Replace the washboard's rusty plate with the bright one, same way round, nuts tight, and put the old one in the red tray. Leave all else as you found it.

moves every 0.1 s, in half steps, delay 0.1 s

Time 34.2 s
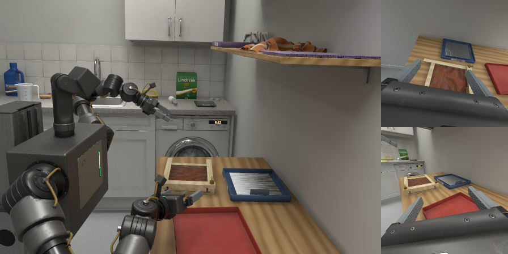C514 R501616508551507586584476452110e458646395 L481582637587550501498504400110e367568661

hold
R500498500 L500498500
R500492500e500492500 L500492500e500492500
R500486500e500486500 L500484500e500484500
R500478500e498478499 L500476500e500476500
R500470500e498470499 L500470500e500470500
R500462500e498462499 L500464500e500464500
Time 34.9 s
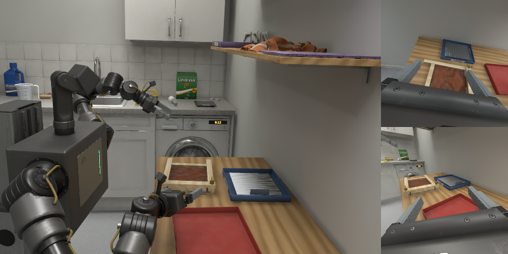C514 R501613508551507586584476452110e458643395 L481579637587550501498504400110e367565661

R500456500e500456500 L500456500e500458500
R498450499e504450499 L498450499e501452498
R498442499e509444499 L500442500e499448497
R500446500e507446498 L500446500e499450497
R500452500e503452499 L500452500e500454500
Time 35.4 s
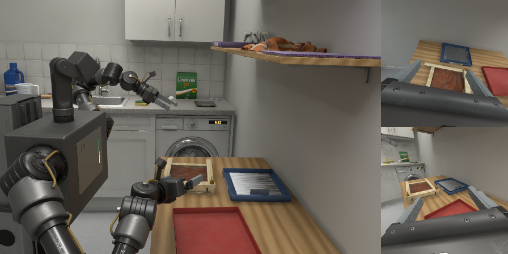C514 R501603508551507586584476452110e459631395 L481569637587550501498504400110e367554660

R500458500e498458499 L500458500e500456500
R500458500e498458499 L500458500e500458500
R500456500e500456500 L498456499e500456500
R500454500e500454500 L498454499e500456500
R500452500e500454500 L500452500e500454500
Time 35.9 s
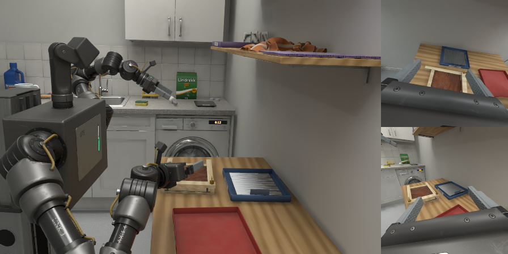C514 R501591508551507586584476452110e459620395 L481557638587550501498504400110e367542660

R500454500e498456499 L500456500e500454500
R500454500e500454500 L501454498e500454500
R500456500e500456500 L501456498e500456500
R501456498e500456500 L500456500e500456500
R501458498e498460499 L500458500e500458500
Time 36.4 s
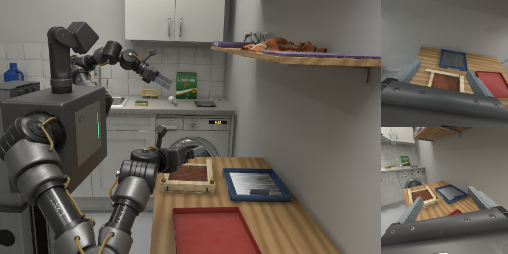C514 R501578508551507586584476452110e459608395 L481544637587550501498504400110e367530660

R500458500e498458499 L500458500e500458500
R500454500e500454500 L500454500e500456500
R500454500e500456500 L500454500e500456500
R500456500e500456500 L500456500e500456500
R498460499e498460499 L500460500e500458500
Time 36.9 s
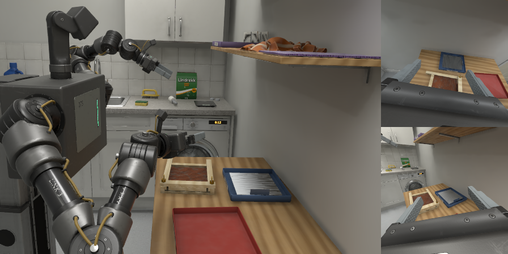C514 R501567508551507586584476452110e459597395 L481533637587550501498504400110e367519660

R500458500e498458499 L500458500e500458500
R500456500e500456500 L500456500e500456500
R500454500e502454501 L500454500e500454500
R500456500e500456500 L500454500e500456500
R500456500e500456500 L498456499e500456500
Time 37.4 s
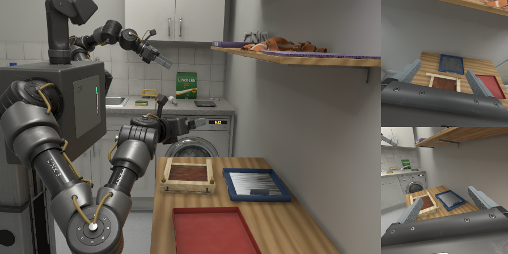C514 R501556508551507586584476452110e459586395 L481522638587550501498504400110e367508660

R500456500e500456500 L498456499e500458500
R500454500e500456500 L500456500e500456500
R498454499e500456500 L500454500e500454500
R500454500e500456500 L500454500e500454500
R500456500e498456499 L500456500e500456500
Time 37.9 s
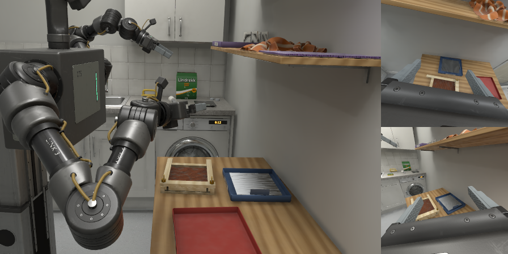C514 R501545508551507586584476452110e459575395 L481511638587550501498504400110e367497660

R500454500e500454500 L500454500e500454500
R500454500e500454500 L501454498e500454500
R500454500e500454500 L500454500e500454500
R500460500e496460501 L500458500e500458500
R500464500e491466501 L500464500e499462502
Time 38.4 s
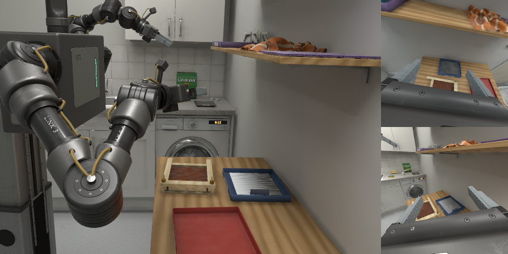C514 R501533508551507586584476452110e459563395 L481500637587550501498504400110e367486660

R500472500e491474501 L500472500e501468503
R498480499e494480500 L500480500e501478503
R500488500e498488499 L500488500
Re502494501
hold
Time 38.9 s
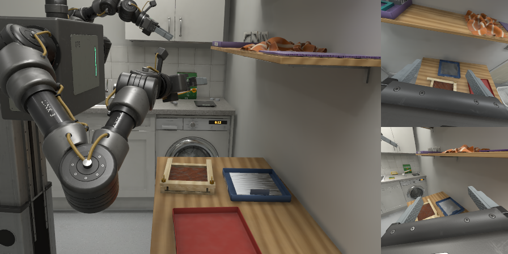C514 R500527508551507586584476452110e458557395 L481493638587550501498504400110e367479661

hold
hold
hold
B500500499
B499500494
B498500487
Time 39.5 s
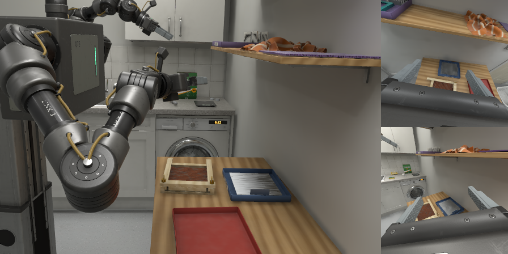C514 R501527508551507586584476452110e458557395 L481493637587550500498504400110e367479661

B496500478
R499500497 L499498497 B495500471
R497500497 B493500464
L501498498 B492500456
R499498497 L501498498 B491500449
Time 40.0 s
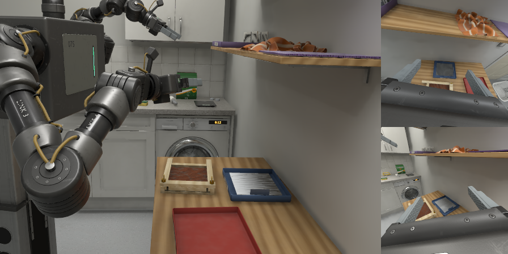C514 R496527497559507580579476444110e445557390 L490493628586550492488504401110e377479662

B490501443
L501500498 B489501438
B488501434
R498500499 B487501429
B486501424
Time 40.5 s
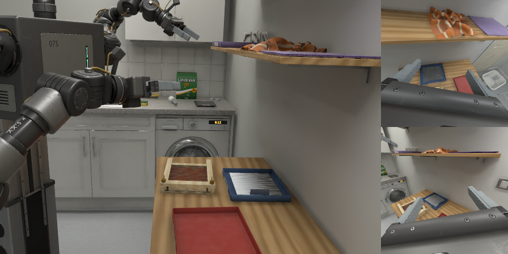C514 R483527474576507565564476427110e410557382 L507493603582550473466504406110e403478663

L498498499 B485501421
B485501420
B485501416
L500500500 B485501416
B485501415
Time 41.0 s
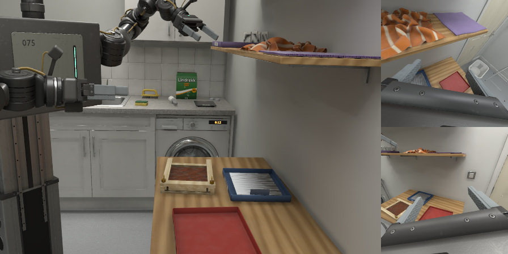C514 R458527449592507539540476411110e362557383 L519493566570550449440504420110e438478654

B485501417
B485501415
B485501418
B486501421
B486501425
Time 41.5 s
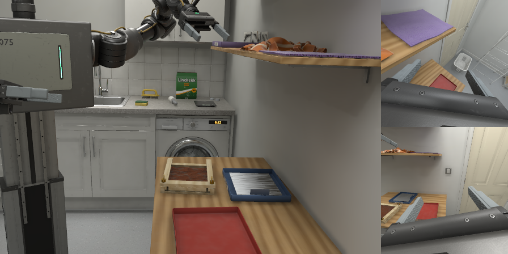C514 R425527433599507509511476404110e313557400 L519493525551550430418504443110e470478634

R500500500 B487501428
B488501432
B489501438
B489501443
L499500502 B491501450
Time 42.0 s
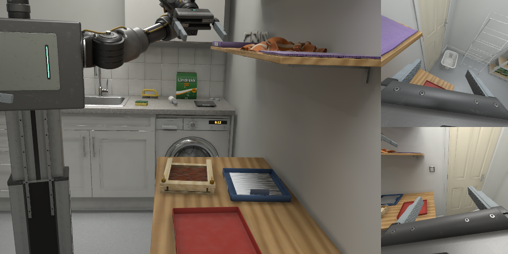C514 R396527428598507484486476404110e279557425 L511493493532550419406504465110e490478610

R502498501 B492501458
B493501464
L502500501 B495501471
R502500501 B497500479
L502500501 B498500487
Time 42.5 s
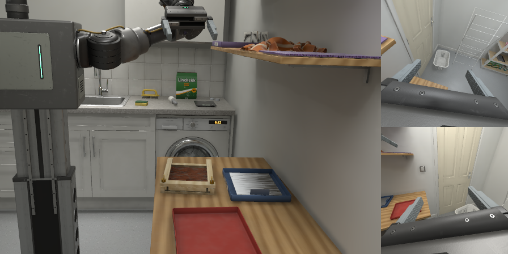C514 R380527429595507470473476407110e262557444 L502493478520550416402504479110e499478594

L502500501 B498500494
R502500501 B495500498
B487500500
B477500501
B467500501
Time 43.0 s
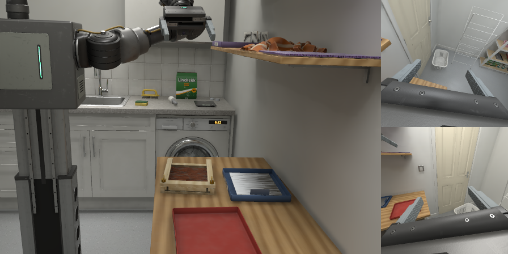C514 R378527431595507468471476407110e259557450 L501493478519550416402504481110e500479594

B458500502
B449500502
B444500501
B438500501
B433500500
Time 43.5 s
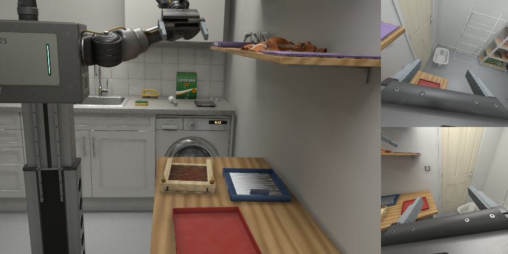C514 R375527458595507468471476407110e256557473 L497493504519550415402504480110e497479617

B431500500
B430500500
B432500500
B434500500
B439500500
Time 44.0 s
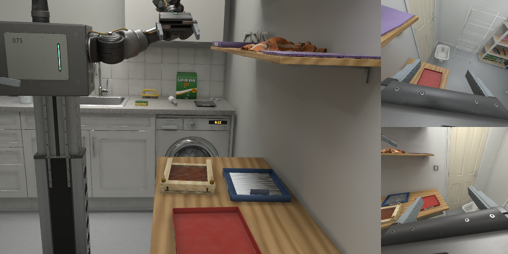C514 R370527495595507468471476407110e251557509 L492493542519550415402504480110e492479654

B444500500
B449500500
B458500500
B467500500
B477500500
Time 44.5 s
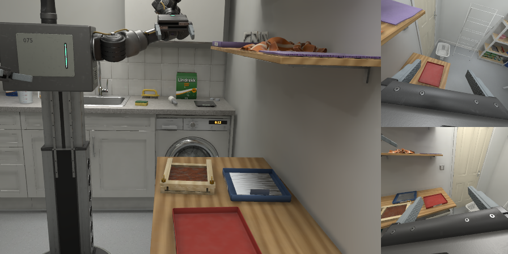C514 R366526520595507468471475408110e247557537 L489493567519549415402504480110e488479682

B487500500
B496500501
B501500504
B502500509
B502500516
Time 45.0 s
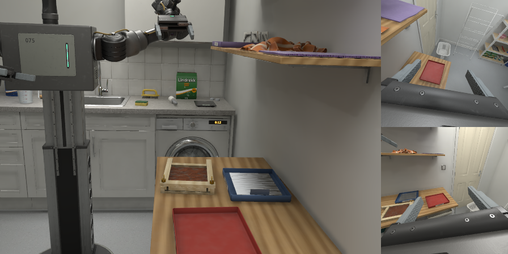C514 R366527525595507469472476407110e247557543 L489493574520550416402504479110e487479690

B502500523
L502498507 B502500530
R502500501 B503500535
L502500501 B504500541
B504500546
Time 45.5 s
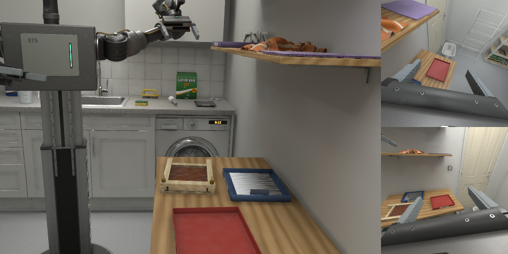C514 R378527527598507479482476405110e257557533 L495493588528550418405504469110e481479701

B504500551
R501500503 B505500555
B506500561
L501500503 B506500565
B506501570
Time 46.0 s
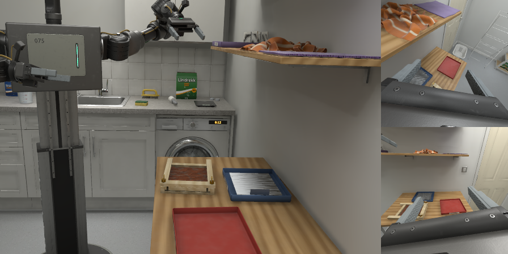C514 R401527532600507500501476403110e279557514 L503493615544550425413504451110e467479722

B506501574
L499500502 B506501575
R499498502 B507501579
R499498502 B507501582
B507501582
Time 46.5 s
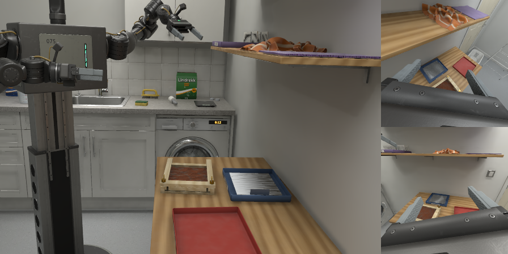C514 R430527546596507528529476407110e317557495 L503493655564550441430504428110e440479748

B507501584
B508501585
L497500501 B508501587
R499500502 B507501585
B507501587
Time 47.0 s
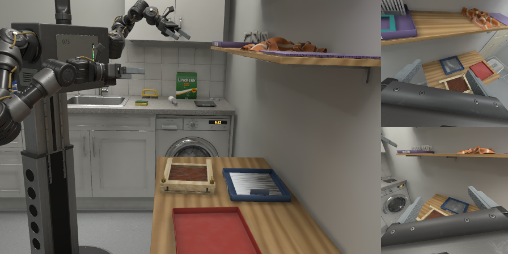C514 R455527571582507556556476421110e364557488 L491493698579550464456504410110e402479766

B507501587
B507501584
B507501583
B507501580
B507501577
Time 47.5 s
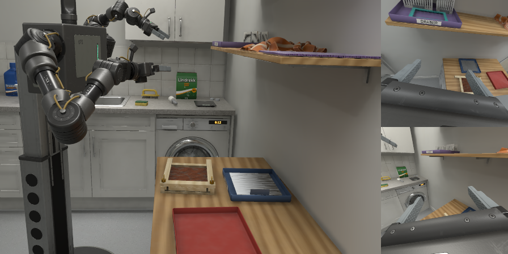C514 R471527600563507578577476440110e412557495 L469493732586550488484504401110e360479771

B506501577
B506501573
B506501570
L500500500 B505501564
R501500498 L503500499 B505501559
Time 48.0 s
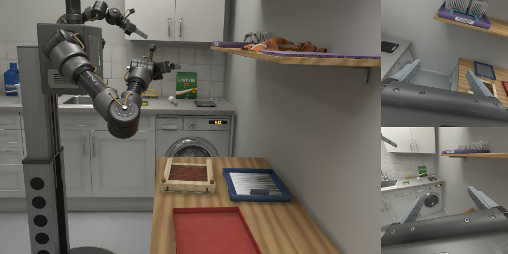C514 R477527634537507593591476466110e450557514 L436493759586550514514504401110e323479764

B505501556
B504501551
B503501546
B503501540
B503501535
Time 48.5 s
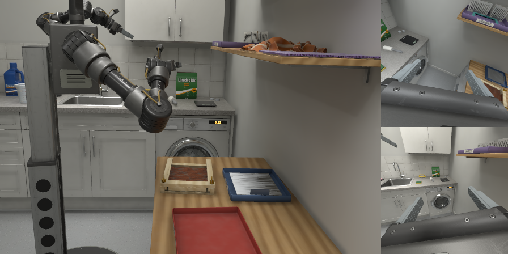C514 R476527656518507598596476484110e473557534 L412493770581550530533504406110e299479754

R501500498 B502501529
L503500499 B502501523
B501501517
R501500496 L503498497 B501501511
hold
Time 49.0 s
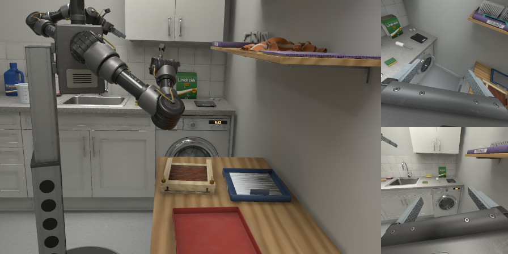C514 R474527665509507599597476493110e483557545 L400493774578550537541504409110e288479747

hold
R500500500
L500500500
hold
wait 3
R511532498489502507495 L526534492497514508491 B500500500
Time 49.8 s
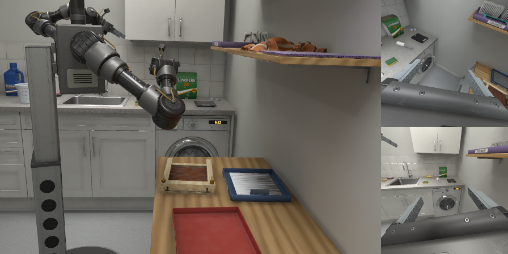C514 R474527666509507599597476493110e484557546 L400493774578550538542504409110e287479746

R520566497481504512490 L552570484495526515482
R528584499475506517500 L569592480491534518500
R530588500474506519494 L570596476492534516474
R529586491473508516500 L565594466491536514500
R528584482474510514495 L560592456490534511492
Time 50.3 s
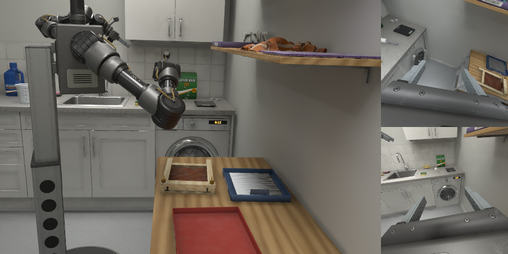C514 R479542665511523597599485493094e484556544 L412509771578559519522503402083e297483760

R530584476474512514500 L557588448488534509500
R531584477476512515495 L555588445488532504491
R535586474476514513500 L557588442487530502500
R536584470475516510495 L556586437487528502491
R537582467476518508500 L552580431485526499500
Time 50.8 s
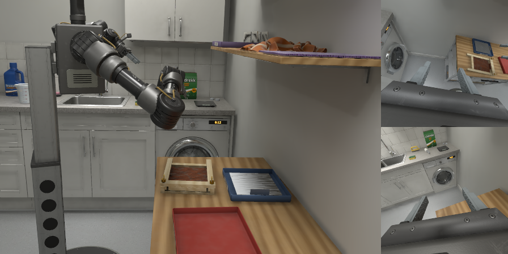C514 R486563660516545588599494485084e483555541 L427532758576565490493493400066e313492774

R539580463479520505495 L548576424486524497491
R540578459480522502500 L545570420486522497500
R543572456481524500495 L543568413486522497491
R545568457480524495500 L543568413484520497500
R545562457484524492494 L541566413485516495491
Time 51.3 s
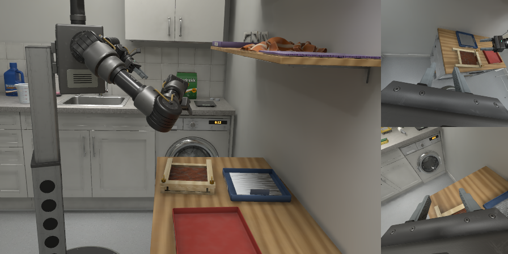C514 R497583651528560575595494469069e480558538 L439551739572561467472482406039e331503784

R542552458486524486500 L540564412487514495500
R541540457488526485495 L536562409488512498491
R535532455488526485500 L533562408490510499500
R529530453488526485495 L532564409494508500492
R522528450488526485500 L531568413497508501500
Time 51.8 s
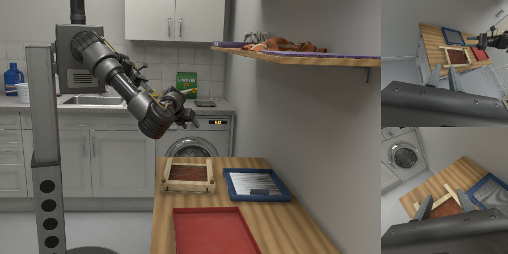C514 R507595640549565559585480451058e473563534 L450568717569554452460473413021e351522787

R513528445487526489495 L531572413499506502494e583584476
R503528437486526493500 L529576417504506501500e579580469
R492532432486528497500 L528580421508506501495
R479538427488526504500 L529582425515506501500
R468540427488524509500 L530584428518504502500
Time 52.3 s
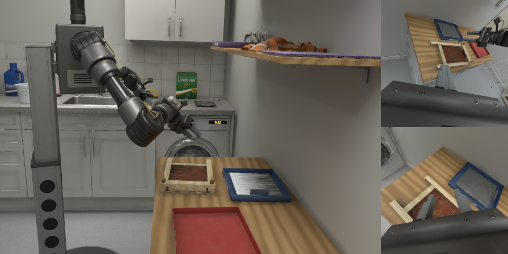C514 R510603626565566538570468437048e464568528 L458586696565556448455473415000e372543780

R459540430492522512500 L533584431521506501500
R451544436495520513497e493478466 L537584432522506497500
R444544442499516515500e504468465 L538580429521508495500
R441544445501514515497e511466470 L537576424521508495500
R445538453506512513500e510472482 L537564426518506496500
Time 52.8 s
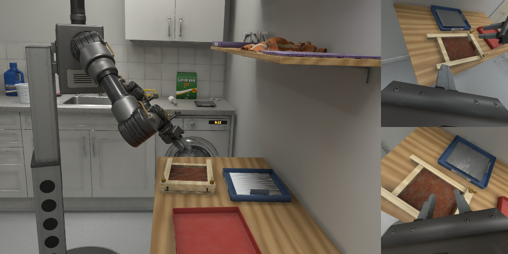C514 R499614609562575522562470427045e460565520 L467608678563564455450488414000e388563764

R445536457509510512500e498490489 L535556430516506497500
R445534457509510510500e476506485 L534552429513504498500
R439536455514510509500e456512476 L532556420511504498500
R435532456519510507500e443506463 L529560413510504501500
R432528457524510504500e443498458 L524564409508502507500
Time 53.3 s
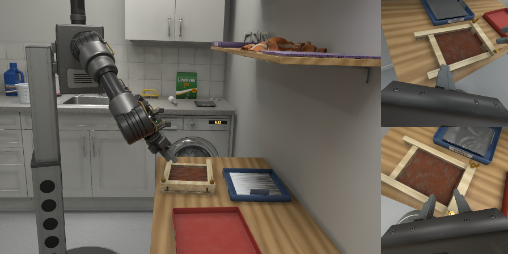C514 R484623598556580523557483420045e457562514 L476623659562568460446501416000e401575745

R439520463525508502500 L519558417507500511500
R448516473521506501500 L509554433504500512500
R466508484515504501500 L503538456501500509500
R483504494 L498518480
R496500501503500499500
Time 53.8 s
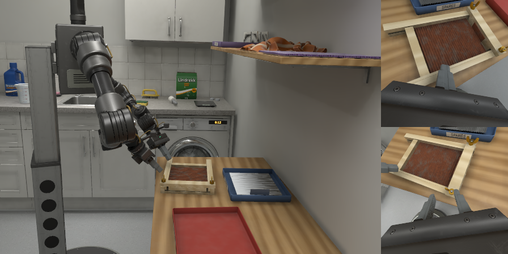C514 R470628589556576533552499415045e446561505 L481637640556574463444500417000e410581725

hold
hold
R500514500 L500508500
R499528502 L499518502
R499522502 L499526502
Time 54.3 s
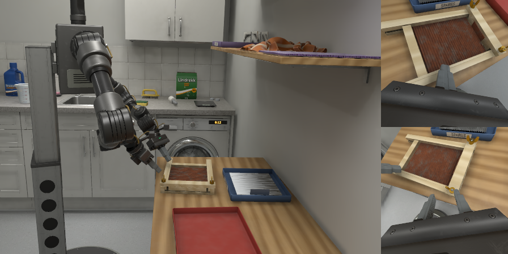C514 R470629589556575534552500415045e445561505 L480638640556574463444500417000e410581724

L499526502
L499522502
R500500500 L498516499
L501516498
L501518498
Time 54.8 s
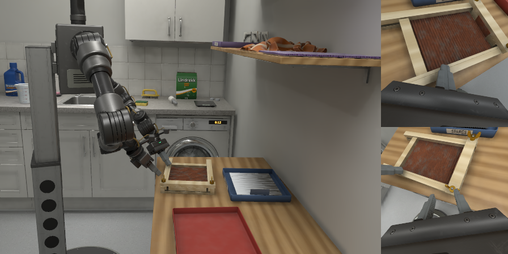C514 R470632589556575534552500415045e445562506 L480644640556574463445500417000e409582723

L501528498
L503534499501500503500
L503536499
hold
hold
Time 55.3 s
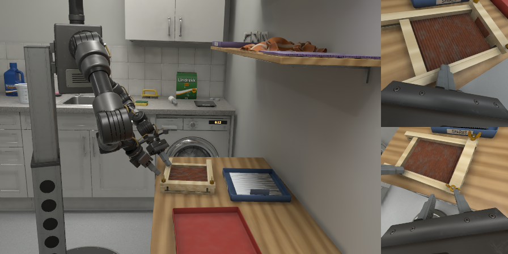C514 R469632589556575534552500415045e446562506 L480644640557573462445500417000e408582722

hold
hold
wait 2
R509504499
R511504498
hold
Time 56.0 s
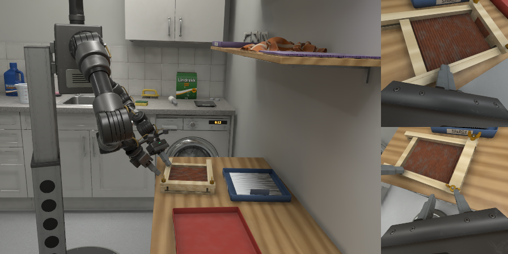C514 R469632589556575534552500415045e446562506 L480644640557573462445500417000e408582723

hold
hold
R506520500
R509534499
R522530491
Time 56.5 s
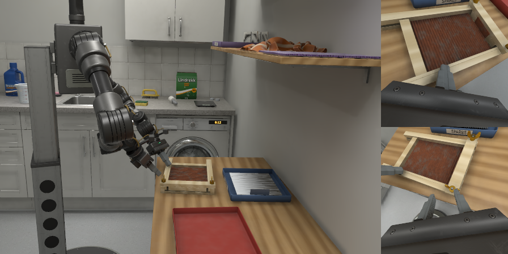C514 R470633589556575534552500415045e446561506 L480644640557573462445500417000e408582723

R537514485
R545504493
R545502510
R547504534
R543504551e537512534
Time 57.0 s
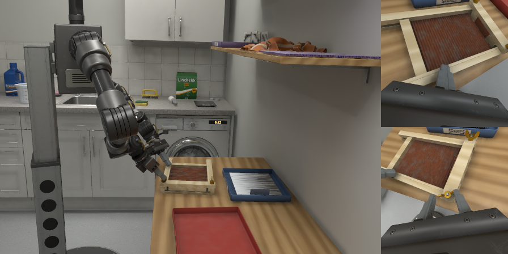C514 R476636588557575534552500415045e450559506 L480644640557573462445500417000e408582723

R524504551e526520535
R500502542e507526528
R479502531e487532519
R467502520
R462504506
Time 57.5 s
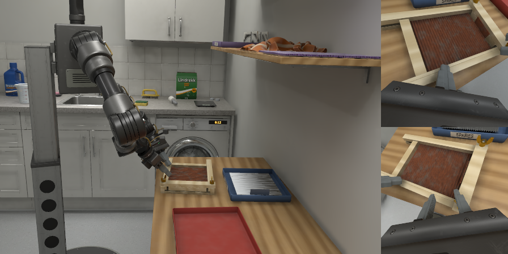C514 R480636598557575534552499415045e453564513 L480644640557573462445500417000e408582723

R464504489
R466504465
R468506446
R486506444
R510504455
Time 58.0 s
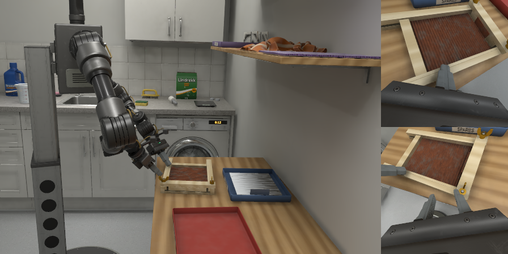C514 R469636595556575534552499415045e446567511 L480644640557572462445500417000e408582723

R533504467
R542504477
R548504491499500502500
R546504508
R546504531
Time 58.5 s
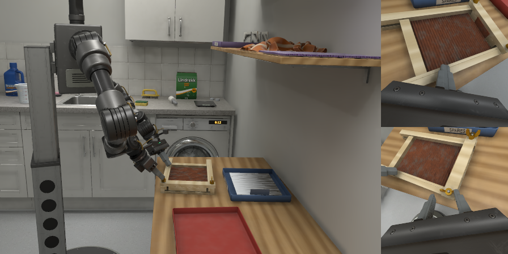C514 R475636588556575534552500415045e449559506 L480644640557573462445500417000e408582723

R544504549
R526504552
R501504540e508528531
R479502531
R467502522
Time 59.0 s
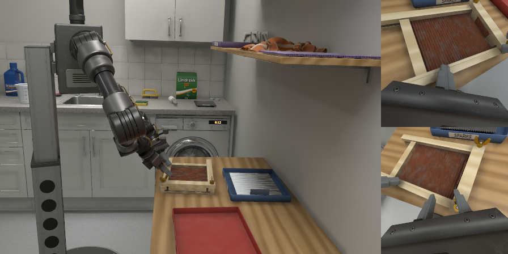C514 R481636597556575534552499415045e454562512 L480644640557573462445500417000e408582723

R461504508
R464504487
R464506464
R468506446
R486508444
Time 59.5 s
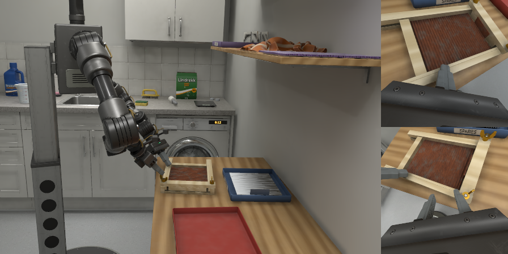C514 R471636598556575535553500415045e448567513 L480644640557573462445500417000e408582723

R512504455
R530504468
R542504477
R548504489
R549504507
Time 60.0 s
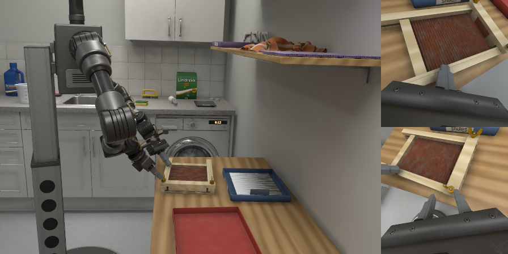C514 R472636588556575535553500415045e449560506 L480644640557573462445500417000e408582723

R546504531
R544504549e534516535
R526504552
R502504543
R479502531
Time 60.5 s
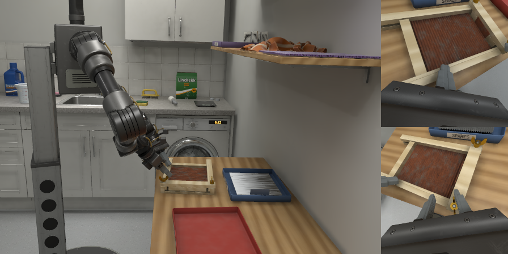C514 R481636594556575534552499415045e455561511 L480644640557573462445500417000e408583723

R467502520
R462502506
R464504487
R464506464
R470506447
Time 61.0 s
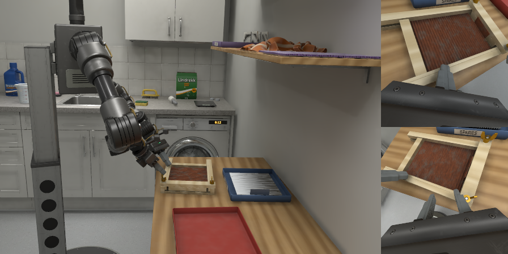C514 R473635599556575535553500415045e450568514 L480644640557573462445500417000e408583723

R488508445
R509504457
R530504468
R543504475
R548504489
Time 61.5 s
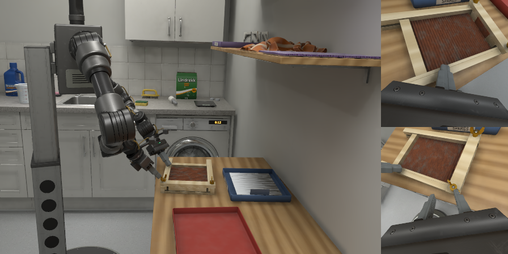C514 R471636589556575535553500415045e448561506 L481644640557573462445500417000e408583723

R549504507e533484509
R546504533
R543504551
R526506552
R502502543
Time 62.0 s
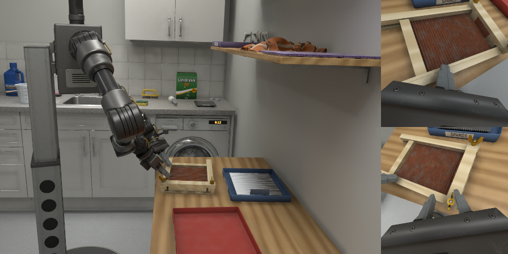C514 R479635592556575534552500415045e455559509 L481644640557573462445500417000e408582723

R479502531
R467502522
R464504506
R464504487
R464506464
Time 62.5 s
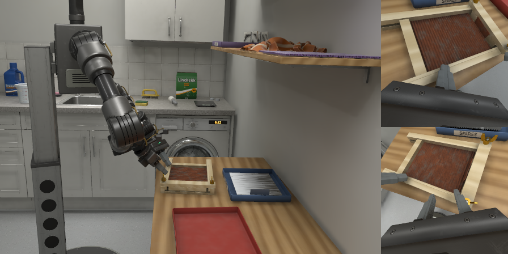C514 R475635600556575534553500415045e452567514 L481644640557573462445500417000e408582723

R468506446
R486508444
R512504455
R533504467
R545504475
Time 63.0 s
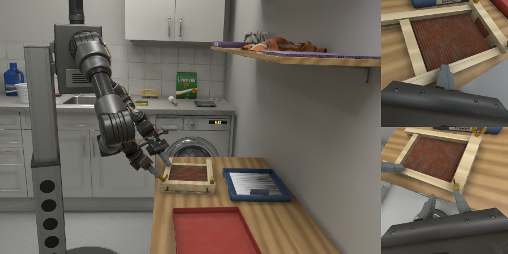C514 R469635590556575535553500415045e447563508 L481644640557573462445500417000e408582723

R548504489
R546504508e533486508
R545504535
R542502549
R529502538
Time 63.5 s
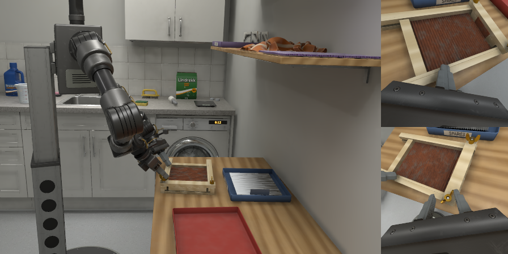C514 R479636590556575534552500415045e454558508 L481644640557573462445500417000e408583723

hold
hold
hold
hold
R506504500
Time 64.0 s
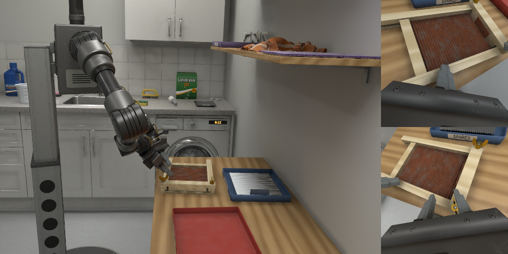C514 R482635595556575534552500415045e456559511 L481644640557573462445500417000e408583723

R506506502
hold
hold
hold
R500502506
R495504509
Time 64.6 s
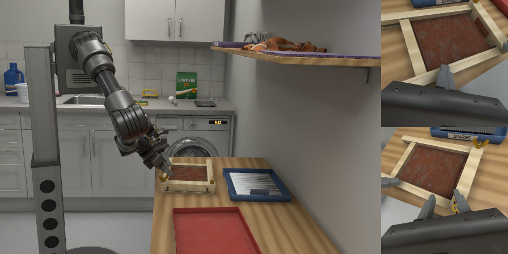C514 R482636596556575534552500415045e456560511 L481644640557573462445500417000e408583723

R498508482
R504512453
R500516447
R491518465
R493516483
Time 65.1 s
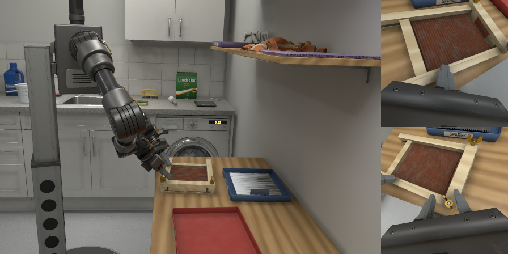C514 R480637590556575534552500415045e454557508 L481644640557573462445500417000e408583723

hold
hold
R504502499499500502460
R504502499500500500460
R507504498500500500461
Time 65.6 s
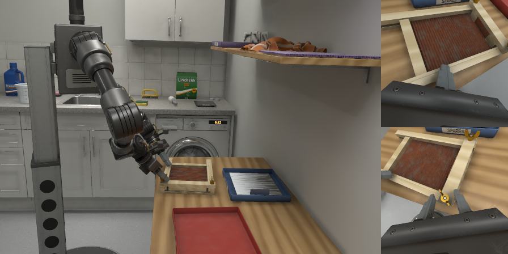C514 R479638588556575534553500415039e453557507 L481644640557573462445500417000e408583723

hold
R506504500
R504504499
hold
R504500499
R504494499
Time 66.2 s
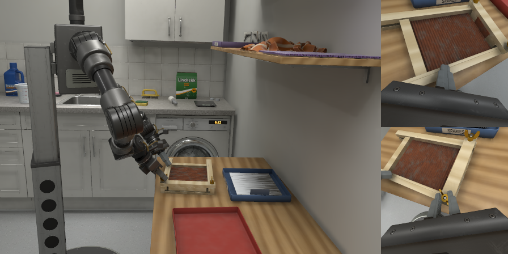C514 R479638588556575534553500415017e453557507 L481644640557573462445500417000e408583723

R506486500
R507484498
R507490498
hold
hold
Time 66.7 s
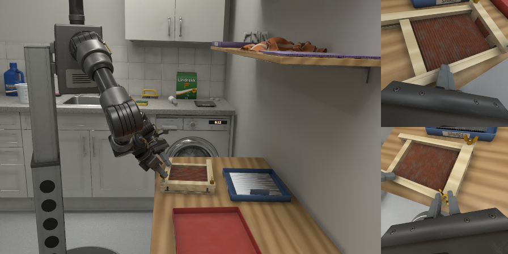C514 R479635588556575534553500415017e453556506 L481644640557573462445500417000e408583723

hold
R531488526501502503500
R560476553
R579478570500504500500
R582492574e562502554
R583500572499502502500e563502561
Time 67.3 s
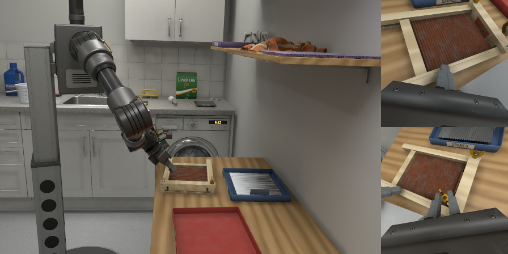C514 R489631598557575533551500414017e459556510 L481644640557573462445500417000e408583723

R583504572499502502500e559502561
R583508572501504503500
R581508571
R582508574499502502500
R580510573499502502500
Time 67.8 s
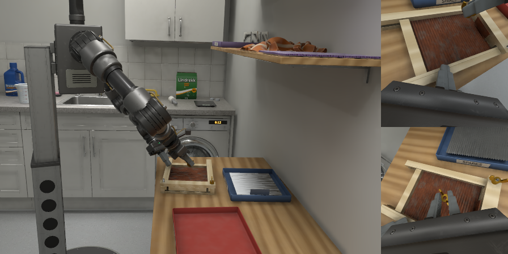C514 R509632617557575532549500413017e473558527 L481644640557573462445500417000e408582723

R580512573499504502500
R581514571
R582514574500502500500
R581516571500502500500
R580516573500504500500
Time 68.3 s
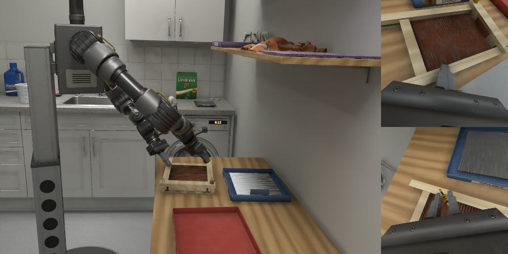C514 R528634636558575531547500412017e480562548 L481644640557573462445500417000e408582723

R580520573
R581524571500502500500
R578530568500502500500
R568534560
R554538546500502500500
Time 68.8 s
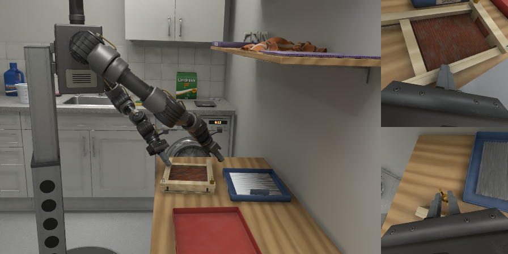C514 R546639654558576529545500411017e484563574 L481644640557573462445500417000e408582723

R534544525
R516546508
R505540498
R503530497
R505522498
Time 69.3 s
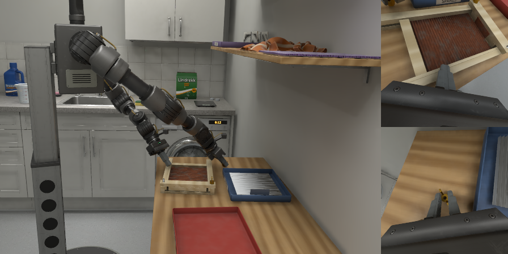C514 R551648659559576529544500410017e480564592 L481644640557573462445500417000e408582723

R504518499500500500519
hold
hold
hold
hold
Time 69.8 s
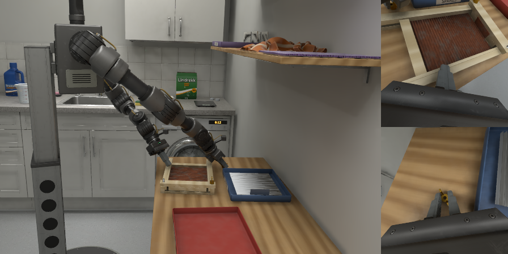C514 R551650659559575529544500410017e479565594 L481644640557573462445500417000e408582723

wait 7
R504506499
hold
hold
R504496499
R504482499
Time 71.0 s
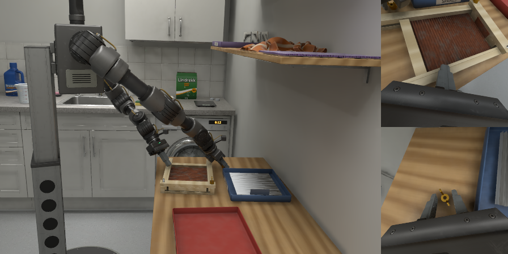C514 R551651659559575529544500410036e479565594 L481644640557573462445500417000e408582723

R507464498
R503454492500500500503
R490450462500504500500
R475454427502508501504
R466464403502508501500
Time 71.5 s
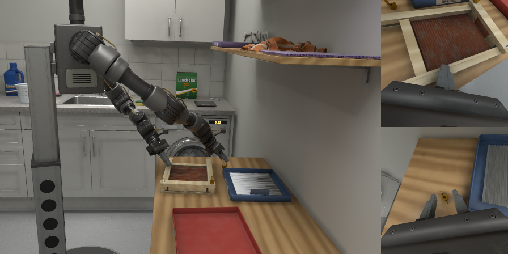C514 R550641657560575528543499410039e484563583 L481644640557572462445500417000e408582723

R461472395502508501503
R463478396500510500500
R461482393499510502500
R461486395500510500500
R461490393500510500503
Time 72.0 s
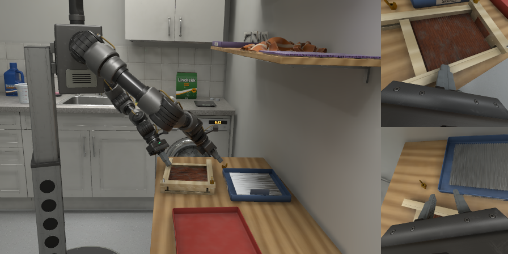C514 R539631629562575523535500406043e483561552 L481644640557573462445500417000e408582723

R460492392500510500500
R460494390500510500500
R460502392502510501500
R463510396502510501500
R468524410500508500500
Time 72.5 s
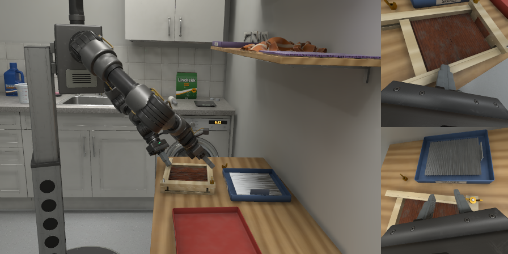C514 R528628605565574518527500404046e475555527 L481644640557573462445500417000e408582723

R476532430500508500500
R489528458
R500514483
hold
hold
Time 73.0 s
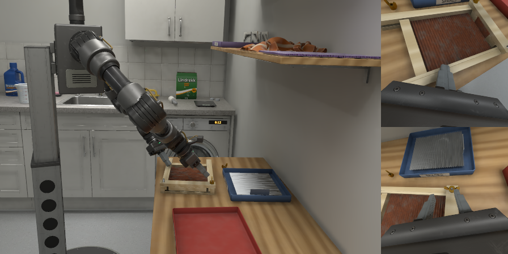C514 R522632590566574515522500403046e469553517 L481644640557573462445500417000e408582723

hold
R506522500
R509536499
R519532490
R533514478
R542504483
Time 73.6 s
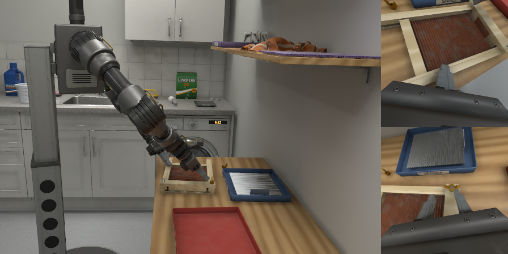C514 R523637589566574515522500403046e469555518 L481644640557573462445500417000e408582723

R546504497
R553506519
R556506535
R540506542
R515506541
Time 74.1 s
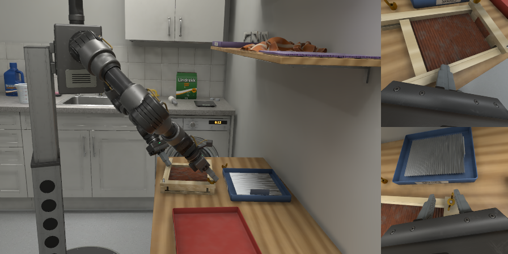C514 R534637591566574515522500402046e472555522 L481644640558572462445500417000e408582723

R489504536
R475502534
R467504520
R463506502
R457506478
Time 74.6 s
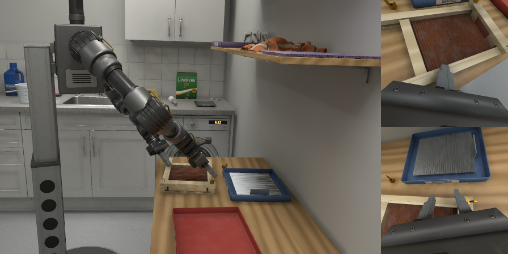C514 R531636599566574515522500403046e473558527 L481644640557573462445500417000e408582723

R453508460
R472510454499500502500
R498506457
R520506462
R532506465
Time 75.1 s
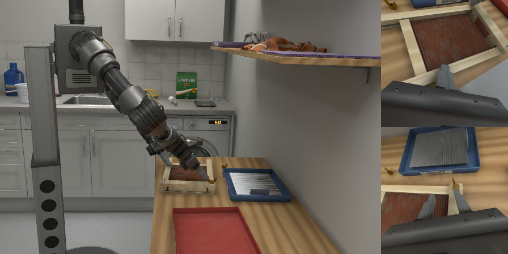C514 R523636592566573516523500403045e469556519 L481644640557573462445500417000e408582723

R542506477
R549506492
R555506517
R558508535
R540506542
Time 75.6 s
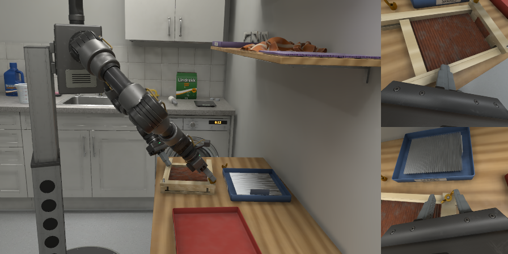C514 R531636589566574515523500403045e471554520 L481644640558572462445500417000e409582723

R515506541
R491502537
R475502534
R467504520
R463506502
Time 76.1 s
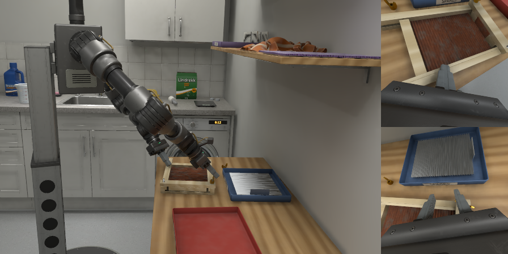C514 R534636597566574515522500402046e473557527 L481644640557573462445500417000e409582723

R457508478
R453508460
R470510453e485482463
R496508456e493480472
R520506462
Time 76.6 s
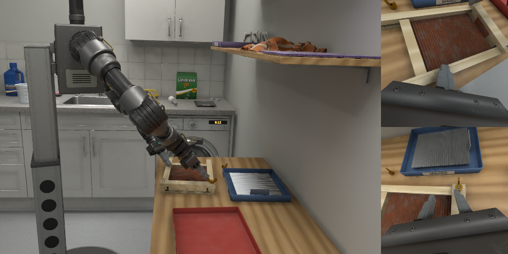C514 R522636593566573515523500403046e470556520 L481644640557572462445500417000e408583723

R532506465
R542506477
R548506491
R555506517
R556508535
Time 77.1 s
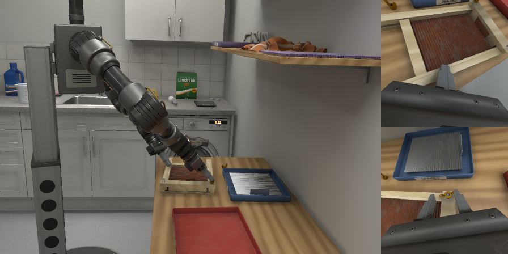C514 R529636588566574515523500403046e471553518 L481644640558572462445500417000e409582723

R542506542
R515504541
R489502536
R475502534
R466506518
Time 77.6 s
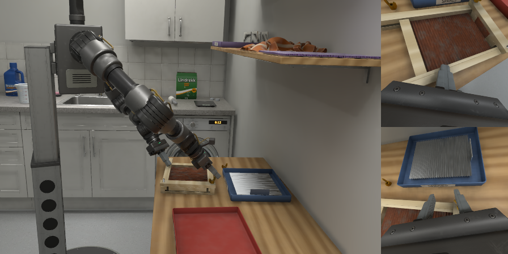C514 R534636596566574515522500403046e474556526 L481644640557573462445500417000e409582723

R463506502
R457508478
R453508460
R470510453
R494506456
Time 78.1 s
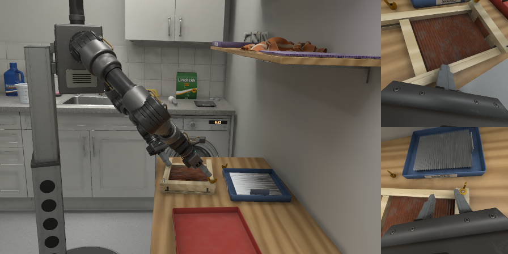C514 R524636596566573515523500403046e471556522 L481644640557572462445500417000e408583723

R520504461
R534506465
R544506477
R549506494
R555506517
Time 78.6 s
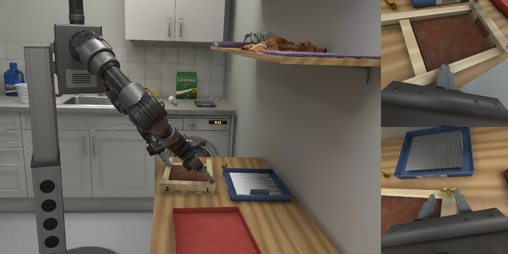C514 R527635588566574515523500403046e470553518 L481644640558572462445500417000e409583723

R556506535
R540506542
R515506541
R491504537
R475502534
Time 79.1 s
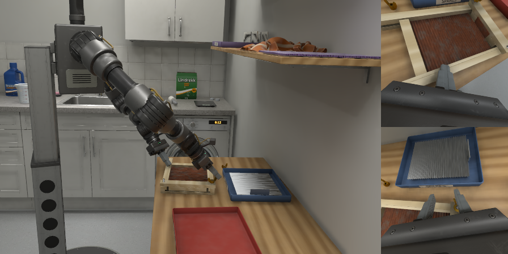C514 R535636595566574515522500402046e474555525 L481644640557573462445500417000e408583723

R466504518
R461506501e493498489
R457508478
R455508461
R470510453
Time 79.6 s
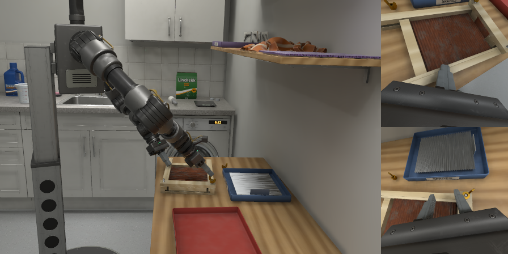C514 R527635598566573515523500403046e473556525 L481644640557572462445500417000e408582723

R496506456
R520504461
R532506463
R542506477
R549508494
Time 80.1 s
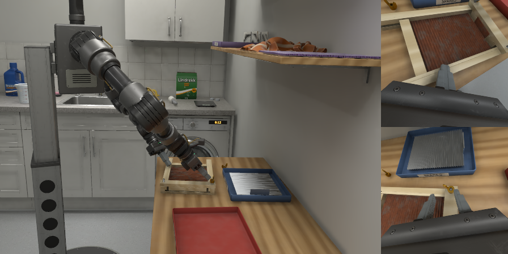C514 R524635589566574516523500403045e470552518 L481644640557572462445500417000e408582723

R555506519
R556504535
R539504529
hold
hold
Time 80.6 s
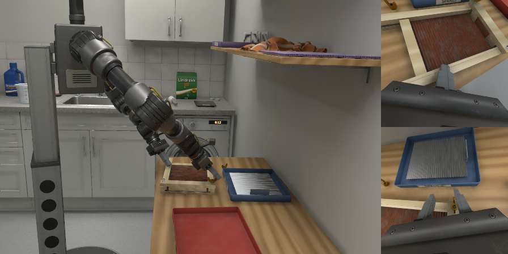C514 R536636592566574515523500403046e474553524 L481644640557573462445500417000e408582723

R505504498
hold
R504504506
R501504515
R497506503
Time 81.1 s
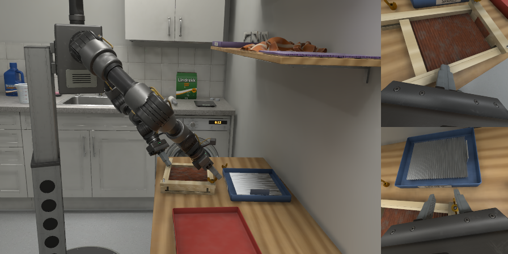C514 R536635592566574515522500403046e475553524 L481644640557573462445500417000e408582723

R490512469
R484518448
R481520457
R486518480
hold
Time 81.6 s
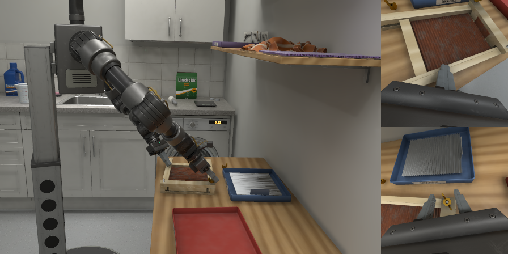C514 R532637587566574515522500403046e472553520 L481644640557573462445500417000e408582723

R504506501
hold
R504506499500500500460
R505506498500500500460
R504506499499500502460
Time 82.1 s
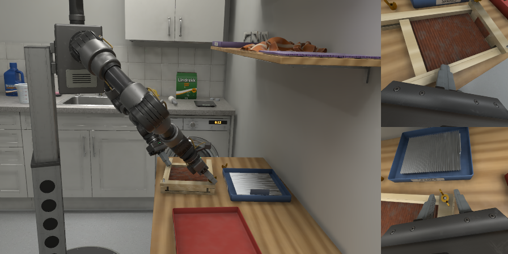C514 R530638586566574515523500403046e471553519 L481644640557573462445500417000e408582723

hold
R506504500502500501468
hold
hold
hold
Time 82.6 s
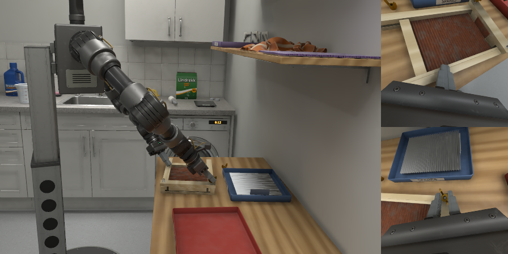C514 R530638586566574515523500403017e471553519 L481644640557573462445500417000e408582723

R504502499
R504496499
R506492500
R507486498
R507488498
hold
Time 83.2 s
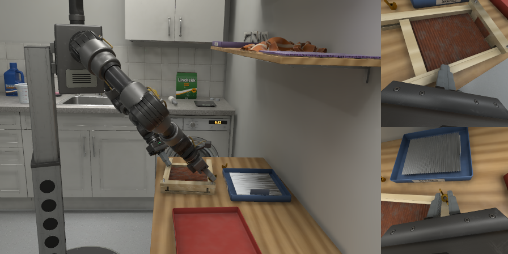C514 R530637586566574516523500403017e471552518 L481644640557572462445500417000e408582723

R504504499
hold
hold
hold
Re484516497
Re470530494
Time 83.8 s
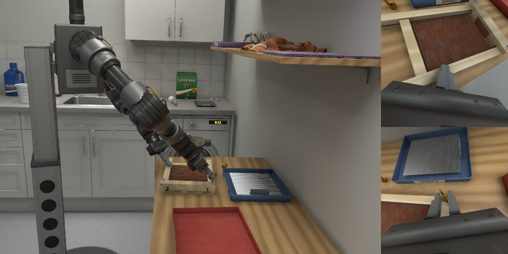C514 R530635586566574516523500403017e471551518 L481644640557573462445500417000e408582723

R504504499e463538496
Re463536496
Re462538499
Re461540501 L500536500
Re460540505
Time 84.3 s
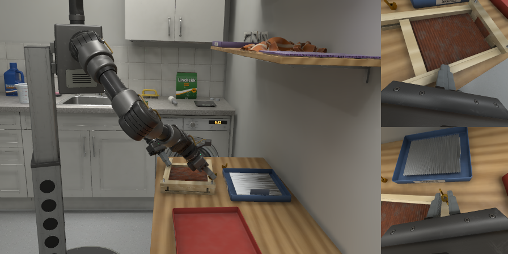C514 R530635586566574516523500403017e463559516 L481644640557573462445500417000e408582723

Re459540507
Re458542511
Re464536511
hold
hold
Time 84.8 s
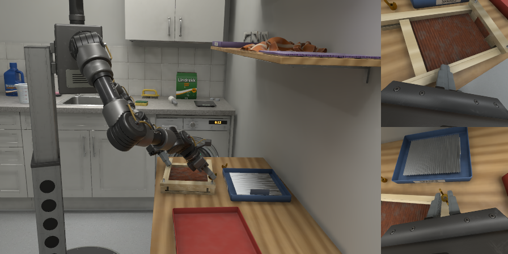C514 R530635586566574516523500403017e453569518 L481644640558572462445500417000e408582723

hold
R525492466
R546480436499502502500
R560484413
R562498409500502500500
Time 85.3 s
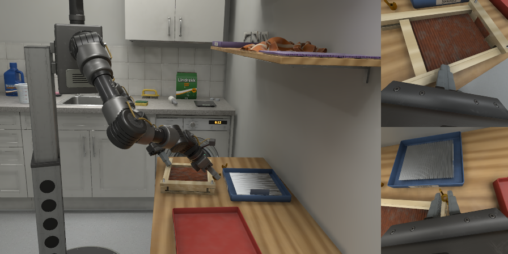C514 R536632578566574515522500402017e453566515 L481644640558572462445500417000e408582723

R562508407500502500500
R562512409
R562516407500502500500
R560518407500504500500
R560520409
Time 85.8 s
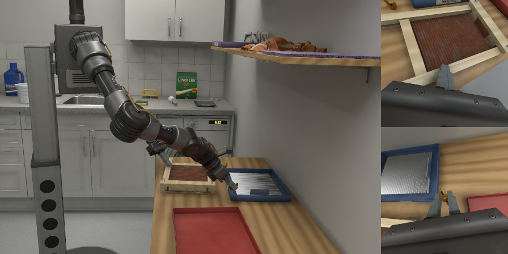C514 R549633558566574514521500402017e456559511 L481644640557572462445500417000e408582723

R560522409
R560528409499502502500
R558532414
R552536425500504500500
R540542442
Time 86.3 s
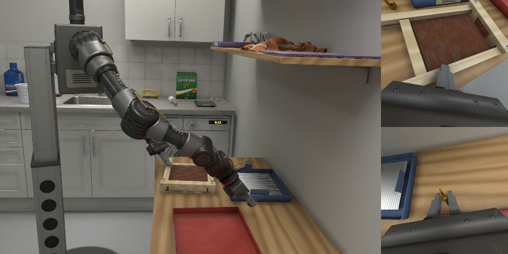C514 R565639533566574513519501402017e464558516 L481644640557572462445500417000e408582723

R524546468
R513546488
R505542498
R504532499
R504522499
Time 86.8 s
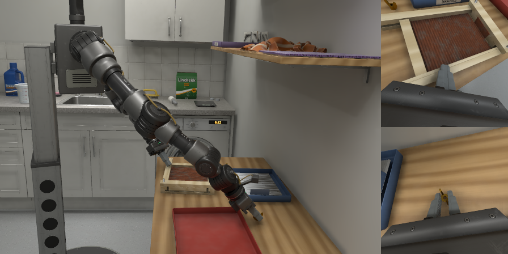C514 R568649527567574512518501402017e472561529 L481644640557572462445500417000e408582723

R504516499499500502519
hold
hold
hold
hold
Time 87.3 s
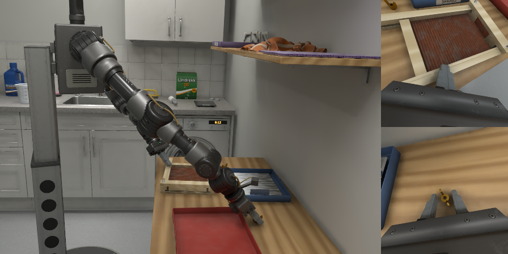C514 R568650528566574512518500402036e474562534 L481644640558572462445500417000e408582723

hold
R504496499
R504482499
R505464498
R499456502500500500504
R477456522499502502500e446488426
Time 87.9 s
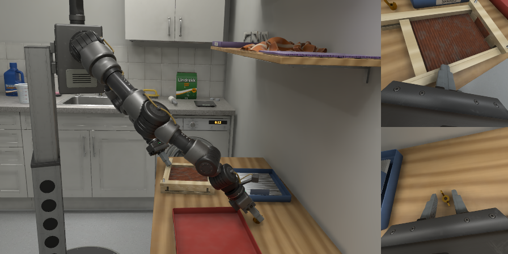C514 R568646528566574512518500402036e471560527 L481644640558572462445500417000e408582723

R449466543501504504509
R431476558501504504500
R422482564501506504504
R416490570500506506500
R416494570502506507505
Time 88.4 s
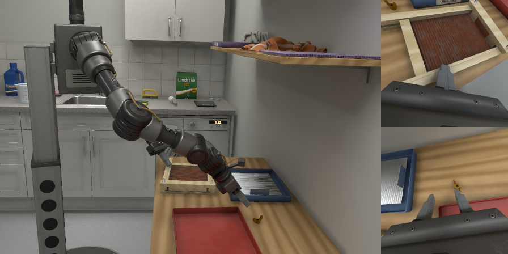C514 R555637538565575509514500401049e457557510 L481644640558572462445500417000e408582723

R416498570502506507500
R416500570500506506504
R416500570499506508500
R413502571499506508504
R416502570500508506500
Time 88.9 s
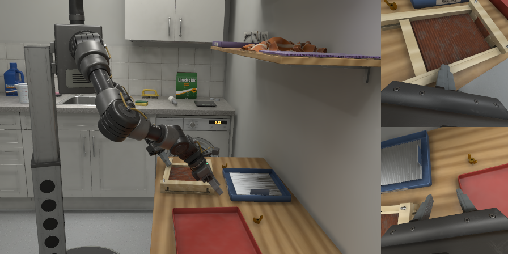C514 R532634555562579505509500400058e449557504 L481644640558572462445500417000e408582723

R416504570500508506500
R416506570502506507500e474538519
R417508568500506506500
R416508570500506506500
R416510570500506506500
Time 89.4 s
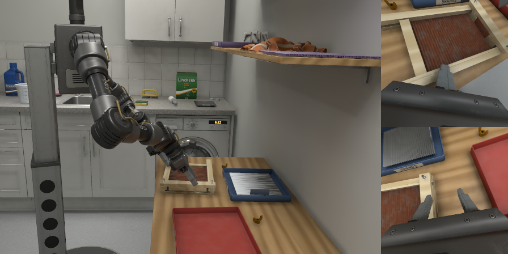C514 R508633572558581502502500400062e443565507 L481644640558572462445500417000e408583723

R425516563500506506500
R442522551501506504500e548504532
R463522532499504504500e553496529
R483516513e532496518
R497508503e511500506
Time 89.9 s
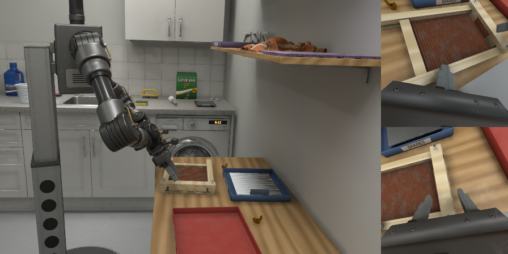C514 R491636586555584499498500400062e449568514 L481644640558572462445500417000e408582723

hold
hold
hold
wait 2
R504502499
hold
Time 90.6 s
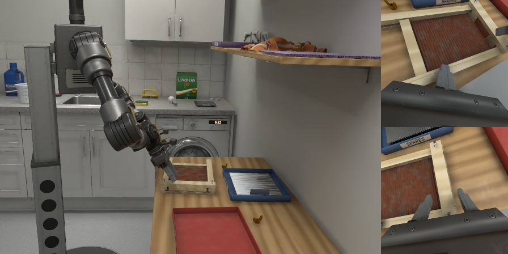C514 R489637587554584498498500400062e450569515 L481644640558572462445500417000e408582723

R506502500
hold
hold
R504524499502500501497
R504544499502500501488
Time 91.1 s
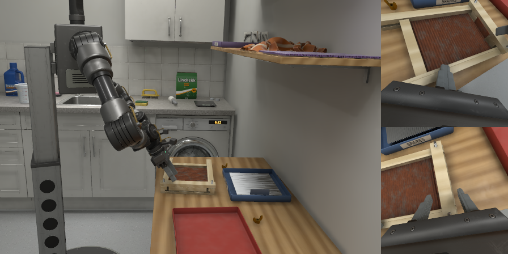C514 R490637587555584498498500400062e451568515 L481644640558572462445500417000e408582723

R504550499
R504538499500500500486
R504524499
R504512499
hold
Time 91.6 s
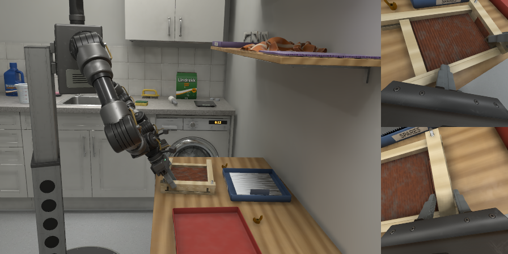C514 R490645587555584499497500400044e450571518 L481644640558572462445500417000e408582723

R504504499499500502500
R504504499499500502460
R504504499499500502460
R504504499500500500490
R504504499500500500490
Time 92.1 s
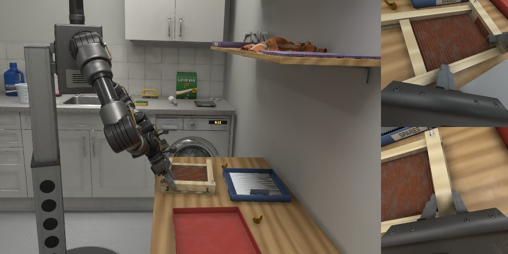C514 R490646587554584498497500400036e449571518 L481644640558572462445500417000e408582723

R504504499500500500490
hold
hold
hold
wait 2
L500512500
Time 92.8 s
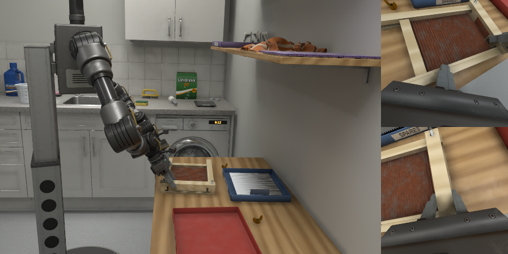C514 R489646587555584498497500400036e450571518 L481644640558572462445500417000e408582723

R506504500 L499490502
R506504508 L499486510
R501504522 L499486521
R500504542 L497496539
R497504563 L498500559
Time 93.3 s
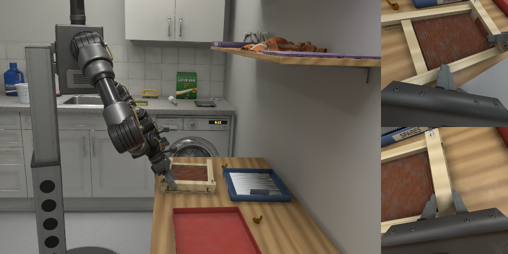C514 R490646588555584498497500400036e451571519 L480642642556574463445500417000e409582725

R495504579 L499502574
R497504588 L497504580
R495504587501494503500 L497502575
R494504578 L496502566
R493504557 L497500550
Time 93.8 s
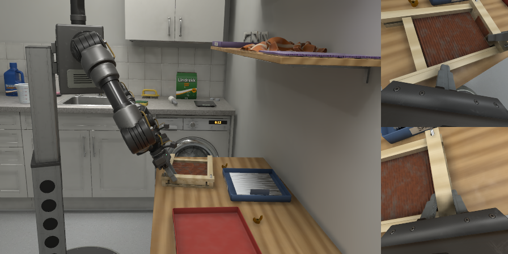C514 R489646606554584497496499400036e458577534 L479642660556574463445500417000e404578738

R496504541 L497502533
R498504525 L500502517
hold
hold
hold
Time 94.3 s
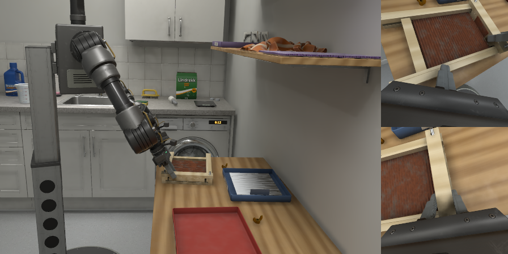C514 R488646612554584498497499400036e460579541 L479642666556574463445500417000e402576743

hold
R499498502 L509504499
R499492502 L513508498500502500500
R499482502 L511510498
R497476501501498498500 L504514499
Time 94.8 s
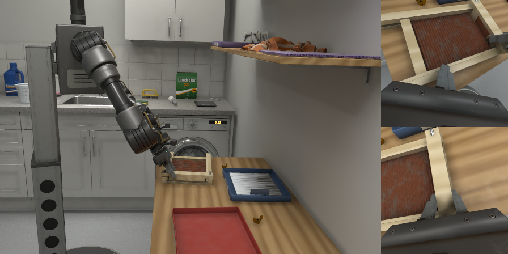C514 R488645613553584498497500400036e459579541 L481643666555574463444500417000e403576742

R499472502 L500516500
R501472503 L499518502
R501472503 L499526502
R501476503 L500534500
R502484501 L500536500
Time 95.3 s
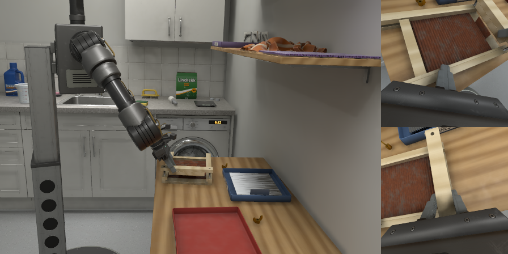C514 R488638613554584499498500400036e463576540 L481644665557573462444500417000e403576741

hold
hold
R506502500
hold
hold
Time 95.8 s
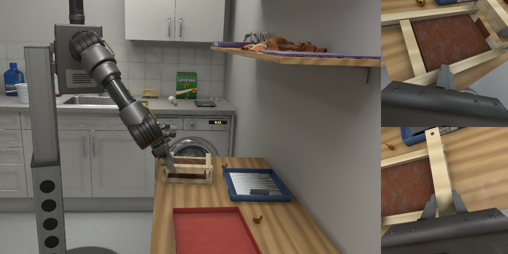C514 R488636613554584499498500400036e465574540 L481644665557573462444500417000e403577741

hold
hold
R508502501
hold
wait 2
R531478490500504500500
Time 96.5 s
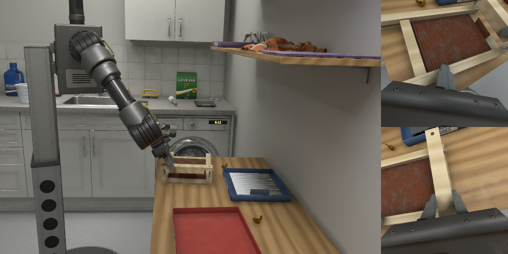C514 R488636613554584499498500400036e465575540 L481644665557572462444500417000e403577741

R557460478500506500500
R581468463500510500500
R593494454501510498500
R602506447499510497500
R602510440499510497500
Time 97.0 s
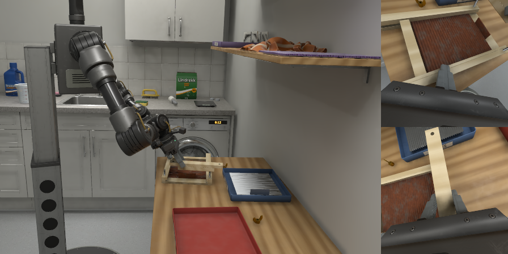C514 R501631607554584496492500400036e452581536 L481644665557573462444500417000e403577741

R600510438499510497500e426552559
R600510433498510499500e450540565
R598508433498508499500e479522554
R599506431e507506534
R597506430501504498500e521502531
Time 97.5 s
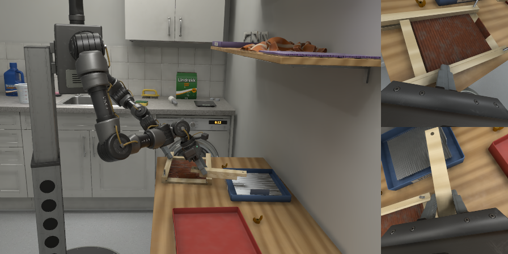C514 R525632591553584491485499401036e435593550 L481644665557572462444500417000e403577741

R595504430e536494525
R592504431500500500500e548486513
R594504427
R594508425500496500500
R594510425501494498500e571462485
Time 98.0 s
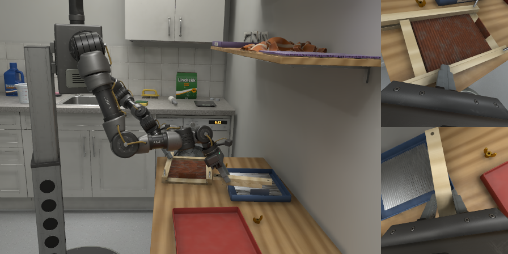C514 R547633573553584491484499401036e444591555 L481644665557572462444500417000e403577741

R592514424501492498500e576454476
R591516422498492499500e582444472
R582524431500492500500e581438474
R571530444500492500500e574438482
R546542465e558452493
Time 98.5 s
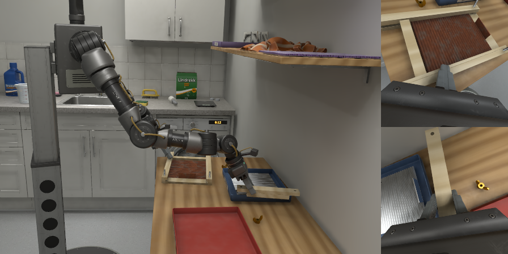C514 R569636554554584494490499401036e464579551 L481644665557573462444500417000e403576741

R522552486e537468503
R507550498
R504540501
R504528501
R506522502500498500521
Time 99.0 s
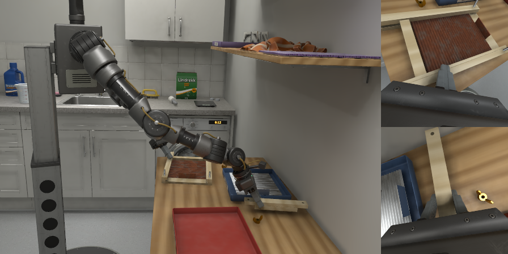C514 R574647550554584495492499400036e474571552 L481644665557573462444500417000e403577741

hold
hold
hold
hold
R504508499
hold
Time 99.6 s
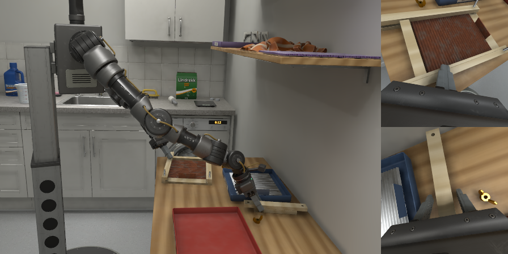C514 R574649550555584496493499400057e475570553 L481644665557572462444500417000e403577741

hold
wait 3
R504508501
hold
hold
hold
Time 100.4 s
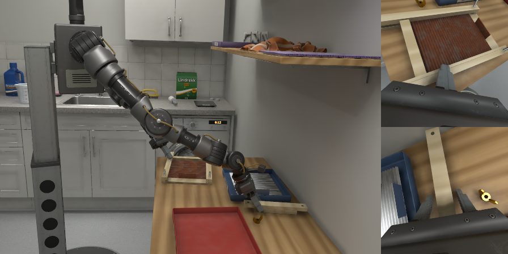C514 R574649550555584496493499400057e475570553 L481644665557572462444500417000e403577741

R504494499
R504480499
R504464499
R500456506500500500495
R477456528
R448464556500500500494e426556489
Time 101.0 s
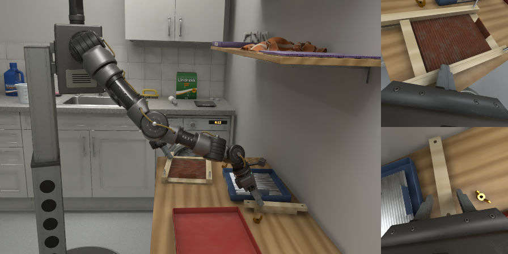C514 R573642550555584495493499400052e471573549 L481644665557572462444500417000e403577741

R432478573501498498500e415562500
R428488578501498498495e420554504
R426494582499498497500e427544504
R426498582499500497495e433536504
R427500580501500498500e439530500
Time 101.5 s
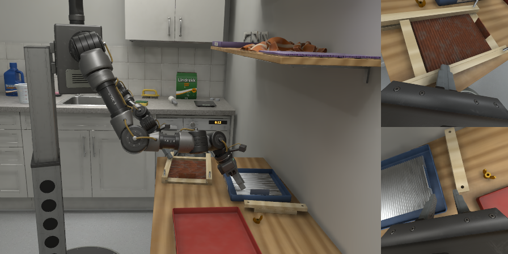C514 R556634567557582496494499400041e452586547 L481644665557572462444500417000e403577741

R427502580501498498494e447522494
R427504580501498498500e455514488
R426504582501498498496e468506482
R426504582501498498500e486496474
R427506580501498498500e508488471
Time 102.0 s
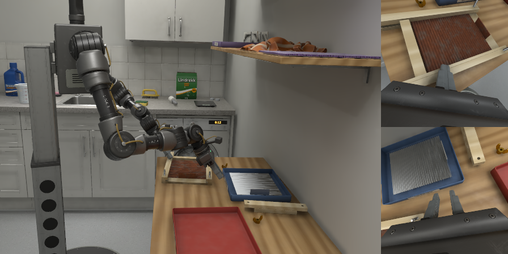C514 R536633586559581496494500400026e440590545 L481644665557572462444500417000e403577741

R425508580501500498500e531478473
R427510580501500498500e555470481
R431512575499498497500e570466499
R434516572
R441522566500498500500
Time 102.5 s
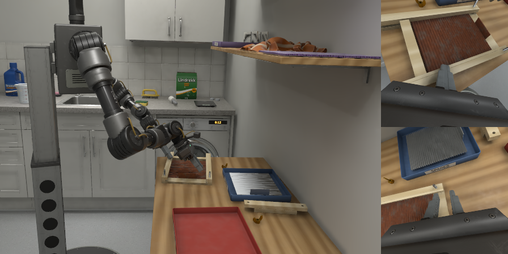C514 R516634606562579497495500400026e450584540 L481644665557572462444500417000e403577741

R450528557500500500500
R468524537500500500500
R487512519
hold
hold
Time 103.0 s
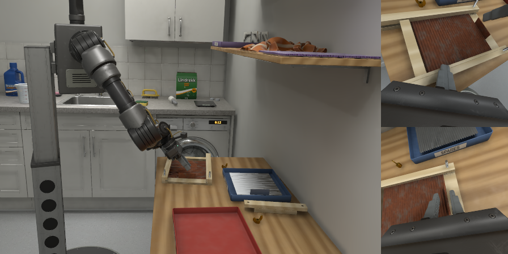C514 R504638617563578497496500400026e463579548 L481644665557572461444500417000e403576741

hold
hold
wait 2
R506502500
hold
hold
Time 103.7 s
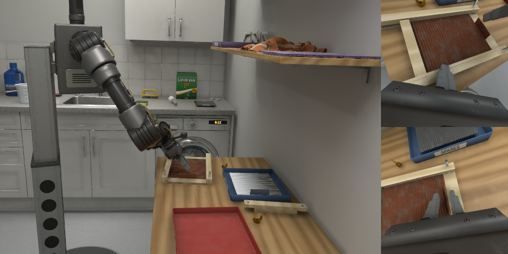C514 R504638617562578497496500400026e463579548 L481644665557572462444500417000e403576741

hold
R504524499
R504542499500500500492
R504546501
R504536501500500500488
R504526501
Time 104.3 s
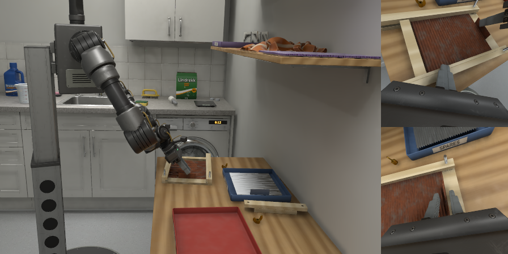C514 R504643617563578497496500400018e459582548 L481644665557573462444500417000e403576741

R504518499e484512503
hold
hold
hold
R506504502500500500486
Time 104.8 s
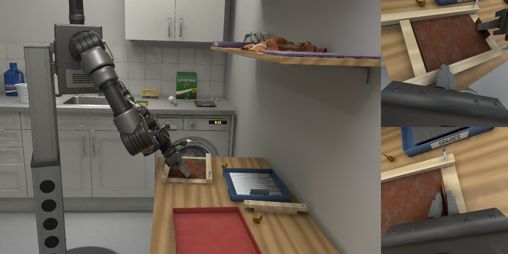C514 R504646617563578497496500400014e456584549 L481644665557572462444500417000e403577741

hold
hold
hold
hold
hold
R503504491
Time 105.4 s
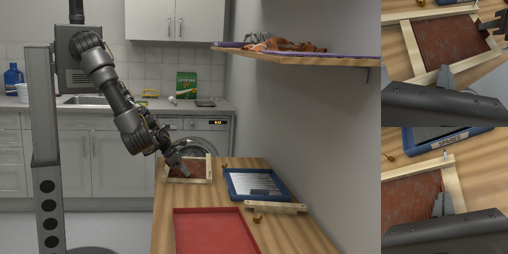C514 R504646617563578497496500400002e456584549 L481644665557572462444500417000e403577741

R504504478
R503504461
R502504446
R501504430499500502500
R501504420
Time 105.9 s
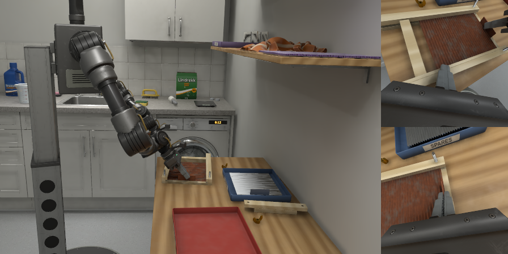C514 R504646609563578497496500400002e455582543 L481644665557572462444500417000e403577741

R500502415
R500502415
R500502415
R500504415e465470430
R500504415
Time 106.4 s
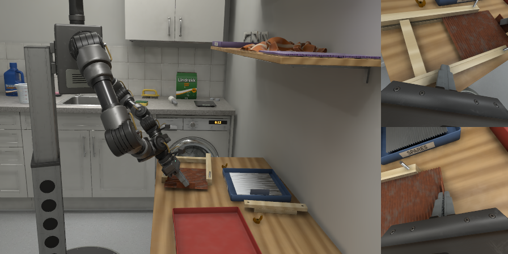C514 R503646587563578497496500400002e449576524 L481644665557572462444500417000e403577741

R500502417
R500502415
R501502418
R500502415
R500502415
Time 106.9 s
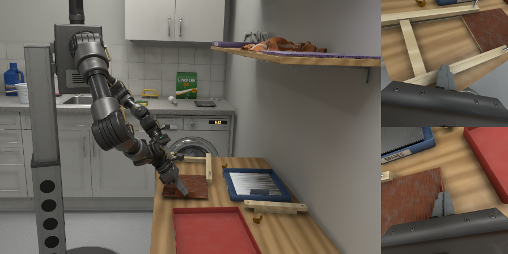C514 R502646566563578497496500400002e443566508 L481644665557572462444500417000e403577741

R501502420
R501500426
R500500441
R501500456
R504500476
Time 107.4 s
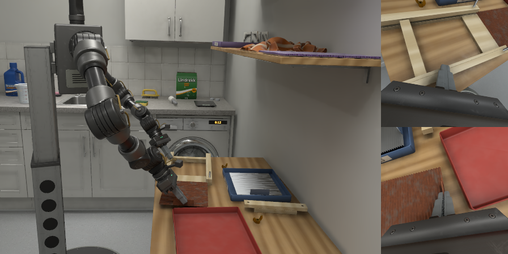C514 R501646548563578497496499400002e441554498 L481644665557573462444500417000e403577741

R505502491502500501500
hold
hold
hold
R506492502
R506480502
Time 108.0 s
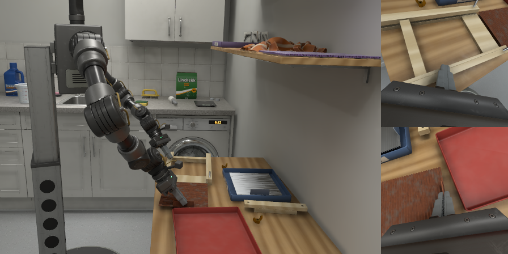C514 R501646546563578497496500400002e441552496 L481644665557573462444500417000e403577741

R506462502
R506452496
R516454466502498501500
R530464434502496501500
R538476411502496501500
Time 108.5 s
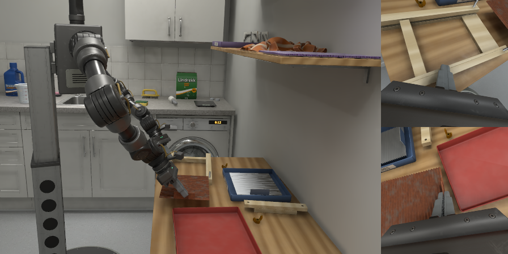C514 R502635542563578498497500400002e443543492 L481644665557572461444500417000e403577741

R540486406502496501500
R540492404502496501500
R540496406500496500500
R537498407499496502500
R538500405500496500500
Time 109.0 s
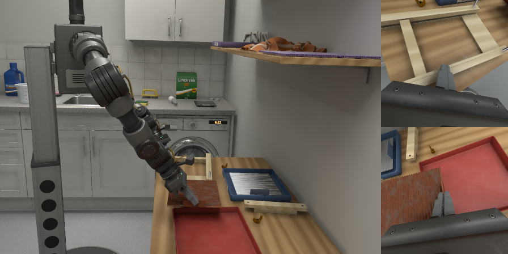C514 R512632518563578501501500400002e445527487 L481644665557573462444500417000e403577741

R540500404500496500500
R540504406500496500500
R540506406502496501500
R538508405502496501500
R538512405500496500500
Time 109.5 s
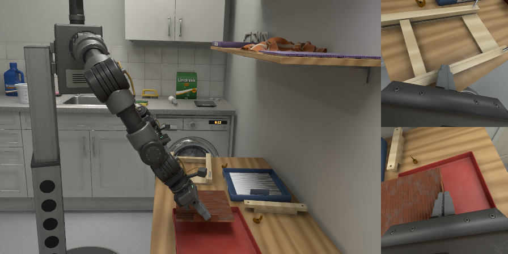C514 R521632494563578504505501400002e445524487 L481644665557573462444500417000e403577741

R539516408500496500500
R534522421500496500500
R529524436
R517520464
R509508486500500500500
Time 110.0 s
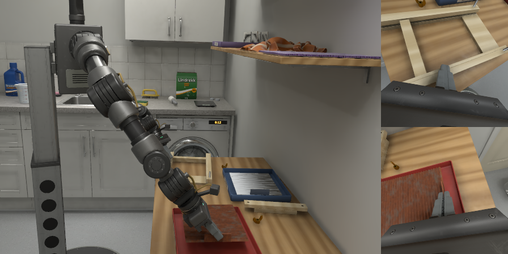C514 R528636474563578506509500400002e446535490 L481644665557573462444500417000e403576741

R504502499
hold
hold
R505528504
R505552504
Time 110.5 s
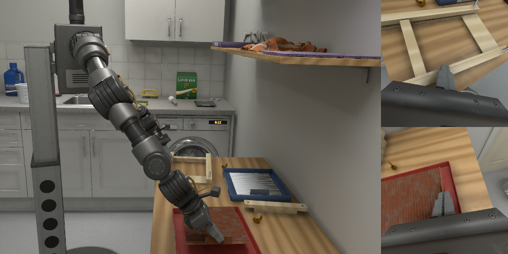C514 R528637473563578506509500400002e447537491 L481644665557573462444500417000e403577741

R504558506
R506540502
R504528501
R504520501499500502517
R504514501
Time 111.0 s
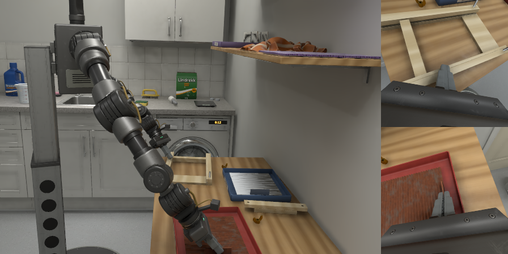C514 R528647474563578506509500400002e448548498 L481644665557573462444500417000e403577741

hold
hold
hold
hold
R504492499
R506478500
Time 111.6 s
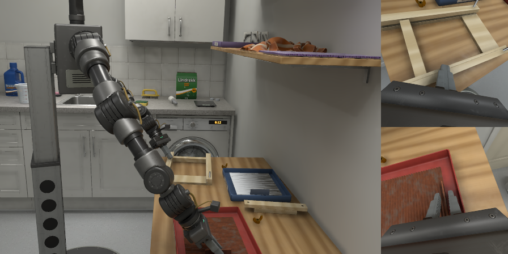C514 R528648474562578506509500400019e449549499 L481644665557572462444500417000e403577741

R506462500
R506454508
R523454536
R539466569500500500503
R553478591500502500500
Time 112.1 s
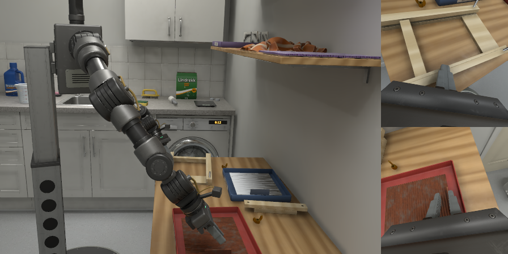C514 R530637478562578505509500400019e447538492 L481644665557572462444500417000e403577741

R555486596
R557490597502502501500
R555494596
R554498593
R553498595499502502500
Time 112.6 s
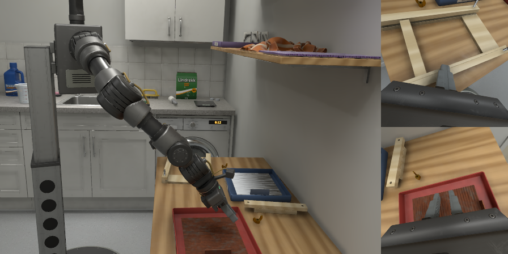C514 R542633502563578505507500400022e452537494 L481644665557572462444500417000e403577741

R555498598
R555498596500502500503
R555502596500502500500
R555502596
R555502596500502500500
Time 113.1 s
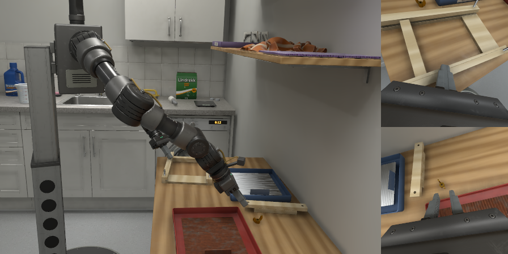C514 R555632526563578504506500400025e460544503 L481644665557572462444500417000e403577741

R555504596
R553506595500502500500
R556506594
R555508596499502502500
R555510596499502502500
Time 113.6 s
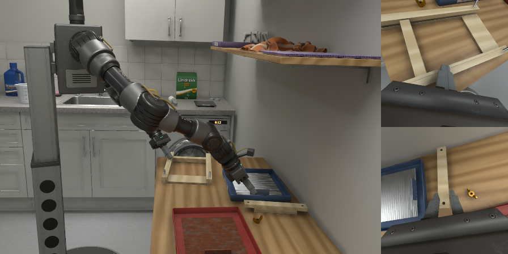C514 R567632550563577503504500400025e471552519 L481644665557572462444500417000e403577741

R553512595500504500500
R552514593
R547520582
R538524566
R523520538
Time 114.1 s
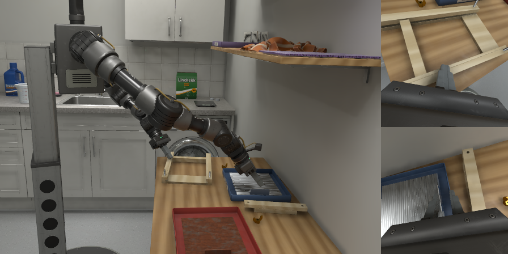C514 R578635573563577502503500400025e482557542 L481644665557572462444500417000e403577741

hold
R506506500
hold
hold
R506526502
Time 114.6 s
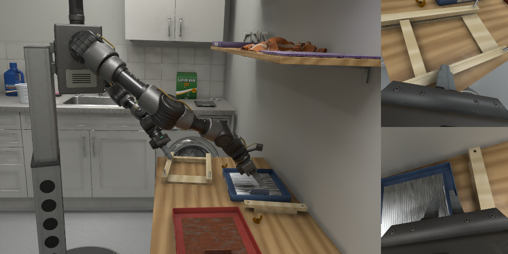C514 R580636576563577502502500400025e484558548 L481644665557572462444500417000e403577741

R506546502499500502493
R504550501
R506538502500500500488
R504526499
R504518499
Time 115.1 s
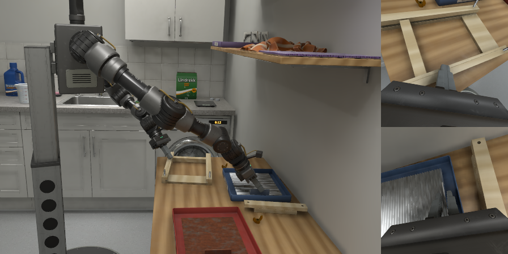C514 R580644576563577502503500400013e484560555 L481644665557572462444500417000e403577741

R504512499
hold
hold
R504506501499500502487
hold
hold
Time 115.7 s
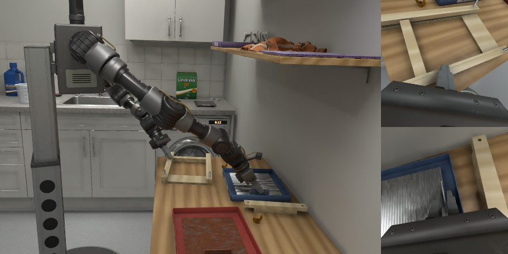C514 R580645576563578502503500400013e484561557 L481644665557572462444500417000e403577741

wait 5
R504508499
hold
hold
R504498499
R504486499
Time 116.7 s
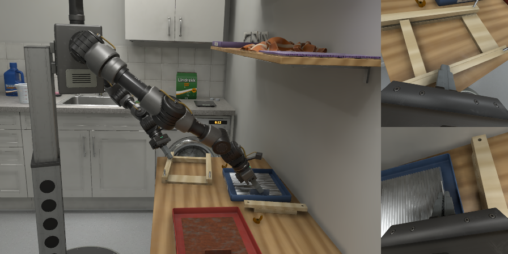C514 R580645576563578502503500400002e484560558 L481644665557572462444500417000e403577741

R506464500
R506452502
R506462500
hold
hold
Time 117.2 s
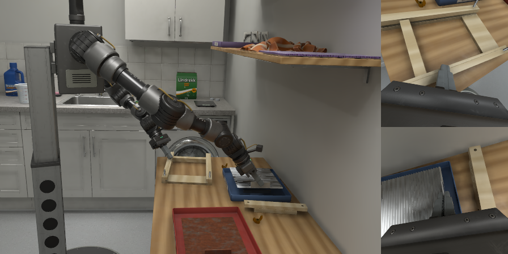C514 R580637576563578501503499400002e484558549 L481644665557572462444500417000e403577741

hold
hold
R469484487504502499500
R431464473
R406458460502502501500
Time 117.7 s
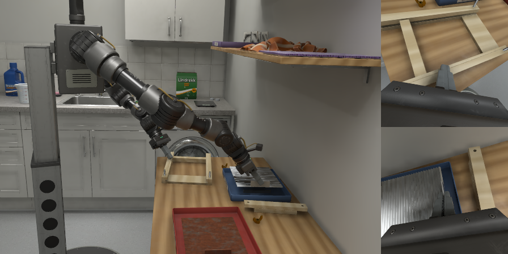C514 R578635576563578501502500400002e483558545 L481644665557572461444500417000e403577741

R399466460502502501500
R401480463
R401490463502502501500
R399496462
R396502459501504503500
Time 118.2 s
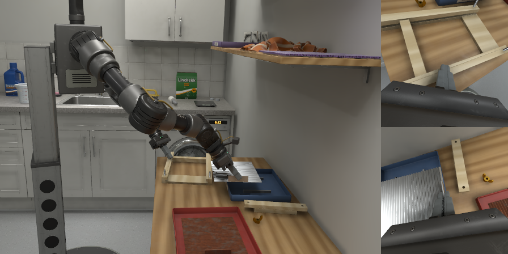C514 R552627566564577501500500400002e468553517 L481644665557572462444500417000e403577741

R398506460
R398510460502502501500
R397512461504502501500
R395516461
R401526463502502501500
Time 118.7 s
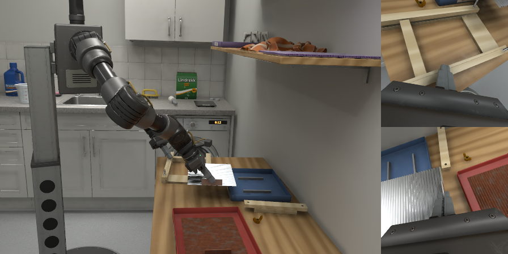C514 R525627555563577500498501400002e455545500 L481644665557572462444500417000e403577741

R407542463500502500500
R424550469
R442550477502502501500
R470532487
R491516497
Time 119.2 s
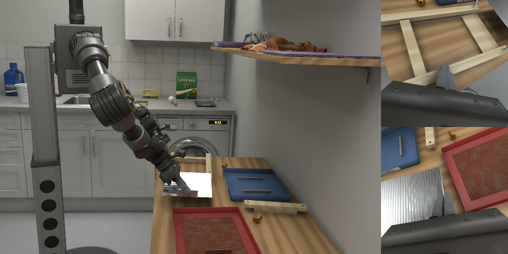C514 R503636546563577499496502400002e445543494 L481644665557572462444500417000e403577741

hold
hold
hold
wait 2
R506500502
hold
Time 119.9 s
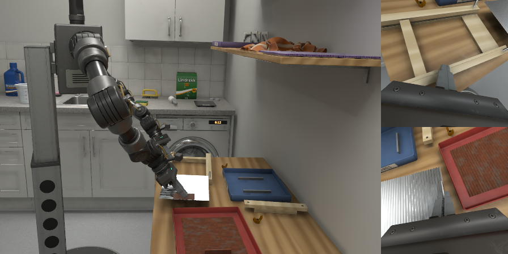C514 R501638546563577499496502400002e445544494 L481644665557572462444500417000e403577741

hold
R504502501
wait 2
R503524503
R505546504500500500500
R503550503
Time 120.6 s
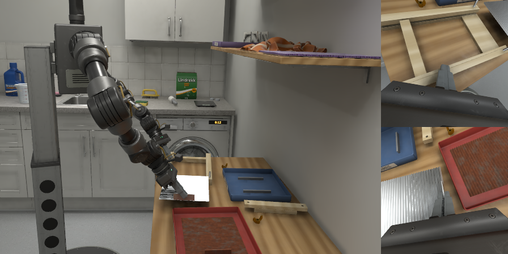C514 R501640546563578499496502400002e444545494 L481644665557572462444500417000e403577741

R504536501
R504520501
hold
hold
hold
R504502506
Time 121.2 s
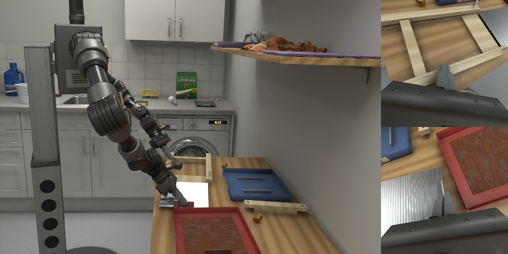C514 R501646546563577498496501400002e443551497 L481644665557572462444500417000e403577741

R506502508501500503500
R506502513
R506502513
R505502515
R505502515
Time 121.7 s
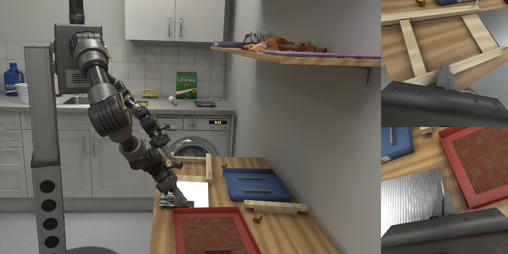C514 R501646548563578498496501400002e444552498 L481644665557572462444500417000e403577741

R507502511
hold
hold
hold
R504502512
R505502527
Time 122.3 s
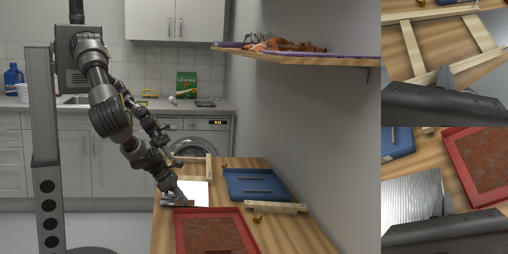C514 R501646550563578498496501400002e444553498 L481644665557572462444500417000e403577741

R506502544
R507502558
R509502571
R509502582
R508504586
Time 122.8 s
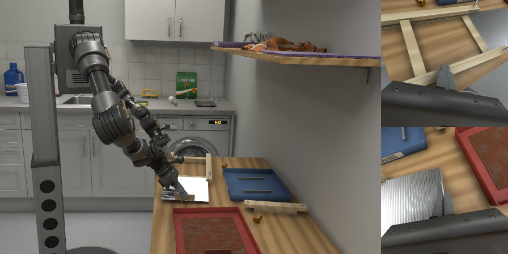C514 R502646561563578498496501400002e445560504 L481644665557572462444500417000e403577741

R509504588
R509504588
R509502588
R507502587
R507504587
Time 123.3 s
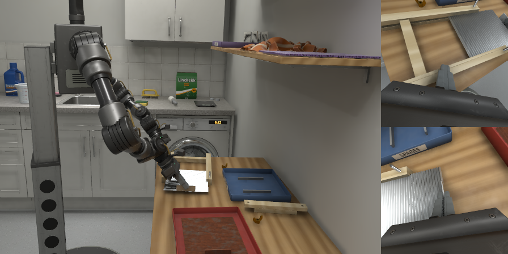C514 R503646585563578498496501400002e448572518 L481644665557572462444500417000e403577741

R509504588
R510504586
R508504586
R509504584
R507504570
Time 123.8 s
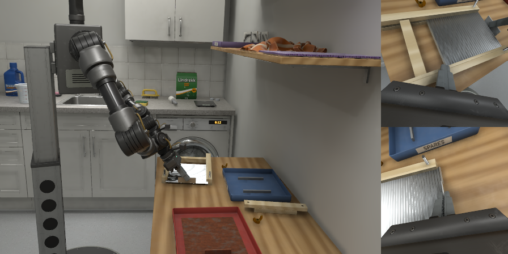C514 R504646607563578498496501400002e454580536 L481644665557572462444500417000e403577741

R507504551
R505504534
R505504521
R505504515
R506504513
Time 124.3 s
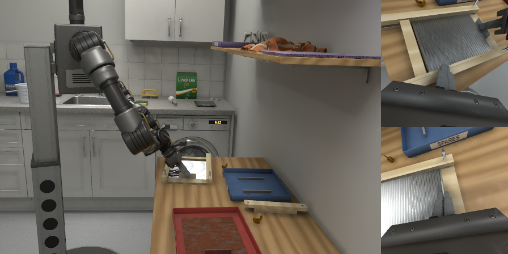C514 R504646617563578498496501400002e458582547 L481644665557572462444500417000e403577741

R505504510
hold
hold
R504504506502498501520
hold
hold
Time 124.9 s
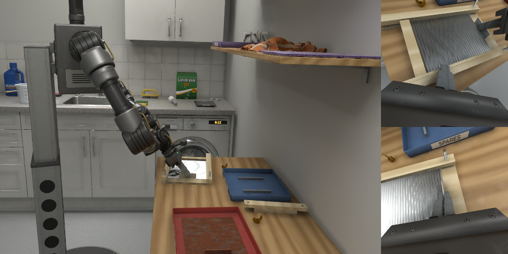C514 R504646617563578498496501400002e458583548 L481644665557573462444500417000e403577741

hold
hold
R504504499
R506498500
R506488502
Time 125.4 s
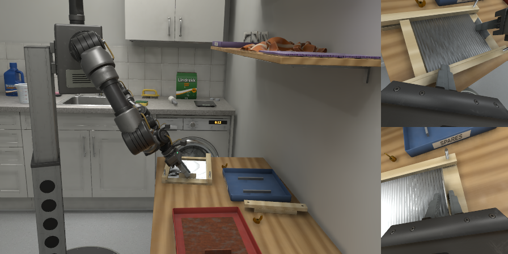C514 R504646618563578499497502400022e458583548 L481644665557572462444500417000e403577741

R506472500
R504456499
R520454486499502502506
R548462460499502504500
R574474435499502504513
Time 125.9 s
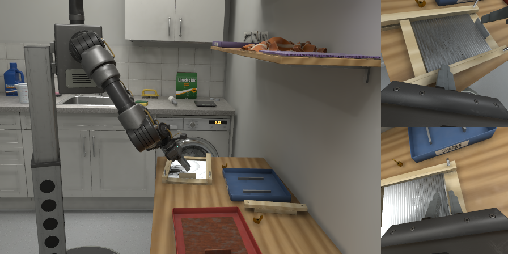C514 R505638618563578499496502400022e462579546 L481644665557572461444500417000e403577741

R583484421
R586492418501500503507
R586498418501502504500
R584502419499502504507
R586504420499502504500
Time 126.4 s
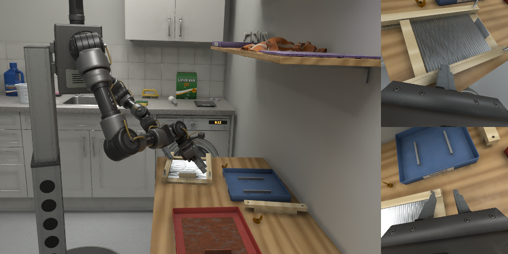C514 R524633599560580498495501400042e443588540 L481644665557572462444500417000e403577741

R586506420501502504507
R586506420e517502523
R583508421499500502506e533492516
R583510421499500504500
R586510420499502504500
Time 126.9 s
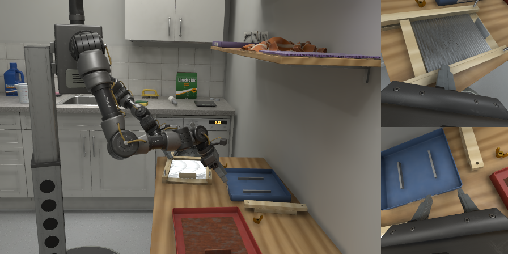C514 R542633581558581497494501400062e444589546 L481644665557572462444500417000e403577741

R583512421501502504500
R583514421501502504500
R583516421e571456502
R577522427499502504500
R566528440
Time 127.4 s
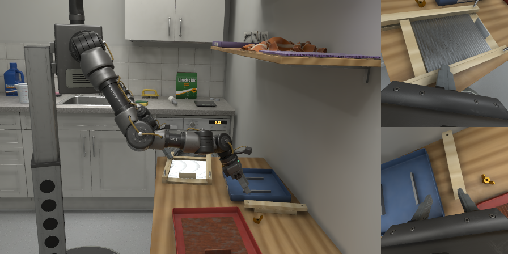C514 R565636559555583496493500400062e461580546 L481644665557572462444500417000e403577741

R547526457499502502500
R524516479
hold
hold
hold
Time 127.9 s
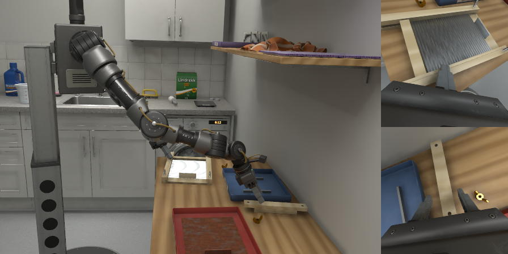C514 R574640550554584496492500400062e472571547 L481644665557572462444500417000e403577741

hold
hold
R504508499
hold
R506508500
R506506502
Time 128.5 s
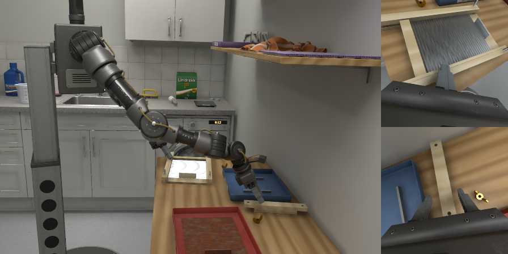C514 R574640550554584496492500400062e471572547 L481644665557572462444500417000e403577741

hold
hold
R504526499500500500497
R507546498500500500488
R506552500
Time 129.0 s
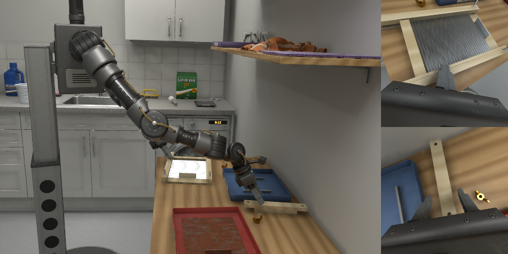C514 R574643550554584496492500400060e472571548 L481644665557572462444500417000e403577741

R506538500499502502491
R504526501
R504514499500500500500
R504508499
hold
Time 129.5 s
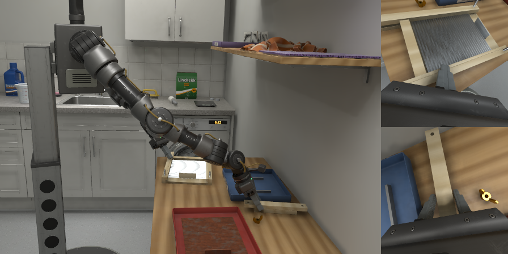C514 R574649550554584496492500400044e476569552 L481644665557572462444500417000e403577741

hold
R504506501499500502460
R504504501499500502460
R506504502500500500460
hold
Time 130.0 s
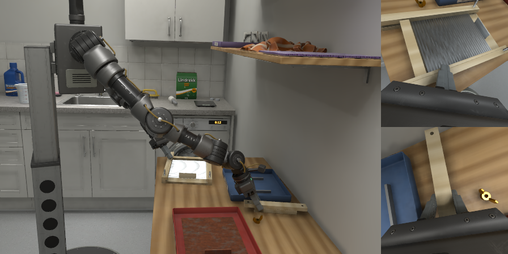C514 R574649550554584495492500400036e476569552 L481644665557572462444500417000e403577741

hold
R504504499
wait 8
R506494500
R506482500
R504462499
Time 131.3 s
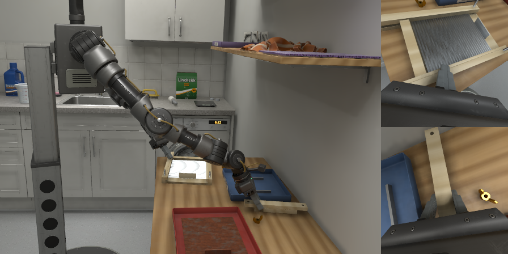C514 R574649550554584496492500400036e475569552 L481644665557572462444500417000e403577741

R503454499e476516477
R504466501
hold
R506502502
R506504500
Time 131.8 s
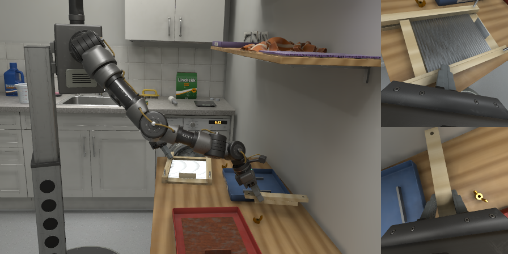C514 R574640550554584496492500400036e471572547 L481644665557572462444500417000e403576741

hold
R489496513
R459482537
R431474556
R420476565500498500500e416558492
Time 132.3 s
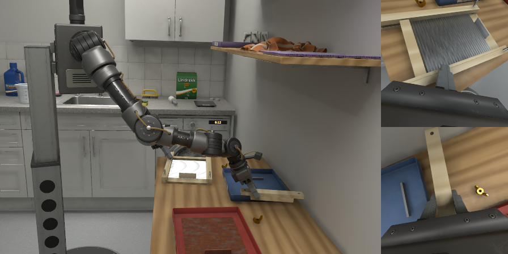C514 R568637554554584495491500400036e467575546 L481644665557572462444500417000e403576741

R417484566e421552502
R419490567e426544506
R419490567500498500500e432536506
R419492567e435532505
R417494568
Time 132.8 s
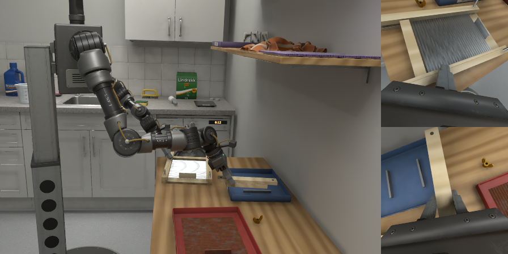C514 R546631570555583496493500400036e447587545 L481644665557572461444500417000e403576741

R418496569499498502500
R416496570
R417498568
R418498569502498501500
R420500569
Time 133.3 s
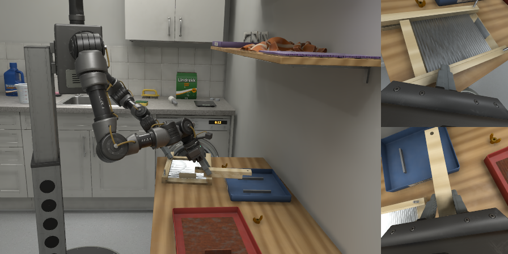C514 R526629585555584496493500400036e434591542 L481644665557572461444500417000e403577741

R418500571
R417502568500498500500
R417506568
R417510566499498502500
R423516562
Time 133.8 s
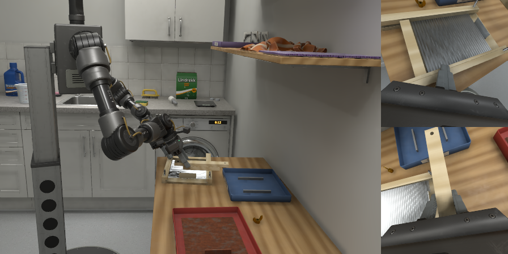C514 R501628603556583497495500400036e444583531 L481644665557572462444500417000e403577741

R435522553501498503500
R455534537
R481546519
R499544504
R504526499
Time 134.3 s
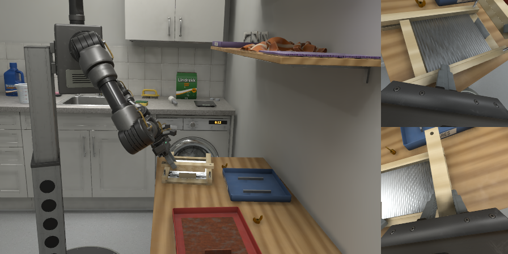C514 R489635612555584498496501400036e457578536 L481644665557572461444500417000e403577741

hold
hold
hold
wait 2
R508500501
hold
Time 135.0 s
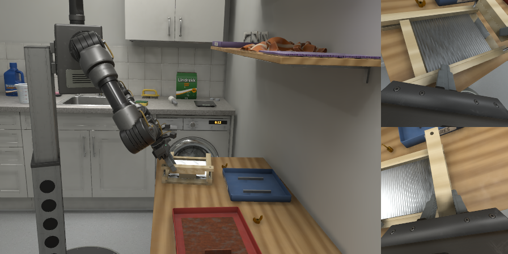C514 R488637612555584498496501400036e459578537 L481644665557572462444500417000e403577741

hold
hold
R504508501498500499500
R504512499
R504514501
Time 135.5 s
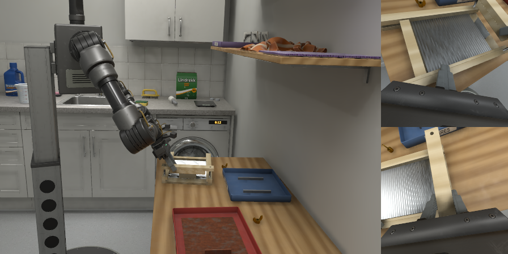C514 R489637612555584498496500400036e459578537 L481644665557572462444500417000e403577741

R504514499
R504514501
R504514499
hold
R504506499
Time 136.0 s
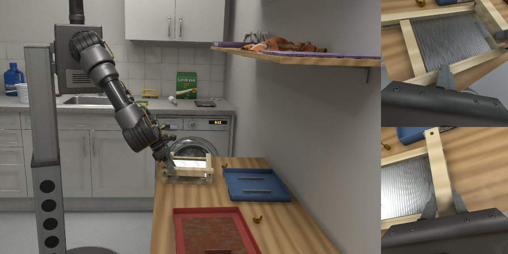C514 R488640612555584498496500400036e461577538 L481644665557572462444500417000e403577741

hold
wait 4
R504504501
hold
hold
hold
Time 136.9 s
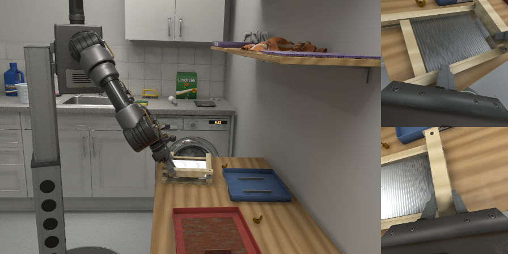C514 R488641612555584498496500400036e461576538 L481644665557572462444500417000e403577741

R504510499
R504520499
R506524500
R506522502
R504518501
R504514501
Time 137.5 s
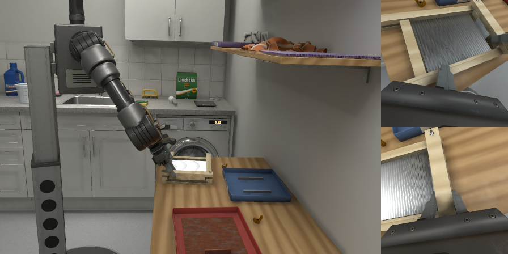C514 R488644612555584498496500400036e463576540 L481644665557572462444500417000e403577741

hold
hold
R504506499 L497510501
L496490501504502506500
R505506491 L496484492
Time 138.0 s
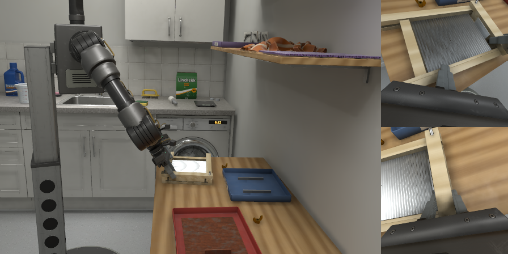C514 R488646612555584498496500400036e464575540 L481644665557573462444500417000e403576741

R505506479 L502486482
R505506457 L501496462
R506506436 L503500444
R506506422 L504500427
R506506417 L506502424
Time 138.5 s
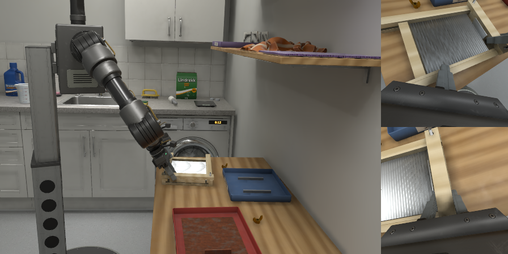C514 R489646607555584499497500400036e466571535 L481641659555574462443500418000e406577737

R506506417e505456449 L504500427
R505506425 L503500437
R504504440 L502500452
R503504456 L501500466
R502504475 L502502484
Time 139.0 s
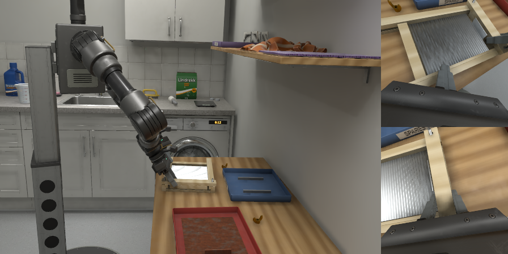C514 R490646590555584499498501400036e469560524 L482641642555574462443500418000e411580725

hold
hold
hold
R500500500500500500500 L500500500
hold
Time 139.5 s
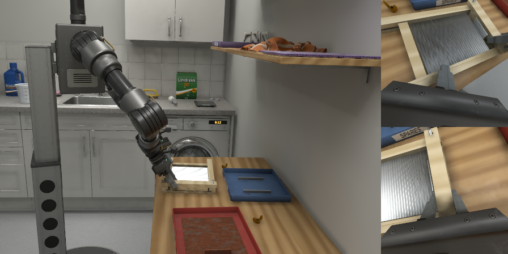C514 R491646588555584499497500400036e469559523 L482642640555574462443500418000e411580723

hold
hold
R500498500
hold
hold
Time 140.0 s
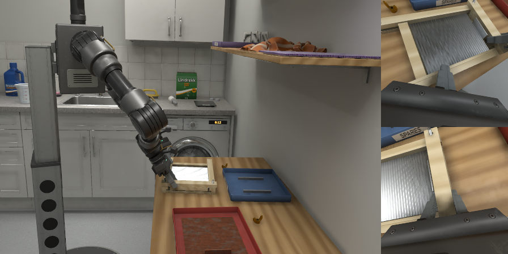C514 R491646588555584499497500400036e469559523 L482642640555575462443500418000e411580723

hold
R500500500500500500520 L495504502500498500500
L492510506500496500500
R501492498498502499500 L494514506500496500500
R499480496 L499514504
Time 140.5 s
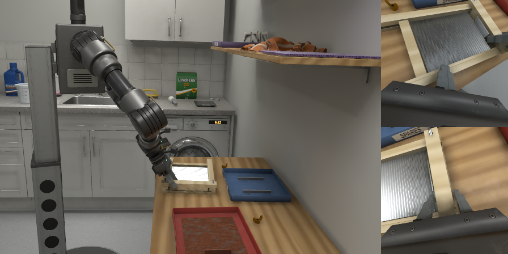C514 R491646588555584499497500400054e469559523 L482643641556575463445500417000e410581724

R499464497500502500500 L500516500
R506452494 L501518498
R535456472501498498500 L501526498
R567466447499496496495e475472451 L501534498
R590480432499494496500 L501536498
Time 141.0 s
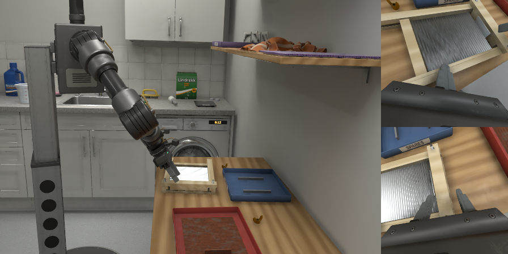C514 R494636584556583499497500400056e463559516 L482644641557573463445500416000e410581723

R595492430499494496492
R597498428499496496500 L501536496
R596500428502496494497
R596502428502494494500
R593506429499494496500
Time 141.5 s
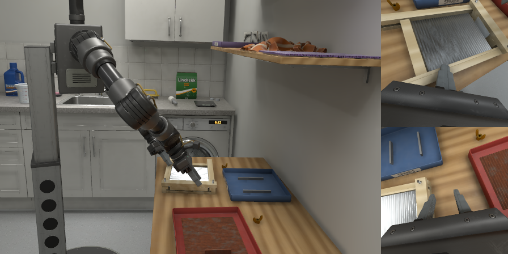C514 R517634567560580501501500400045e462548507 L482644641558573463446500416000e409581723

R595508430499494496500 L501536498
R597508430501494496495
R595510430501494496500
R593512429500494494500
R592514431500494494500
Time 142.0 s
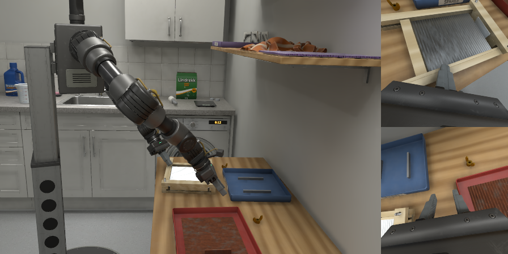C514 R540635550563578504507500400040e464543505 L482644641558573463446500416000e409581723

R593516429499494496500
R592520431499496496500
R592524433499496496500
R580528441501496496500
R565530453501496496500
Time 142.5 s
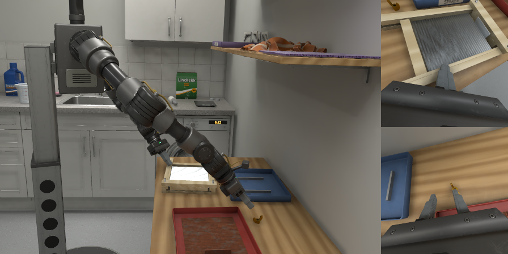C514 R562639533566575508512500401040e469547512 L482644641558573463446500416000e409581723

R539524473
hold
hold
hold
hold
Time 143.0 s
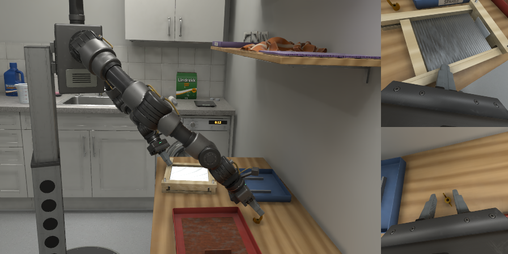C514 R568642528567574509513500401040e473552521 L482644641558573463446500416000e409581723

hold
hold
R505510498
hold
hold
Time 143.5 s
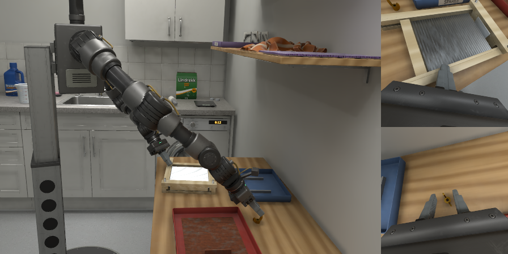C514 R568642528567574509513500401040e473552521 L482644641558573463446500416000e409581723

hold
R505524498
R505540498500500500492
R504546499
R504536499500500500488
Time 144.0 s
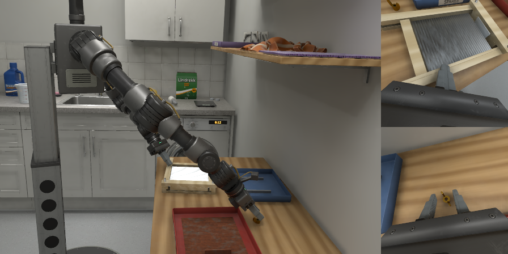C514 R568646528567574509513500401040e474555525 L482644641558573463446500416000e409581723

R504526499
R504518499
hold
hold
hold
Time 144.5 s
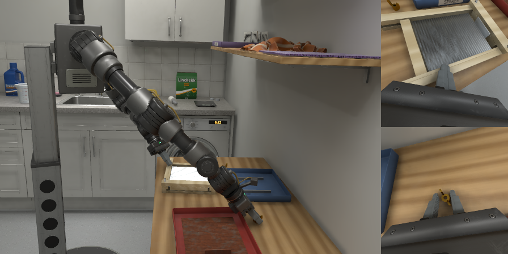C514 R568651528567573509513500401028e475559531 L482644641558573463446500416000e409581723

R505506498499500502472
hold
hold
hold
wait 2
R504486499
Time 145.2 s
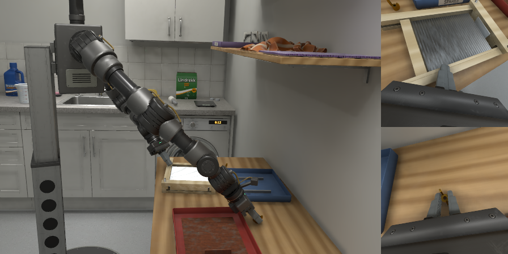C514 R568651527567574509513500401017e475559531 L482644641558573463446500416000e409581723

R502464505
R488446528500494500500
R469448557500488500500
R457454578502482501500
R454466588501480503500
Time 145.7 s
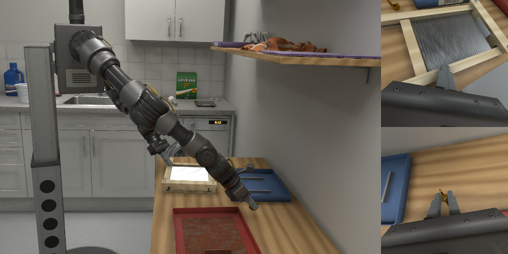C514 R564639535567573511518499402017e471550517 L482644641558573463446500416000e409581723

R453478592501480503500
R450484593502480501500
R450488593502480501500
R450490593500480500500e500490494
R450492595499478502500
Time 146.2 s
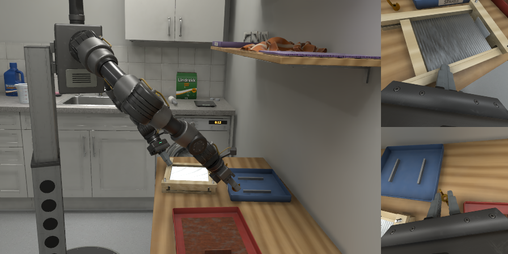C514 R550632558564574523534500406017e467544509 L482644641558573463446500416000e409581723

R450494595501478503500
R449498597501478503500
R450502593502480501500
R457510580500482500500
R467520563500486500500
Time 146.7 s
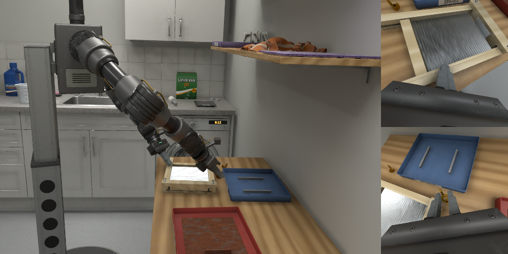C514 R535630581559574534550500414017e468545510 L482644641558573463446500416000e409581723

R482526538
R495526513
R504520501
hold
hold
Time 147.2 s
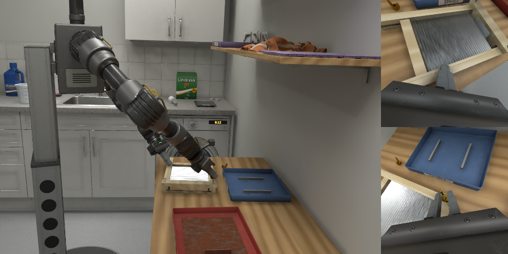C514 R531635588557574537555499416017e468549513 L482644641558573463446500416000e409581723

R505504498
hold
hold
hold
R507502498
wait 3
R504510499
R504514501
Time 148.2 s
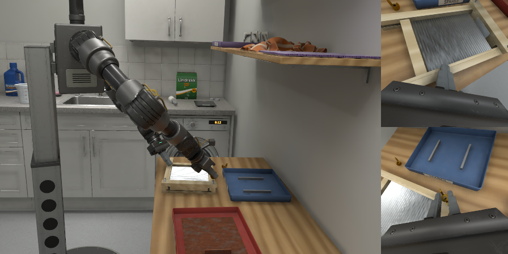C514 R531634588557574537554499416017e468549513 L482644641558573463446500416000e409581723

R504516501
R506512500
R504512499
R504512499
hold
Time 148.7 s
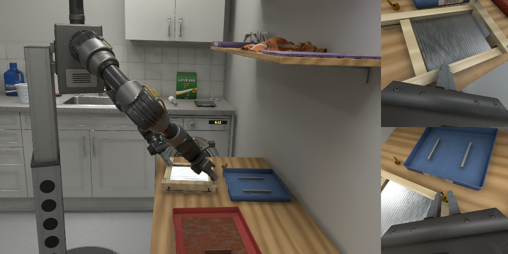C514 R531636588557574537554499416017e468550514 L482644641558573463446500416000e409581723

hold
hold
R504510499
R506516500501502503500
R504514499501514503500
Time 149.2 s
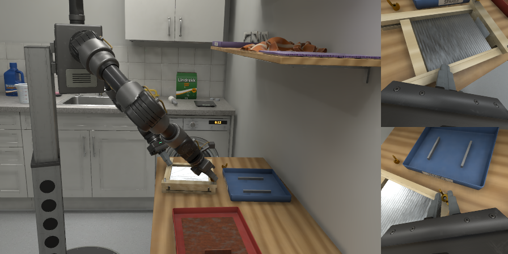C514 R531637588557574537554499416017e468551515 L482644641558573463446500416000e409581723

R505508498500530500500
R505506498500538500500
R505506498500540500500
R505506498500540500500
R505506498500538500529
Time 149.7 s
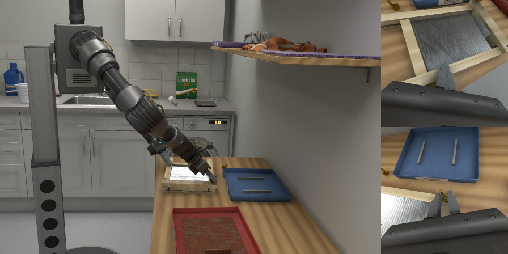C514 R532638588564574522533500406017e467555518 L482644641558573463446500416000e409581723

R505506498500524500500
hold
hold
hold
hold
hold
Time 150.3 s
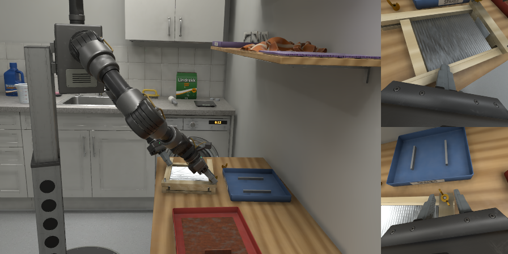C514 R532639588567573511516500401046e467559521 L482644641558573463446500416000e409581723

hold
R502492505499488502500
R497482509499476502500
R474486512502470501500
R452498511502470501500
R454504516499470502500
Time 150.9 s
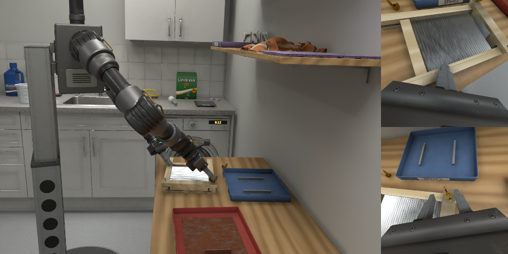C514 R527636590564574521531500405046e467556517 L482644641558573463446500416000e409581723

R473504522499470502500
R489506532502470501500
R500506536502472501500
R516506533499482502500
R532506528499492502500
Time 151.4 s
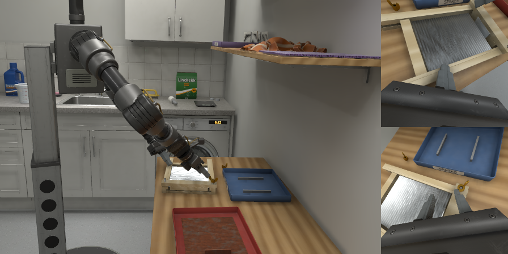C514 R522635596557574536553500415046e466554515 L482644641558573463446500416000e409581723

R553506519
R567508509e529496527
R560508492
R543506475
R520504461
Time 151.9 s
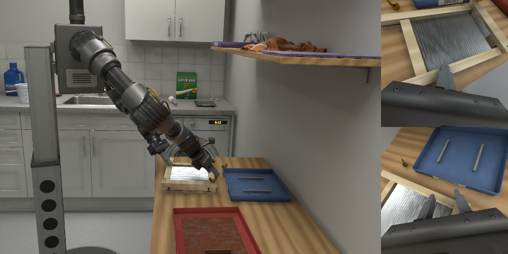C514 R533636599556574537555500416045e472553521 L482644641558573463446500416000e409581723

R508504454
R492504457
R478506467
R457508478
R443508488
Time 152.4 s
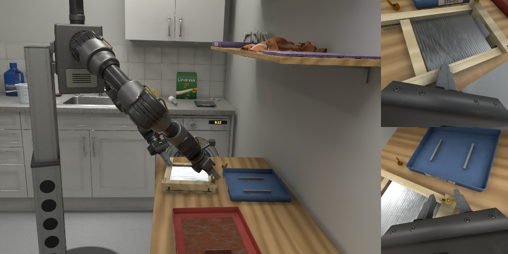C514 R531635590557574537555500416046e469550515 L482644641558573463446500416000e409581723

R447508505
R469506521
R490506539
R503506546
R517506542
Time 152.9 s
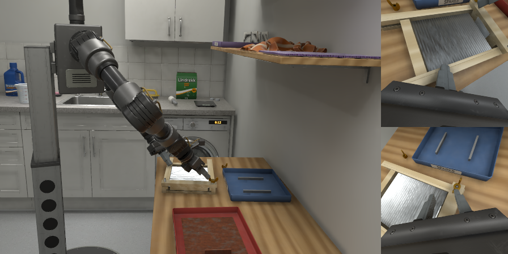C514 R521636593557574536555499416046e466552513 L482644641558573463446501416000e410581723

R533506533
R552506521
R567508509
R560508492
R542506477
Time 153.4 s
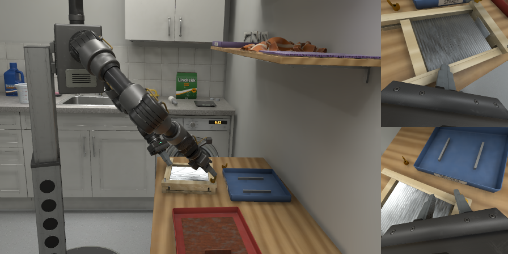C514 R529636599557574536555499416046e470554520 L482644641558572463446501416000e410581723

R520502461 L501536498
R508502454
R492506457
R476508466
R457508478
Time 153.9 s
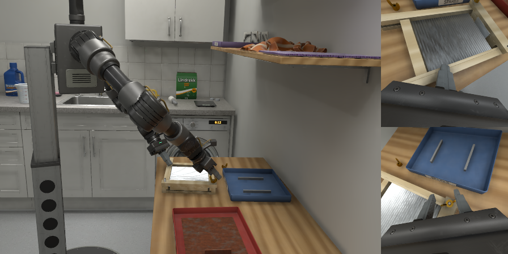C514 R532636591557574537555500416046e470551517 L482644641558573463446500416000e409581723

R443508488
R449508507
R469506523
R489506538
R504506544
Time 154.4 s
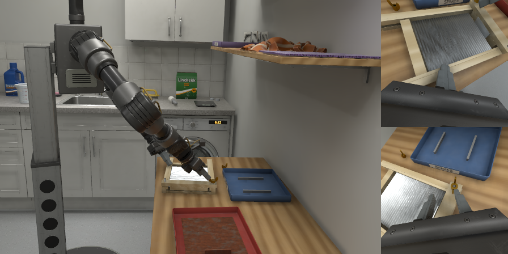C514 R521636591557574536555499416046e465551512 L482644641558573463446501416000e410581723

R519504543
R534506531
R553506519
R567506509
R560508493
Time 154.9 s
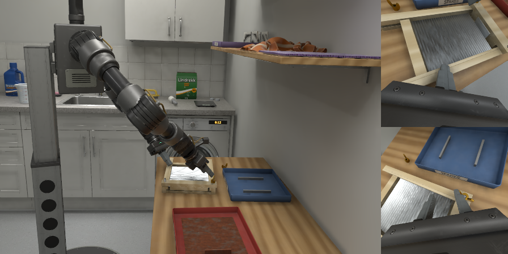C514 R527636599557574536554499416046e469555518 L482644641558572463446501416000e410581723

R542506477
R520504461
R508502452
R494504458
R478508467
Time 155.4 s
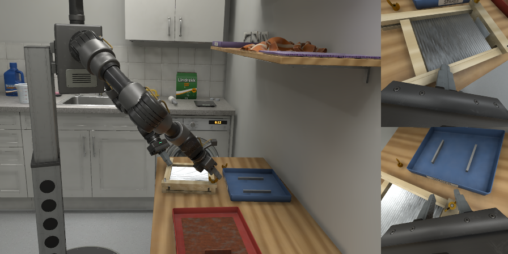C514 R533636593557574537555500416046e470553518 L482644641558573463446500416000e409581723

R457508478e482488472
R441508488
R449508505
R467508520
R487506536
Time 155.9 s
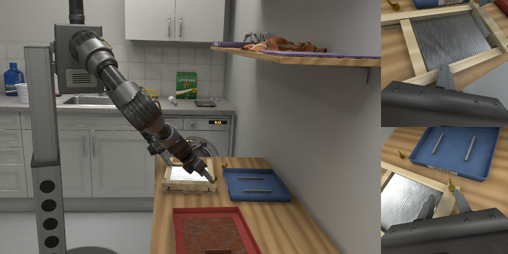C514 R523636590557574536555499416046e466551512 L482644641558573463446500416000e410581723

R500506547
R519506543
R533506533
R553506519
R567508509
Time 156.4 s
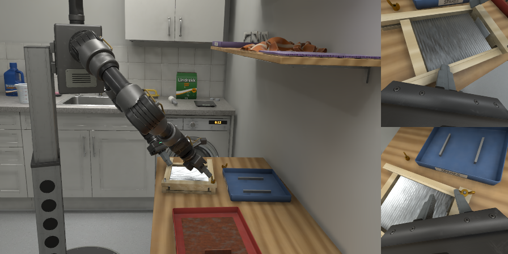C514 R524636598557574536555499416046e468554517 L482644641558572463446500416000e410581723

R560508492
R542504477
R520502462
R508502454
R492506457
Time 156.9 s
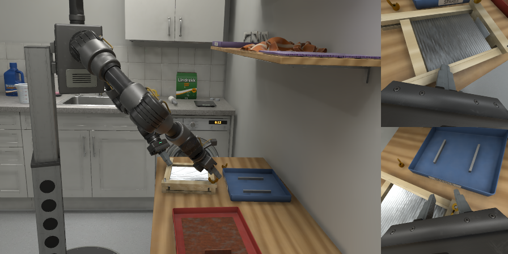C514 R534636595556574537555500416046e471553520 L482644641558572463446500416000e409581723

R478508467
R466508475
R460508482
R465508490
R478506501
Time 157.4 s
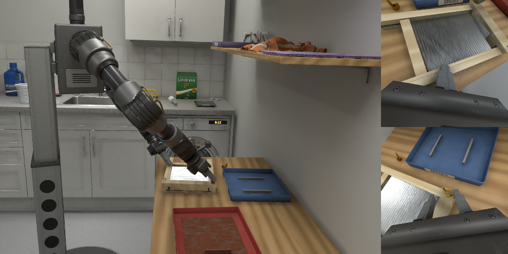C514 R526637588557574537555499416046e467551513 L482644641558573463446500416000e409581723

R492506504
hold
hold
R520508498
R536512494
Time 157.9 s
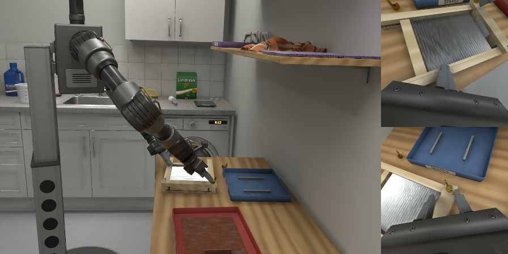C514 R524637588557574536554499416046e465551512 L482644641558573463446500416000e410581723

R546516497
R537520503
R523514506
R512508502
hold
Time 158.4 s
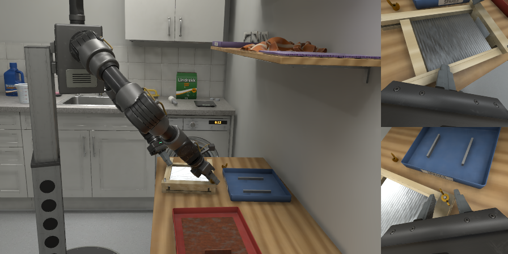C514 R531640588556574537555500416046e468553515 L482644641558573463446500416000e409581723

R505506498500500500460
R504506499500500500460
R504506499500500500460
R504504499501500503460
R504504499501500503473
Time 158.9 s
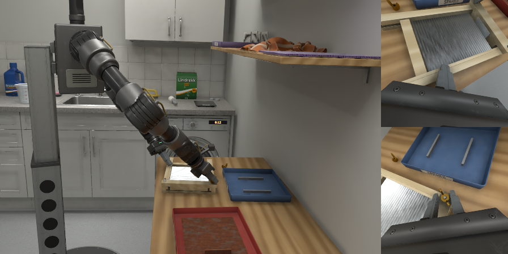C514 R531640588557574537555499416027e468553515 L482644641558573463446500416000e409581723

hold
R504504499500502500500
R505504498500514500500
R507504498500526500500
R507504498500534500500
R507504498500536500500
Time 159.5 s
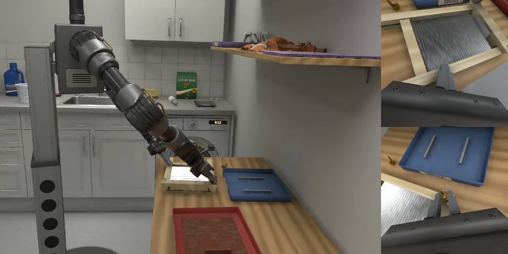C514 R531640588559574532547500412017e467554516 L482644641558573463446500416000e409581723

R507504498500538500500
R507504498500536500500
R507504498500536500500e504518525
R505504498500536500500
R505504498500538500500
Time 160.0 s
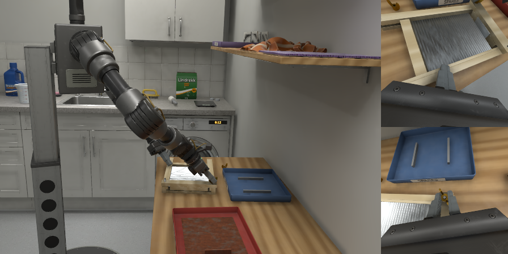C514 R531640588566574512518500402017e467559521 L482644641558573463446500416000e409581723

R505504498500536500500
R505504498500524500500
hold
hold
hold
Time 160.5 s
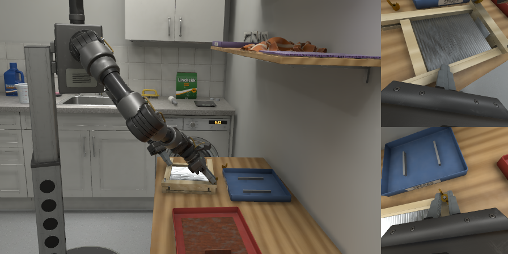C514 R531640587567574499497501400017e467563525 L482644641558573463446500416000e409581723

hold
R504504499
hold
hold
R506504500497504501523
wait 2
R504504499
hold
R504504499500500500500
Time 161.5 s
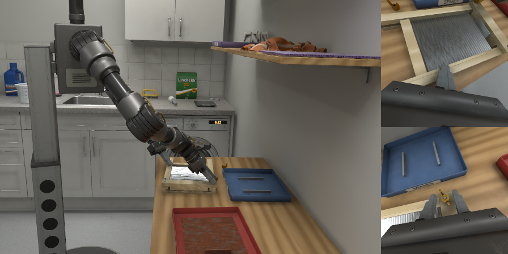C514 R532640587567574497495500400040e467564526 L482644641558573463446500416000e409581723

R504498499
R504488499
R506472500
R507458498
R512456521499496502500
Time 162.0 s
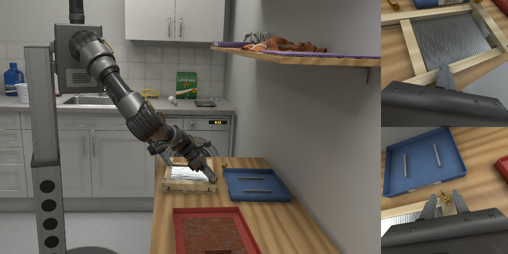C514 R531636588568574497495500400040e467563525 L482644641558573463446500416000e409581723

R524468559499490502500
R534484595501484503500
R538500609499480502500
R537510611499480502500
R536516608499480502500
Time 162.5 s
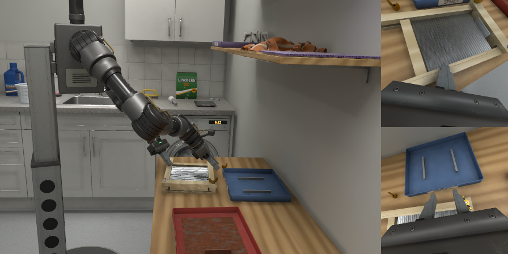C514 R536629603567574503505500400040e471565534 L482644641558573463446500416000e409581723

R536520608501480503500
R534522608501480503500
R534524608499480502500
R535526606499480502500
R536530608502480501500
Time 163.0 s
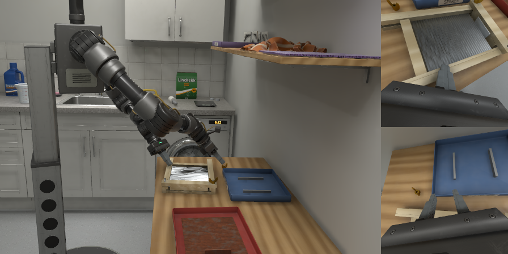C514 R544633631565575514522499402040e479567556 L482644641558573463446500416000e409581723

R535532604502480501500
R532536596499482502500
R527540580499486502500
R517534553500490500500
R511520523
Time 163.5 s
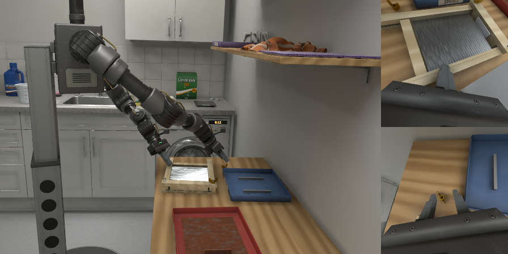C514 R550640656561576524537500407040e481565584 L482644641558573463446500416000e409581723

hold
hold
R503506497501500503500
hold
hold
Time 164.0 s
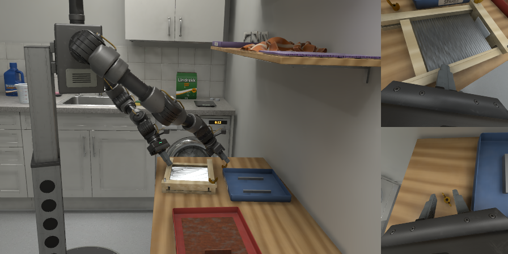C514 R551642659560575526539500408040e480565589 L482644641558573463446500416000e409581723

hold
hold
hold
R507506498
hold
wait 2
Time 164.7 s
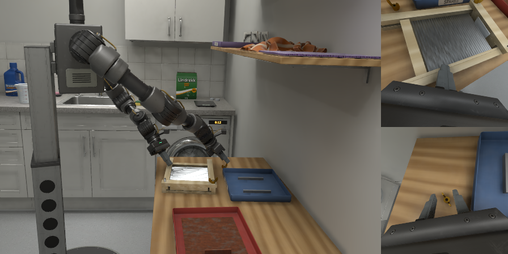C514 R551642659560576526539500408040e480565589 L482644641558573463446500416000e409581723

R504524499500500500497
R504542499
R503546499500500500495
R504534499500500500491
R504524499
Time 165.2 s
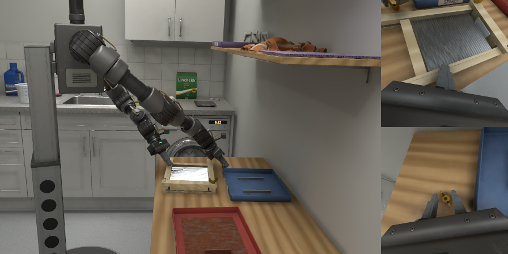C514 R551648659560575526539500408032e478566593 L482644641558573463446500416000e409581723

R504516499
hold
hold
hold
R505506498500500500472
hold
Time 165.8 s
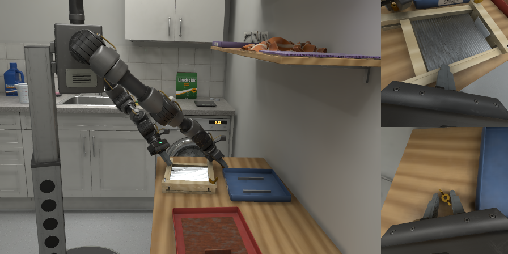C514 R551651659560575526540500408028e477567596 L482644641558573463446500416000e409581723

hold
hold
hold
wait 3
R506484500501500503500
R501462496
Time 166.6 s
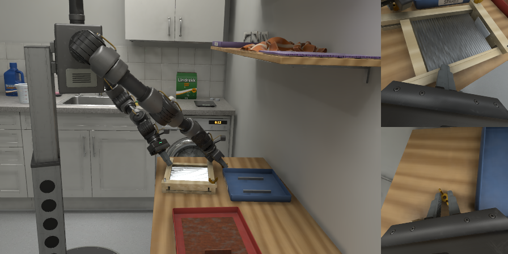C514 R551651659561575526540500408017e477567596 L482644641558573463446500416000e409581723

R485446478499496502500
R460446456500492500500
R445456438500488500500e504508363
R437468433502486501500
R432480429501484503500
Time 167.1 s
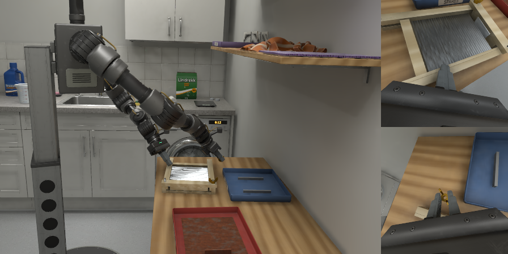C514 R544638652560575528544499410017e481566573 L482644641558572463446500416000e409581723

R430484429501484503500
R430490429499484502500
R426492427499484502500
R427494425499484502500
R429496426502484501500
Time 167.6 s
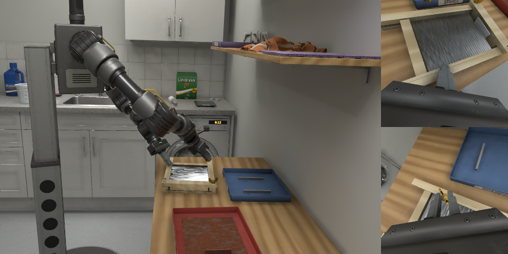C514 R525633634555575536555500417017e477564544 L482644641558573463446500416000e410581723

R429496426502484501500
R427496425502486501500
R429498426499486502500
R429500426499484502500
R428500428500484500500
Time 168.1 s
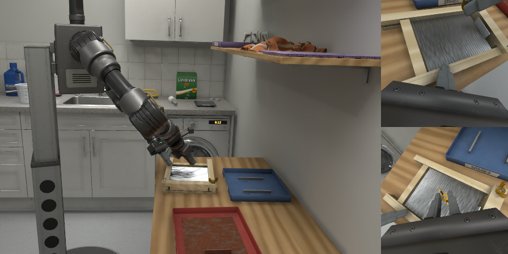C514 R506630615550575543565500424017e469558521 L482644641558573463446500416000e410581723

R428502428500484500500
R427504425502484501500
R430506427502486501500
R438512436500488500500
R451520447500490500500
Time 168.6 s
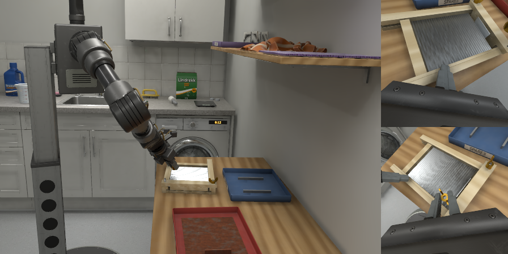C514 R487630597543575550575500434017e457549503 L482644641558573463445500416000e410581723

R471526467499492502500
R490528486
R503520499
hold
hold
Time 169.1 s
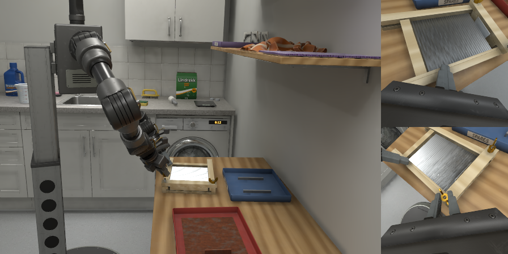C514 R479634589541576551579500438017e452547499 L482644641558573463446500416000e410581723

hold
hold
hold
R506500500
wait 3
R505508498
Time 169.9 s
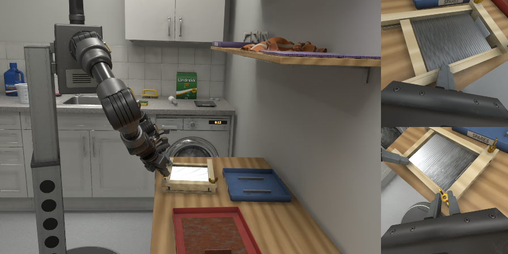C514 R479634590541576551579500438017e452547499 L482644641558573463446500416000e410581723

R505512498
R504514499
R504512499
R505510498
R505510498
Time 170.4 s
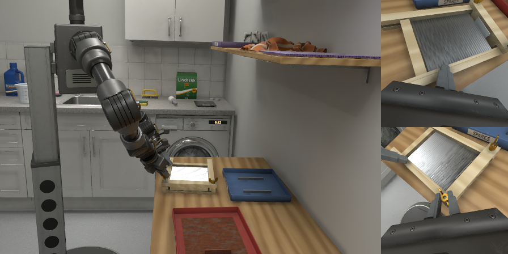C514 R479636589540576551579500438017e452548500 L482644641558573463446500416000e410581723

hold
hold
hold
R506510500
R506516500500502500500
R506514500500516500500
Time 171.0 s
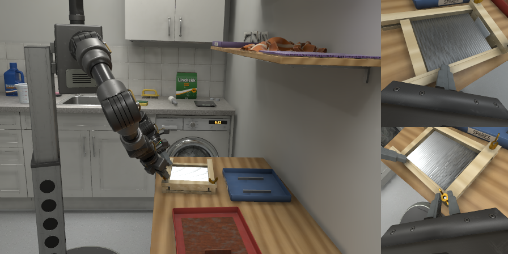C514 R479637589541576551579500438017e452549500 L482644641558573463446500416000e410581723

R507506498502530501500
R507504498500538500500
R507504498500540500500e483542519
R507502498500540500500
R507502498500538500529
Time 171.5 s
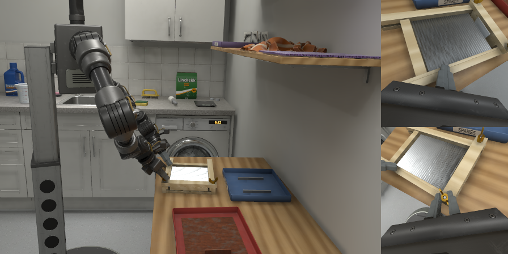C514 R480639589550576542564500424017e449556503 L482644641558573463446500416000e410582723

R506502500502524501500
hold
hold
R504502499500500500500
R504504499
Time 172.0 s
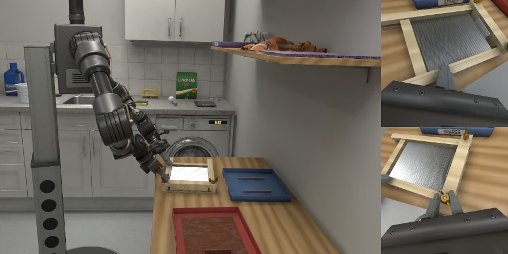C514 R480638589558575531547500412031e445562506 L482644641558573463446500416000e410581723

hold
hold
hold
hold
R503492503500488500500
R495480507500476500500
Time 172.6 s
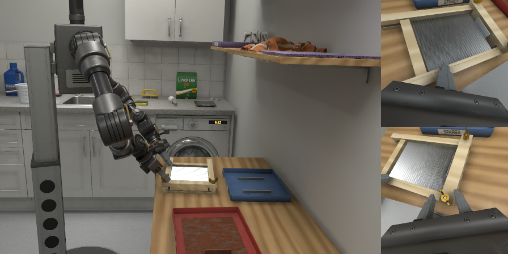C514 R480638589558575531547500412046e445562506 L482644641558572463446500416000e410581723

R472484501500470500500
R449496495501470503500
R450504497501470503500
R465502509500470500500
R479504522500470500500
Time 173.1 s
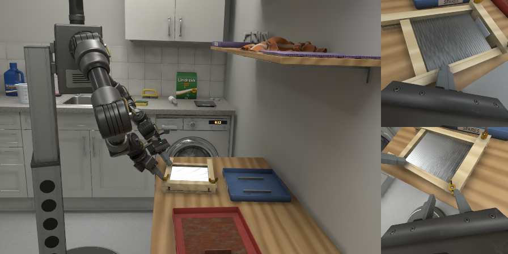C514 R471635589549575544568500426046e446555501 L482644641558572463446500416000e410581723

R488504534501472503500
R506504536499482502500
R522504535499492502500
R546504533
R560506528
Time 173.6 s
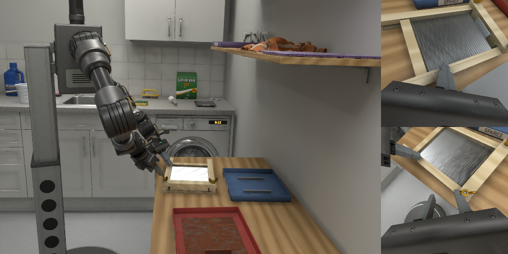C514 R470635597541575551578500438046e449555502 L482644641558572463446500416000e410581723

R560506511
R546504489
R533502467
R523502459
R510502455
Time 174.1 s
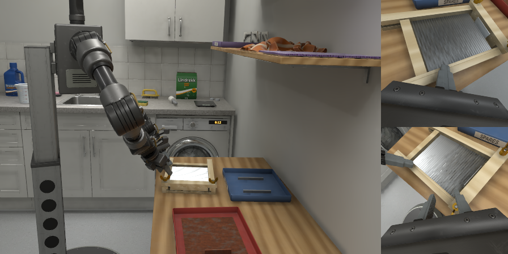C514 R479636596540576551579500438045e454553504 L482644641558572463445500416000e410582723

R489504458
R465506462500500500500
R447506469e476492483
R449506488
R464504511
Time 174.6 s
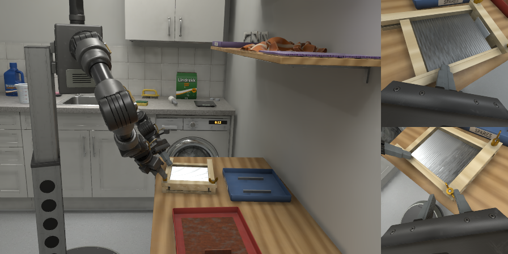C514 R473636588541575552579499438046e450548499 L482644641558572463445500416000e409581723

R477504530
R488502540
R504504544
R520504539
R543504534
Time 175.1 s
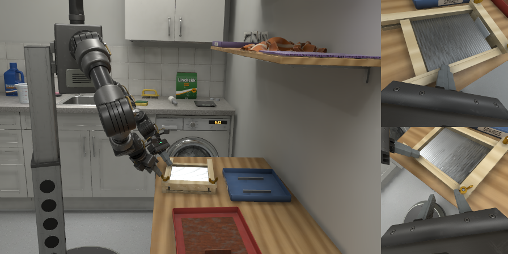C514 R468636595541575551578499438046e448554501 L482644641558572463446500416000e410581723

R560506528
R562506511
R548504489
R532502469
R521502459
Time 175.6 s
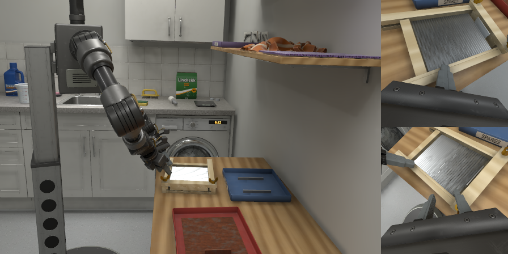C514 R479636598541575551579500438045e454554505 L482644641558572463445500416000e409581723

R507504456
R489504460
R465506462
R447506469
R450506486
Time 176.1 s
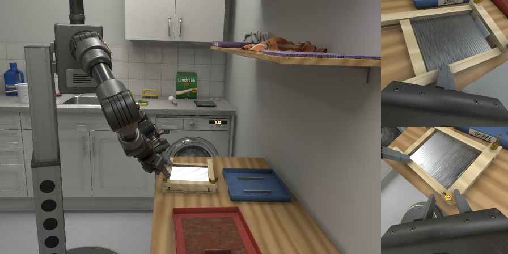C514 R477636590541575552579500438046e451548500 L482644641558572463445500416000e409581723

R462504510
R479502531
R487502542e505530521
R504504544
R522504540
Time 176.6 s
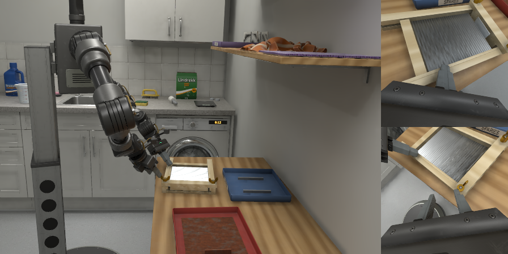C514 R468636593541575551579499438046e448552500 L482644641558572463446500416000e410581723

R545504535
R560506528
R558506510
R546504491
R532502469
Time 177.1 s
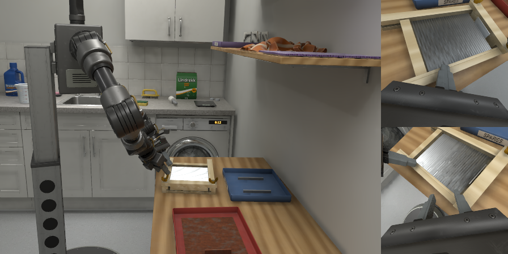C514 R477636599541576551579500438045e454555505 L482644641558572463445500416000e409581723

R521502459
R508504454
R487506459
R464506464
R449506469
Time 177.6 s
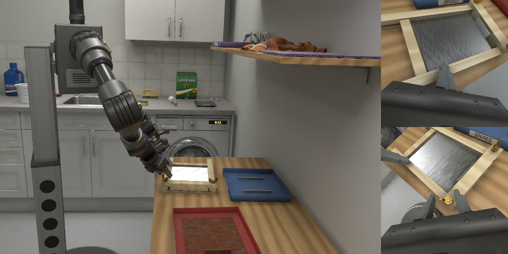C514 R478636591541575552579500438046e453549501 L482644641558572463445500416000e409581723

R450506486
R462504510
R477504530
R487502542
R504502544
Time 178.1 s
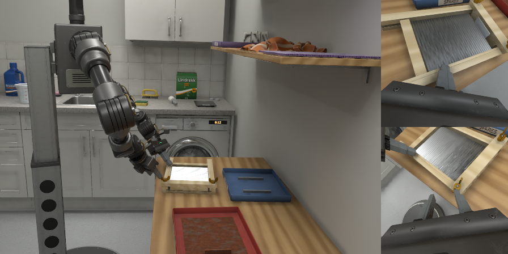C514 R468636591541575551578499438046e448551499 L482644641558573463446500416000e410581723

R520504539
R544504532
R562506528
R560506511
R546504489
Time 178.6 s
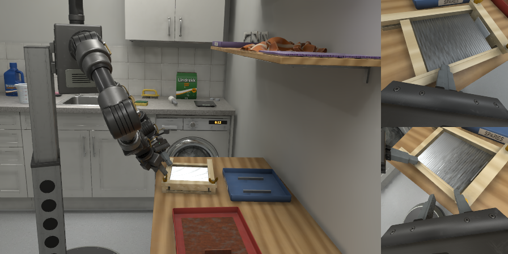C514 R475636600541575551579500438046e452556505 L482644641558572463446500416000e410581723

R532502469e513470488
R523502459
R507504456
R491506459
R477506464
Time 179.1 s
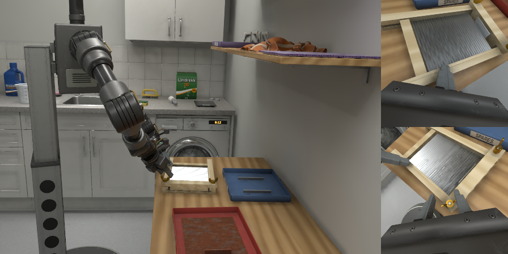C514 R480636592541575552579500438046e454550502 L482644641558572463445500416000e409581723

R468506470
R469506479
R480504491
R492502499
hold
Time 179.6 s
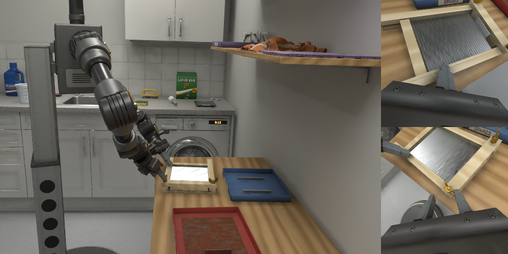C514 R473637587541575551579499438046e450548499 L482644641558573463446500416000e409581723

hold
R520506505
R536510506
R543516511
R536518513
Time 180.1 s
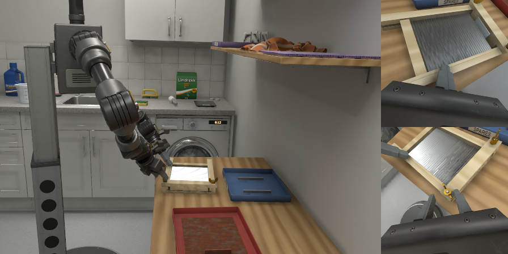C514 R477638588541575551579499438046e451548499 L482644641558572463446500416000e410581723

R522514510
hold
hold
R504504499500500500460
R504504499500500500460
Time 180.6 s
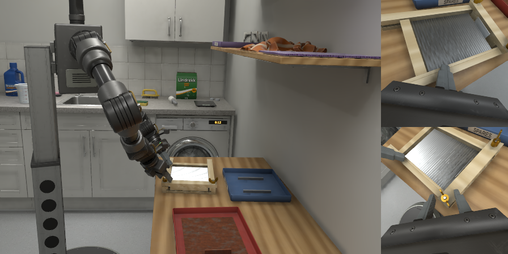C514 R480639589541575552579500438046e453550501 L482644641558572463446500416000e409581723

R504504499499500502460
R504502499501500503460
hold
hold
R504502499500502500500
R506502500500514500500
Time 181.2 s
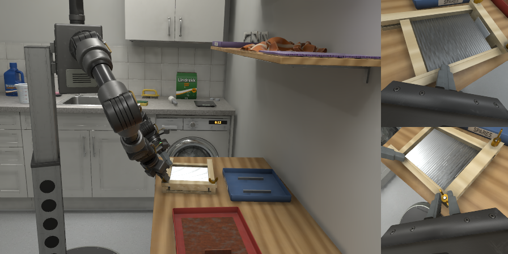C514 R480640589540575552579500438017e453550501 L482644641558573463446500416000e409581723

R506502500500526500500
R506502500500534500500
R506502500500536500500
R506502500500536500500
R506502500502536501500
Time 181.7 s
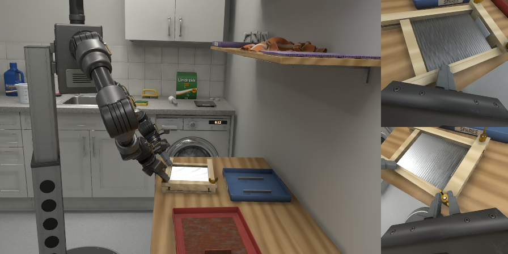C514 R480640589551576542564500423017e449555503 L482644641558573463446500416000e409581723

R507502498502538501500
R507502498500538500500
R507502498500538500500
R507502498500536500500e475554542
R506502500500524500500
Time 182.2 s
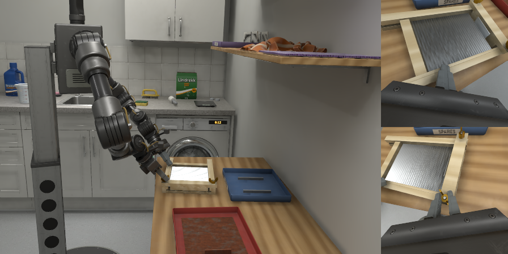C514 R480640589561576525538500407017e443567509 L482644641558573463445500416000e409581723

R506504500500512500500
hold
hold
R504504499500504500523
hold
hold
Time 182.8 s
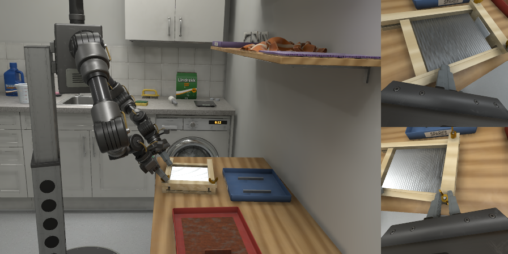C514 R480640589563576519529501404017e441570512 L482644641558573463445500416000e409581723

R504504499498502499500
hold
hold
R507500498 L500532500
R506490500 L500512500
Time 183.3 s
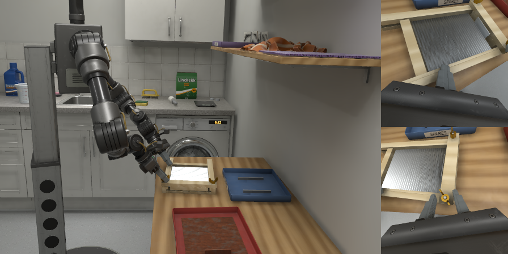C514 R480640589563575518528500404040e441571513 L482644641558572463445500416000e409581723

R505476498500498500503 L499484502
R501448492500488500500 L497448503
R497426480500476500517 L491414507499500502536
R492434451500470500500 L465416522
R488458419500470500513 L448430534500500500540
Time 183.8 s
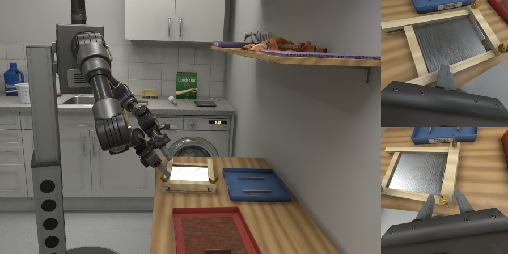C514 R481630587561576523535500406057e443564507 L481635642556574463445500416000e411579727

R485474399500472500500 L436442543500500500540
R483480403502472501500 L438448544500500500540
R487486434501482503500 L457466531500500500540e475496534
L481488512
R499502497500498500500 L497500503
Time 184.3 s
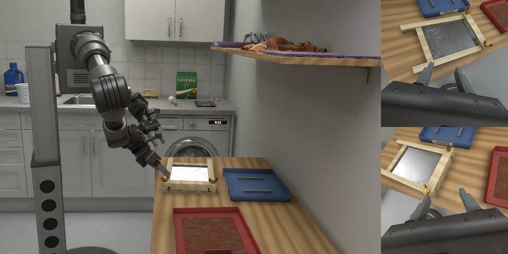C514 R478622567555575536554500416070e446532489 L468620650556574463445500416051e404576739

hold
hold
R500500500
L498500499
hold
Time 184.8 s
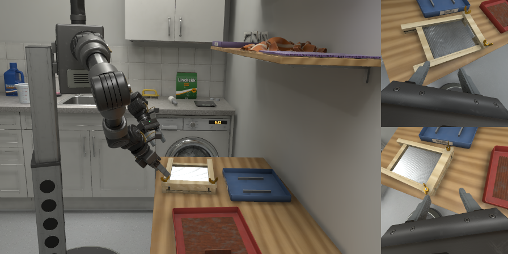C514 R478622566554575537556500417070e446531489 L467620651556574463445500416069e404577740

hold
hold
hold
hold
hold
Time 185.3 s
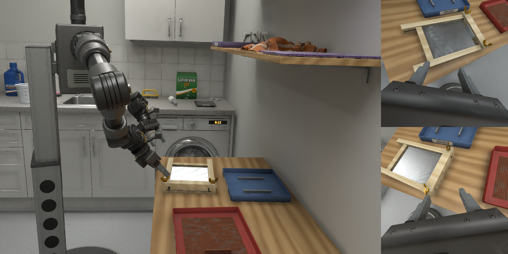C514 R478622566554575537556500417070e446531489 L467620651556574463445500416069e404577740

hold
hold
hold
hold
hold
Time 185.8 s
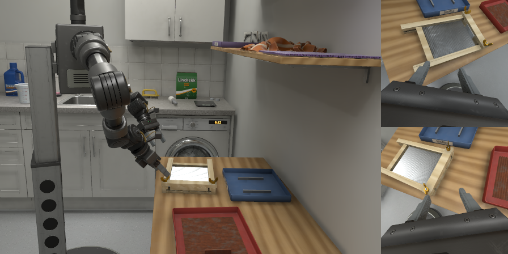C514 R478622566554575537556500417070e446531489 L467620651556574463445500416069e404577739

done
